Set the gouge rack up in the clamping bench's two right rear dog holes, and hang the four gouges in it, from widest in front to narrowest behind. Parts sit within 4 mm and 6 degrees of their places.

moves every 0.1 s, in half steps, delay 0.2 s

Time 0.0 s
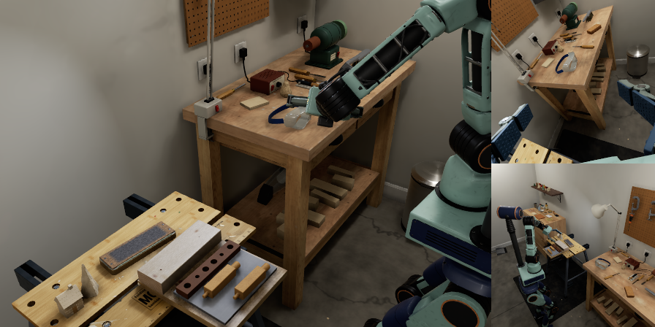C532 R548629522504547588598515488138e617552484

hold
B500501500
B500503501
B499506501
B499509502
B498513502
B498516503
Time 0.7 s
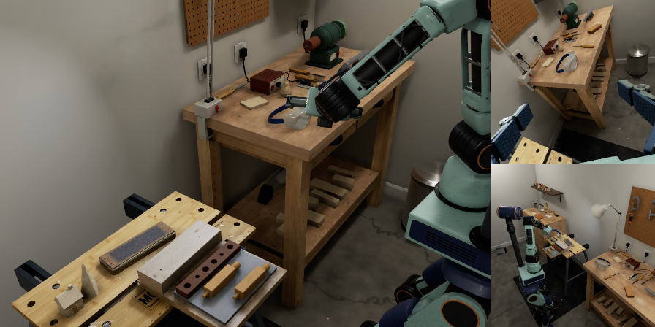C532 R547629520503547588598515488138e616552482

B498519503
B498521504
B497523504
B497526505
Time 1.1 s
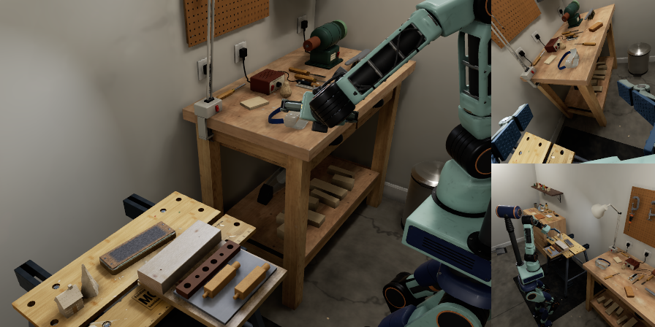C532 R542629514503547588598515489138e611552476

B497528505
B496530505
B496532506
B496535506
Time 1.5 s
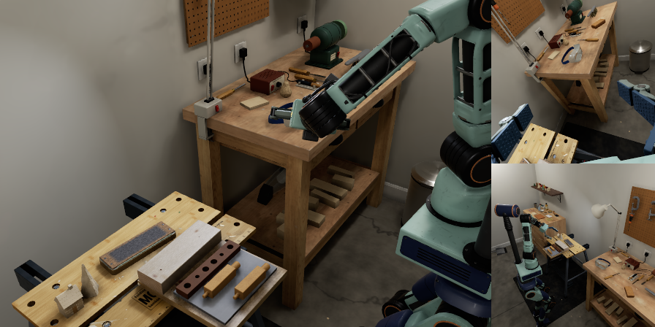C532 R534629503501547588598515490138e604552466

B496536507
B495537507
B495537507
B495538507
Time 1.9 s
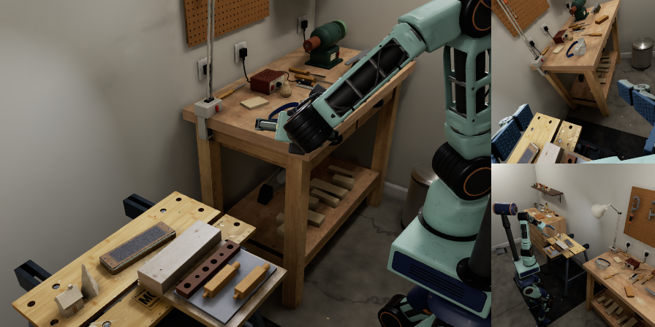C532 R525629488500547588599515492138e595552452

B495539507
B495540507
B495540507
B495539507
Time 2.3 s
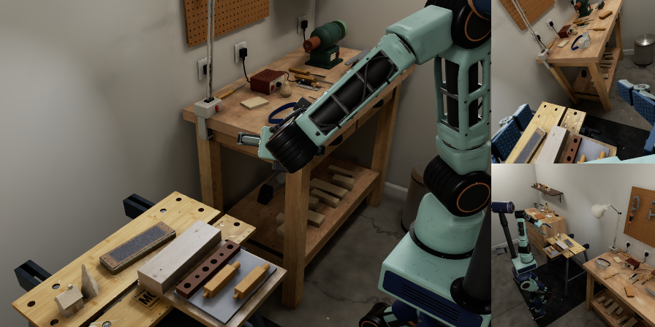C532 R515629472498547588599515494138e586552437

B496538507
B496537507
B496538507
B495536506
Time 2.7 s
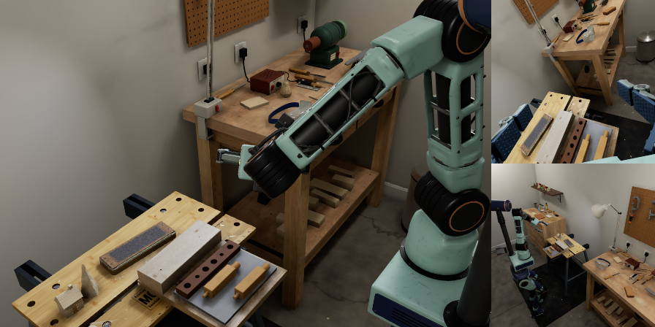C532 R505629456496547588599515497138e576552423

B496534506
B496532506
B496531506
B496529505
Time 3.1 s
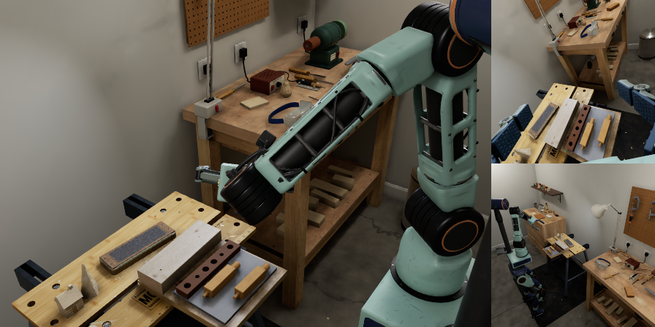C532 R496629441494547588599515498138e568552409

B497527505
B497524504
B498521504
B498518503
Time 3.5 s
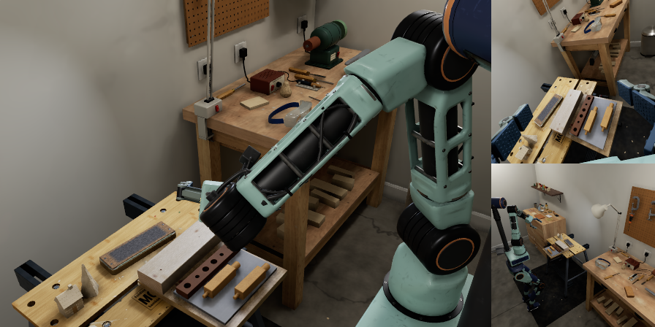C532 R489629428493547588599515500138e562552398

B498516503
B498513502
B499510502
B499506501
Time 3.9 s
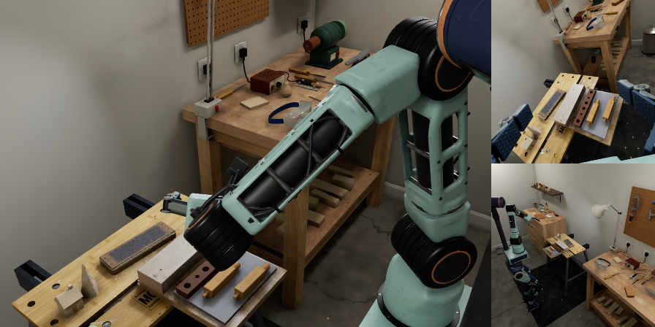C532 R485629421492547588599515501138e559552392

B500503501
hold
hold
hold
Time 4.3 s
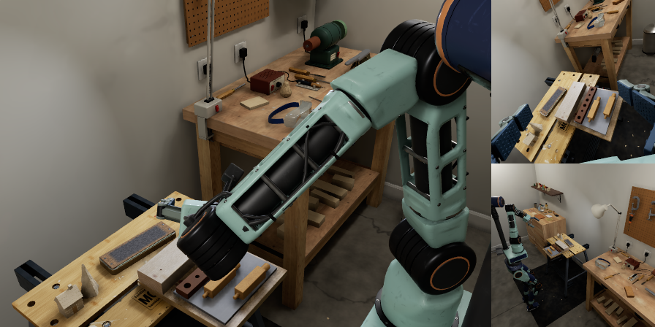C532 R484629418492547588599515501138e558552390

hold
hold
R502518510499504504460
R505538518497510511460
R506552525495520523460
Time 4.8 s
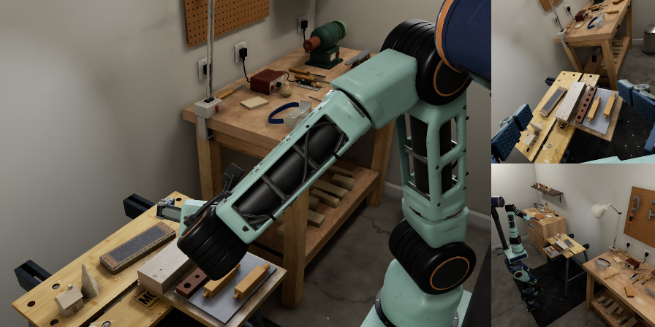C532 R484629418492547588599516501138e557552390

R506556528491532536460
R506552525488540544460
R505546521488542547460
R508540518491542547460
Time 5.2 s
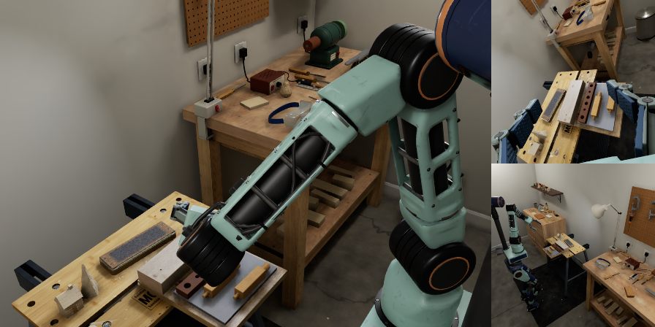C532 R485640424498550587592535482098e552554390

R506538520491544547462
R505538518491546547500
R503538517494548547500
R505538515495546545500
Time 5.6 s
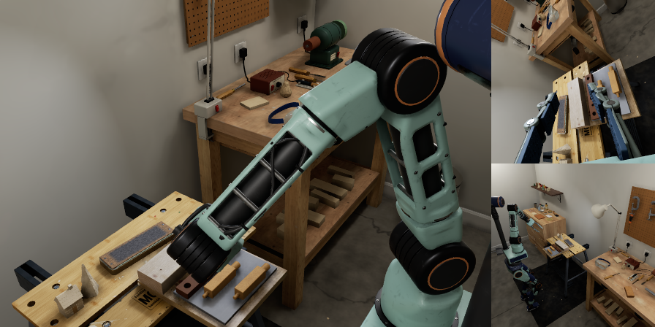C532 R487649428506556582563562453040e547555390

R505536518497546544500
R506536520498548545500
R503536517500548544500
R505538515500550544500
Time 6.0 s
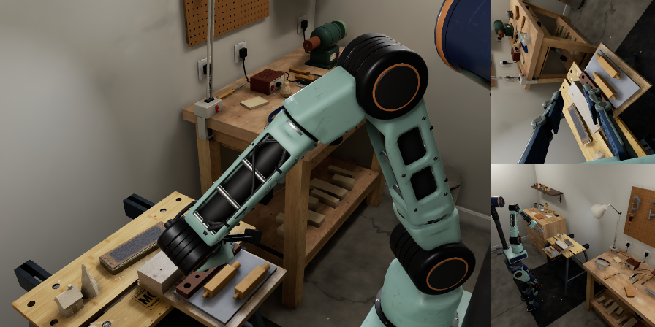C532 R488658432515562577519575437038e542557391

R503538517501548542500
R505536518502550541500
R506536517502550541500
R506536517502550541500
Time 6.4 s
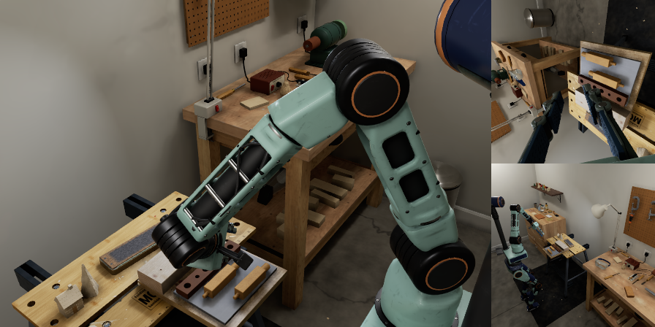C532 R489666436521567571471574439038e537560392

R506536517504552540500
R503536517505552538500
R503538517507554537500
R503536517507552537500
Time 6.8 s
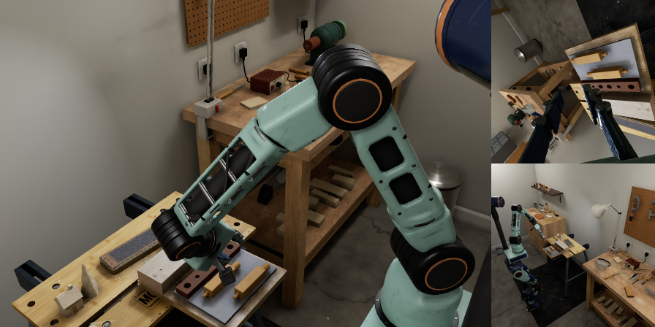C532 R490674440527572564430560461038e533562392

R503534517508552535500
R505536518508554535500
R503536517508554535500
R503536517509554534500
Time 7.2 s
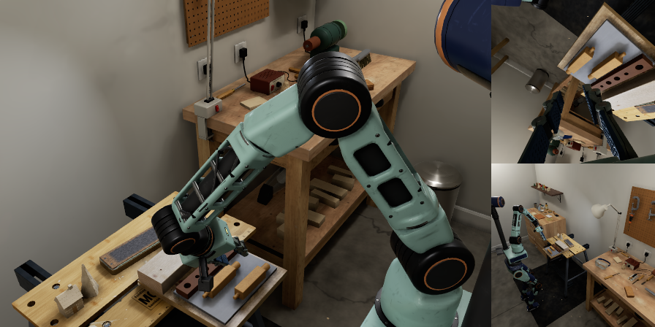C532 R491682443531576557408539498038e528565393

R505538518509554531500
R506546522509556531500
R506552525511552529500
R506552522508538521500
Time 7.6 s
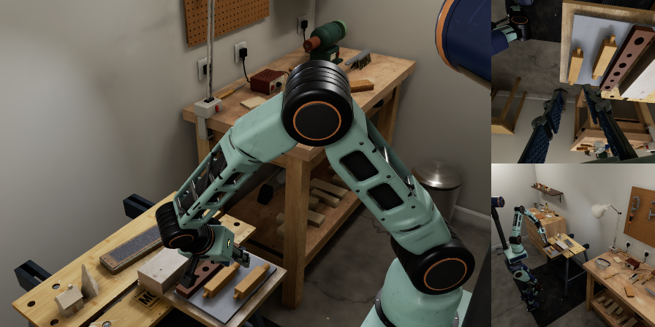C532 R492691447534581549409515539038e522569394

R506546517503520511500
R506536511502508507500
R504526507
R503514503500500500500
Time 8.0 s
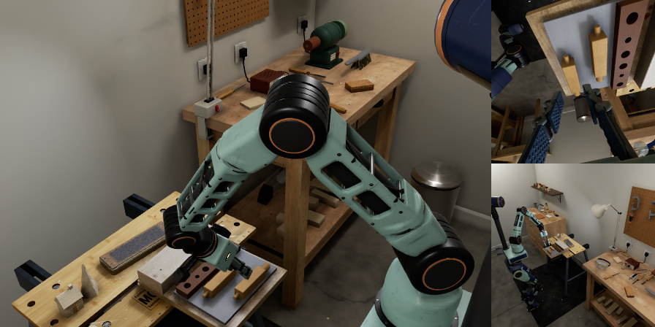C532 R494701452535583544421501561038e516574395

hold
R500500500500500500500
hold
R501502501
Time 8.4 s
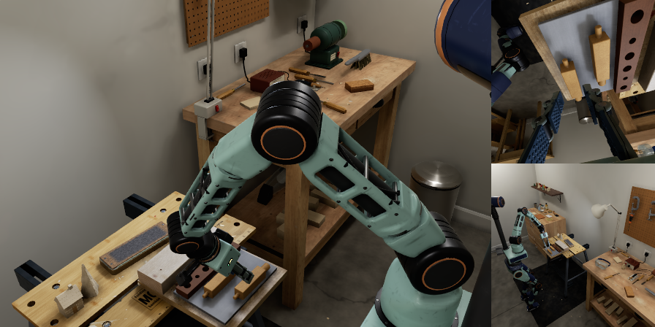C532 R494704453534583544421500561038e515575395

R507516510
R515530517
R512528514
R506520508
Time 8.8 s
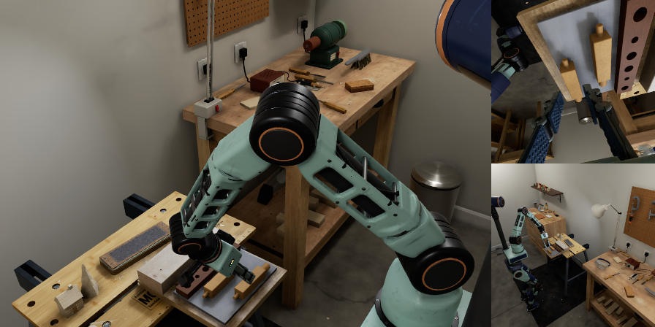C532 R496707454534583544421500561038e513577396

R504524507
R506534508
R506534508
R504528507
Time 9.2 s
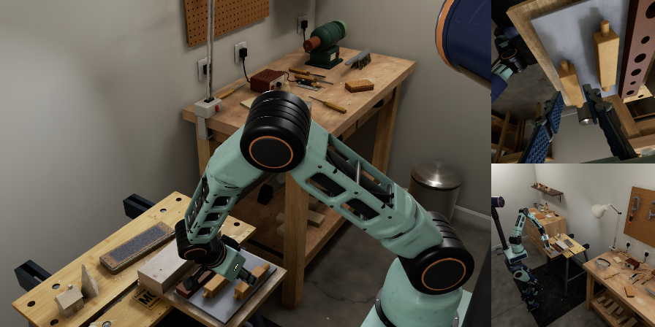C532 R497713456534583544421500561038e510581397

R503518506
R503512503
R501506501
R500502500
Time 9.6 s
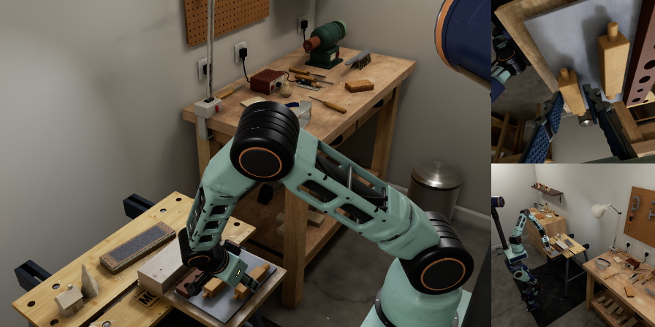C532 R498718457534583544421500561038e507584397

hold
hold
R500500500500500500462
hold
hold
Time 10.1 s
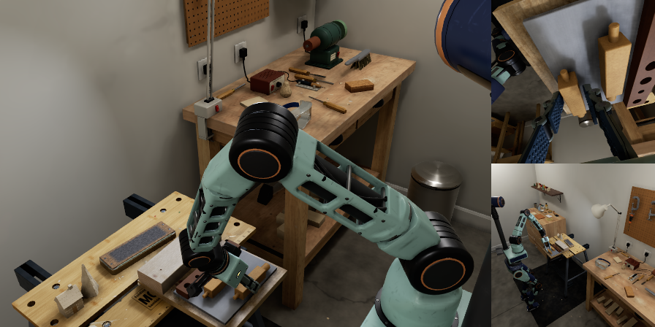C532 R498718457534583544421500561035e507584397

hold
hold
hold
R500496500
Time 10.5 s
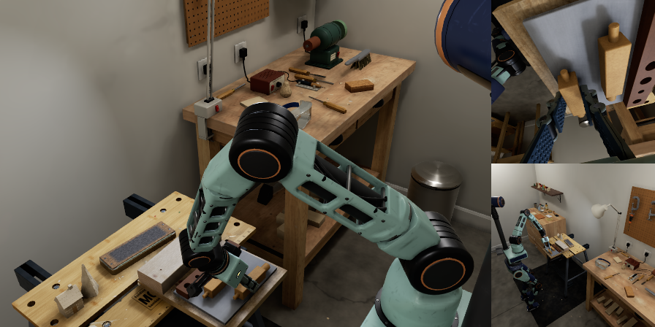C532 R498718457534583544421500561027e507584397

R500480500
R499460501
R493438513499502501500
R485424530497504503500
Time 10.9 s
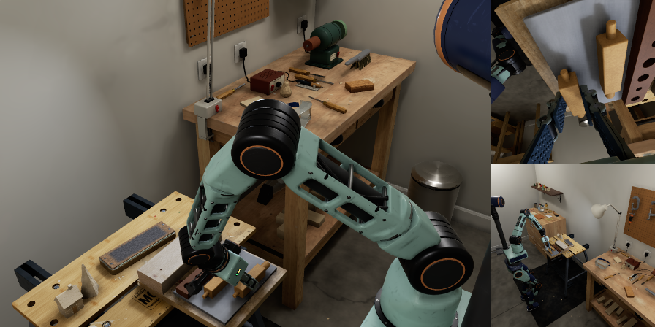C532 R498714458534583544421500561027e509581397

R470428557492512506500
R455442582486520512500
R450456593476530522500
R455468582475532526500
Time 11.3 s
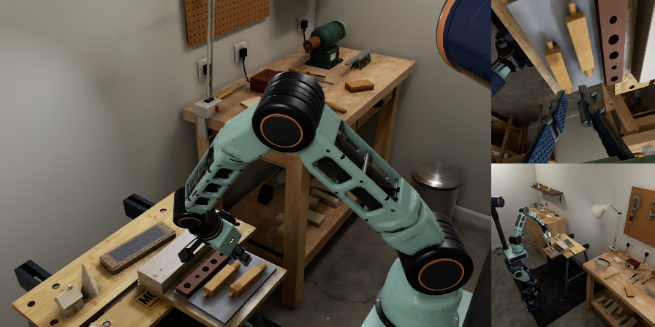C532 R492699469533587536427500568013e517574407

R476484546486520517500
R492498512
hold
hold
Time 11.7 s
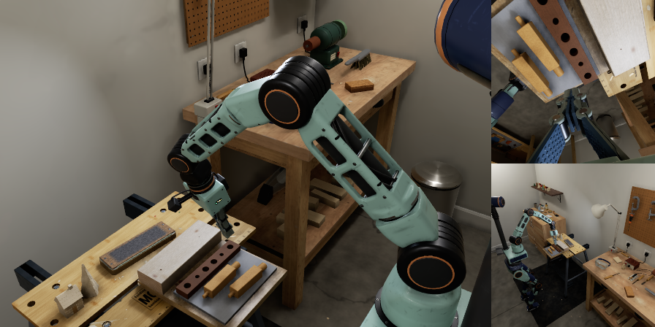C532 R486695480526594521438500579000e520575420

hold
R506504476503496497538
R513508449507492493500
R518512420514486486500
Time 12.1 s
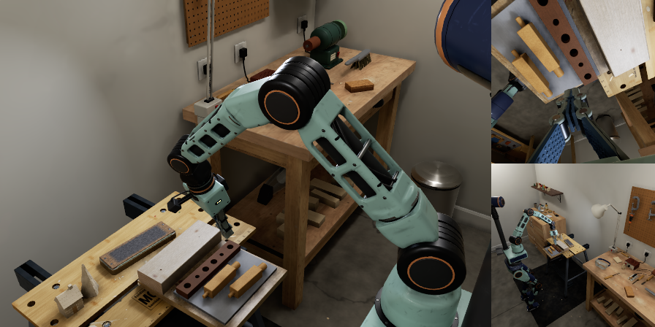C532 R487695479527594522437500578000e520574418

R522518405519480480500
R525528410521478478500
R522534433517482483500
R515534464510490490500
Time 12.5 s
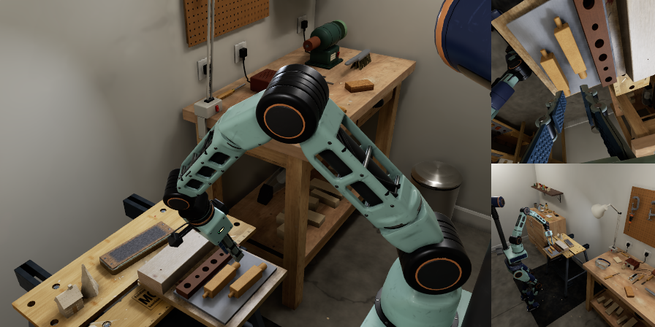C532 R491699460534586538427499568038e516574402

R511530488
R506518500
hold
hold
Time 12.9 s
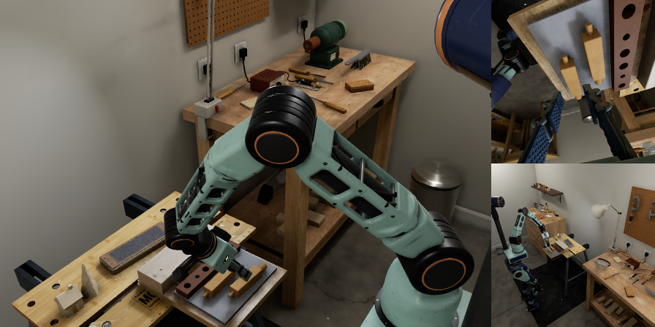C532 R493705455536583543424499565038e513578396

hold
R502518507
R505538513
R507544513
R506538508
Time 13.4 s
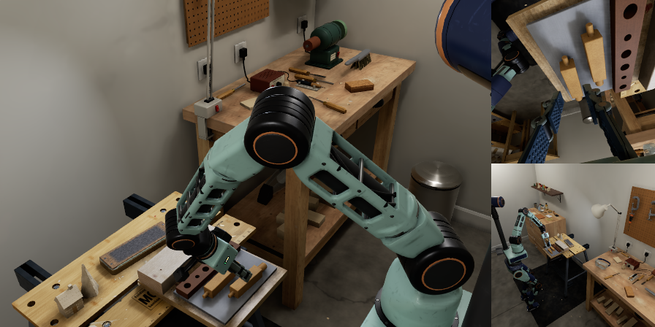C532 R494708456536583543424500565038e510580397

R506532508500500500500
R504528507
R503522506
R503514503
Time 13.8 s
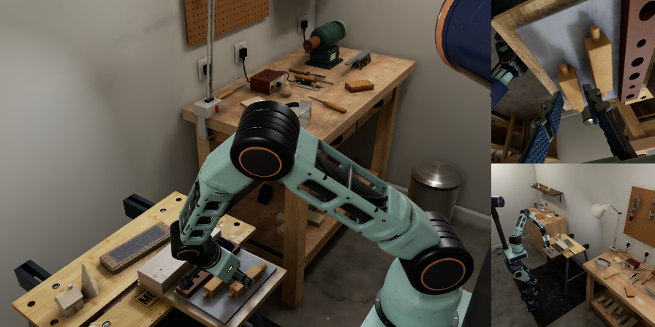C532 R495716458537583543424500565038e506585398

R501506501
hold
hold
R500500500500500500462
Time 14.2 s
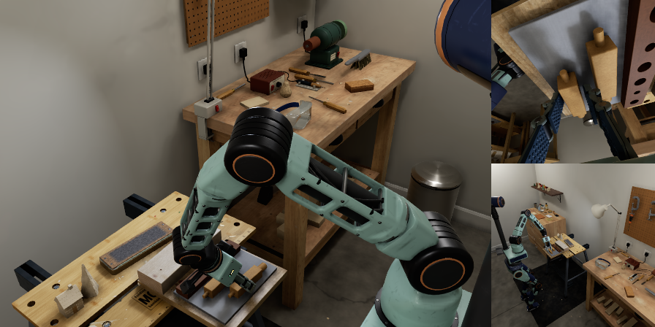C532 R495719459537583542424500565038e505587398

hold
hold
hold
hold
hold
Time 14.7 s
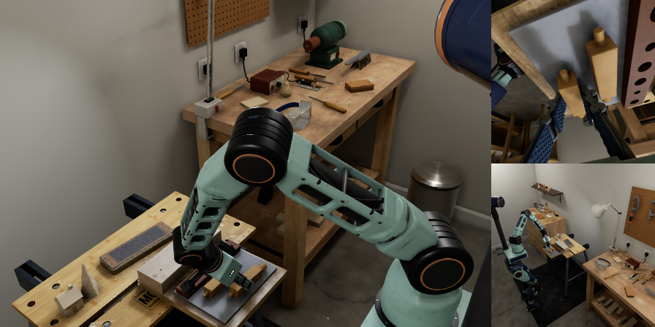C532 R496719459537583542424500565027e505587398

R500488500
R500468500
R494444506e530462509
R486426517500502500500
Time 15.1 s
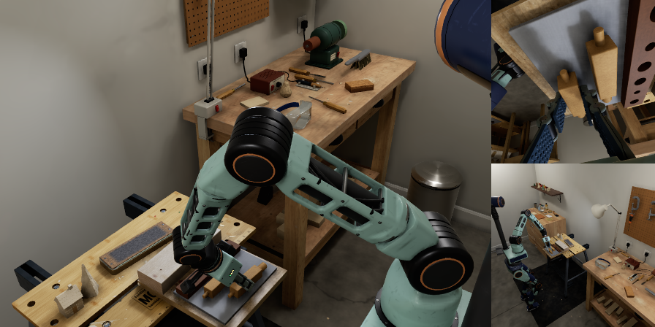C532 R495717459536583543424500565027e507584398

R468426539506506506500
R445442566516510512500
R431460587527516523500
R430476594533522535500
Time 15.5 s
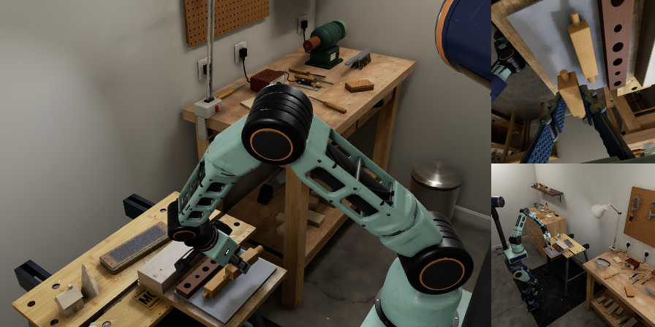C532 R491702465535583544426495567027e512578400

R433484594535524547500
R437490592534524552500
R440494589528524554500
R440498589524522559500e468544478
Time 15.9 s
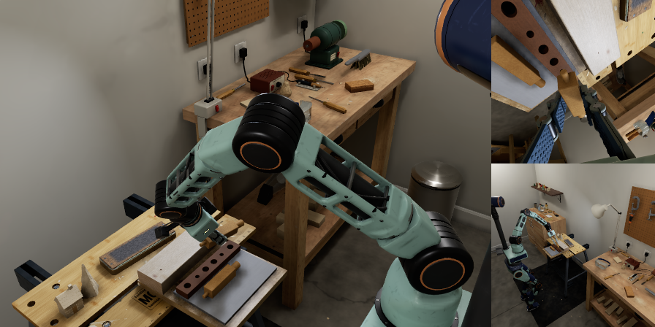C532 R476697486521579558445461574027e507584398

R441498588518518562500e467550480
R443496586513516565500e472546498
R444496585507516565500e479534527
R445498586502516565500e493516562
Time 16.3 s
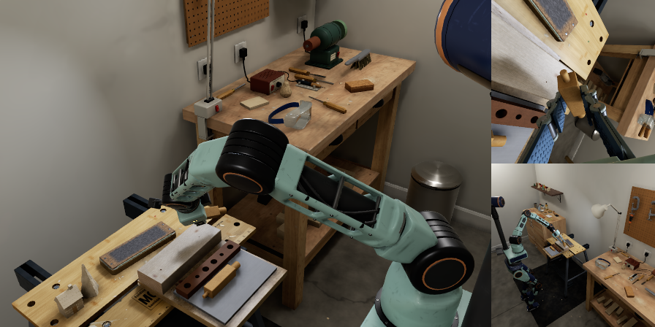C532 R464697505499573568481433572027e500594397

R447500588493514565500
R451502583487512565500e536480634
R455500582483512561500e562474658
R461498579480510556500e582482666
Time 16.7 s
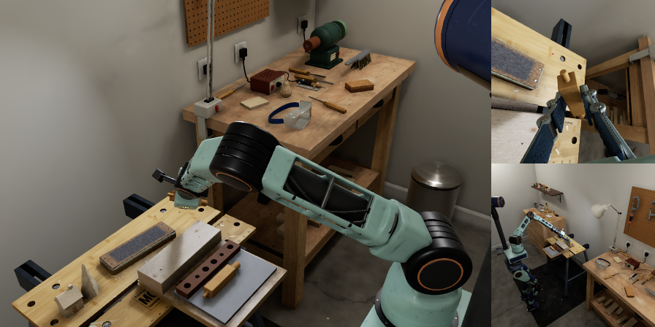C532 R452697523473568569522435573027e502595417

R464496573477506553500e596498666
R465496572473504552500e607516663
R468496569471504547500e614540653
R475496581470504543500
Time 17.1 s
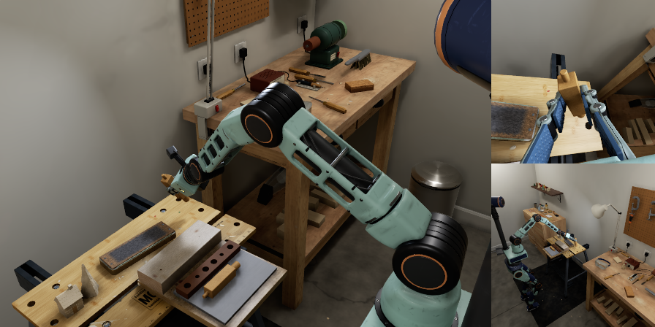C532 R444697540452562562550461578027e520595450

R484494598470502540500
R501498592477500530500
R516508568489500517500
R512518534497500509500
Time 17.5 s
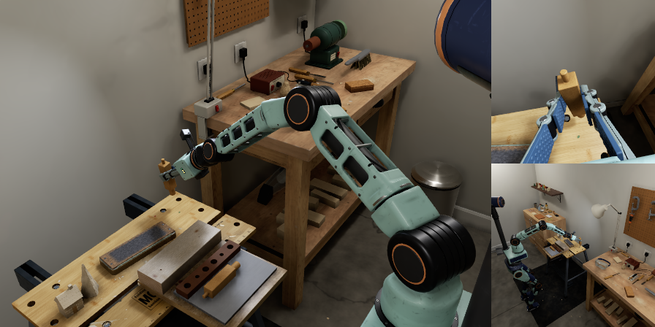C532 R439697559437558551559494581027e542612476

R506524514
R502518504
R500508500
hold
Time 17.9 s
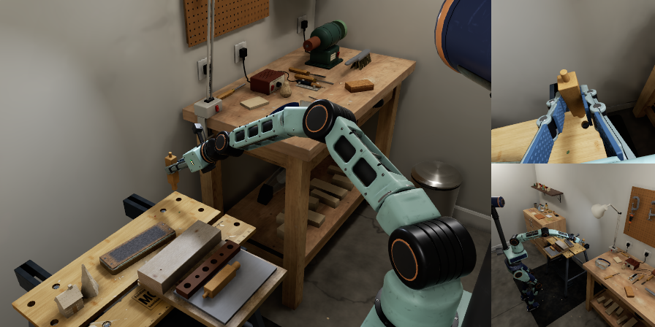C532 R442701566433556549559499581027e546620480

hold
hold
hold
R511514494497502500500
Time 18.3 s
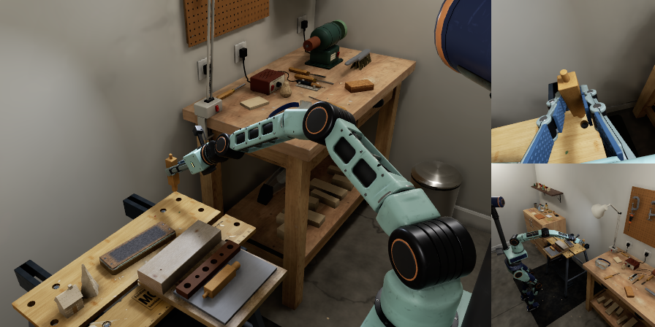C532 R442701566433556549559499581027e546621480

R521528487
R517528491
R506522497
R501518501
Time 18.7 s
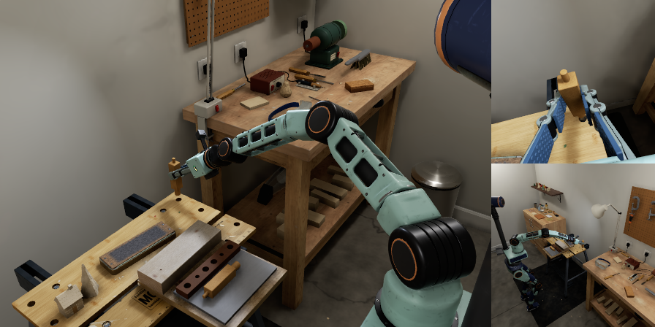C532 R445705564434556549560500580027e548621481

R499514501
R499512501
R497512500
R497510500
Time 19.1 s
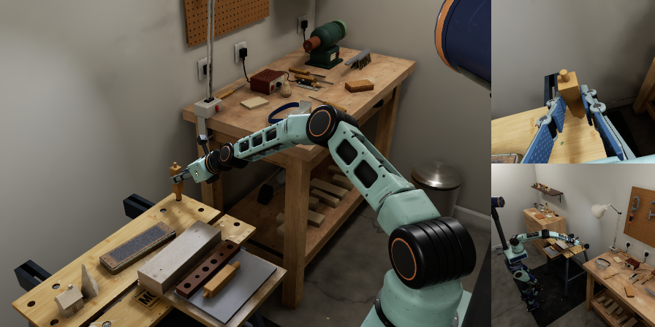C532 R445709564434557549560501580027e548624481

R497510500
R500510500
R500510500
R500508500
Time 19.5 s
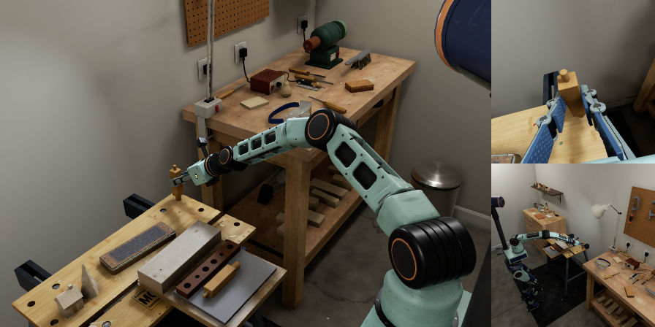C532 R444711564434557549560500580027e548626481

hold
hold
R500508500
R501516499
R501520499
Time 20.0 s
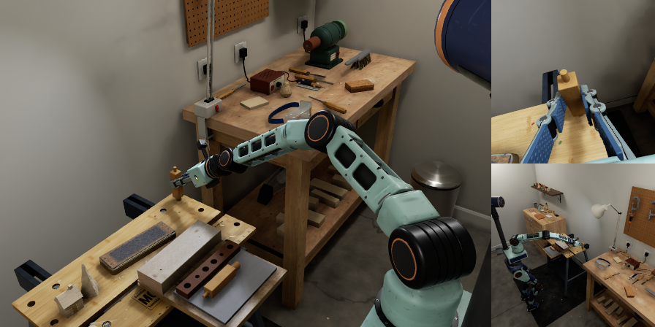C532 R444713564434557549560500580027e547628482

R500516500
R500512500
R500508500500500500517
hold
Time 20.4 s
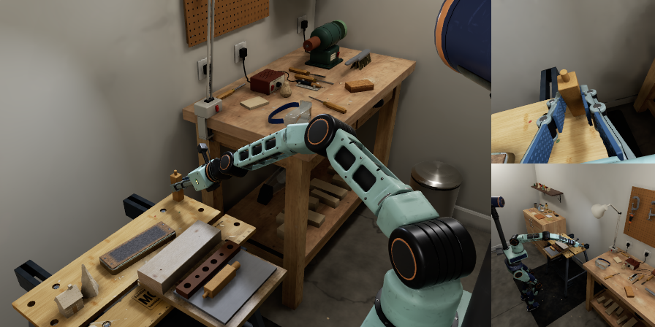C532 R444716564433556549560500580027e548630482

R500508500
hold
hold
hold
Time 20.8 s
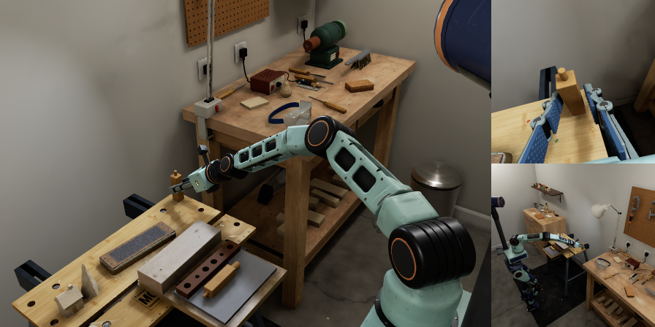C532 R444717564433556549560500580044e548631482

R513486493
R526468481500500500493
R542448462499498499500
R547442442496494496500
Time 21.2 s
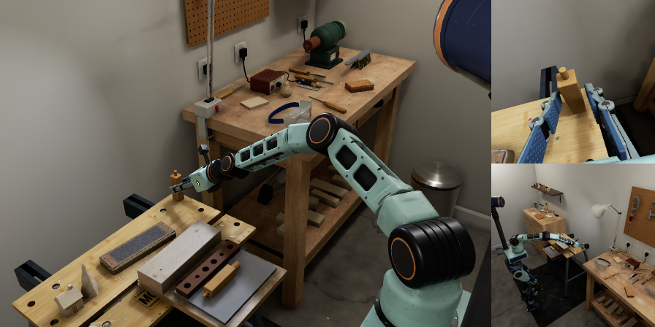C532 R447714562433556549560500580044e551626483

R542448416490484485500
R533460396484470474500
R523470392482458464500
R522482399482454458500e489444471
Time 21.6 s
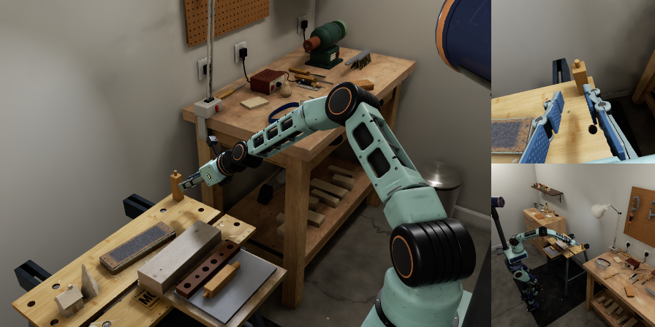C532 R456703545435566537550500587037e559605478

R517488401483452454500
R520490403488450452500
R519490405492450451500
R520494406496452449500
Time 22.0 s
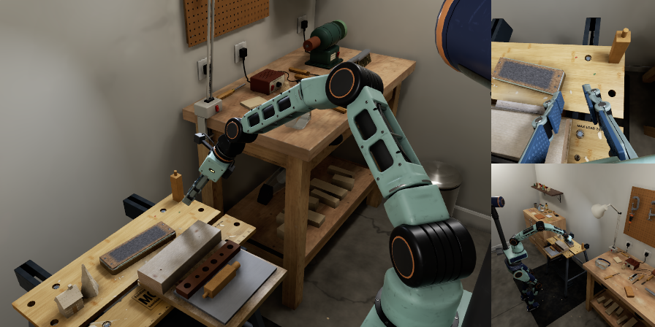C532 R460700523452587509517499599037e554594472

R522498405500452450500
R523498406504452452500
R522500408510452452500e437486451
R522500408514450453500e438486443
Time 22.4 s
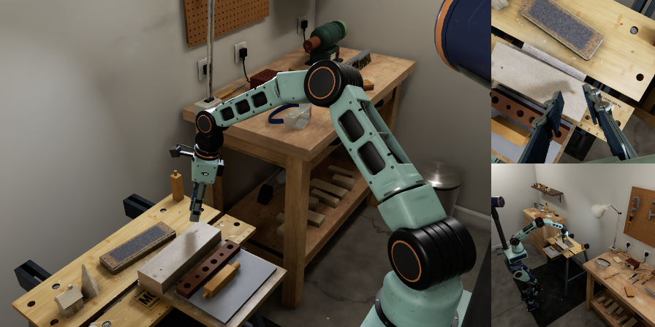C532 R465699503485599498481500598037e540590463

R523502406519450454500e436482434
R522498408523452456500e437482427
R522498408527452457500e441482419
R522500405529452461500e444484414
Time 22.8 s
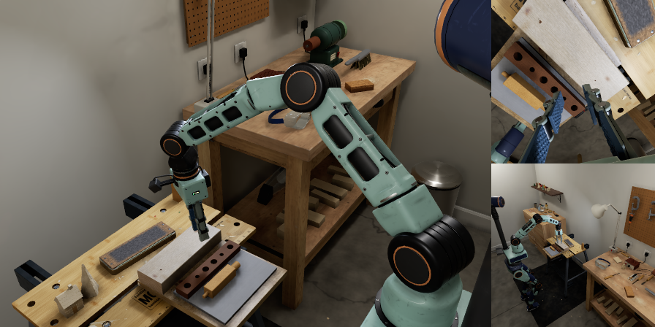C532 R469699484517598512447499585037e528585449

R523500400529458467500e454482412
R523500400528464474500e463486417
R521510420518476484500
R517522450508488491500
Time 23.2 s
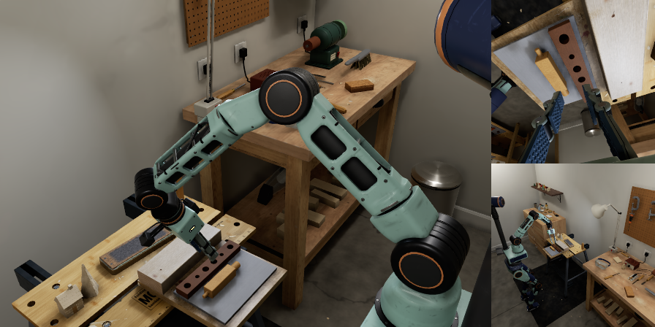C532 R474699462532586540423499563037e517582431

R512528478
R506526494
R503516500
hold
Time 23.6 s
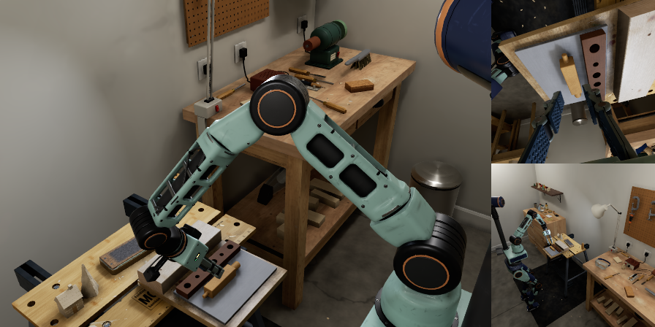C532 R476704456533583545419500559037e514583427

R500500500500500500500
hold
R500502500
R502514507
R503526511
R502526510
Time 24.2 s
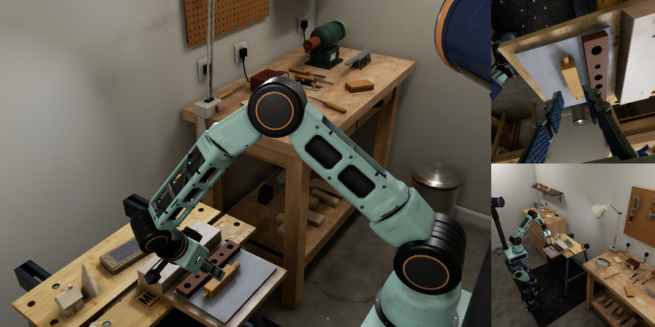C532 R476705456533583545419500559037e513584427

R503520506
R504524507
R506534508
R506534508
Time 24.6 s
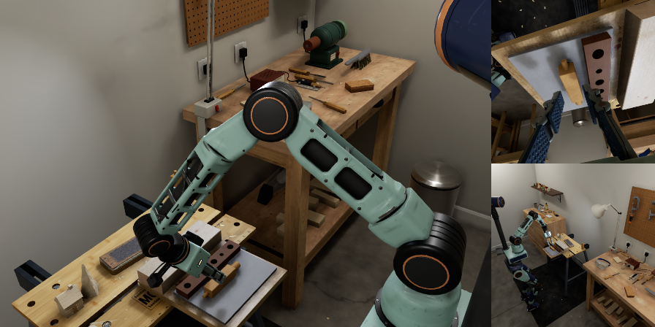C532 R477710458533583545419500559037e511587428

R506528506e492516512
R504520504
R502514504
hold
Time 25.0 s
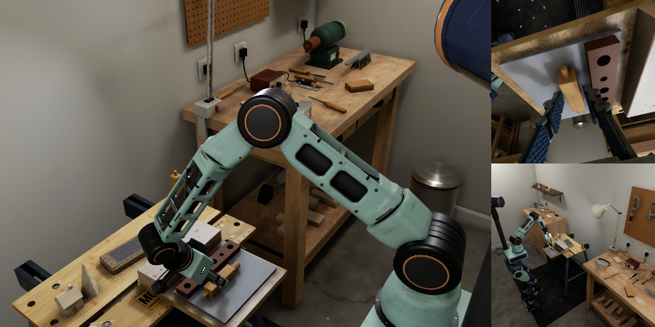C532 R478717459533583545419500559037e509591430

hold
hold
R500500500500500500463
hold
hold
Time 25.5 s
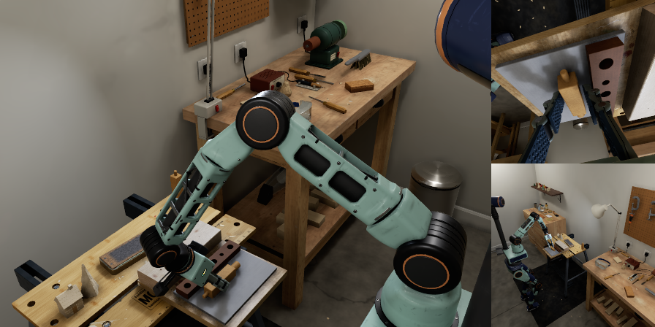C532 R478718459533583545419500559037e509591430

hold
hold
hold
R500488500
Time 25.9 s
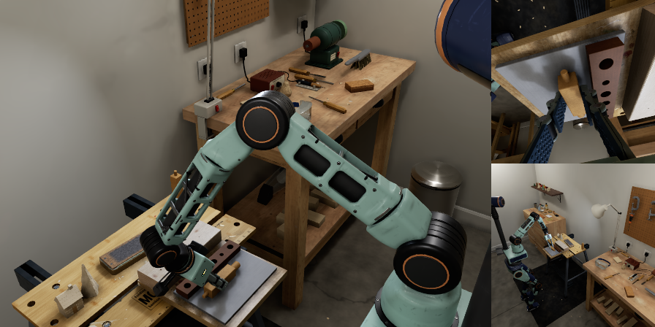C532 R478718459533583545419500559027e509591430

R500468500
R503444506500502500500
R505422518499504501500
R508414541490512507500
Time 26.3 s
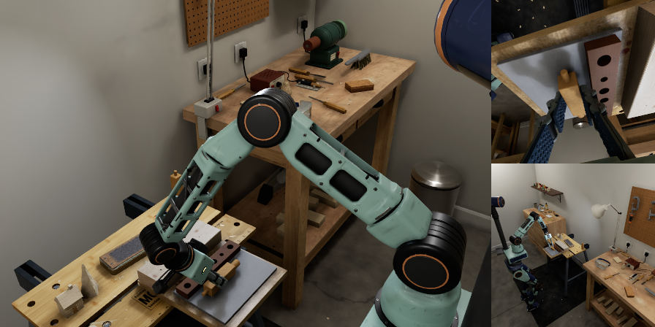C532 R478714460533583545419500559027e512587429

R516422568479526516500e579452550
R518438586474538525500e587464569
R511456587470544532500e581480569
R499468585471546536500e574492565
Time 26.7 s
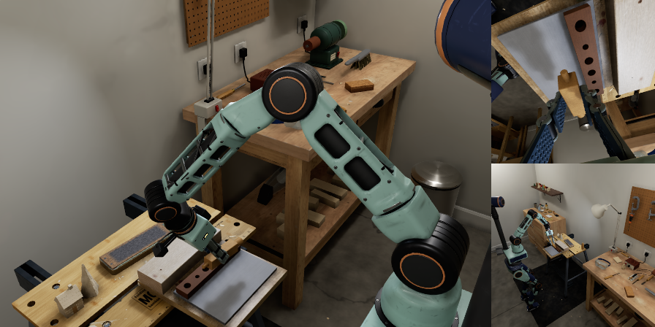C532 R481696470531590532428500570027e528576438

R494476585474546539500
R489482584480546542500
R484486587483548544500
R481490587487546546500
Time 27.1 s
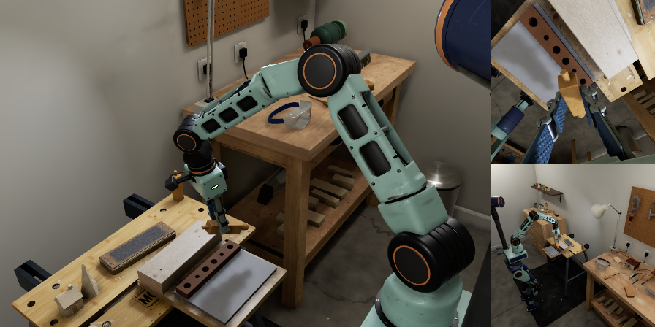C532 R482690489510599505456500590027e543576451

R479494585490546546500
R477496585494546547500
R475500587498546548500e562518540
R474502588504548548500e562520537
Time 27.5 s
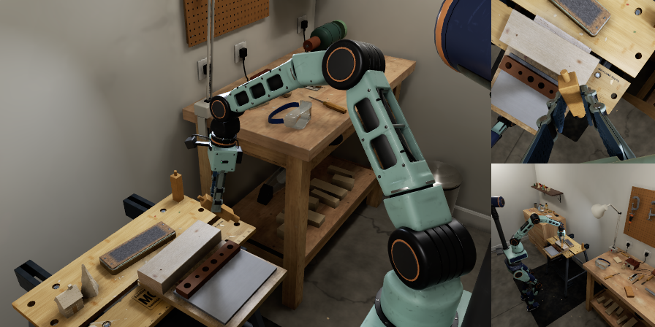C532 R478688507476597497490500600027e555579461

R472506587507548548500
R471508586511548546500
R472512584515548545500
R471522583519544541500
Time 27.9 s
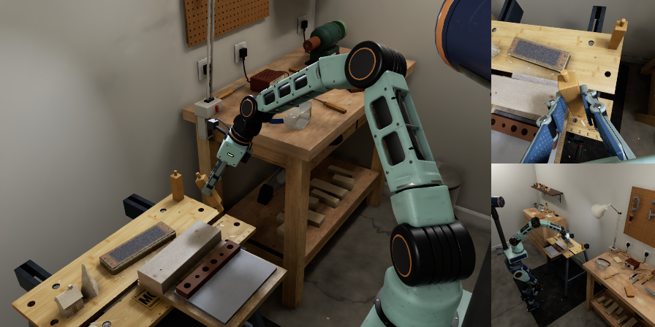C532 R472688527445582515526500597027e567585469

R464534587521540536500
R465542574516530526500
R473546546510518515500
R482542519504508507500
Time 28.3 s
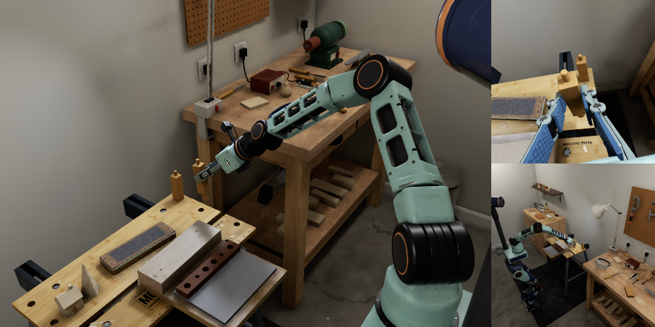C532 R466693546434561543555500584027e570600478

R487536502
R493524499
R497510497
hold
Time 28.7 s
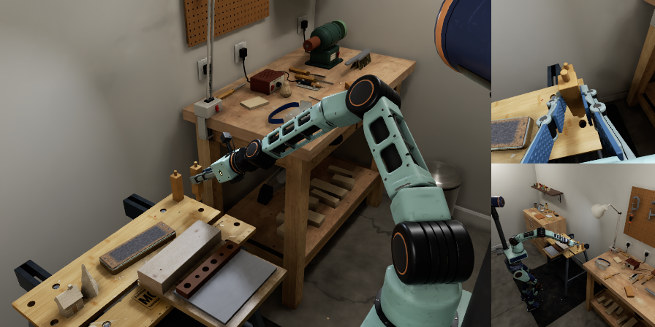C532 R463701551434556549559500580027e569609482

hold
hold
hold
R507508490501500501500
R514518483504502501500
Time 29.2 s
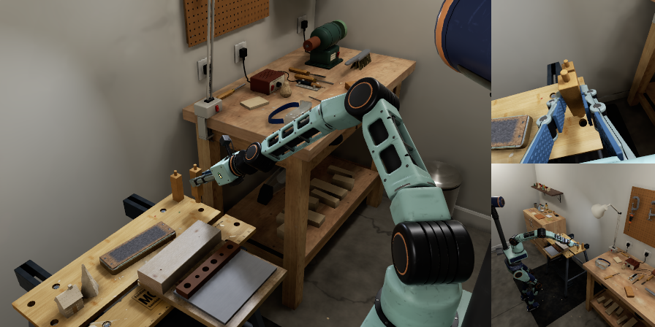C532 R463702551433556549559500581027e569609482

R512522487e507510504
R504520496
R500518500
R500516500
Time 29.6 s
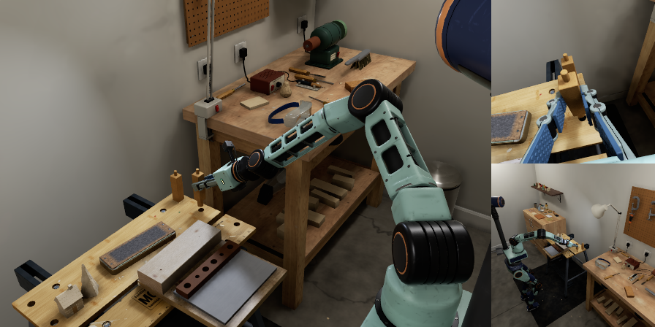C532 R465705549434555551560499580027e571611483

R499514499
R500512500
R500512500
R500512500
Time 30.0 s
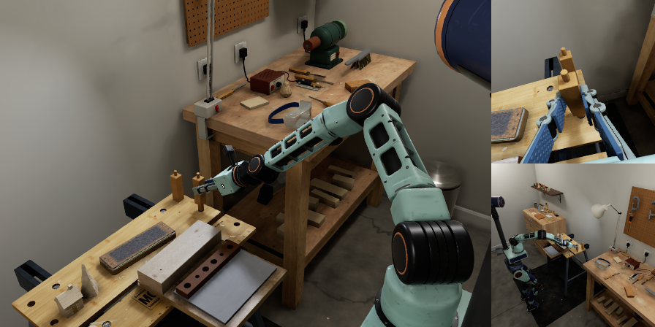C532 R465709549434555551560499580027e570614484

R500508500
hold
hold
hold
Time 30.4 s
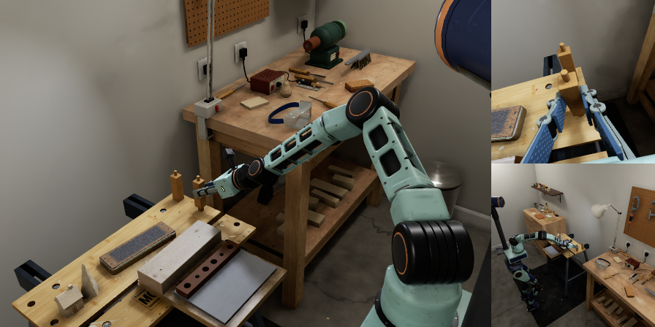C532 R465711549434555551560499580027e570615484

R500510500
R500518500
R500522500
R500516500
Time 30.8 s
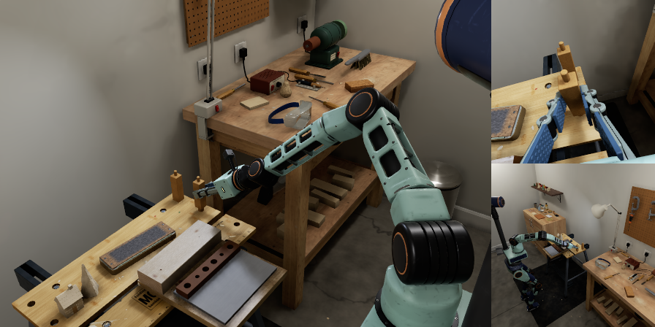C532 R465713549434555550560499580027e570617485

R500510500
R500506500500500500517
hold
hold
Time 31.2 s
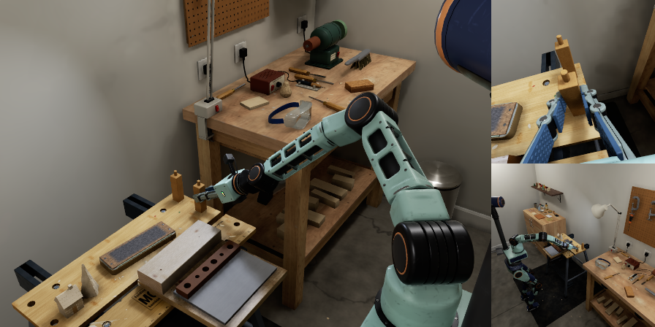C532 R465715549434555551560499580028e570619485

hold
hold
hold
R512486490
R526468478500500500506
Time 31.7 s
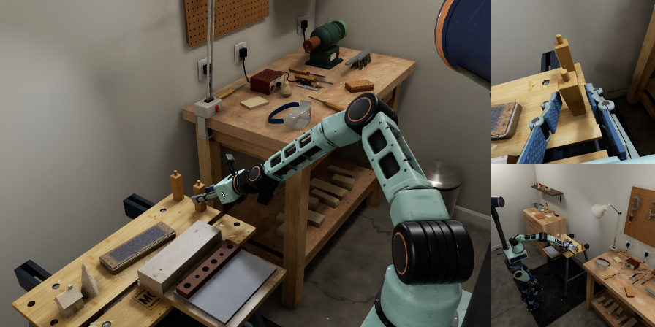C532 R465716549434555551560499580044e571620485

R539448459499504499500
R538440440497510497500
R523448417494530494500
R509462406491552492500
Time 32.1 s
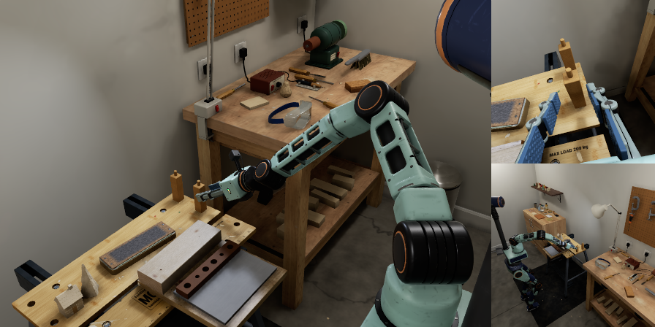C532 R471706540436556552563499578050e575606481

R499476405490564490500
R501484407487568490500
R502492408484570490500
R501496404483570492500
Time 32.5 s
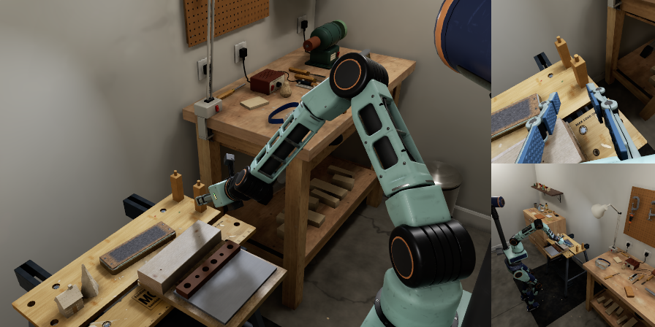C532 R472700520464563569589501545050e551587466

R496500400483570495500
R496502402484568496500
R495504401484568499500
R496502400484568502500
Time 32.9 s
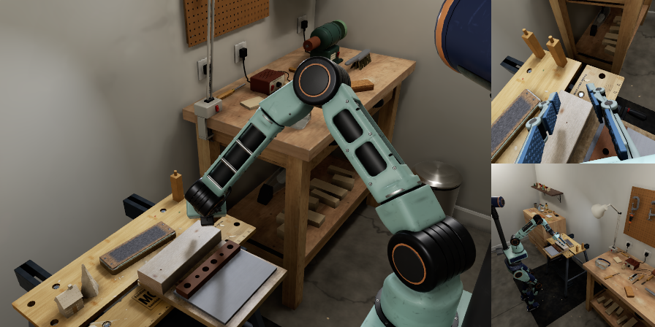C532 R472699500502572569600501496050e533588456

R496502397486566503500
R495504398486560503500
R495514418490542504500
R500522448496522502500
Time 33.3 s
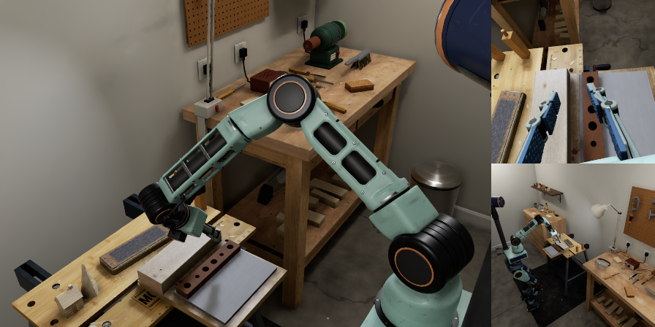C532 R471700479530579553587500450050e521595451

R504528473497510500500
R503526491e493518507
R501516501
hold
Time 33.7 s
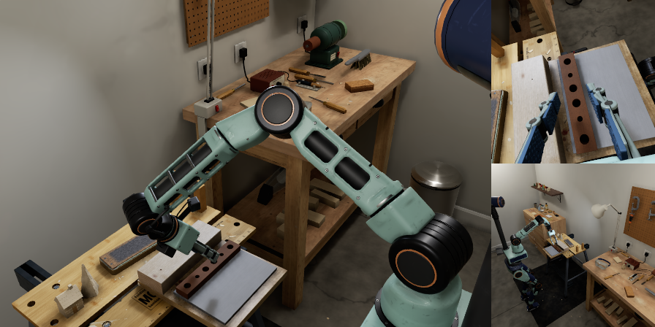C532 R471705471535581548581500441050e517599450

R500500500
hold
R500502500
R499514504500502500500
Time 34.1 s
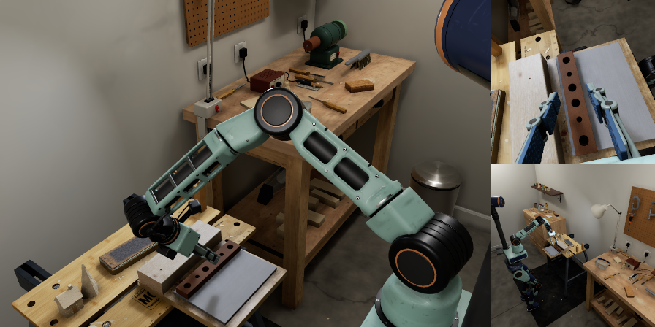C532 R471706471535581547581500441050e517599451

R499526507
R499526507
R502520504
R503524506
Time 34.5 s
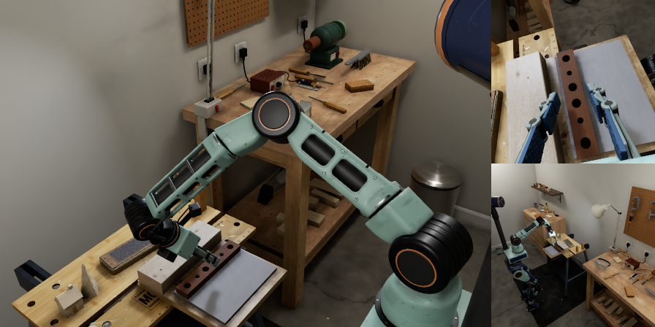C532 R471710473535581547580499440050e516602451

R506532508
R507534510
R506528508
R504522504
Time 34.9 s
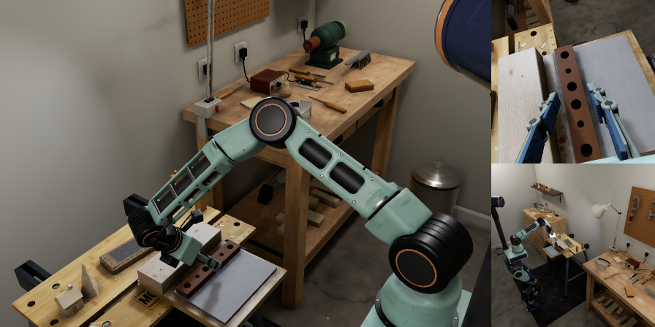C532 R472716474535581547580500440050e515605452

R501514501
R501506501
hold
hold
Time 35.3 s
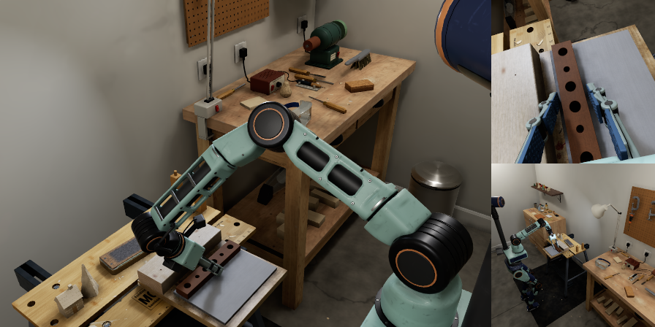C532 R472719475535581547580500441050e514607453

R499500501500500500460
R500500500500500500460
R500500500500500500460
R501500499500500500460
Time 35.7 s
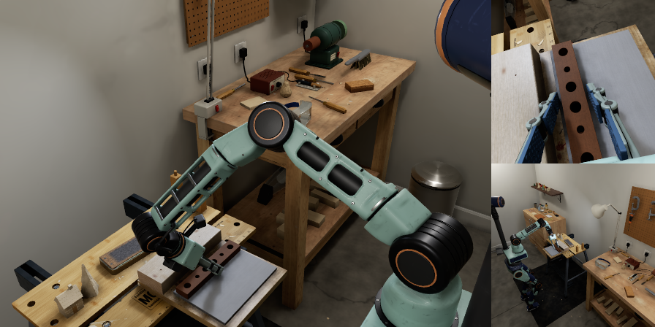C532 R472719475535581547580500441043e514607453

R500500500500500500490
R500500500500500500490
R500490500500500500490
R500472500
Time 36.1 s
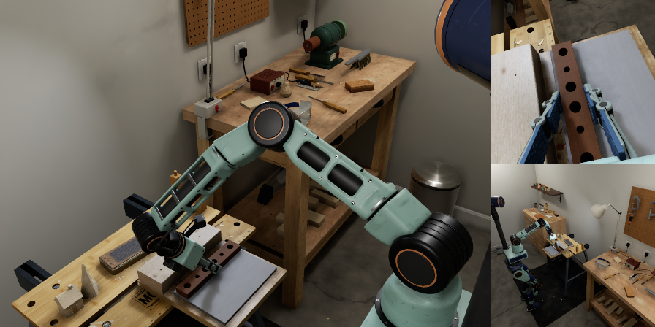C532 R472719475535581547580500441039e514607453

R497448506e518472504
R495428514500498500500
R488422536500486500500
R479426563500470500500
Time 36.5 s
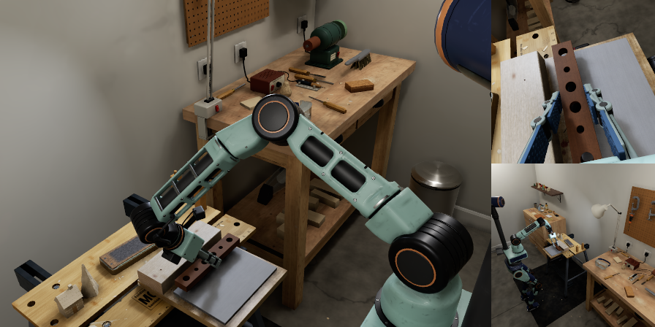C532 R472709477534581548581500441039e518601453

R471436583500454500500
R470452590500444500500
R470462587500440500500
R470468587500438503500
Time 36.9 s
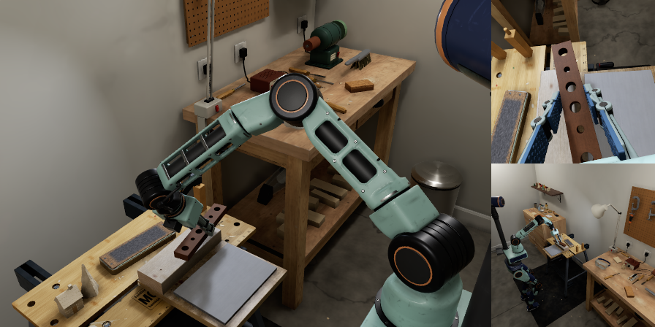C532 R467695493518581556595500469039e528592455

R468472588500436503500e567482534
R468478588501436501500e566496538
R467486590500436500500
R467492590499436501500
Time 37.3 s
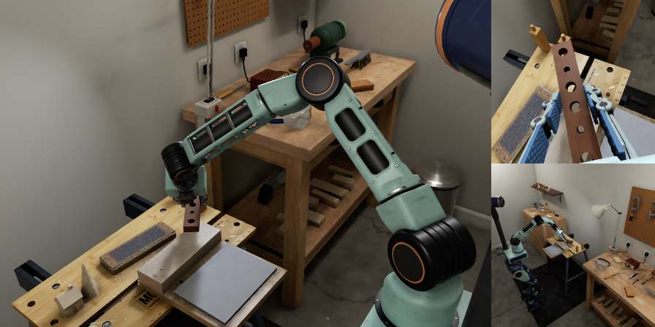C532 R460689512491581558599500516039e541588462

R468496588499438504500
R468500588500440503500
R465500591500442503500
R465500591500448503500
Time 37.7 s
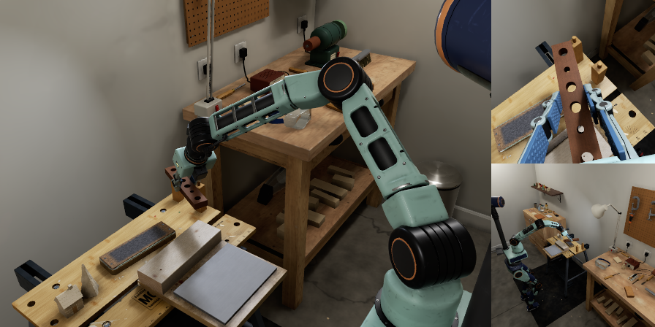C532 R454688531466581547581499559039e553596472

R472504584500460503500
R480514558500476503500
R487522531503490503500
R492524514
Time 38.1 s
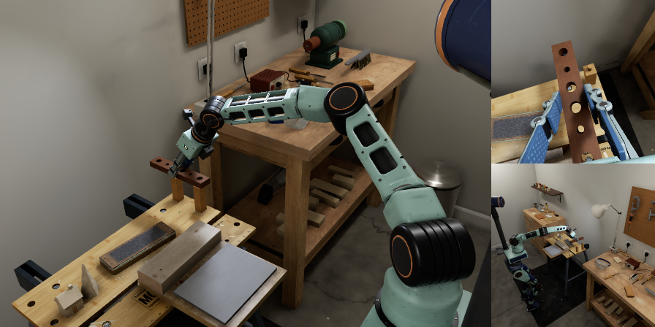C532 R449688549453582534560501580039e555615481

R496520504
R500512500
R501504499
hold
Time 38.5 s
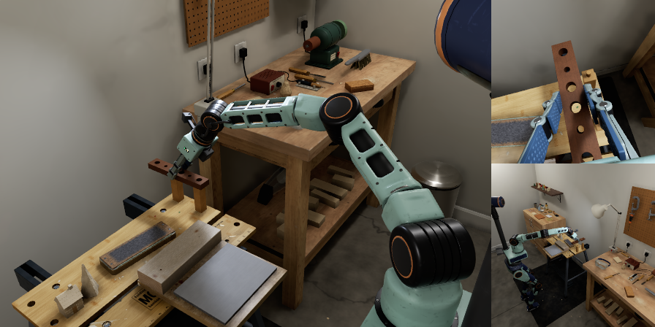C532 R447693551452581535559500581039e554618482

hold
R510504515
R521508531
R526510539501500501500
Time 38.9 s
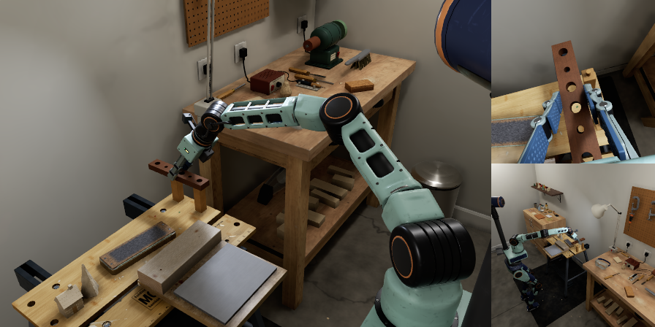C532 R448693552453581535559500581039e554619482

R523508533
R515506519
R504506507
R499504499503500500500
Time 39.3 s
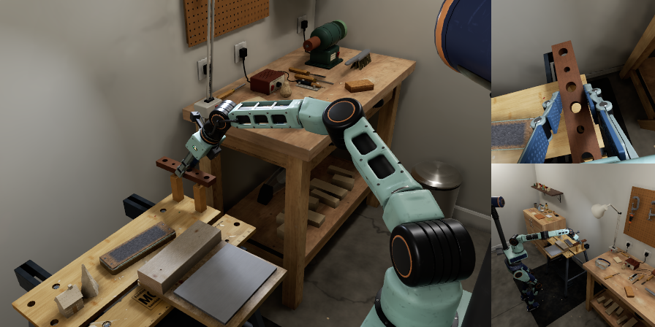C532 R453695558452580536559500581039e557622484

hold
R500498500500500500500
hold
R500500500
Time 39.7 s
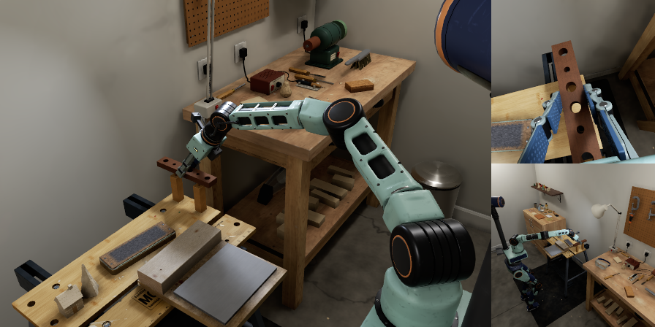C532 R453695558452580537559499581039e557622484

hold
R501504499500502500500
R501508499
R500510500
R501512501
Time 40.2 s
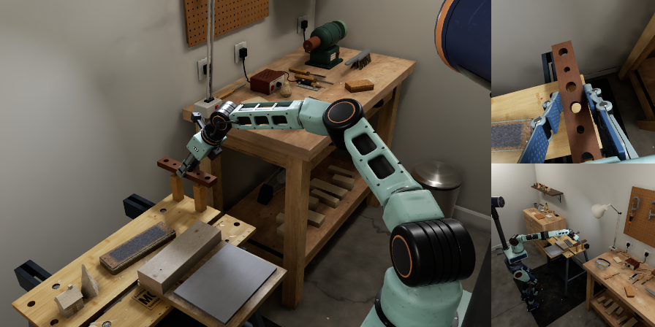C532 R453696558452580537560499580039e557622484

R500512500
R501512499
hold
hold
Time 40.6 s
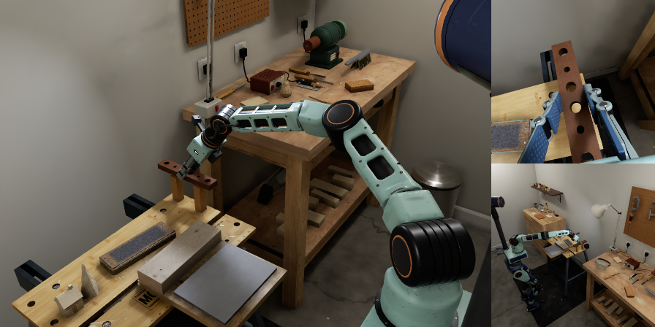C532 R453698558452580537560499580039e556624484

hold
hold
R500506500
R500510500
R500512500
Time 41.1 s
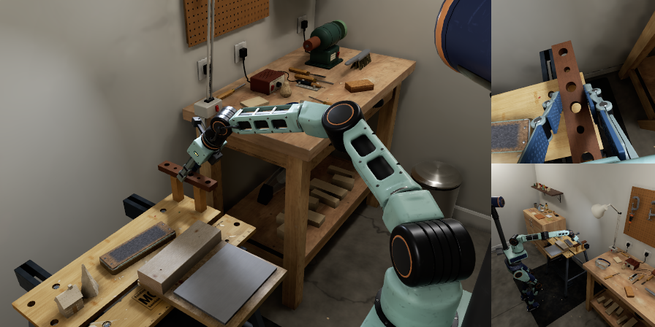C532 R453699558453580537560499580039e556624484

R500508500
R500506500
R500506500500500500517
hold
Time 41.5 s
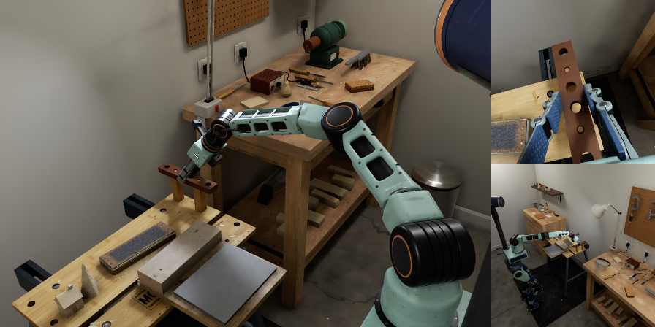C532 R453701558453580537560499580039e556625484

hold
hold
hold
hold
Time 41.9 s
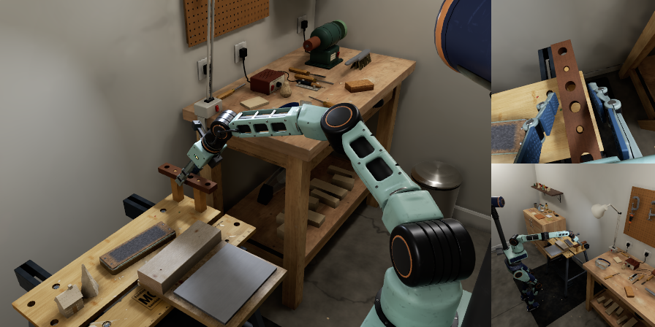C532 R453702558453580537560499580056e556625484

R508482494
R519462485
R532442470500502500500
R540436447499508499500
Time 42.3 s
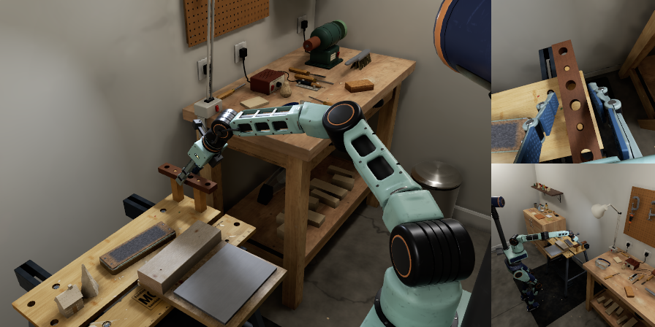C532 R455698557452580537560499580056e559621484

R549438425499518499500
R556444410497530497500e530374448
R558452401496540496500e510378435
R558456401496546496500
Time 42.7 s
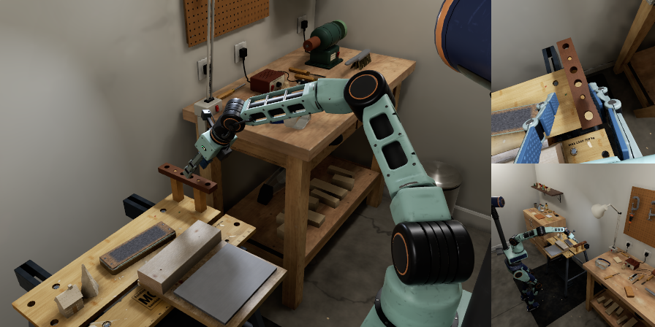C532 R465685542458580542570499572056e568597477

R558456398496548496500
R558456398494550497500
R554456400494548497500
R556456398494548497500e494440425
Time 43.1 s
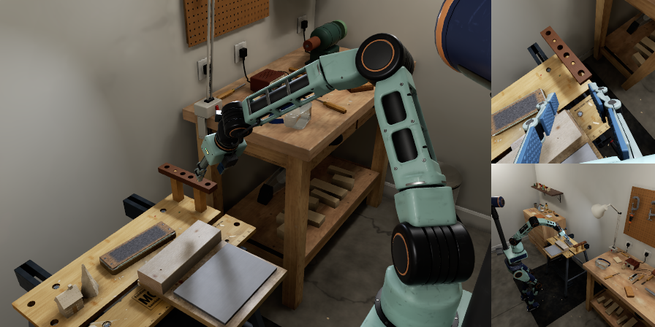C532 R477675519475582552590500543056e567574459

R556454398494548497500e495448427
R557454397494548497500e497452425
R551456400494544497500e501460426
R549460405494536497500
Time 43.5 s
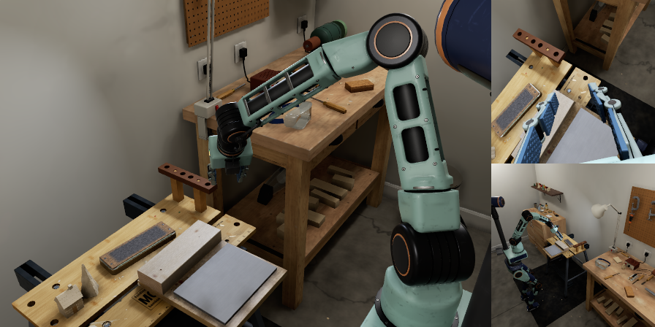C532 R489666497494583555600501510056e566562441

R541468423496524499500
R530476446499514499500
R518484464
R511488474
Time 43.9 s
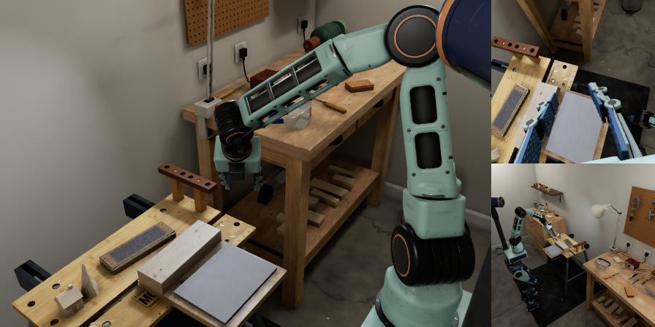C532 R498659481505584554600501490056e568555426

R505494486
R501498496497500500500
hold
hold
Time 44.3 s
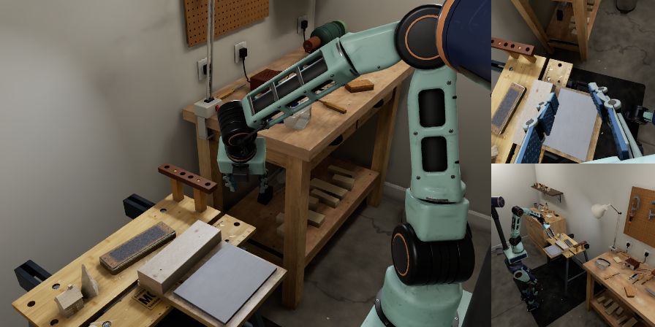C532 R500657477505585553599500490056e569553421

hold
hold
B501498500
B502496500
B502494500
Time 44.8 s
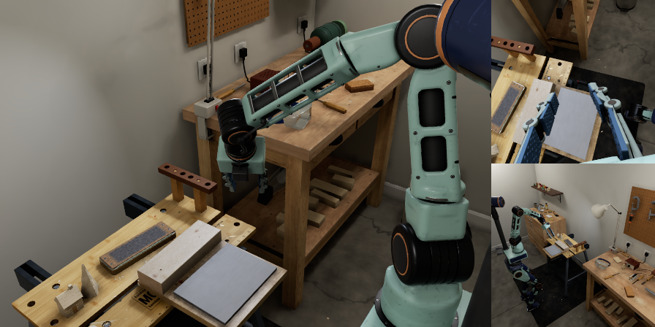C532 R500657478505585553599500490056e569553422

B502492500
B503491500
B504490500
B505488500
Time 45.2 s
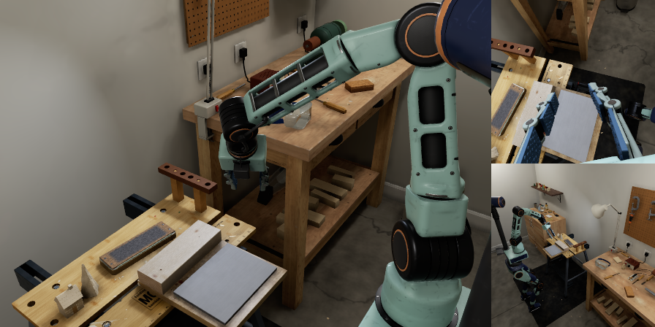C532 R501657481505585553599500490056e570553425

B505486500
B505484500
B506483500
B507482500
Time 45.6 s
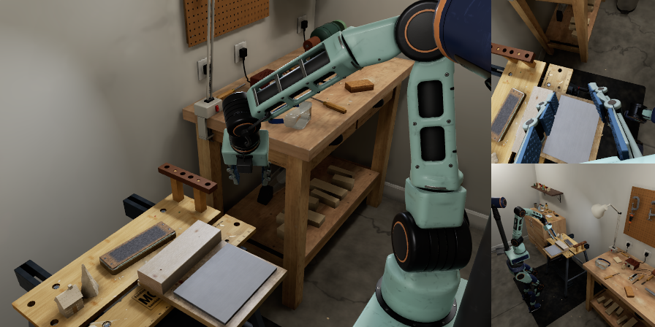C532 R502657487505585553599500490056e572553431

B507481500
B508479500
B508477500
B509476500
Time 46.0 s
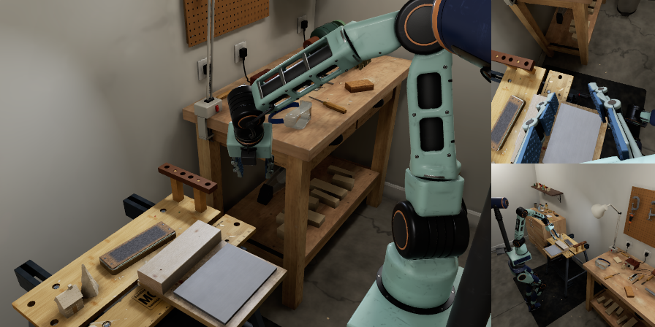C532 R505657496505585553599500490056e574553440

B509475500
B509474500
B510473500
B511471499
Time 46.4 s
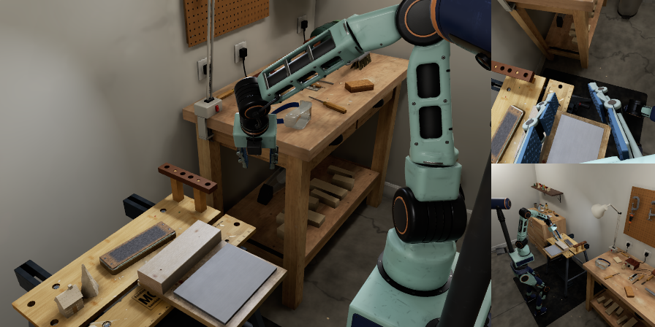C532 R508657507505585553599500490056e578553451

B511469499
B511469500
B511468500
B512467500
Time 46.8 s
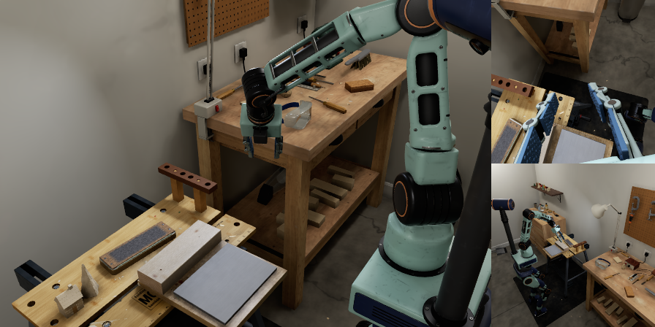C532 R512657520505585553599500490056e581553464

B512466500
B513464500
B513464500
B514464500
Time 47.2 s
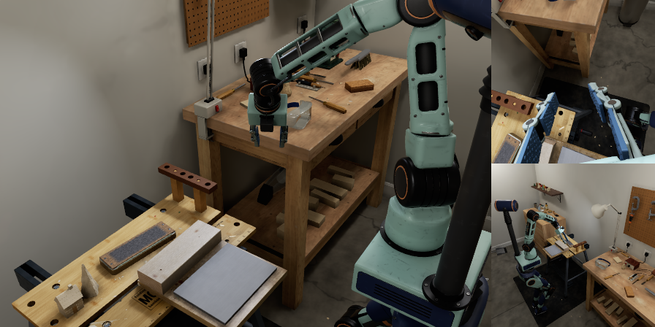C532 R517657536505585553599500490056e586553479

B514462500
B514461500
B514461500
B514461500
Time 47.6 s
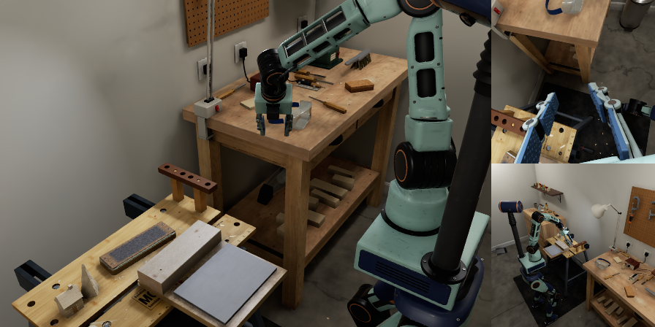C532 R521657552505585553599500490056e591553496

B514461500
B515460499
B515460499
B514460500
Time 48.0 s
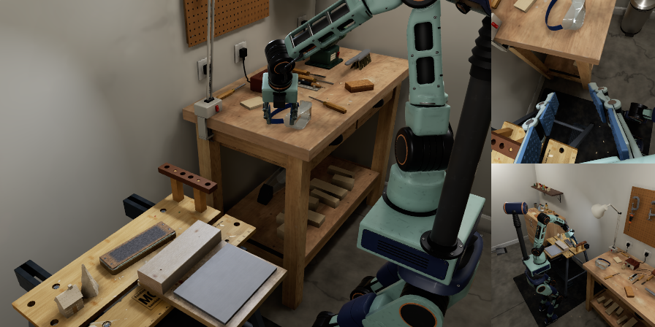C532 R527657570505585553599500489056e596553514

B514459500
B515459500
B515459500
B515459500
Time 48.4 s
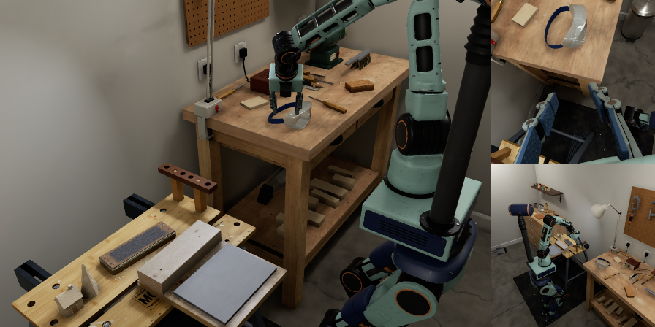C532 R532657588505585553599500489056e601553532

B515459500
B515459500
B515460500
B514460500
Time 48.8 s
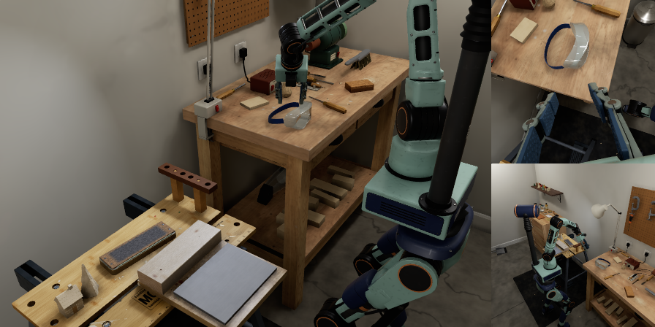C532 R537657607505585553599500489056e607553550

B514461500
B514461499
B514461499
B514461500
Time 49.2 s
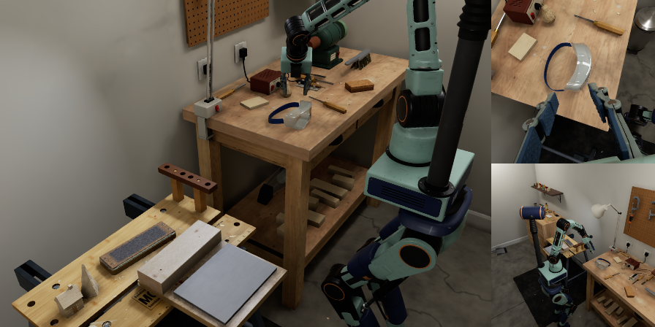C532 R543657625506585553599500489056e612553568

B514462500
B514462500
B513463500
B513464500
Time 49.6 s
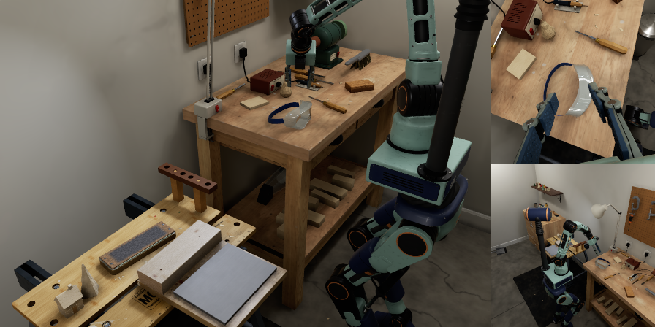C532 R548657642506585553599500489056e617553585

B513465500
B513466500
B512467500
B511468500
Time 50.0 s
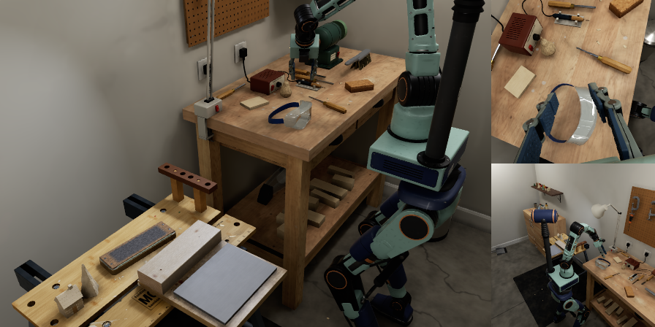C532 R552657658506585553599500489056e621553601

B511469500
B511470500
B511471500
B510472500
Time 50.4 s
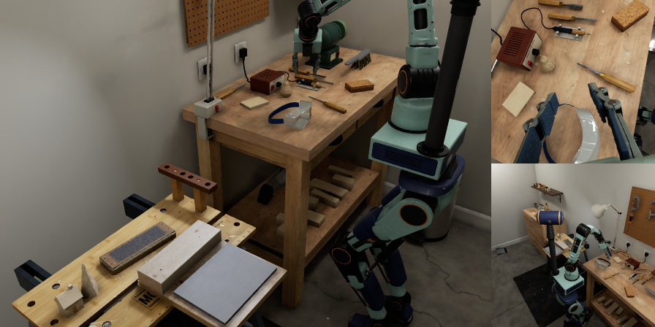C532 R557657672506585553599500489056e626553615

B509474499
B509475499
B509476500
B508477500
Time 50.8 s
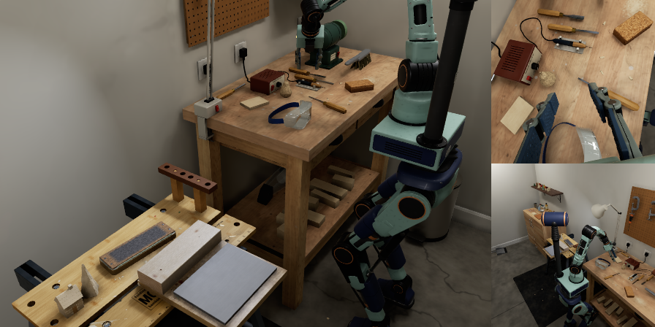C532 R560657684506585553599500489056e629553627

B508479500
B507480500
B507481500
B506483500
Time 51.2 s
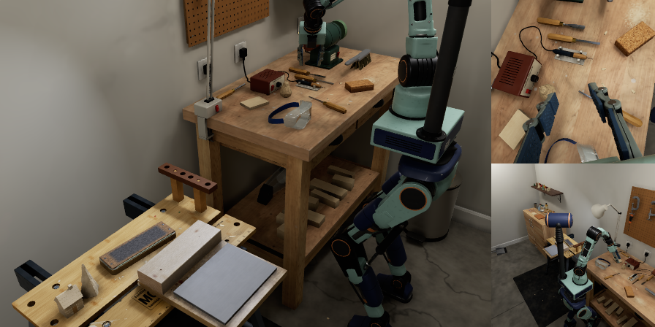C532 R563657693506585553599500489056e632553637

B506485500
B505486500
B504488500
B504490500
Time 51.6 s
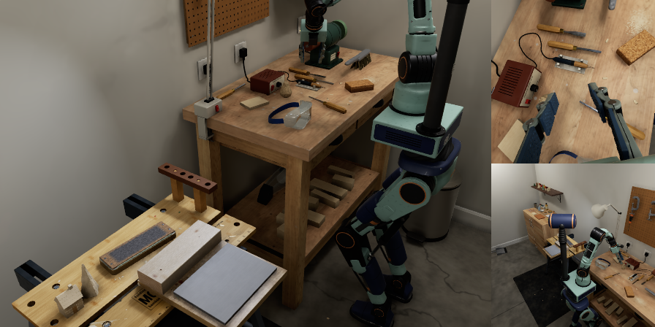C532 R565657700506585553599500489056e634553644

B503491500
B503492500
B502494500
B502496500
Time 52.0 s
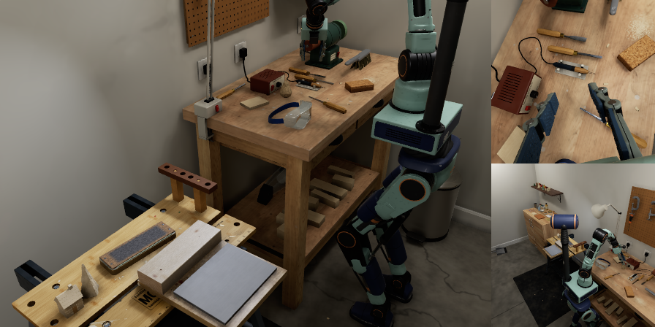C532 R567657705506585553599500489056e635553648

hold
hold
hold
R520500500500498500484
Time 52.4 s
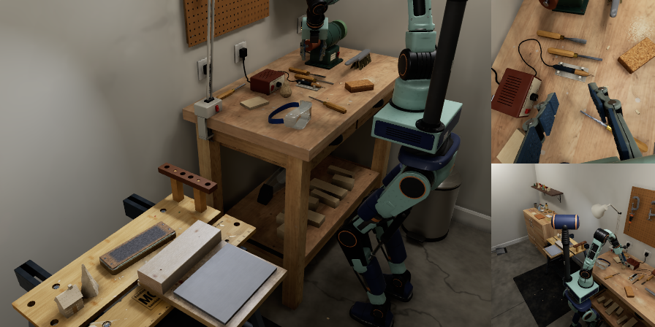C532 R567657706506585553599500489056e636553649

R540500505500494500500
R556498528501482501500
R559502557501468501500
R553510584503454500500
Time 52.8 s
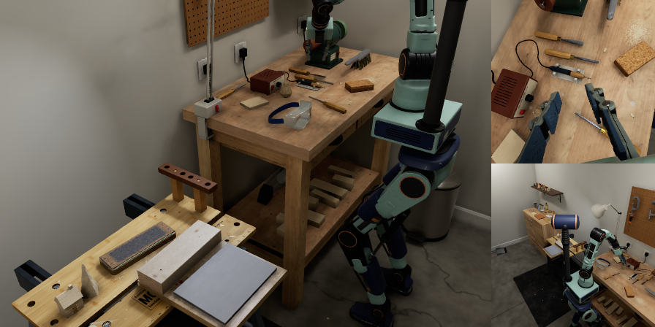C532 R574657708502585553600500496040e638550637

R542518601504444501500
R528532610504438501500
R517542613504438501500
R505546605503442503500
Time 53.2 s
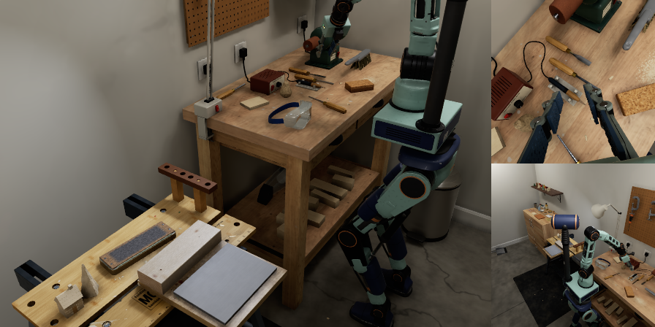C532 R584661728481584551594500534040e642550638

R501546595503444503500
R495548586503448503500
R489552589503452503500e597610639
R486550575503466503500e561600607
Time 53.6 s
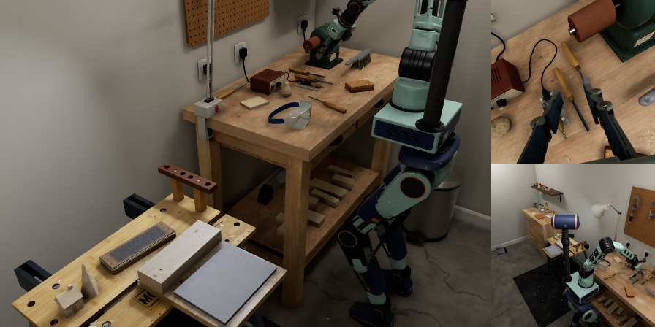C532 R585671749461583540572500569040e664564671

R483544550501482501500e521568567
R481530526503492500500e494536538
R482524516
R489514509
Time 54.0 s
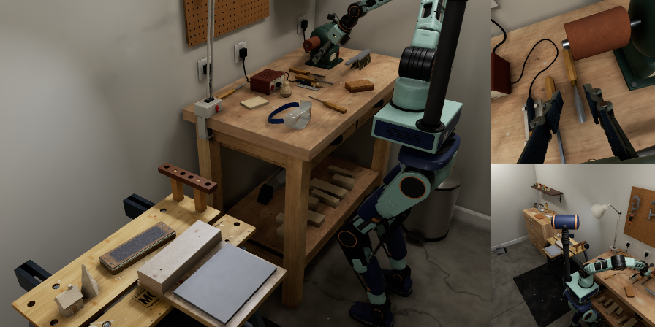C532 R582680762453582534559500581040e672580688

R494506503
hold
hold
R499502501
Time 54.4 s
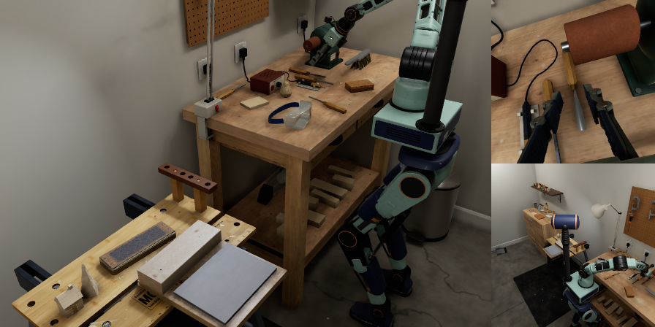C532 R581682763453582534559500581040e670581689

R487518507499502499500
R478534515
R478534515500502500500
R485524513
R482522513
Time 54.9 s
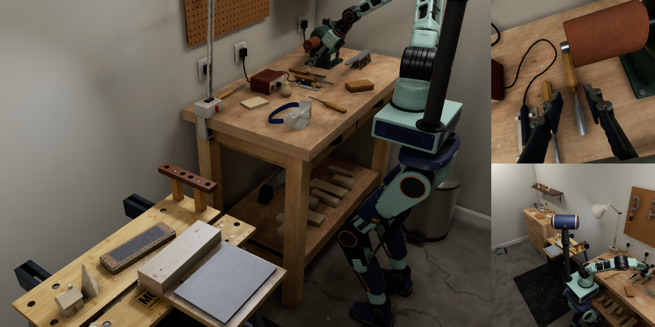C532 R577687765454582534560500580040e665584693

R472532518
R472534520
R476528516
R483520512
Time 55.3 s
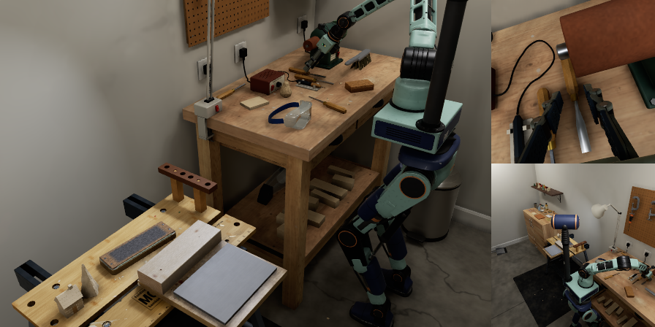C532 R573693768454582534560500580040e660589698

R489514509
hold
hold
hold
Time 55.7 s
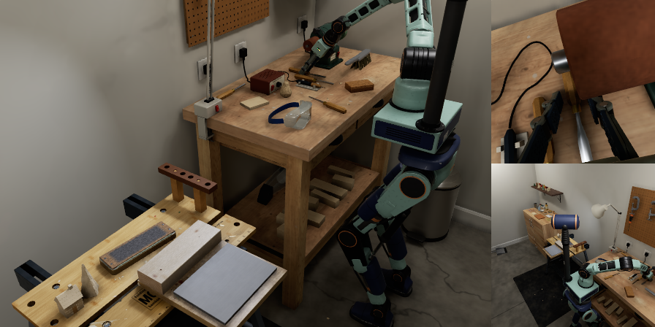C532 R569697771454582534560500580040e657591700

hold
R500500500500500500460
hold
hold
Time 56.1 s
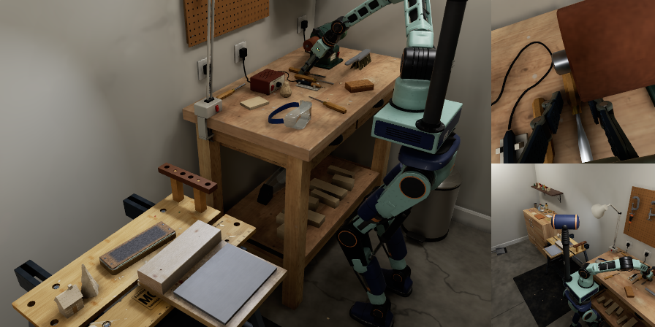C532 R569697771454582534560500580040e657591700

hold
hold
hold
R501498499
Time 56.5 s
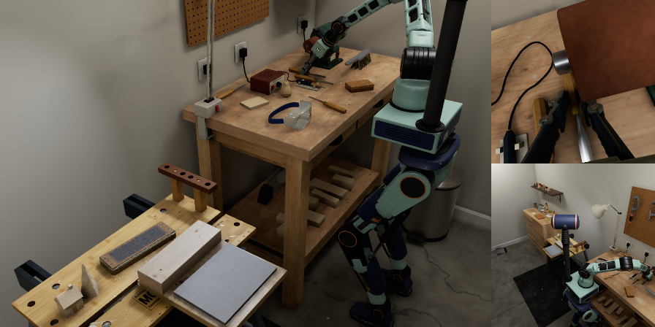C532 R569697771454582534560500580021e657591700

R514486491
R526470481
R542452465
R554440452500496500500
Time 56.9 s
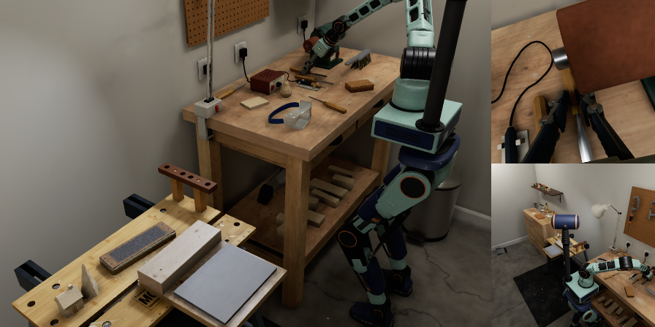C532 R572694769454582535560500580021e660588698

R556432432499482501500
R552436414497468500500
R547446401497452500500
R541458393499440501500e625560467
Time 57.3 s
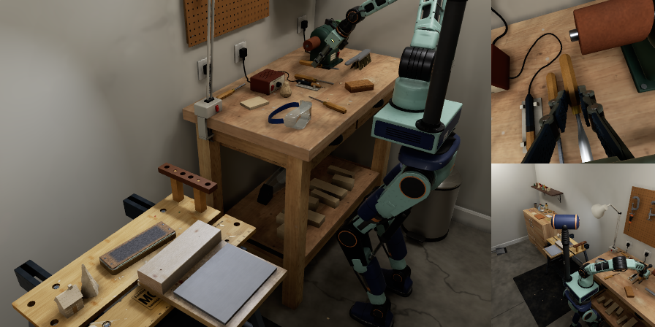C532 R584680754451582529550499586021e678582686

R543472386499436504500
R542490380497436503500
R541512384499436501500
R543532386499436501500
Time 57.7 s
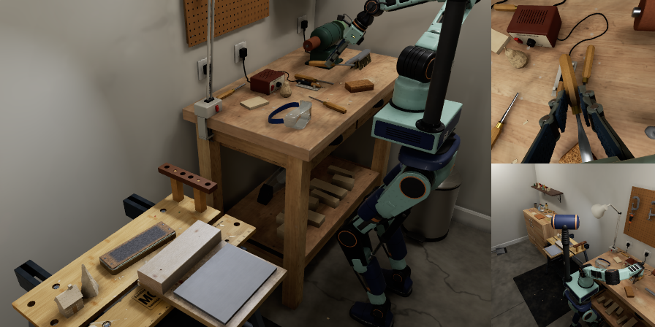C532 R593675730443582506509499600021e702595678

R540546394499442501500
R536554404497450500500
R525554430497466500500
R515548459499482501500
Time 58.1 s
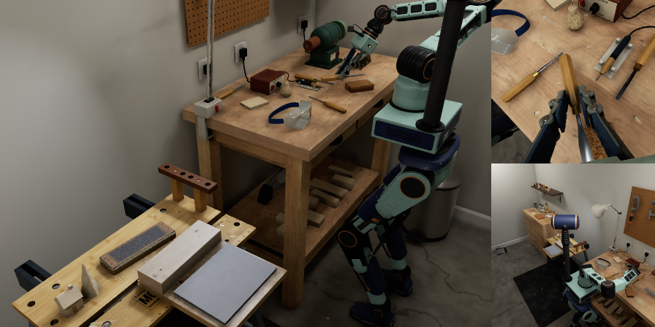C532 R601684707446582482467499595021e713610676

R508538477
R504528490
R501516496
hold
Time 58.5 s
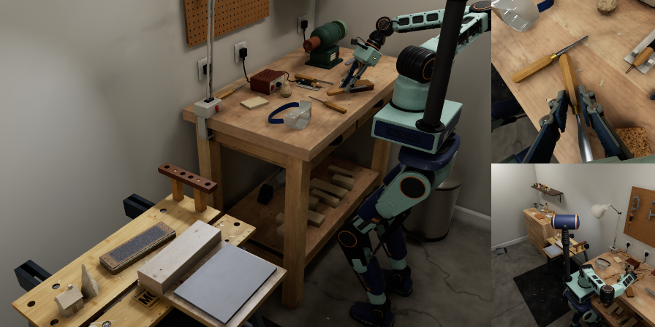C532 R604692701447582477460500592021e715615676

hold
hold
R501510501e493496504
R500520500e493502507
R499520501
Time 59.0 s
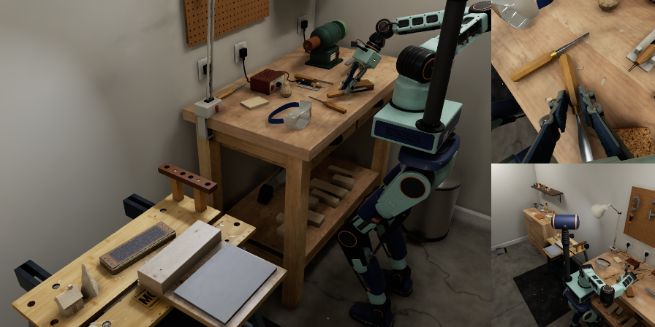C532 R603693701447582477460500592021e715615677

R500512500500500500519
R500506500
R500502500
hold
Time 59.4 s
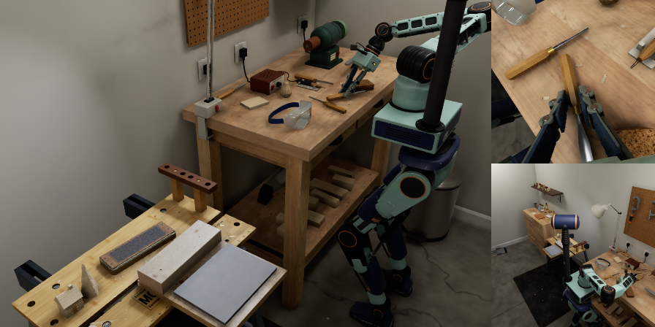C532 R603697701447582477460500592027e714616678

hold
hold
R500478500
R496456499501500496500
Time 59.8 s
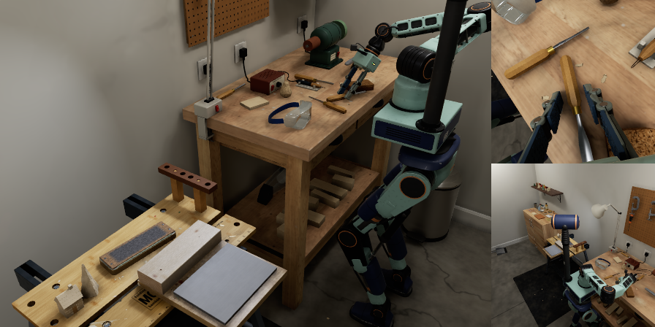C532 R603697701447582477460500592040e714616677

R484450493509500479500
R471458487519498460500
R466468484523498447500
R468476484525500441500
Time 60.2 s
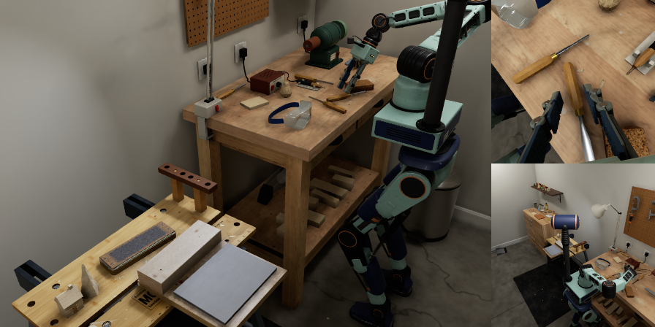C532 R600687700461590483459500591040e705599679

R470480485527500443500
R470480485528500441500e323420508
R471480487527500443500e339470526
R473482488523500447500e349494528
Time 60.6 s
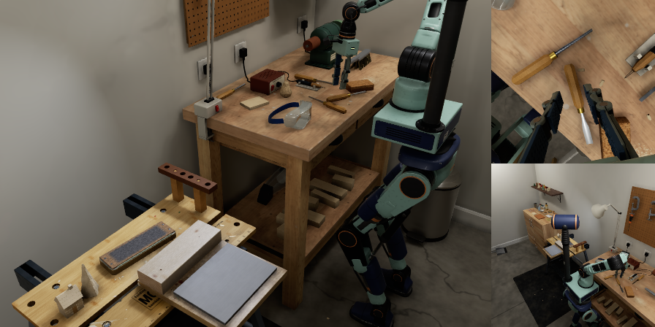C532 R593682697504600502459500591040e668573682

R473488488521498451500e350502518
R471498487520498458500e366514510
R481512491514500474500
R496520496
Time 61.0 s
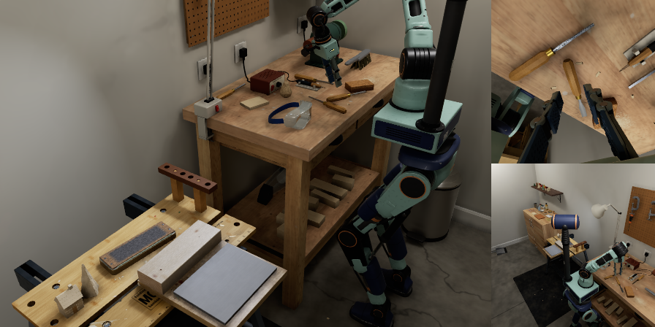C532 R587680694539591517460500592040e636574687

R503516500
R501508499499498501500
R499502499
hold
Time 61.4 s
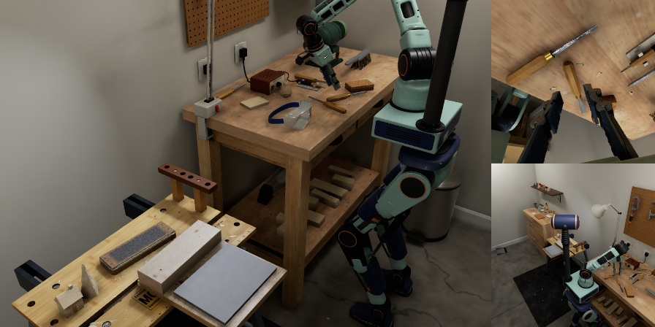C532 R587683694543588519460500591040e631576688

R500500500500500500500
R500514503
R503530506
R506530506
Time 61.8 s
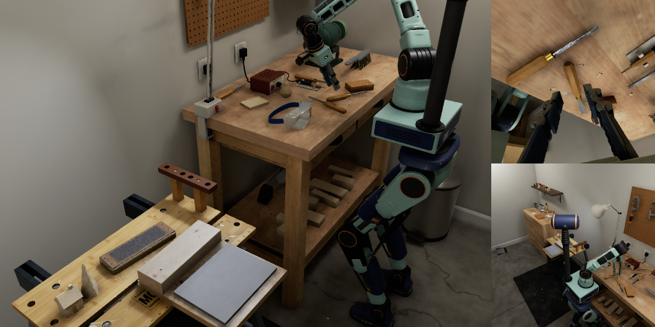C532 R587684694543588519459500591040e631577688

R504520504
R506522503
R510532504
R510534504
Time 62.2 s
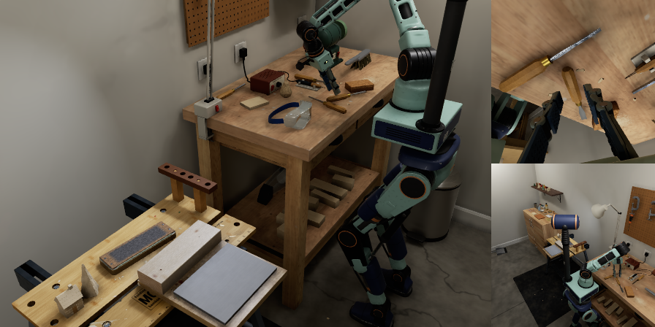C532 R588690695543588519459500591040e630579691

R507530504
R506522503
R504514501
R501508501
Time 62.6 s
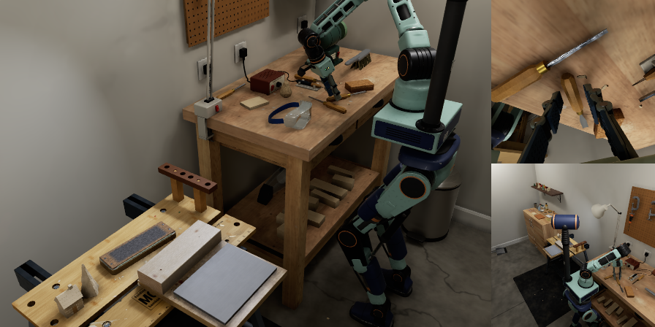C532 R590696696543588519459500591040e629582693

R500504500
hold
hold
R500500500500500500460
hold
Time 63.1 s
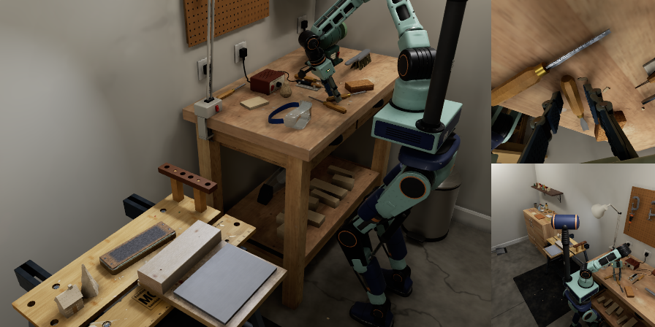C532 R590697696543588519459500591040e629583693

hold
hold
hold
hold
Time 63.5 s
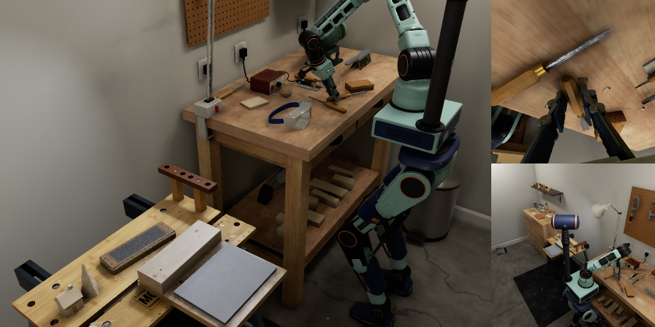C532 R590697696543588519459500591022e629583693

R500498500
R500482500e510494498
R500460500
R494436492
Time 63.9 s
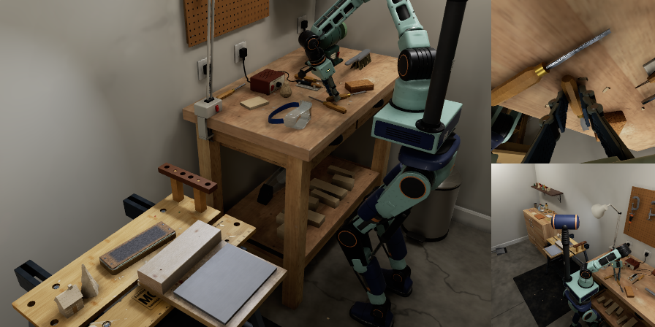C532 R590697696543588519459500591021e629582693

R485418481
R465416456
R446428432e468480470
R434442415e448492476
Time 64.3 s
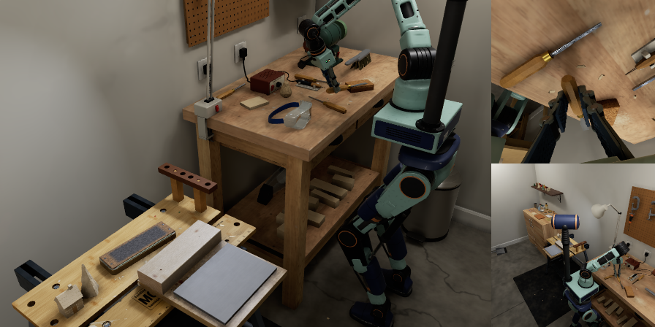C532 R588682693542589519459500591021e631574685

R431452410e439498475
R430456408e433500472
R427458408503498500500e428502468
R430462411507494501500e425502459
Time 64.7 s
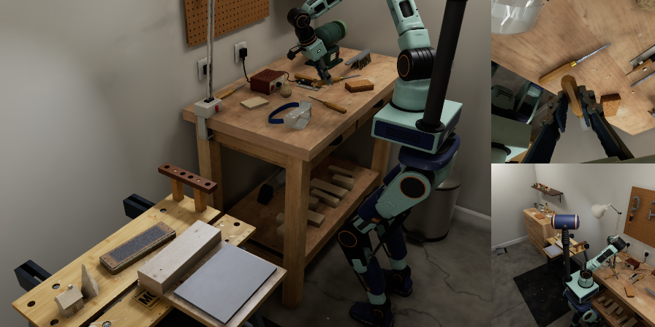C532 R573670675543588519459500591021e619573679

R430462411514492502500e425502448
R430464411523486508500e426498432
R429468410533480515500e429496418
R426472407537474525500
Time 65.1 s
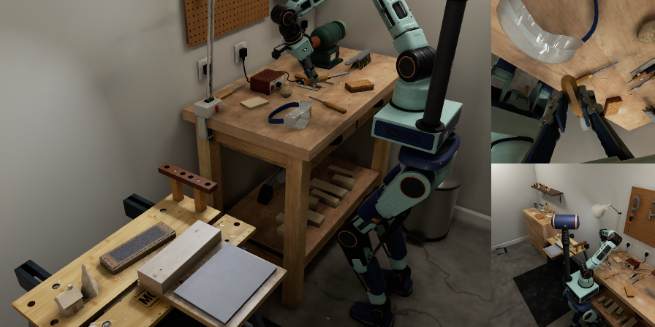C532 R557661655541587528455492589021e602573668

R424476408536472534500
R423478407531470546500
R424484408521468553500e491484431
R423488410511464558500e504482449
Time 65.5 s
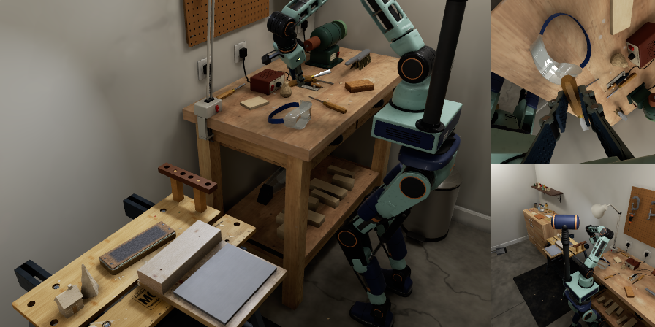C532 R540655635516581557445459573021e591571648

R426494413501464557500e513482463
R427496414489466555500e521480478
R429498415479466554500e525480494
R432500418470464549500e527484512
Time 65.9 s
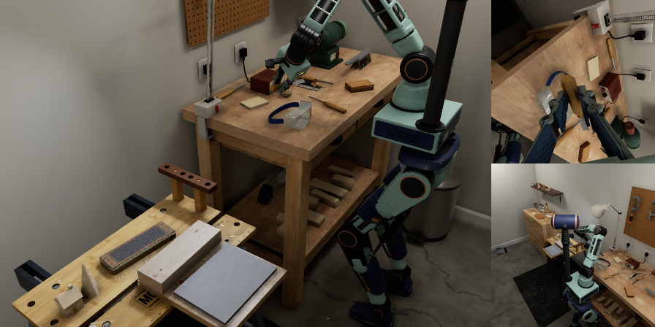C532 R524652615468573561452432556021e593567639

R434500418461462543500e526488525
R436500422456462535500e521496539
R439500422453462529500e508508552
R442502425450462521500e493524568
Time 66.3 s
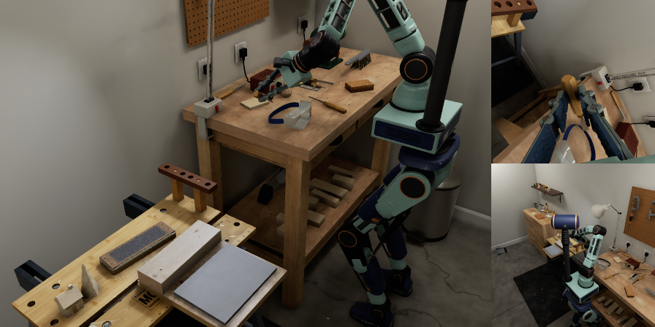C532 R509652597431565531462431561021e597565643

R443502424444462513500e478544584
R446500426444460504500e467566593
R447500428443460499500
R444500425445460489500
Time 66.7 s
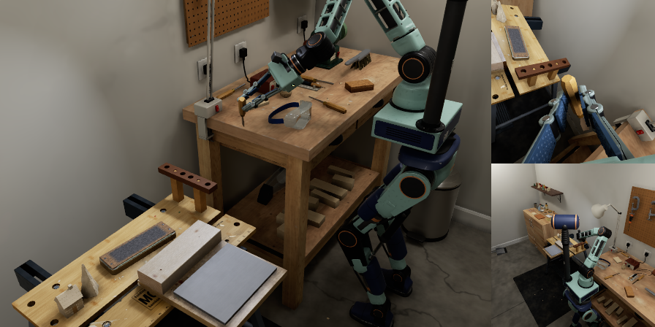C532 R496652580420559486452451572021e592574658

R443502424450460483500
R455502435461470485500e475496454
R464496454476484494500e493454405
R468486467486490498500e503446390
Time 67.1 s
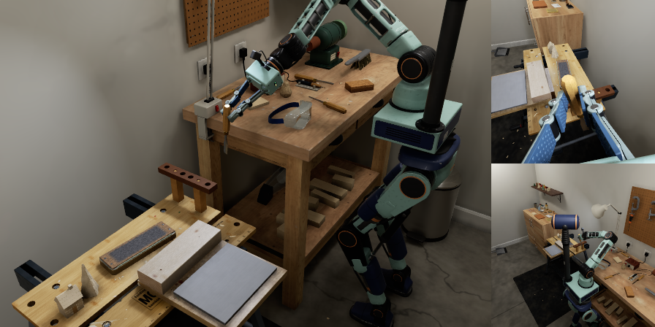C532 R484653563436552444428484567021e584583660

R465482470487492496500e495470410
R472492468490490493500e483498440
R472504468493492493500e474518461
R472514465494494494500e468528470
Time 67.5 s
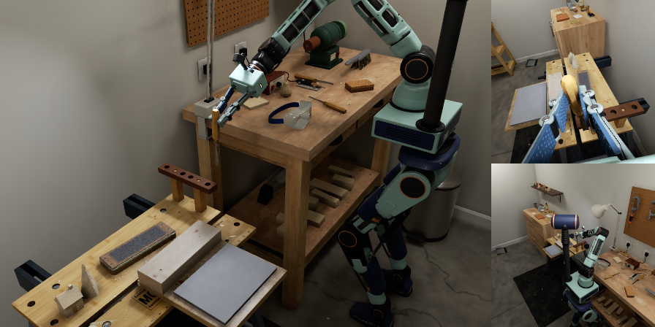C532 R478652555444548433422495562021e582576641

R480522472
R488524486
R496516499
hold
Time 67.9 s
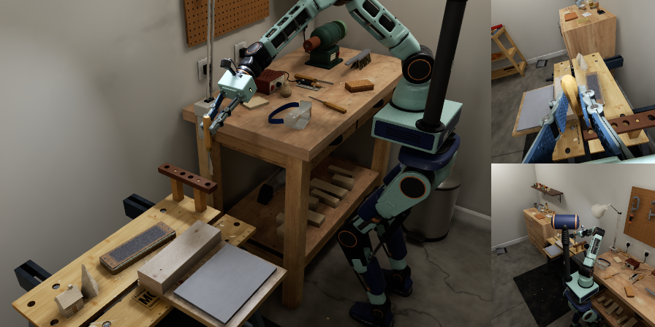C532 R473655549448547429419499559021e576582636

R500500500499500499500
hold
hold
R494510500501500501500
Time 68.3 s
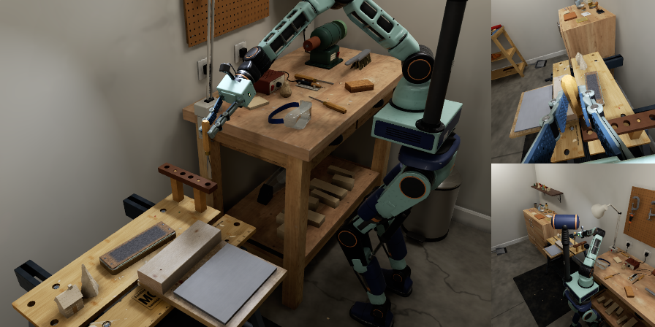C532 R472657549448547429419500559021e576583637

R490518502
R490518502500500503500
R496510502
R500512500
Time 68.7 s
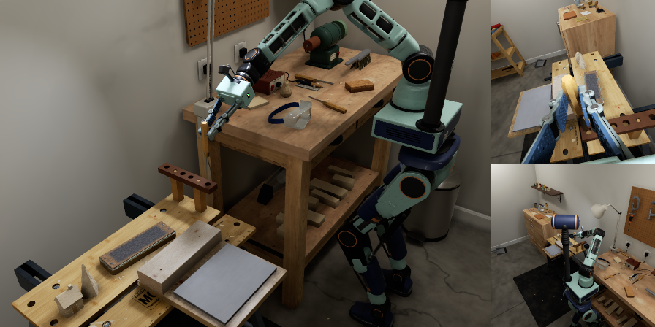C532 R471659549448547429419499559021e574585638

R501516499
R501518499
R501514501
R499508501
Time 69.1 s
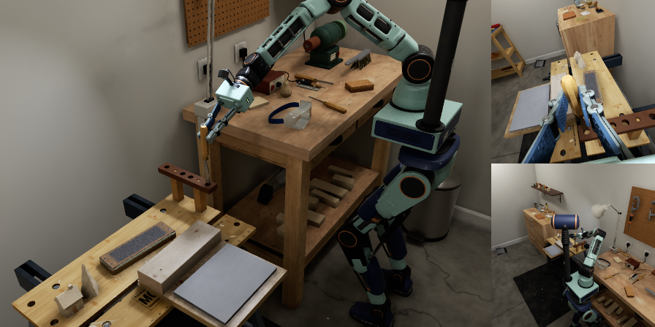C532 R471662549447547429419499559021e572588639

hold
R500500500
hold
R501502501
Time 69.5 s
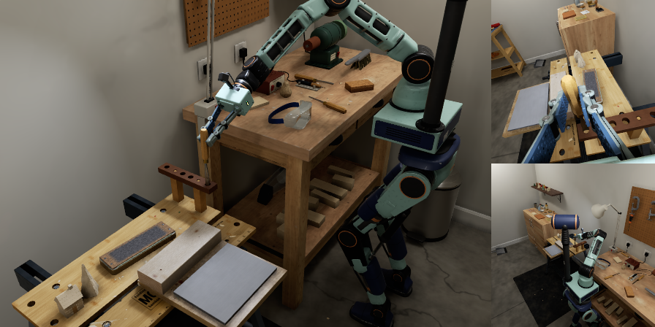C532 R471664549447546429419499559021e572589640

R500520500
R500540500
R500554500
R500562500
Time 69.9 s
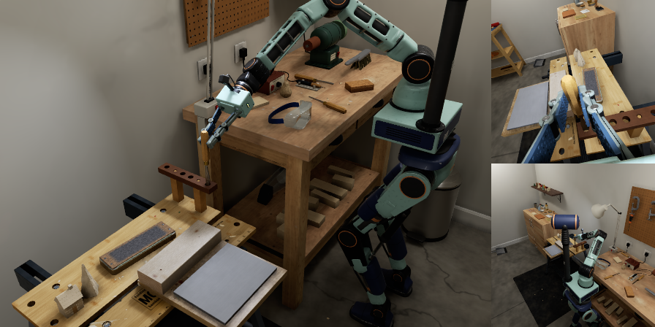C532 R471668549447547429419499559021e570592642

R500560500
R500554500
R501540501
R501526501
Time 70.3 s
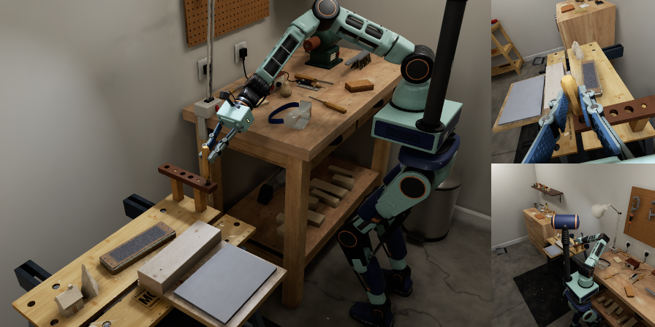C532 R471681549447546429419498559021e565605649

R501516501
R501508499
hold
R500500500501500499500
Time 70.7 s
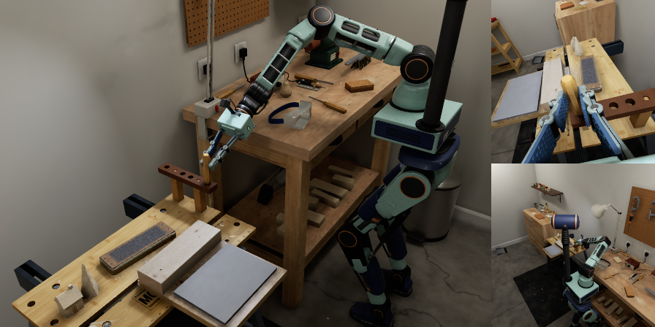C532 R471685549447546429419499559021e563611652

hold
hold
R500506500
R500512500
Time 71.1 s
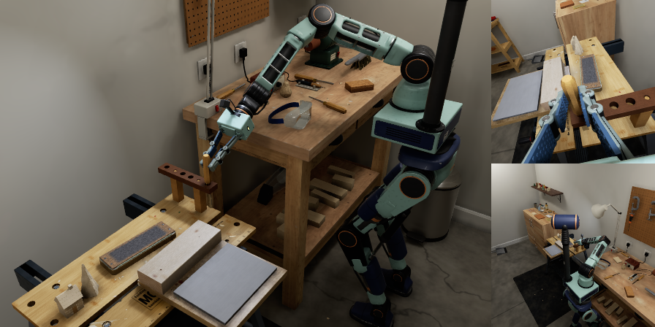C532 R471685549447547429419499559021e563609650

R500512500
R500508500
R501506501
R501504499500500500517
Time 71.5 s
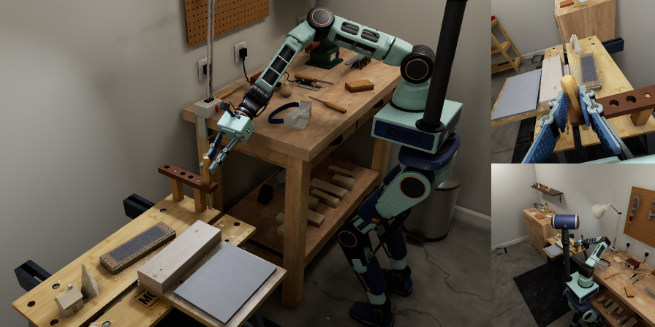C532 R471687549447547429419499559021e563612651

hold
hold
hold
hold
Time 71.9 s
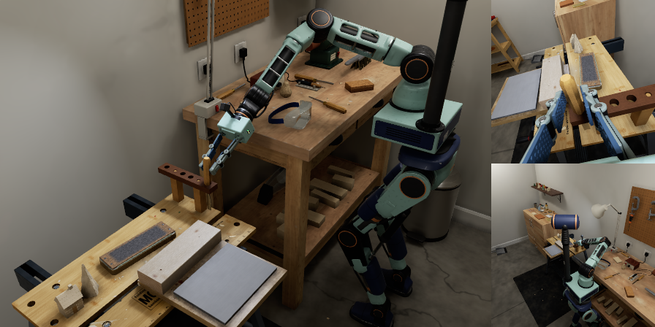C532 R471688549447547429419499559038e562613652

hold
R509484514
R521468531
R528454557500500500503
R529452577500500500503
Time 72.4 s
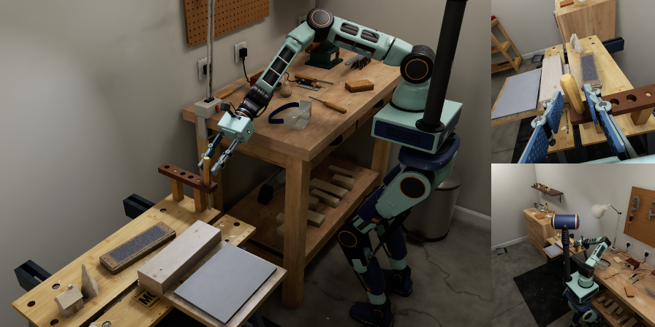C532 R472685551447547429419499559038e565610655

R522464601501500499500
R517480621504502498500
R512492627507504498500
R509498630510506496500
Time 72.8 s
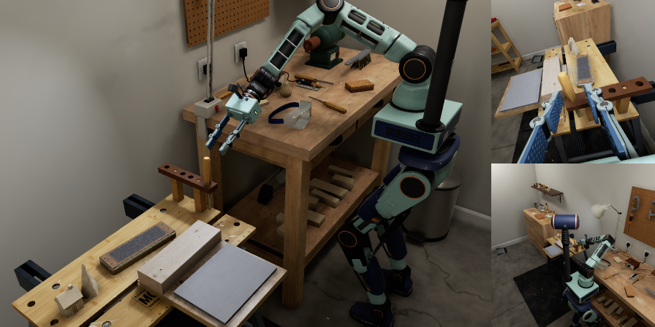C532 R478677569447548430420498560041e576594662

R507500629511508494500
R507500629511508494500
R506502630511508494500
R506502627514508494500
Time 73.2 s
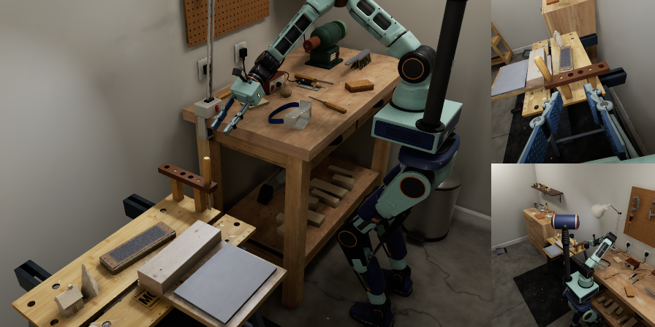C532 R480676597445554437423496564041e585584664

R506500627514508494500
R506500627513508493500
R506502630513508493500
R506500630511508494500
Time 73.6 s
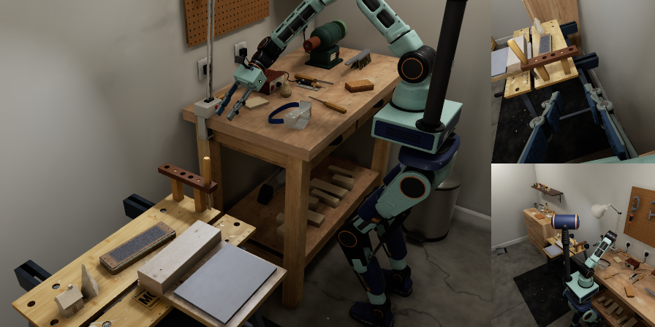C532 R482677625444562445427494568041e591579664

R506500627510508493500
R506502630511508491500
R507504626513508493500
R507504626513508493500
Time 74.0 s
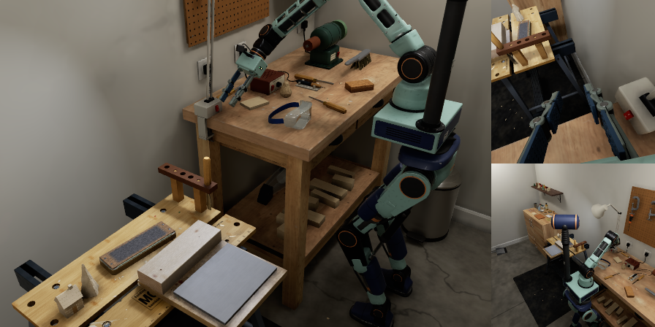C532 R484677654445569454430492571041e592579666

R507504629511508491500
R506504630510508493500
R507504629510508493500
R507504626510506493500
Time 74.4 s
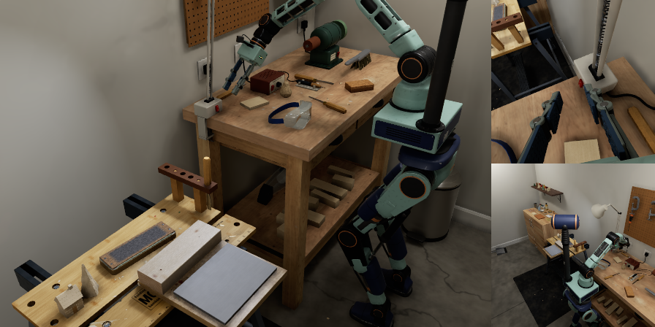C532 R486678682447576463434491575041e591584671

R506504622506504494500
R504508617504504496500
R499516588
R493522557503502500500
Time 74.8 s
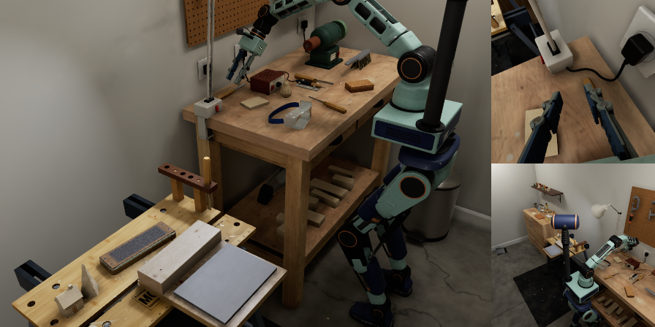C532 R489678709450581469437490577041e587596680

R489526529
R489524509
R491514497
hold
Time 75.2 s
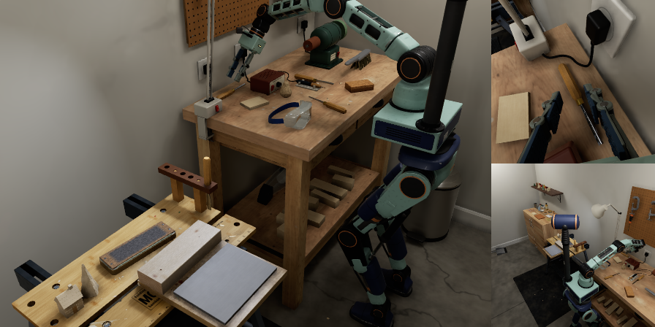C532 R488683720450582470437490577041e585605684

hold
hold
R498516496
R496532490500502500500
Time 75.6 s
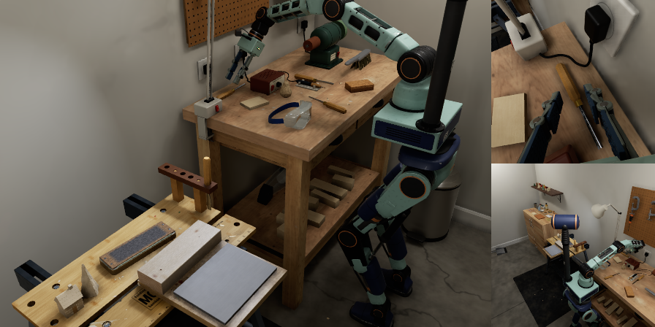C532 R487684720450581470437490577041e585605683

R488540486
R484538485
R484534488
R487530488
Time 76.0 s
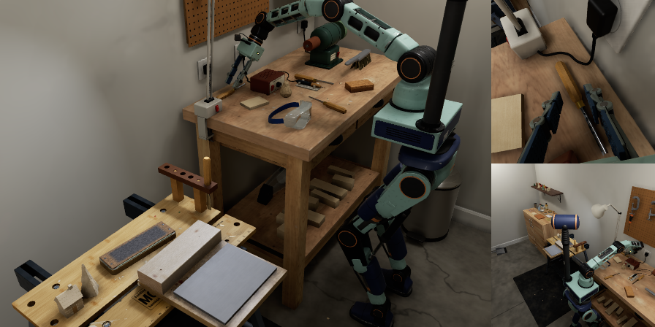C532 R485691717450581471438490578041e583608683

R491520492
R494512494
R497506500
hold
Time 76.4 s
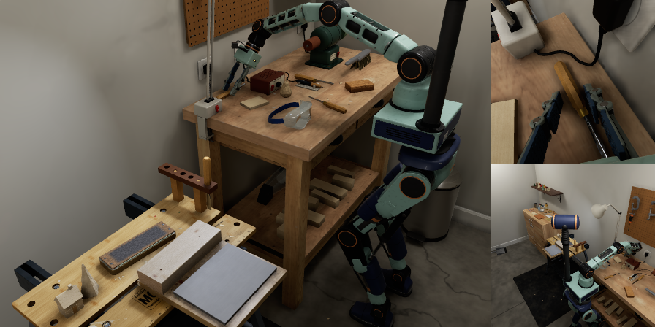C532 R482696715450581471438490578041e581611683

hold
R500500500
R500500500500500500460
hold
hold
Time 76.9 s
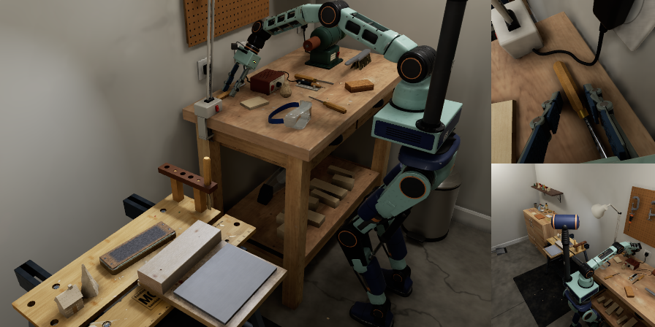C532 R482697715450581471438490578041e581611683

hold
hold
hold
R501498501
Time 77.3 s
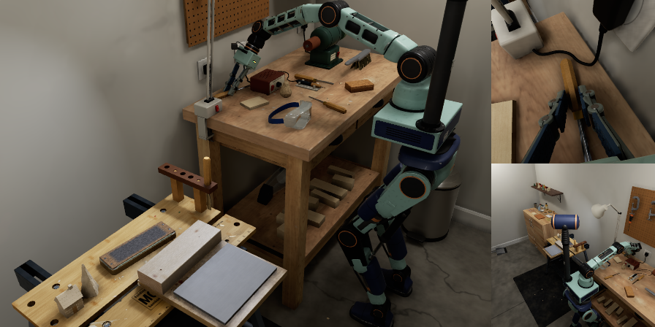C532 R482697715450581471438490578021e581611683

R506488514
R511472529
R519448543
R529430545500498500500
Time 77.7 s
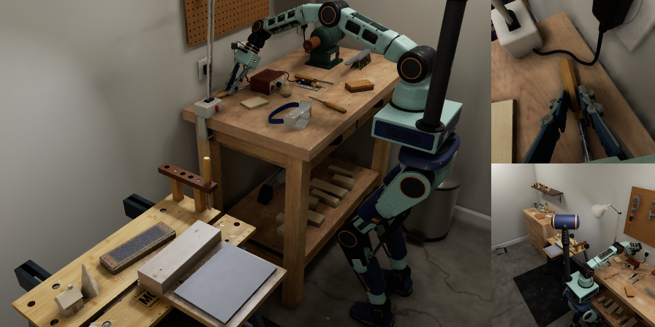C532 R483695717450581471438490578021e582611684

R543412516500492500500
R552408475500482500500
R554404444499470499500
R553412429497460497500
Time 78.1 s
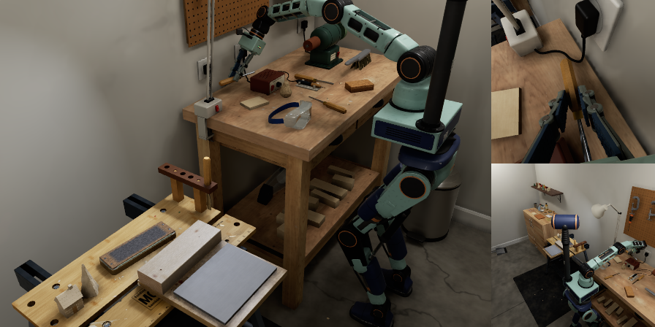C532 R491679723451581469435489575021e588601684

R550422421496454496500
R549428411496452496500
R547436401497450494500
R543450394497450494500
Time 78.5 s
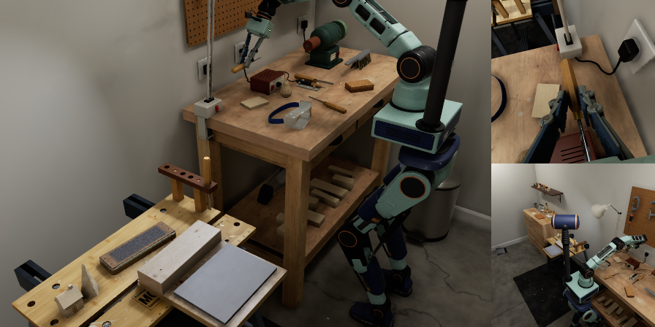C532 R502661707463582455416491554021e592590679

R531478389497450494500
R518508385497450494500
R502544391498450496500
R488574406498452496500
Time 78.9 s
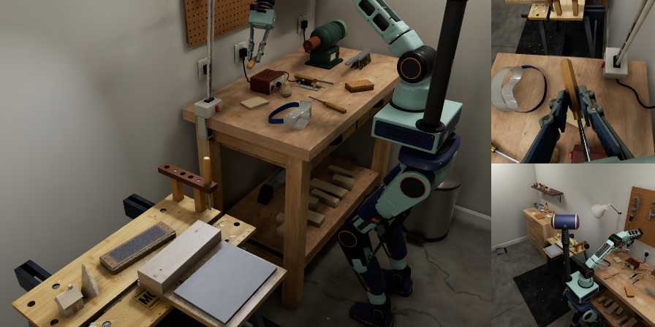C532 R510653685484582445402495520021e591584672

R477594423500452494500
R472602437501454496500
R470602447500462497500
R472596457500474500500
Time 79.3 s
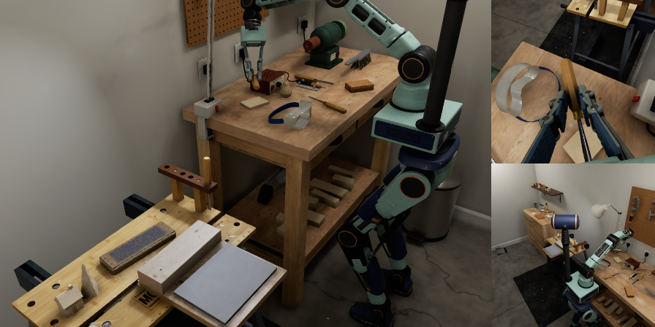C532 R506669666508582443401499484021e576599667

R478578471500484500500
R487558485
R494540494
R497526497
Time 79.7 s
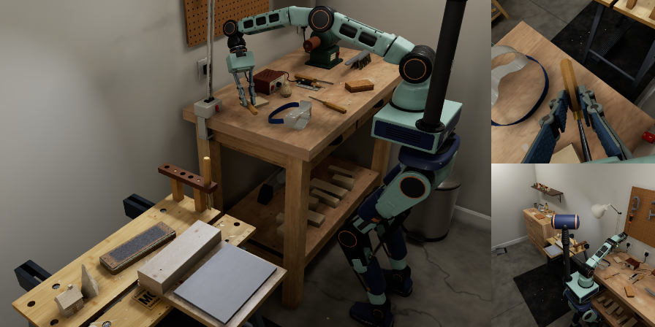C532 R501688658520582446406500466021e567615664

R499514499501500501500
hold
hold
hold
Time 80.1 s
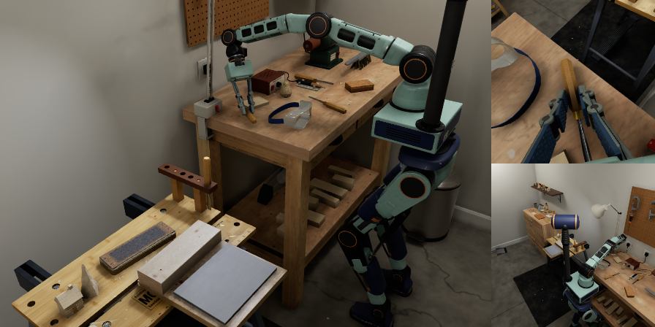C532 R500693657519582446406500466021e567616664

hold
R500510500
R500518500
R500520500
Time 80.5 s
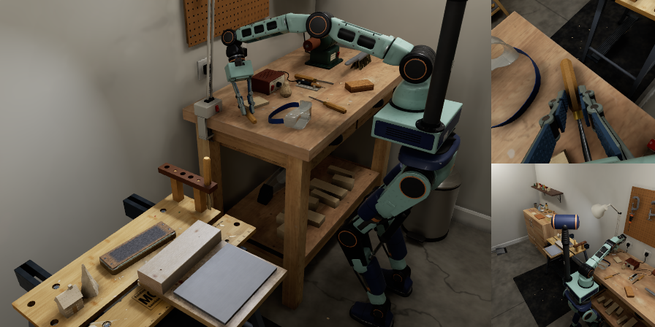C532 R500694657519582446406500466021e567616664

R500514500500500500519
hold
hold
hold
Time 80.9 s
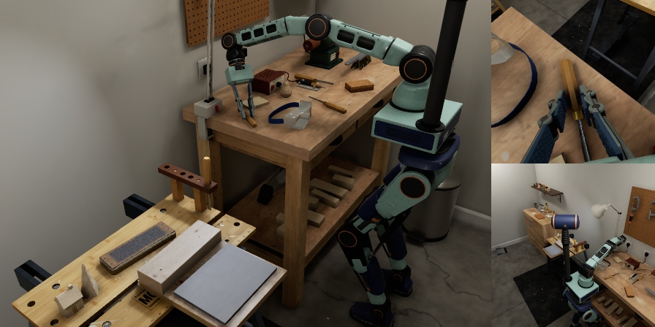C532 R500697657519582446406500466035e566618664

hold
hold
R501476499
R501454499504500501492
R500450497523500508500
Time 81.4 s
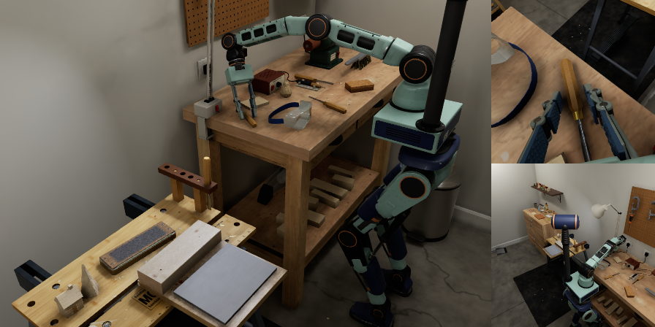C532 R501695657520582446406500466040e566617664

R501462496543500516500
R501468496554500521500
R504474498559500523500
R503480500560500521500
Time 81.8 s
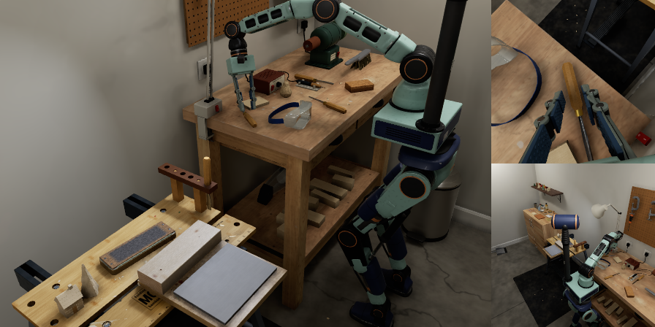C532 R501686656510595470406499466032e573592654

R503480497560500521500
R501478496558500520500
R501478496558500520500e534458403
R503478494558500520500
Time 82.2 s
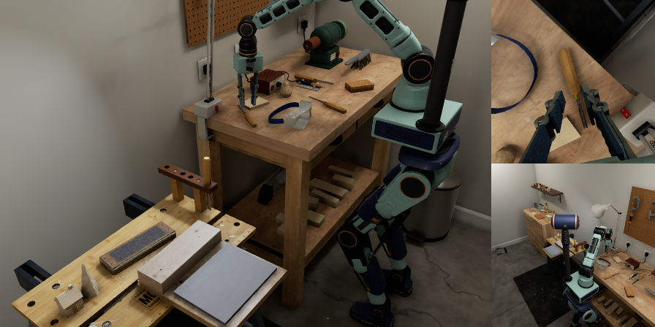C532 R501682656495599514406500466032e583574633

R504482493556502520500
R503490489549502519500
R504498487541500515500
R505510489527500509500
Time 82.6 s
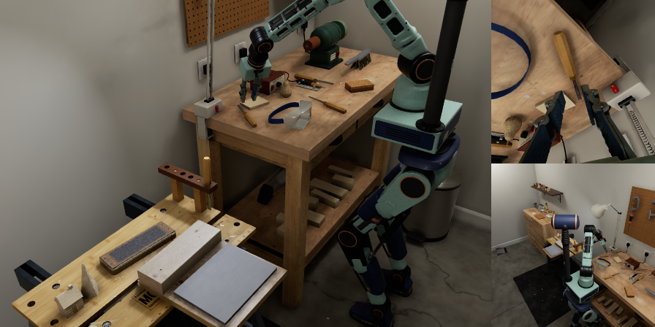C532 R502678654481584551406499466032e588571612

R504516487514500505500
R503512494
hold
hold
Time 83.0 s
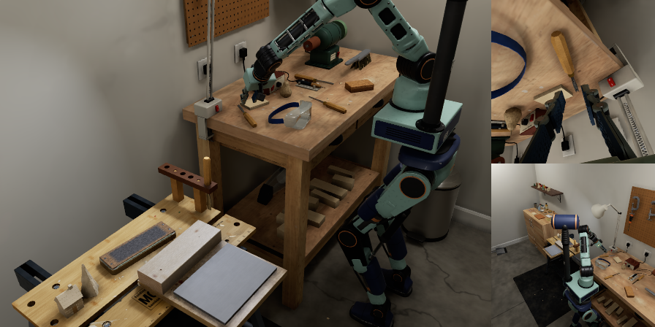C532 R502680652477575562406499466032e588573603

hold
R503530489
R505556480
R505548483
R503526491
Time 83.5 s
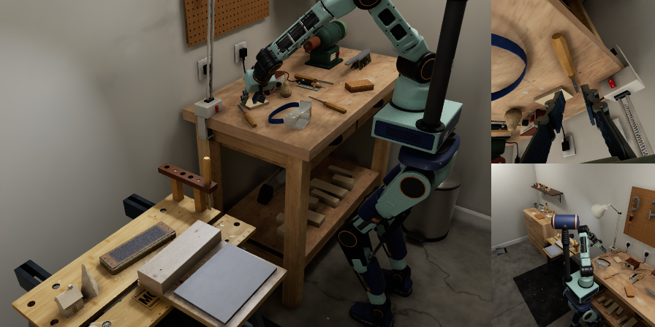C532 R503684650477576561406500466032e585576600

R504524490
R505532486
R505534486
R504528490
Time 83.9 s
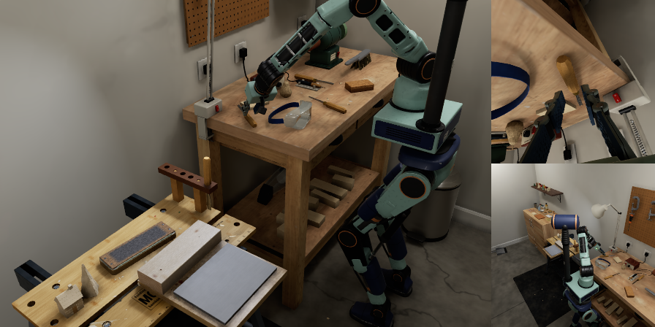C532 R504691647477575562406500466032e583579597

R503520494
R503514494
hold
R500502500
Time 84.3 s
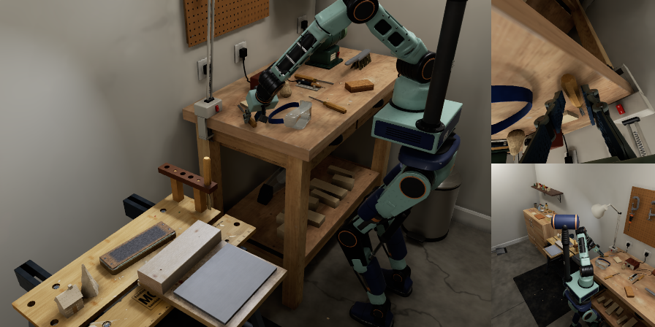C532 R504697645477575562406500466032e582582595

hold
hold
R501500499501500499468
hold
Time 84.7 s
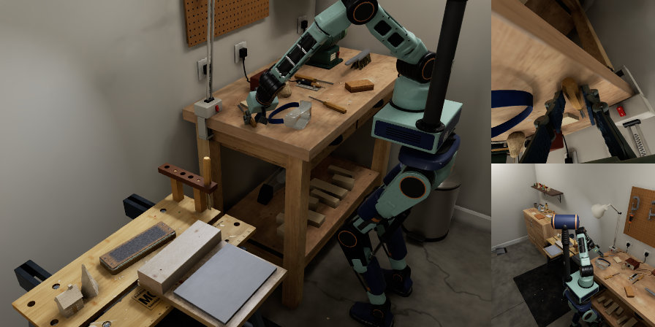C532 R504698645477575562406500466032e582582595

hold
hold
hold
hold
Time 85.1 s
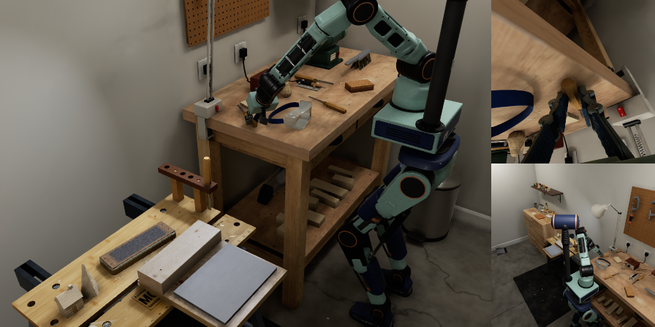C532 R505698645478575562406500466021e582582595

R499496501
R499478501
R499454499
R501426490499500501500
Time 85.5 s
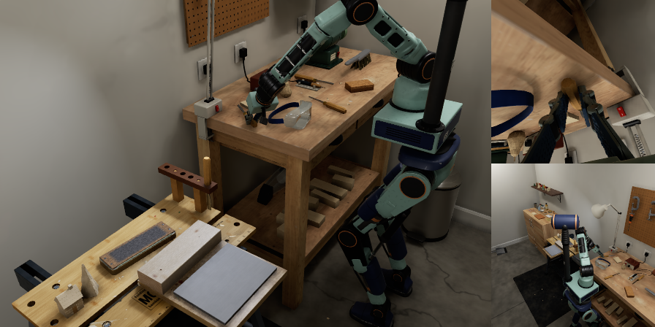C532 R505697645478575562406501466021e582581595

R499408477497500506500
R497398453493502519500
R496402432485504533500
R494414420474506544500e582444509
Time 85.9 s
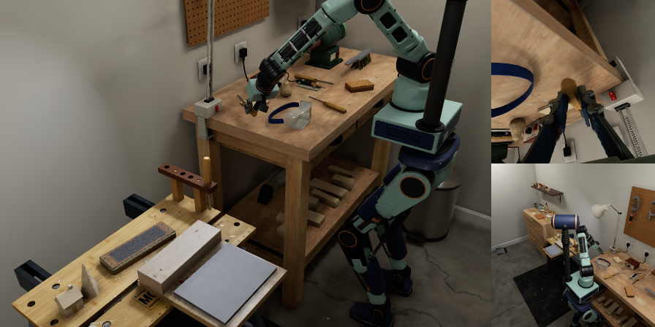C532 R504680642475576560406496466021e593571598

R488428417466508550500e580450515
R481442418457506548500
R474448414450506544500
R468458414444506538500
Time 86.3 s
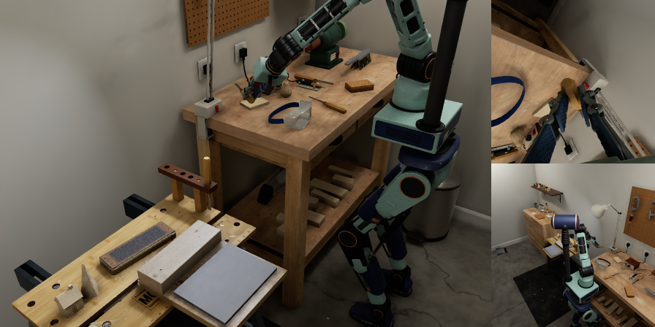C532 R502662624451574546413458475021e610560601

R461466413440504531500
R457476415438504521500
R453482419437502514500
R454490429442502508500
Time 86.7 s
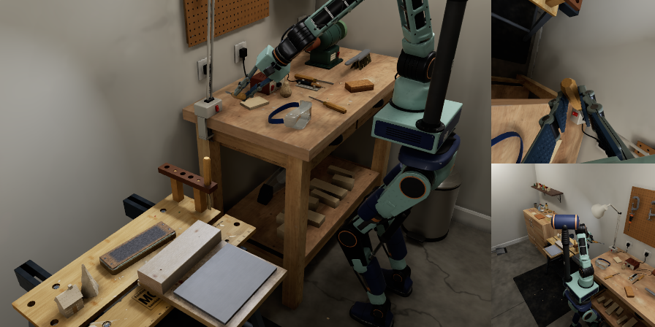C532 R494654605433572517427431503021e615557605

R458494440449500501500
R461498446453500497500e449512568
R461498449455500493500e447520571
R462500447454500490500e441528574
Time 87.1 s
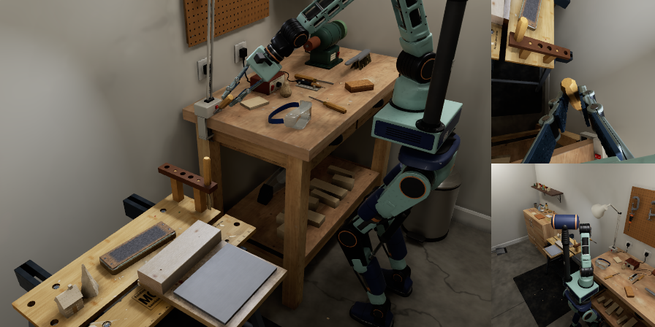C532 R485652591430570489431435532021e606558617

R461500446453498486500e435538574
R452500438447498477500e420554573
R442498425444498469500e404576563
R429498421450498466500
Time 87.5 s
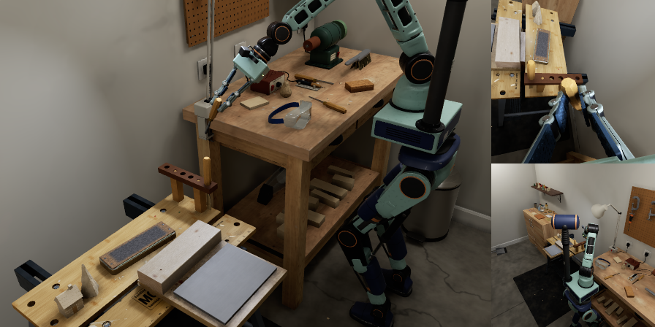C532 R476652579436569465426457552021e592566631

R426500421457498467500
R438510441473498477500
R454518464486498489500
R476522482
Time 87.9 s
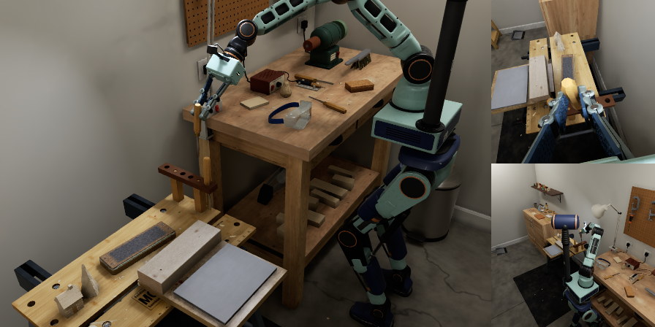C532 R461652563453567442420495559021e573586631

R490524493497500500500
R499514499
hold
hold
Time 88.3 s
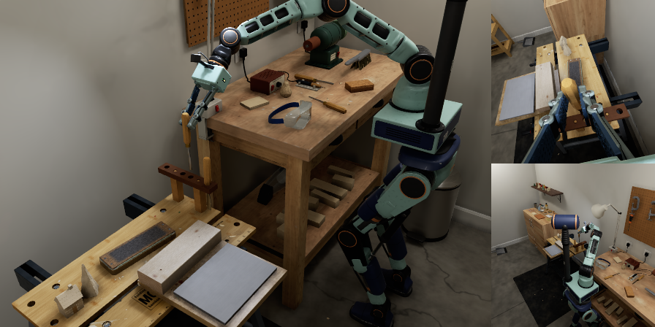C532 R456656559455565439419500559021e569591630

R500502500
R500512500503500503500
R501526499
R501536499503500503500
R501544501
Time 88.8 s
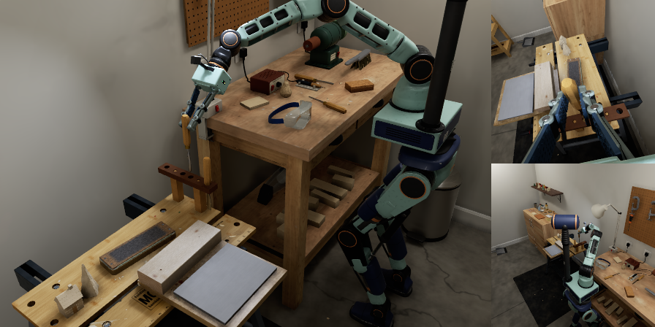C532 R457658559455566440419498559021e568592630

R501558501
R499568501
R499570501
R500562500
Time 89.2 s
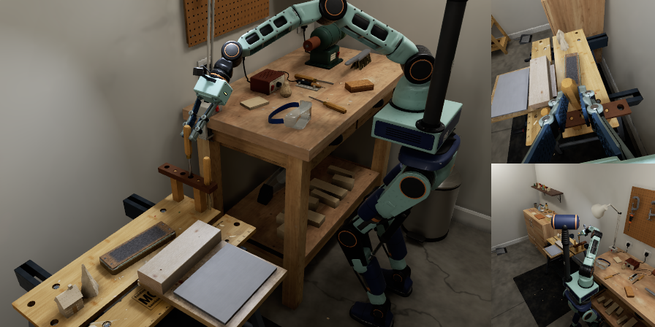C532 R457669559454566440419497559021e566596631

R501550499
R501538499
R500524500
R501514501
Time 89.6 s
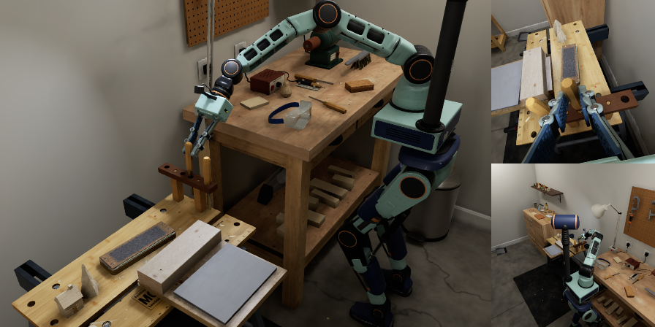C532 R457682559454566440419497559021e563602632

R500506503
hold
hold
hold
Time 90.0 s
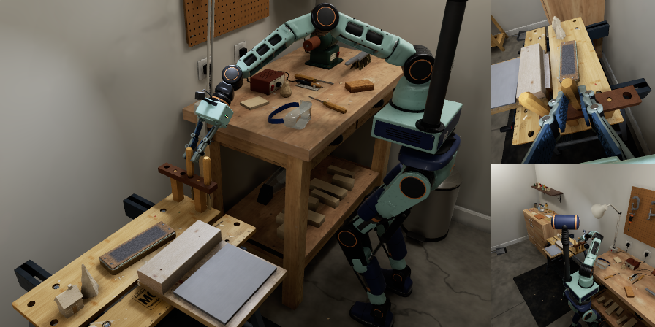C532 R457685559454566440419497559021e562603633

R500504500
R500510500
R500512500
R500510500
hold
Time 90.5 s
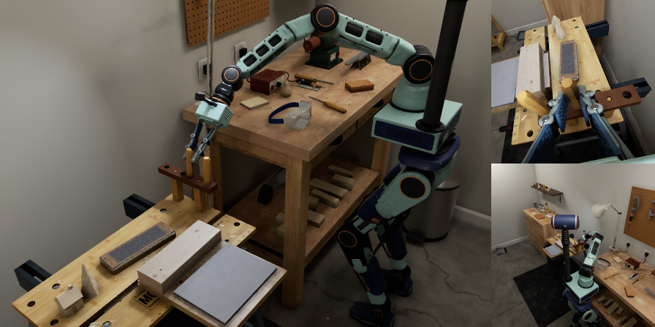C532 R457686559454566440419497559021e562604633

R500504500500500500517
hold
hold
hold
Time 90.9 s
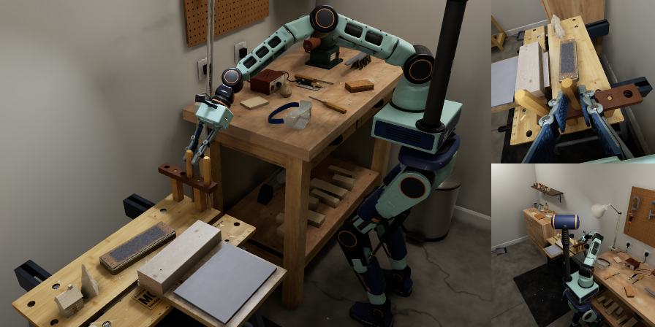C532 R457687559454566440419497559024e562605633

hold
hold
R509484511
R519468526500500500494
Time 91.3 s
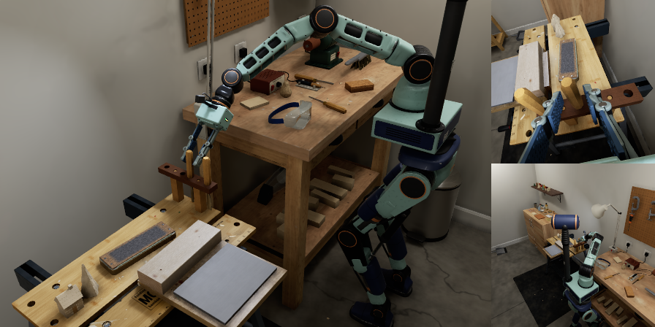C532 R457687559454566440419497559038e562605633

R527454550
R530450570
R528460593500504497500e538456564
R523470613501508496500e541460564
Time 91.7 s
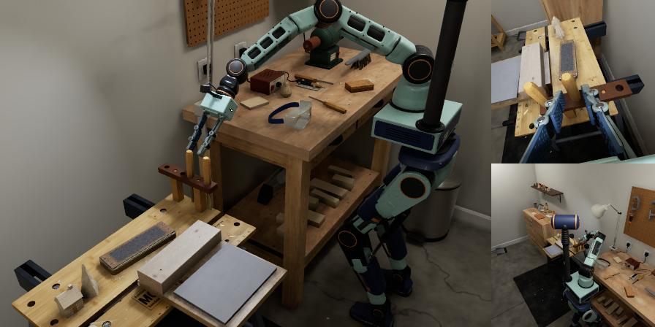C532 R462679569454566440419497559032e567596641

R516482623504512496500e538464553
R511488621506516494500e538466539
R513492620508522491500e539464523
R514492621510526490500e540458510
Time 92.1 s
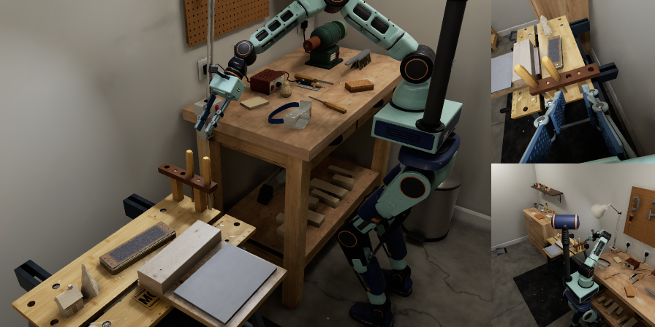C532 R466674594450568446425498566032e576587653

R519492623508530488500
R520494621508532488500
R523496618510532487500
R526496621508534486500
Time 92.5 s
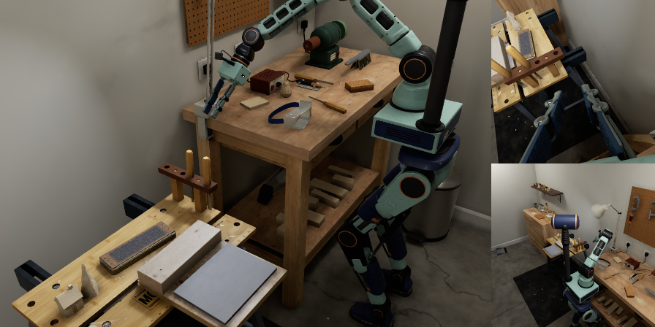C532 R471673621446575462441499581032e585579654

R533496617508532486500
R534496618508532486500
R538498614505532486500
R542500615505534486500
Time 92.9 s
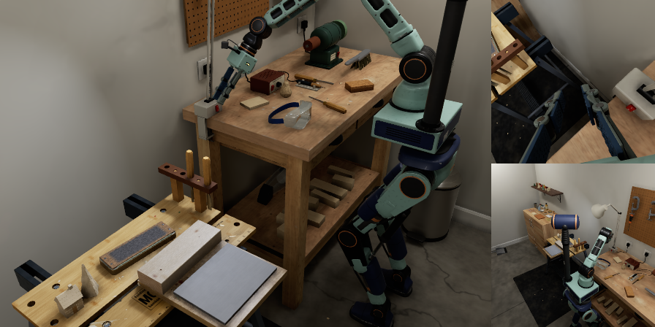C532 R478671647447582479463499593032e591572651

R545500615504534484500e514488497
R547500611504534484500e511494503
R548502612502532486500e506498503
R551502615501532484500e502500504
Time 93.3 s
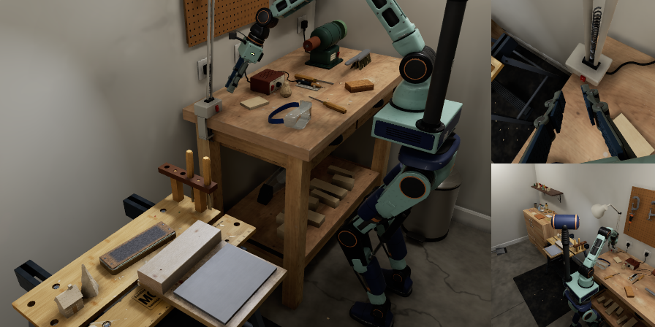C532 R488671672453588494487500599032e594569651

R551500612501534484500e497504509
R554502609501534484500
R558502608498534484500
R561500607497532486500
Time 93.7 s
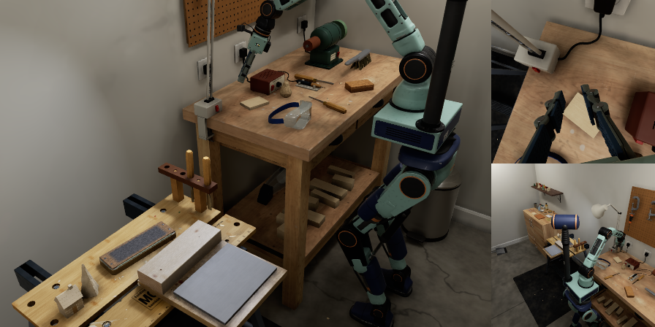C532 R500672696463593505512500599032e595570653

R563500605497532486500
R566502602497534486500
R569502602495534485500
R570502597494532486500
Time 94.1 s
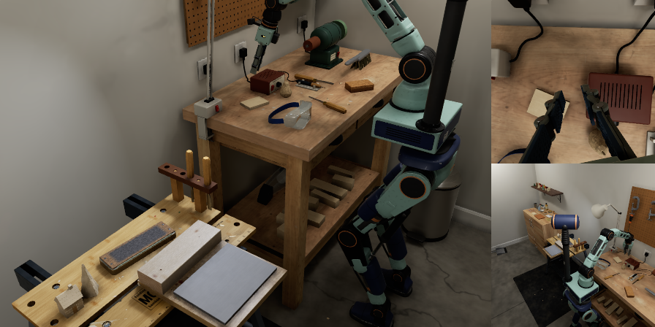C532 R514672719475596510537500593032e594573658

R575500599494530489500
R577500593494528489500
R577500593496524490500
R576502592496520493500
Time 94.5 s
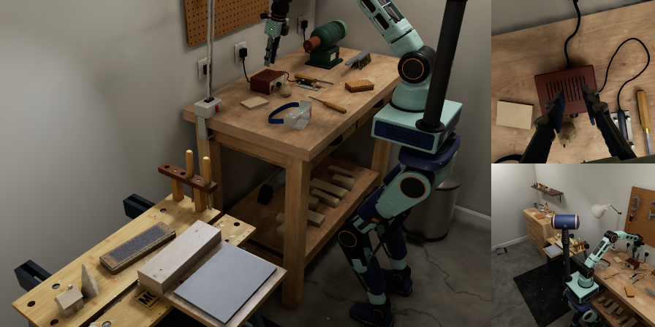C532 R531672740486599509557500582032e593579667

R576502592497516494500
R570504583497510497500e523530555
R557512562499506499500e522522543
R538524533e513512524
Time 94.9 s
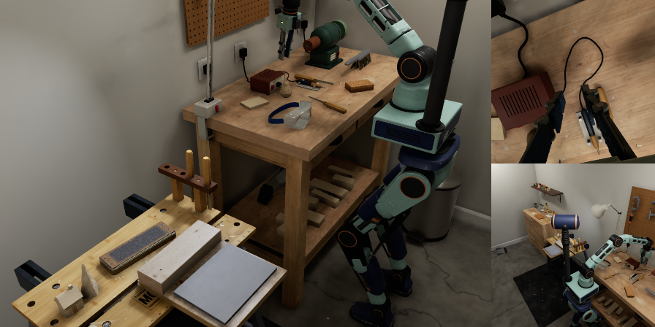C532 R547672759492599507567500574032e597586679

R522526512501502499500e506504508
R513524504
R506514500
hold
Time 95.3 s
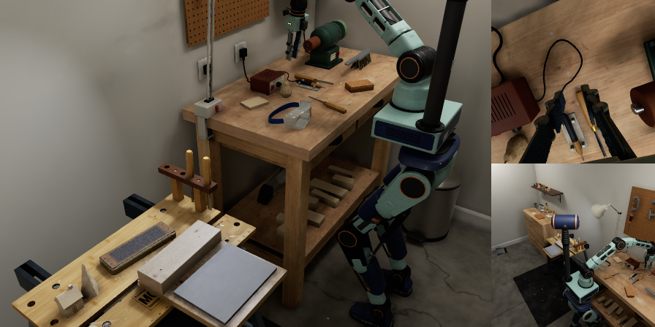C532 R553677763492599507568500573032e599588683

hold
R508520494
R518540490
R522548488500502500500
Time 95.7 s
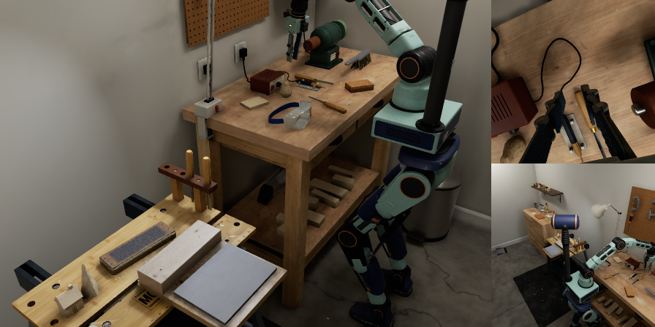C532 R554679763492599507568500573032e599587682

R520542488
R514532491
R507522496
R507524496
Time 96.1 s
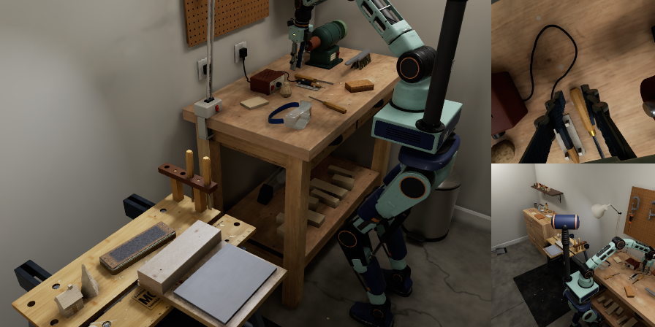C532 R558689760492599507569500573032e599586682

R508532494
R508534494
R507528496
R506520497
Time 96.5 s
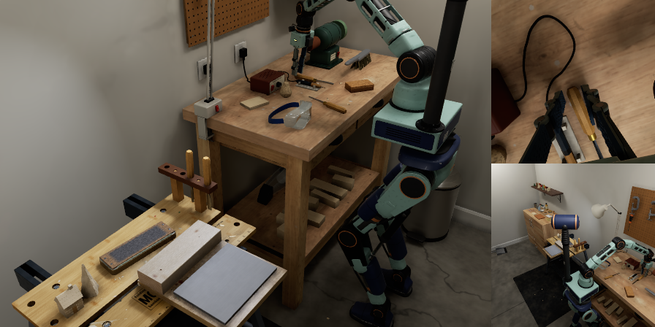C532 R560695759492599507569500573032e599587682

R503514497
R501508499
hold
hold
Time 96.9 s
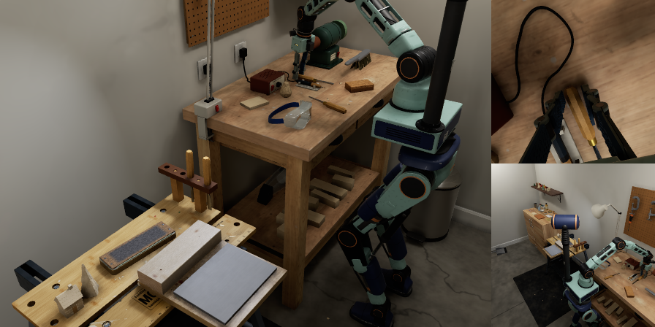C532 R561698759492599507569500573032e599588683

R500500500500502500468
hold
hold
hold
hold
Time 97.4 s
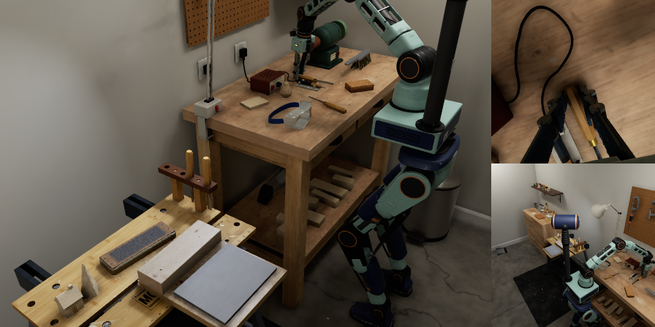C532 R561698759492599507569500572021e599588683

hold
R500496500
R500478500
R499454499
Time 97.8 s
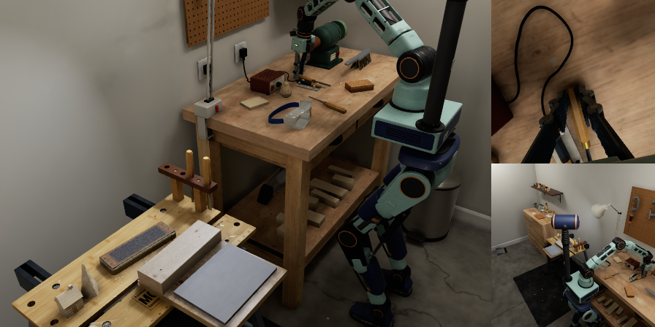C532 R561698759492599507569500572021e599588683

R496428490500498500500
R488408480
R478404460501496501500
R466406437504492504500
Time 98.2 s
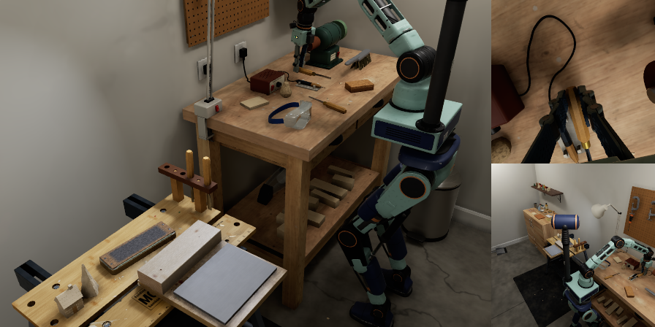C532 R559684757492599507569500573021e600581678

R459412422507488507500
R456416416509484511500
R454422418510478515500
R451422415512472520500
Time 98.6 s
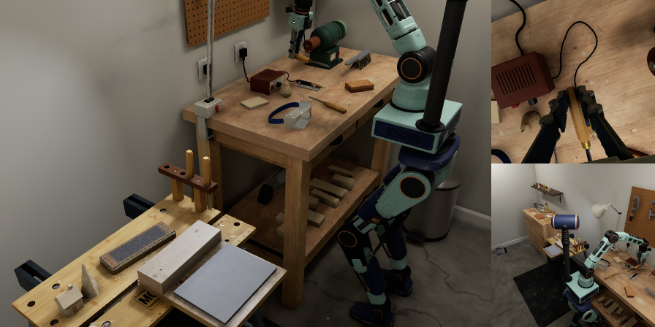C532 R551665741486598513562499578021e605568662

R453424413513470524500
R451426412513468527500
R450432411512468528500
R447440408509468528500
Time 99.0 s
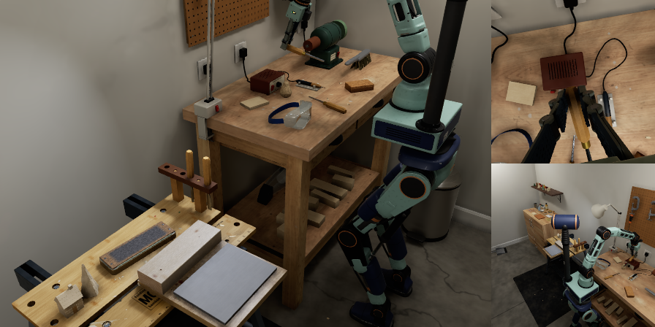C532 R540648723466592518544499590021e618556647

R445446401508466530500
R444452397506466531500
R442462398504466531500
R441470397502466530500
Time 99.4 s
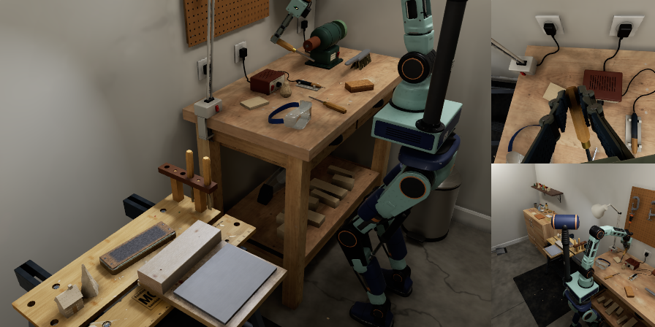C532 R528636701443581513520499598021e630552637

R439478393501466531500
R441486391498466531500
R439492390495466531500
R439496393495466531500
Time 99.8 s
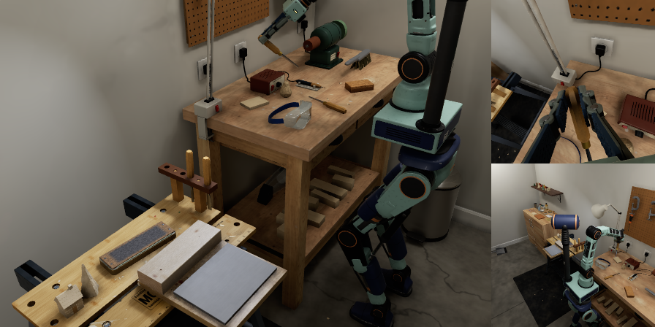C532 R514631678424565497495499600021e633551634

R439500390492466531500
R441502391491468530500
R441506394489466529500
R441510391488466530500
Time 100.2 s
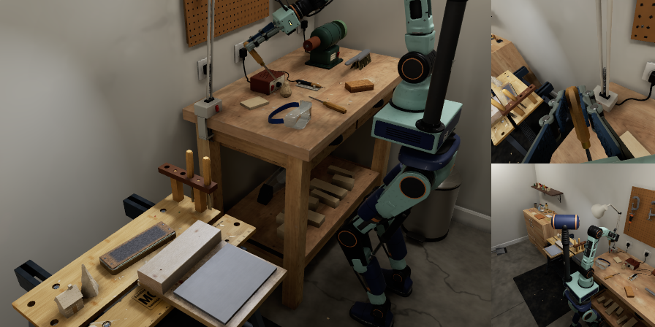C532 R501631654415546474471500596021e626552637

R441514391487466529500e422534553
R439516390484466529500
R442520392481466526500
R442526390479466525500
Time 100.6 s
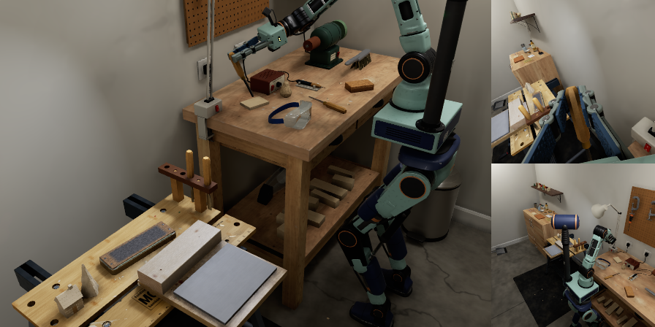C532 R488633631417525449448499585021e610559648

R442530392481468523500
R444532391481470520500
R445536392482474516500
R445538392485478513500
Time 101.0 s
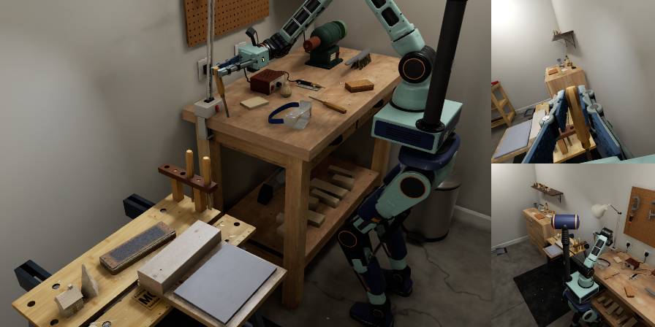C532 R475639607430503429429500570021e588576656

R448538398488484510500
R453538408492490506500
R461540427494494503500
R476538455e468544472
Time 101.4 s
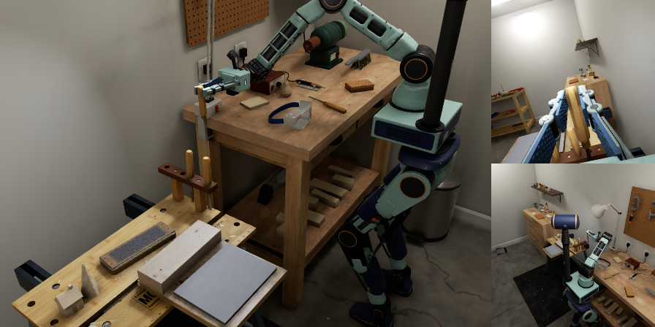C532 R464647585440491420420500560021e571596653

R488534475
R495528487
R499516499
hold
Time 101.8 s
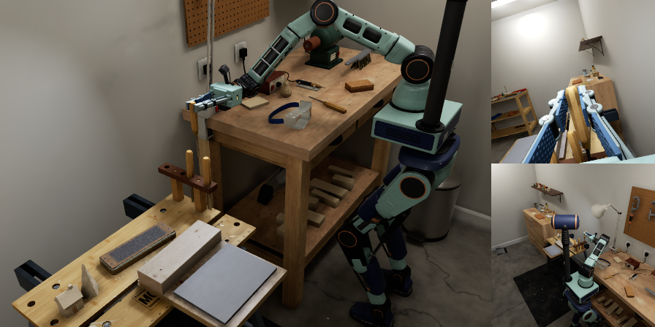C532 R460654579441489420420500559021e566603649

hold
R488502486
R478502471
R475504462499500499500
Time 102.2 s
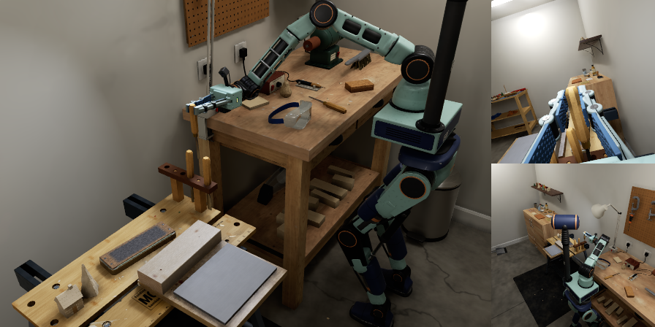C532 R459654578441490420420500559021e565604648

R477502467499500499500
R475502468499500499500
R475502468
R477502467
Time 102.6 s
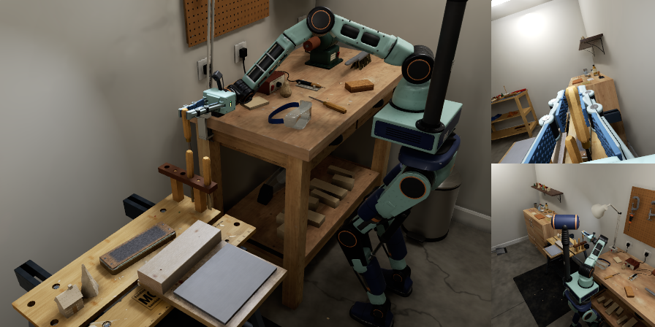C532 R453655570441489420419501559021e562609644

R478502468499500499500
R485504481
R494508494
R500522503
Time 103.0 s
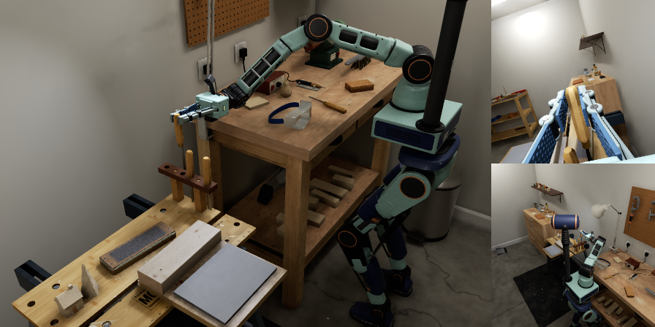C532 R449656564441489420419502559021e559614639

R499538501
R499554501
R499560501
R499552501
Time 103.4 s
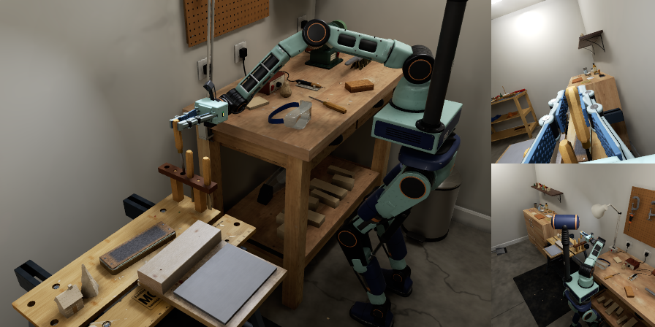C532 R448663565441489420419502559021e558619639

R500542500
R500528500
R500516500
R500508500
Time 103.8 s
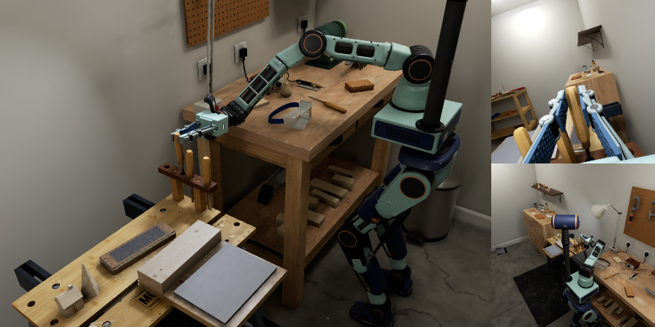C532 R448673565441489420419502559021e556627639

hold
hold
R500510500
R500520500
R501526499e497516489
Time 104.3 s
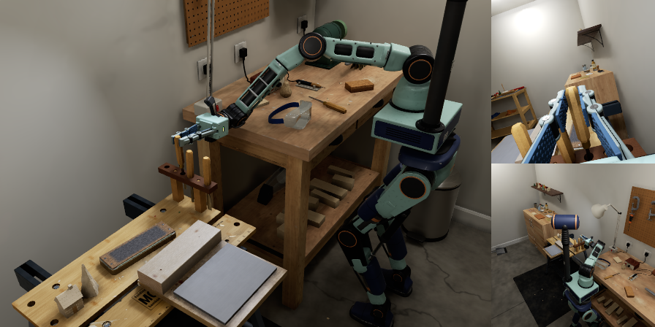C532 R448674565441489420419502559021e556628639

R503524497e497514489
R501518499e497514494
R500514500e499512499
R500510500e501506501
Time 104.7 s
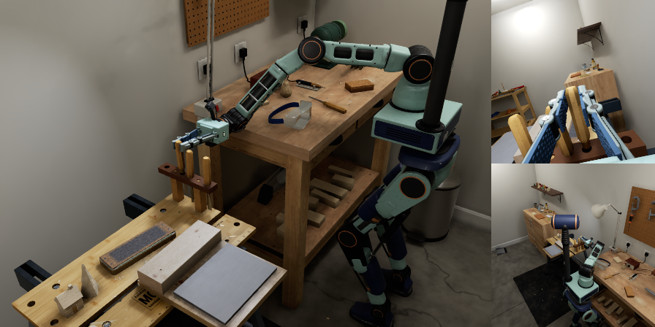C532 R448679564441489420419502559021e555632637

hold
hold
hold
R501504499
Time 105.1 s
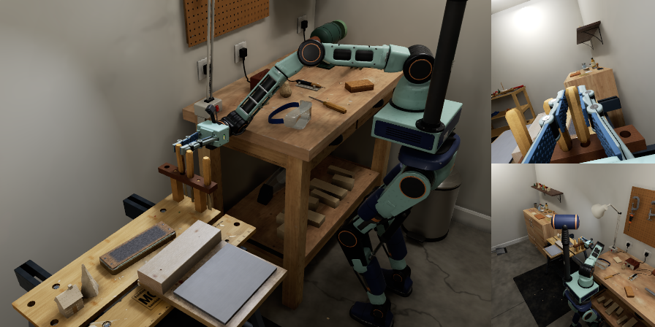C532 R448681564441489420419502559021e555633637

R501510499
R500512500
R500508500
R500506500
R500504500500500500510
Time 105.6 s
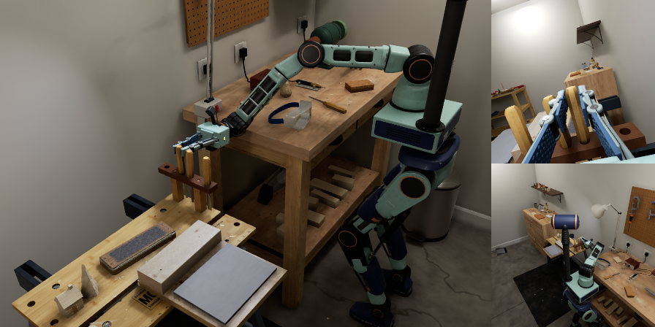C532 R448683564441489420419502559021e555635637

R500502500500500500506
hold
hold
hold
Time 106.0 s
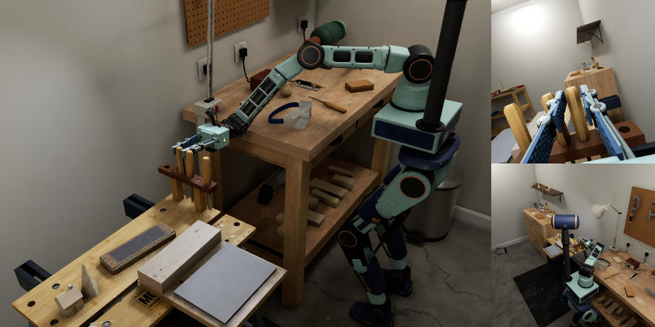C532 R448683564441489420419502559028e555635637

hold
R509484514
R519466526
R525438538
R525420538
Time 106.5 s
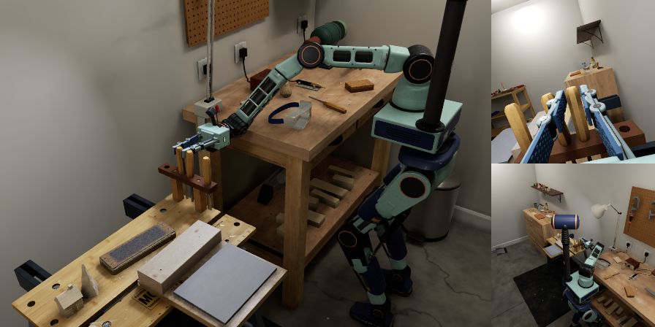C532 R450681566441489420419502559027e556630640

R518400528
R512390517
R506406506e525426499
R502428504
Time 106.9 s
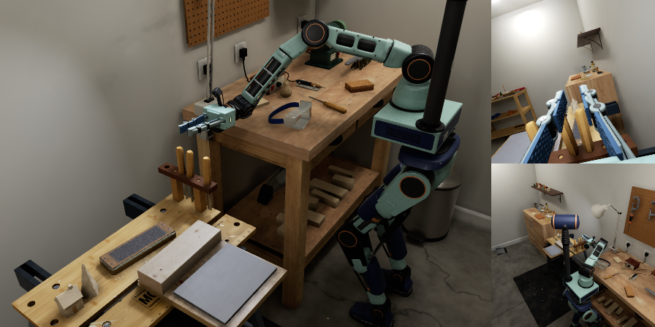C532 R455663573441489420419502559027e561611646

R500452500
R499468501
R500486500
hold
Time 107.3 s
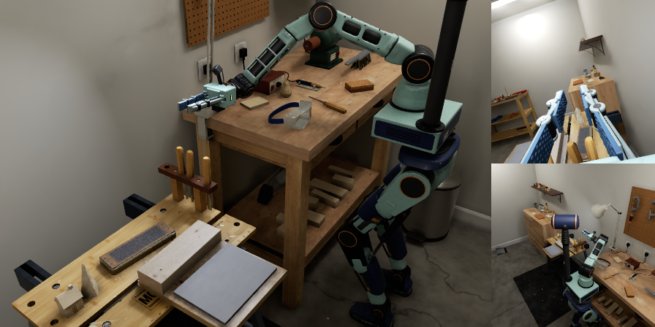C532 R455648574441489420419502559027e565603645

R500500500
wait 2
B500502500
B499505500
B499510500
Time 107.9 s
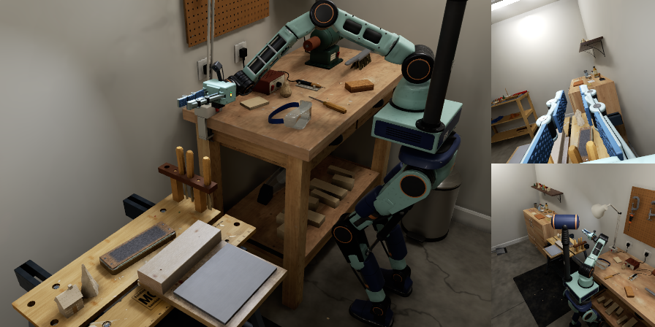C532 R455647573441489420419502559027e565603645

B498514500
B498518500
B497521500
B497524500
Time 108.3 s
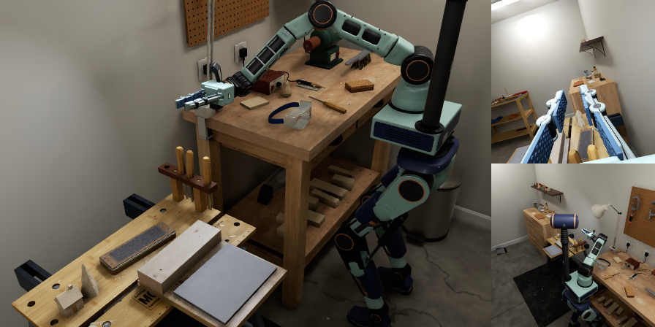C532 R453647569441489420419502559027e562603640

B496527501
B496530501
B495533500
B495534500
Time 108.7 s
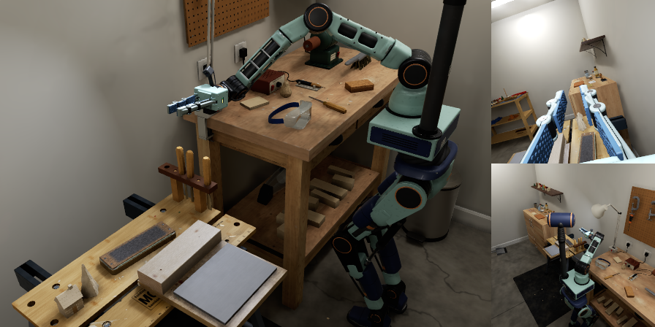C532 R448647559442489420419502559027e556603630

B495535500
B495537500
B495538500
B495538501
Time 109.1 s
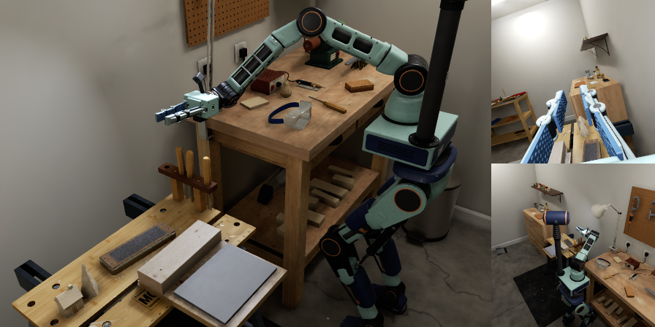C532 R440647546441489420419502559027e549603616

B495539501
B495539500
B495537500
B495535500
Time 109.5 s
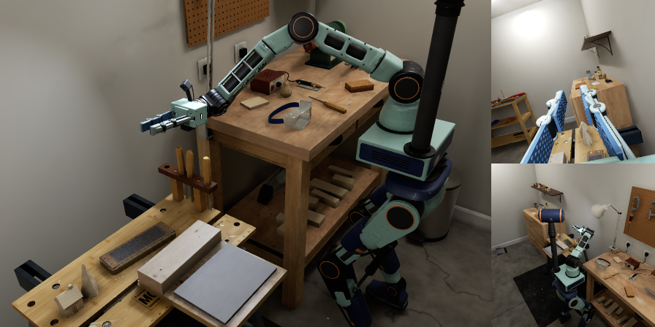C532 R432647530442489420419502559027e540603601

B495533500
B496532500
B496530501
B497526501
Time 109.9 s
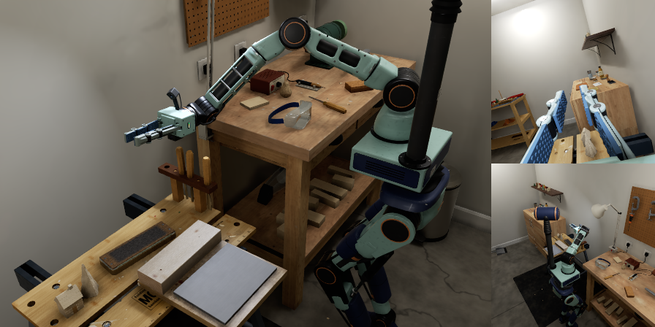C532 R425647517442489420419502559027e533603588

B497522500
B497519500
B498516500
B498513500
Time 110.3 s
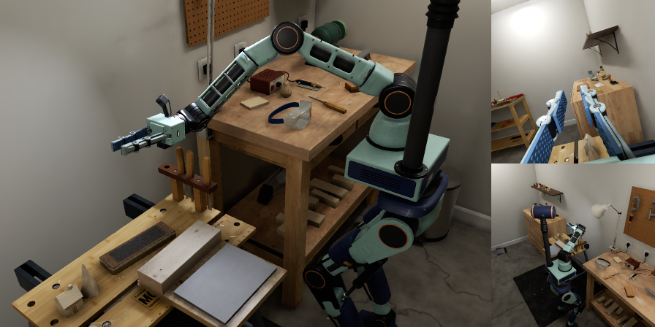C532 R420647507442489419419502558027e528603579

B499509500
hold
hold
hold
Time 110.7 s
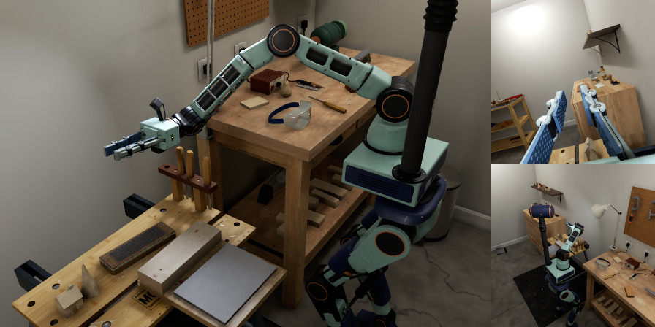C532 R417647502442489419419502558027e526603575

hold
hold
R505500521500500500513
R511500546501502501500
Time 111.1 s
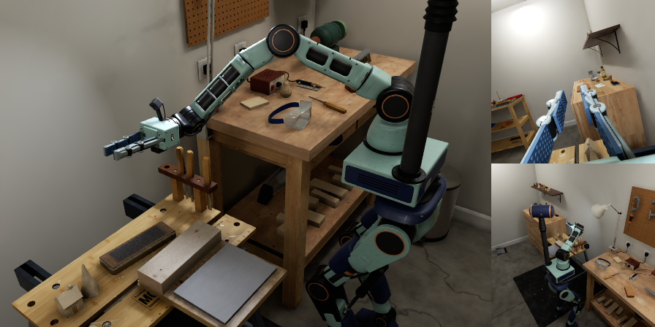C532 R417647503442489419419502558027e526603575

R516500576504504504500
R522500596509506505500
R525500613516510510500
R528498618522514512500
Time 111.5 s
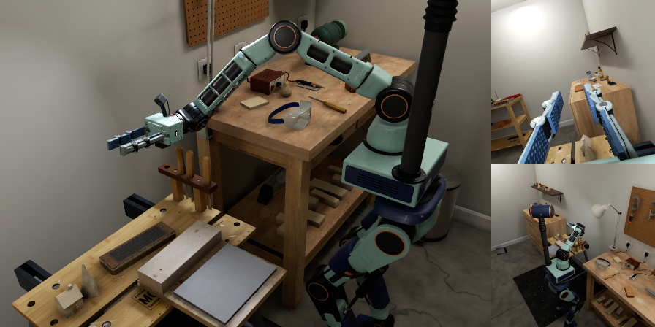C532 R420648515440490421420499560040e531599582

R531500624529518516500
R537500621537522519500e553440520
R544500616547524520500e560432507
R551500612553526520500e564430500
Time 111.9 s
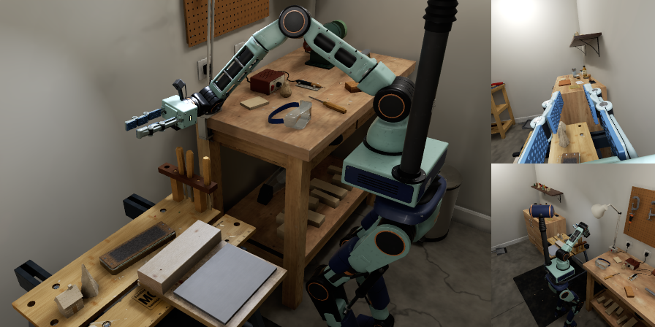C532 R427648541431498427429479568040e541588590

R558502613554526519500e568430493
R563502607557524516500
R570502603558522511500
R577500599558520509500
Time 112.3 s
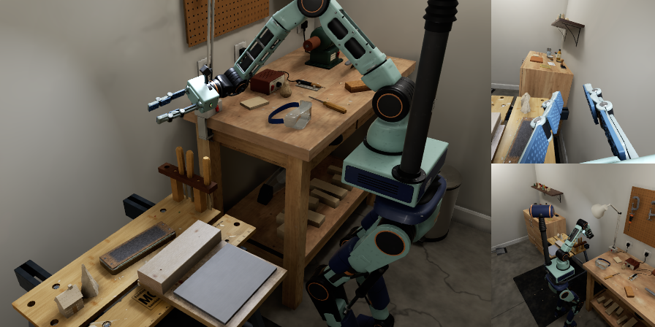C532 R439648565418512445448444565040e556572588

R584500597560518504500
R589502593558516500500
R591502590556514496500
R593502588556512493500
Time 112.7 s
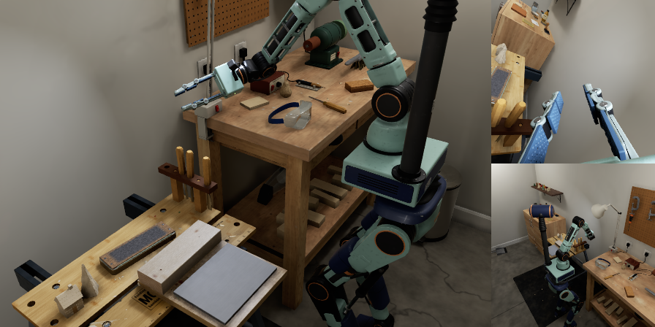C532 R457648586410528466460418541040e572560581

R593502585556510490500
R593504588555508486500
R594506584552506480500
R598508583550504479500
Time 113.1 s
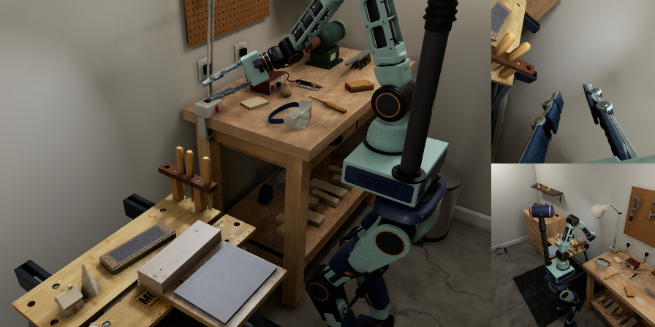C532 R478648605410542489457410508040e586553573

R601512577548502476500
R601516574545500473500
R605520572542498471500
R608524567540498469500
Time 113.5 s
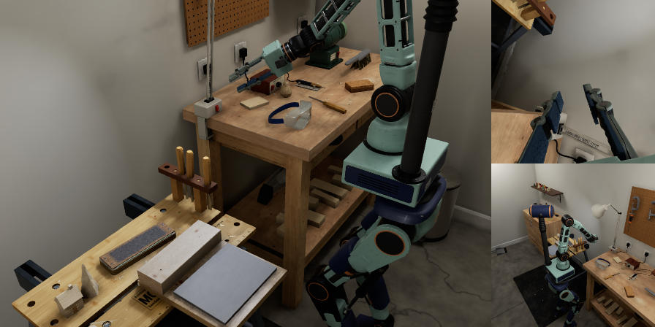C532 R499650622418556509443421478040e598550565

R608528561536496468500
R610530558533494465500
R610532555529492464500
R612536551525492463500
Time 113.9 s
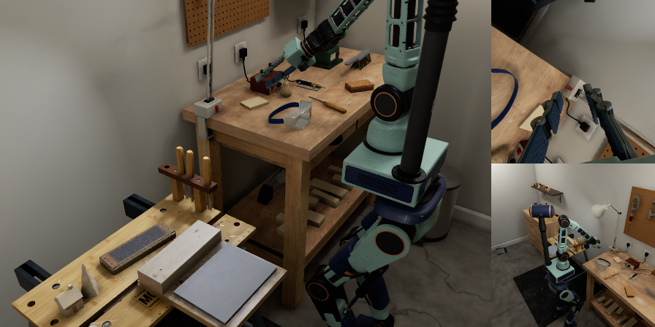C532 R523656636431568525429444457040e604549561

R612538548522490463500
R614538551519488463500
R613538550515488464500
R612538548511490469500
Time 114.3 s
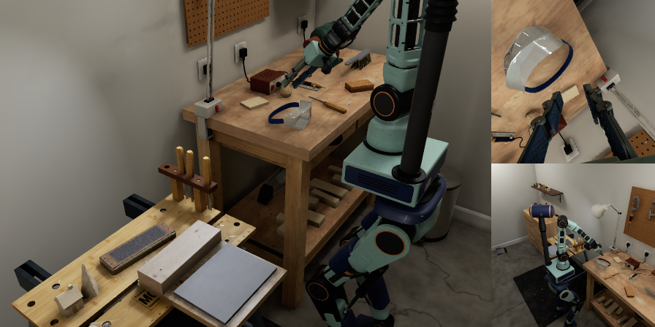C532 R548663646449579533422474443040e605549561

R614538551506490473500
R613536550504492479500
R610538547502494483500
R602536544503496489500
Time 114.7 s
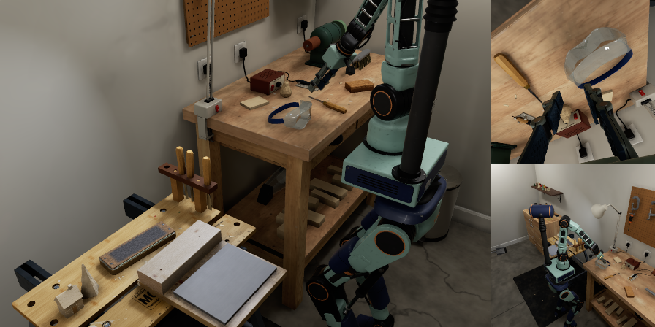C532 R572671656463586535424494436040e603551570

R573538536501498493500
R544540526
R516534515
R503526508
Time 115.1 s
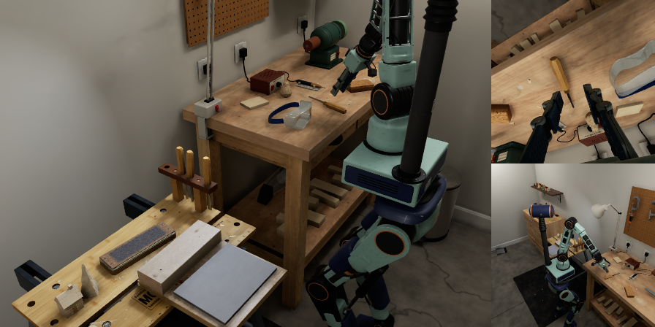C532 R591679665468588535426499433040e601554583

R500514503
hold
R500500500
hold
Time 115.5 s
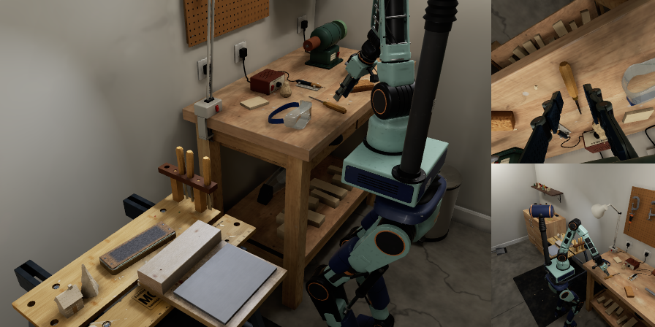C532 R593684666468588535426500433040e600555587

R499502501
R502514504
R504528507501502499500
R503528508
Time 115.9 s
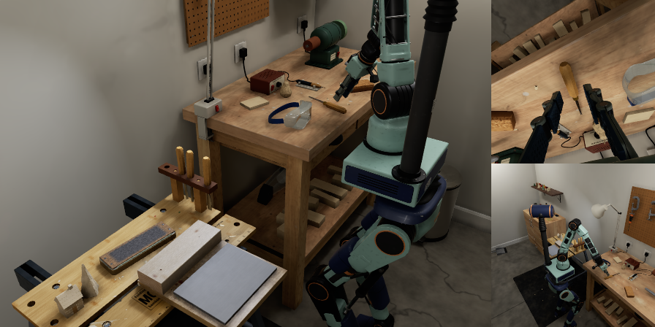C532 R593684666468588535425500433040e600556588

R500520506
R496522504
R493532507
R493534507
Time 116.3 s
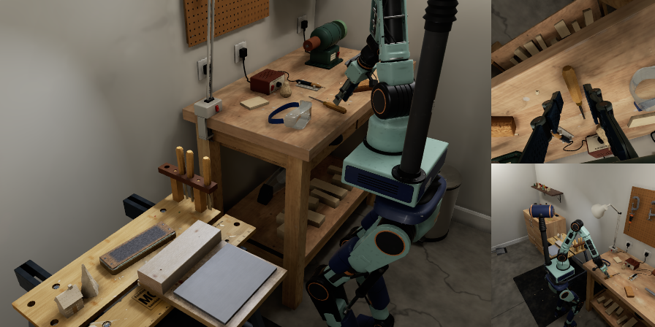C532 R593690668469588536425500434040e600558593

R494530506
R496520504
R497512503
R499506501
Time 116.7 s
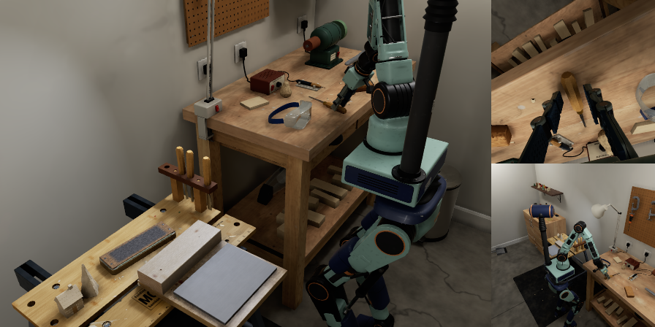C532 R591697669469588536425500434040e599561599

R500502500
hold
hold
R500500500500500500460
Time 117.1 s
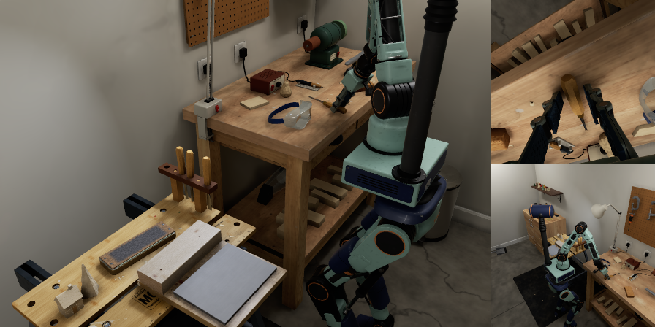C532 R591698670469588536425500434040e599562600

hold
hold
hold
hold
hold
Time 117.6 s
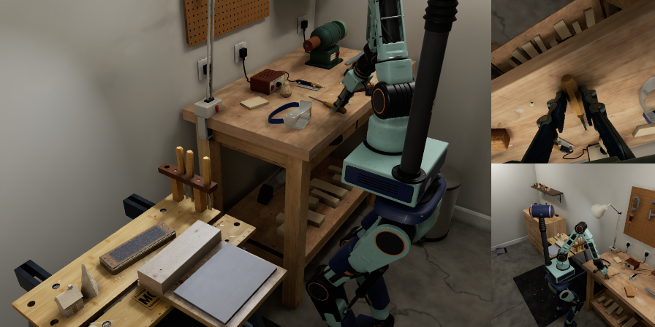C532 R591698670469588536425500434022e599562600

hold
hold
R500488500
R500466500
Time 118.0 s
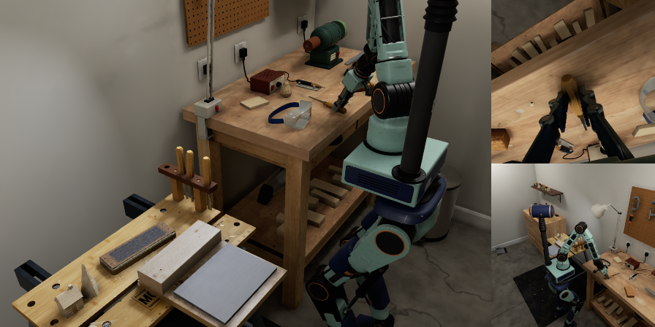C532 R591698670469588536425500434021e599562600

R499438499
R498412496499500501500
R497394486497502503500
R494384475496504507500
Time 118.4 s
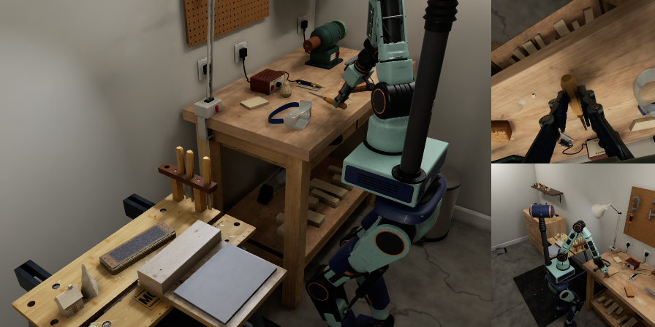C532 R591688669469588536425500434021e599556589

R479388461496508513500
R459402447492510517500
R432424435486512523500
R412450430482514527500
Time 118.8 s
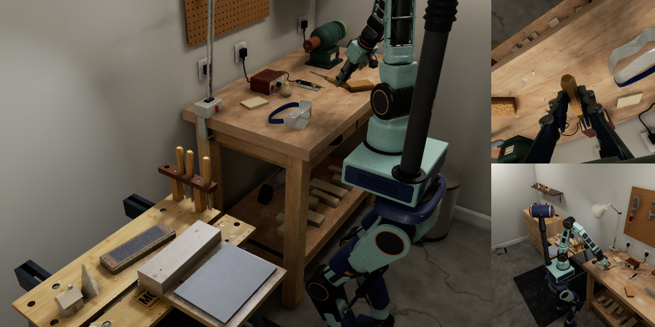C532 R588664663465587535422494438021e606550566

R399470429477516530500
R394482426472518532500
R391490429470518532500
R388496429465516531500
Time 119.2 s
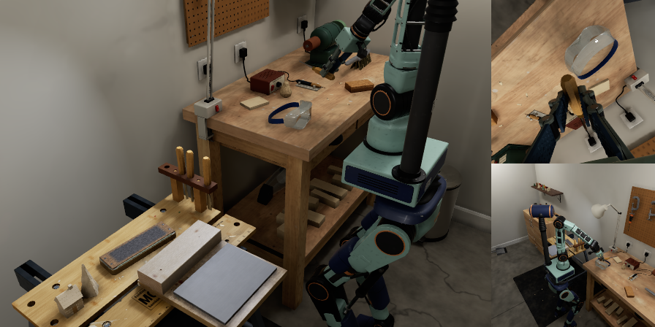C532 R569654648452583528419470450021e611549554

R389500431462514528500
R391500432460512525500
R388498429457512522500
R389498431454512520500
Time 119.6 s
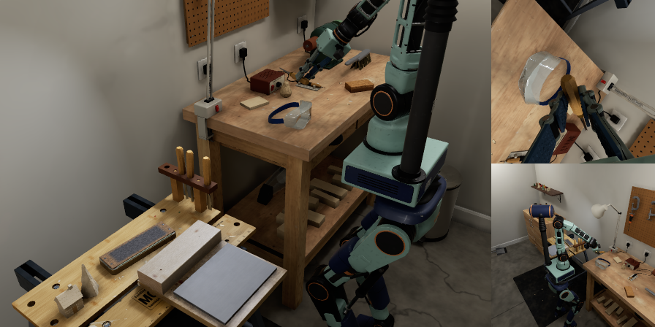C532 R545653633438577514422444471021e610549555

R392500430452510515500
R391500432449510513500
R388500429448508508500
R389498431446508504500
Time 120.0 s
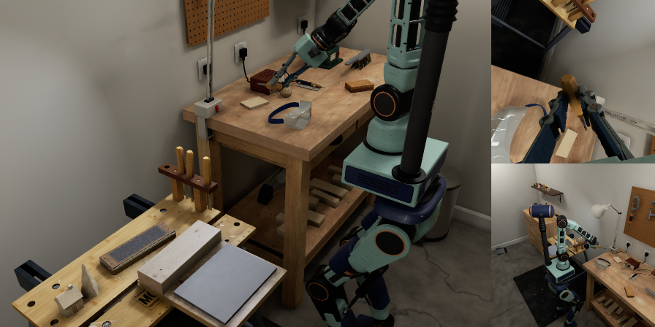C532 R522653618430571494429430500021e602550563

R391498429445506500500
R391500429445504494500
R389500431443504490500
R391500432444504486500
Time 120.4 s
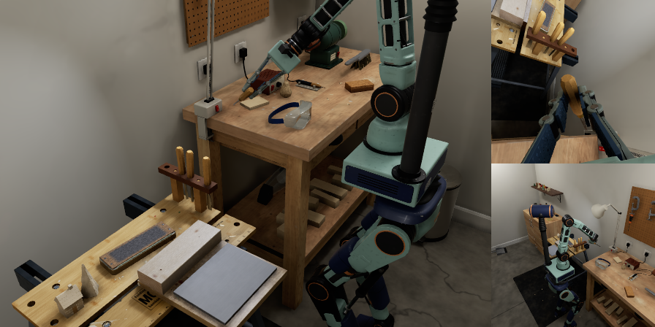C532 R498653603428563471430436532021e588553573

R391500432446502481500
R389500431447500477500
R389500433453498477500
R388500438458498477500
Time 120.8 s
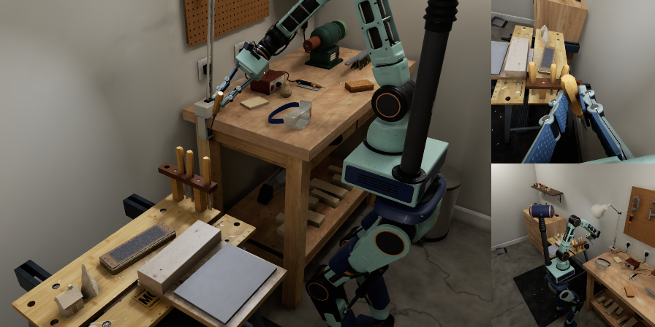C532 R474653589436556447424464554021e570562582

R385500443467500480500
R388500452477500484500
R402504464486500489500
R425514483493502496500
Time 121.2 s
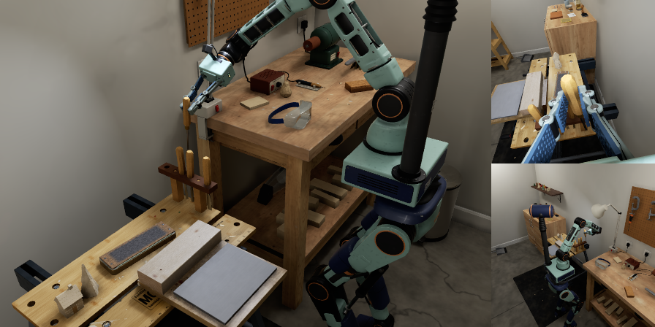C532 R450653576447549431419494558021e551576587

R452520496496502502500
R477524501
R492520500
R499510501500502500500
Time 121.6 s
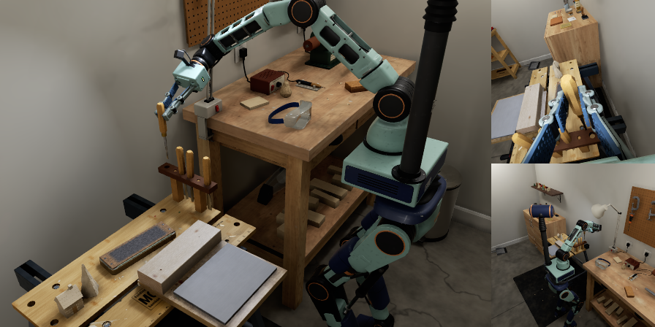C532 R436656573449547428419500558021e543585588

hold
hold
hold
R502508510
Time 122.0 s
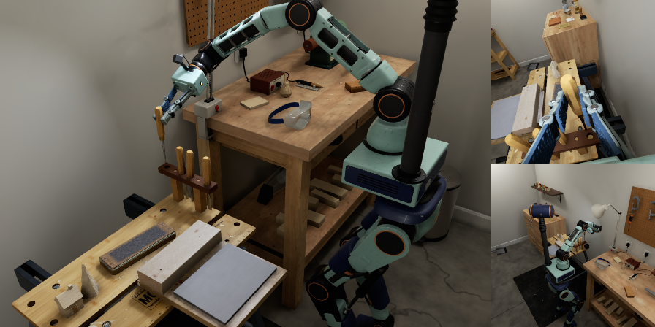C532 R435658573448547429419500559021e543585589

R503516517501500501500
R503516514
R502512504
R500522497
R499540499
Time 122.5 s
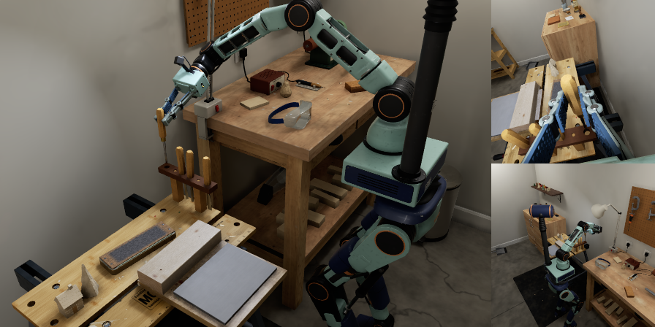C532 R436661575448547429419499559021e542587590

R500556500e482528505
R501568501e478534506
R500570500
R499564501
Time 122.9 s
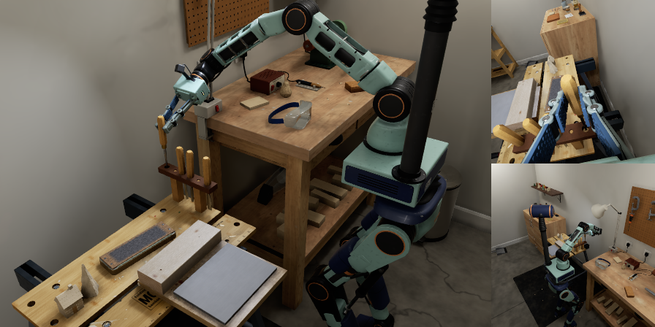C532 R436670575448547429419499559021e539592591

R501550501
R501536499
R500524500
R500516500
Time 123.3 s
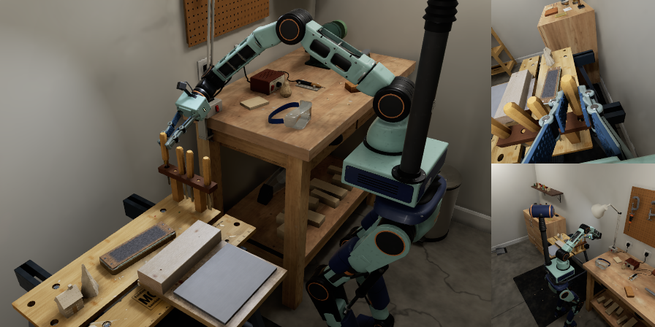C532 R436683575448547429419499559021e536598594

hold
hold
hold
R500506500
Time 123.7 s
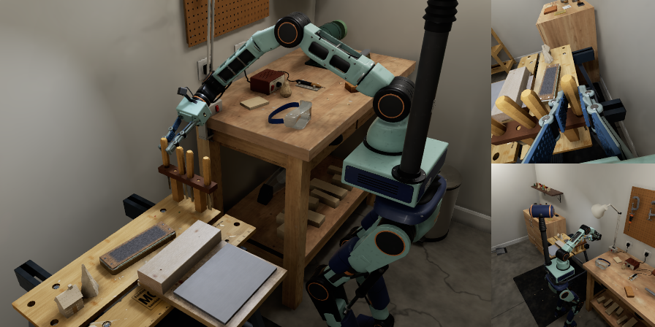C532 R436686575448547429419499559021e535599594

R500510500
R500512500
R500510500
hold
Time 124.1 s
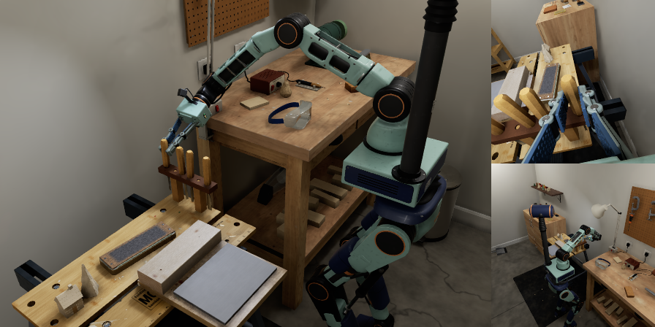C532 R436687575448547429419499559021e535601594

R500502500500500500517
hold
hold
hold
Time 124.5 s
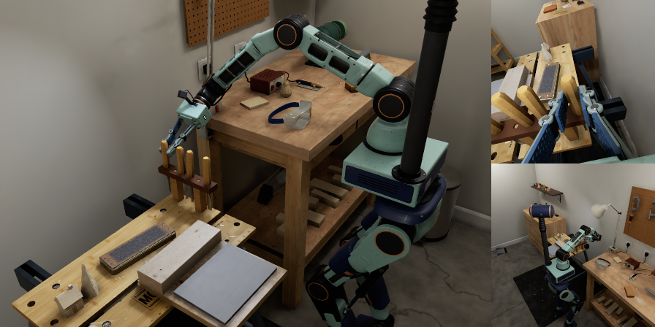C532 R436688575448547429419499559030e535601594

hold
hold
R509488511
R518472522
R531454535501500499500
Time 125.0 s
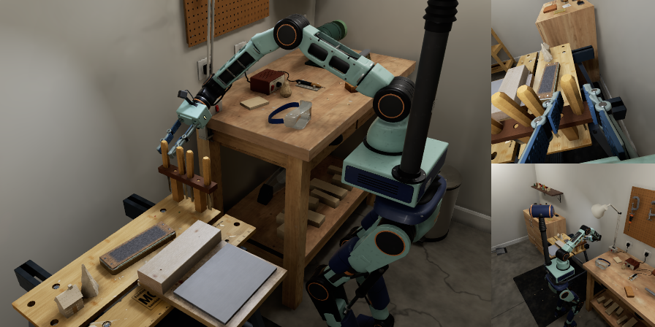C532 R436688575448547429419499559038e535600595

R546446536504500496532
R569442527517500488500
R584446511528498480500
R592450499533498477500
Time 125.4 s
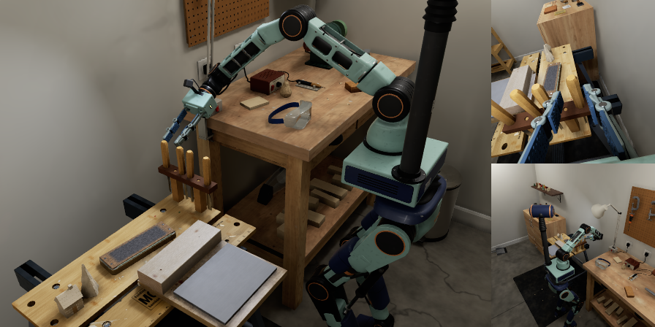C532 R445678582448550431420499559046e543588593

R588458495532498475500
R569470494524498481500
R549480495515498487500
R534488496507500493500
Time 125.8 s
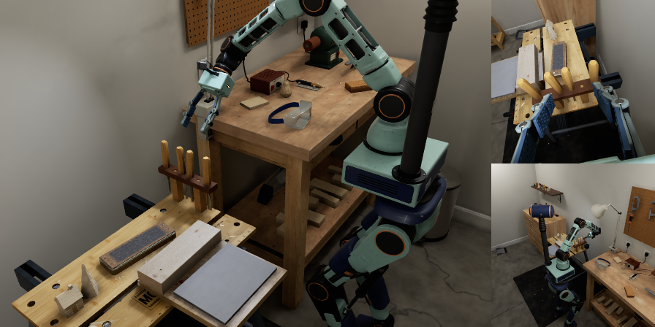C532 R463668582458572445419499559070e556569580

R523490497504500496500
R513494498
hold
hold
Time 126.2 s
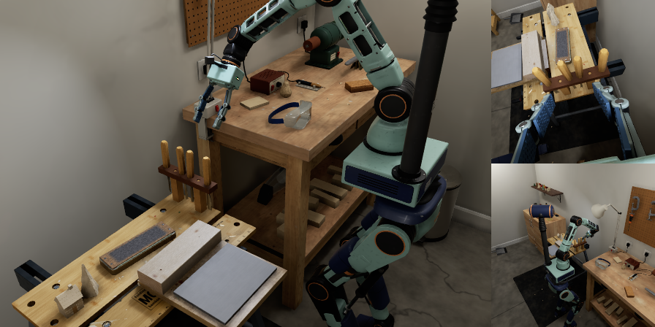C532 R470665581462577449419499559070e560565576

hold
hold
hold
hold
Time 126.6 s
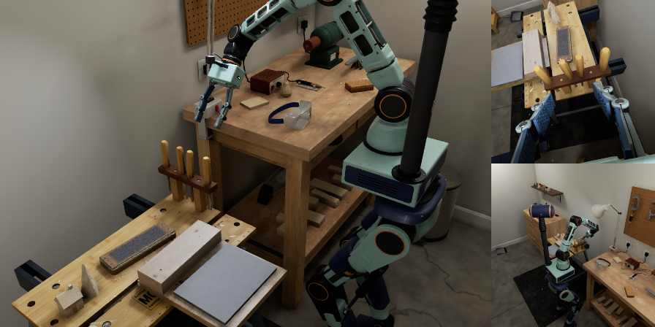C532 R470665581462577449419500559070e560565577

hold
hold
hold
hold
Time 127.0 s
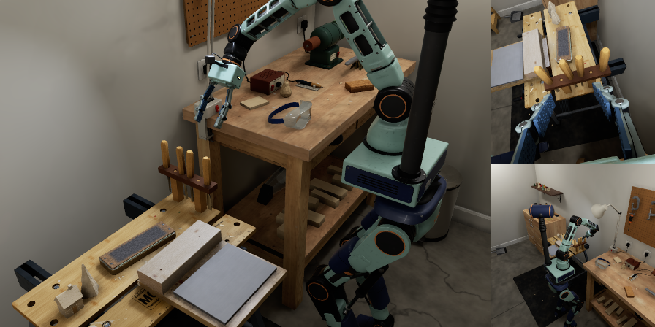C532 R470665581462577449419500559070e560565577

hold
hold
hold
hold
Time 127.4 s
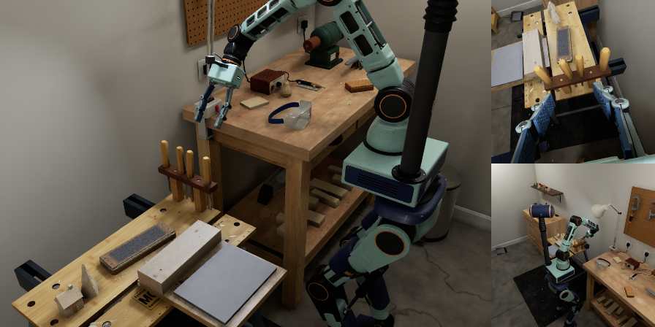C532 R470665581462577449419500559070e560565577

done
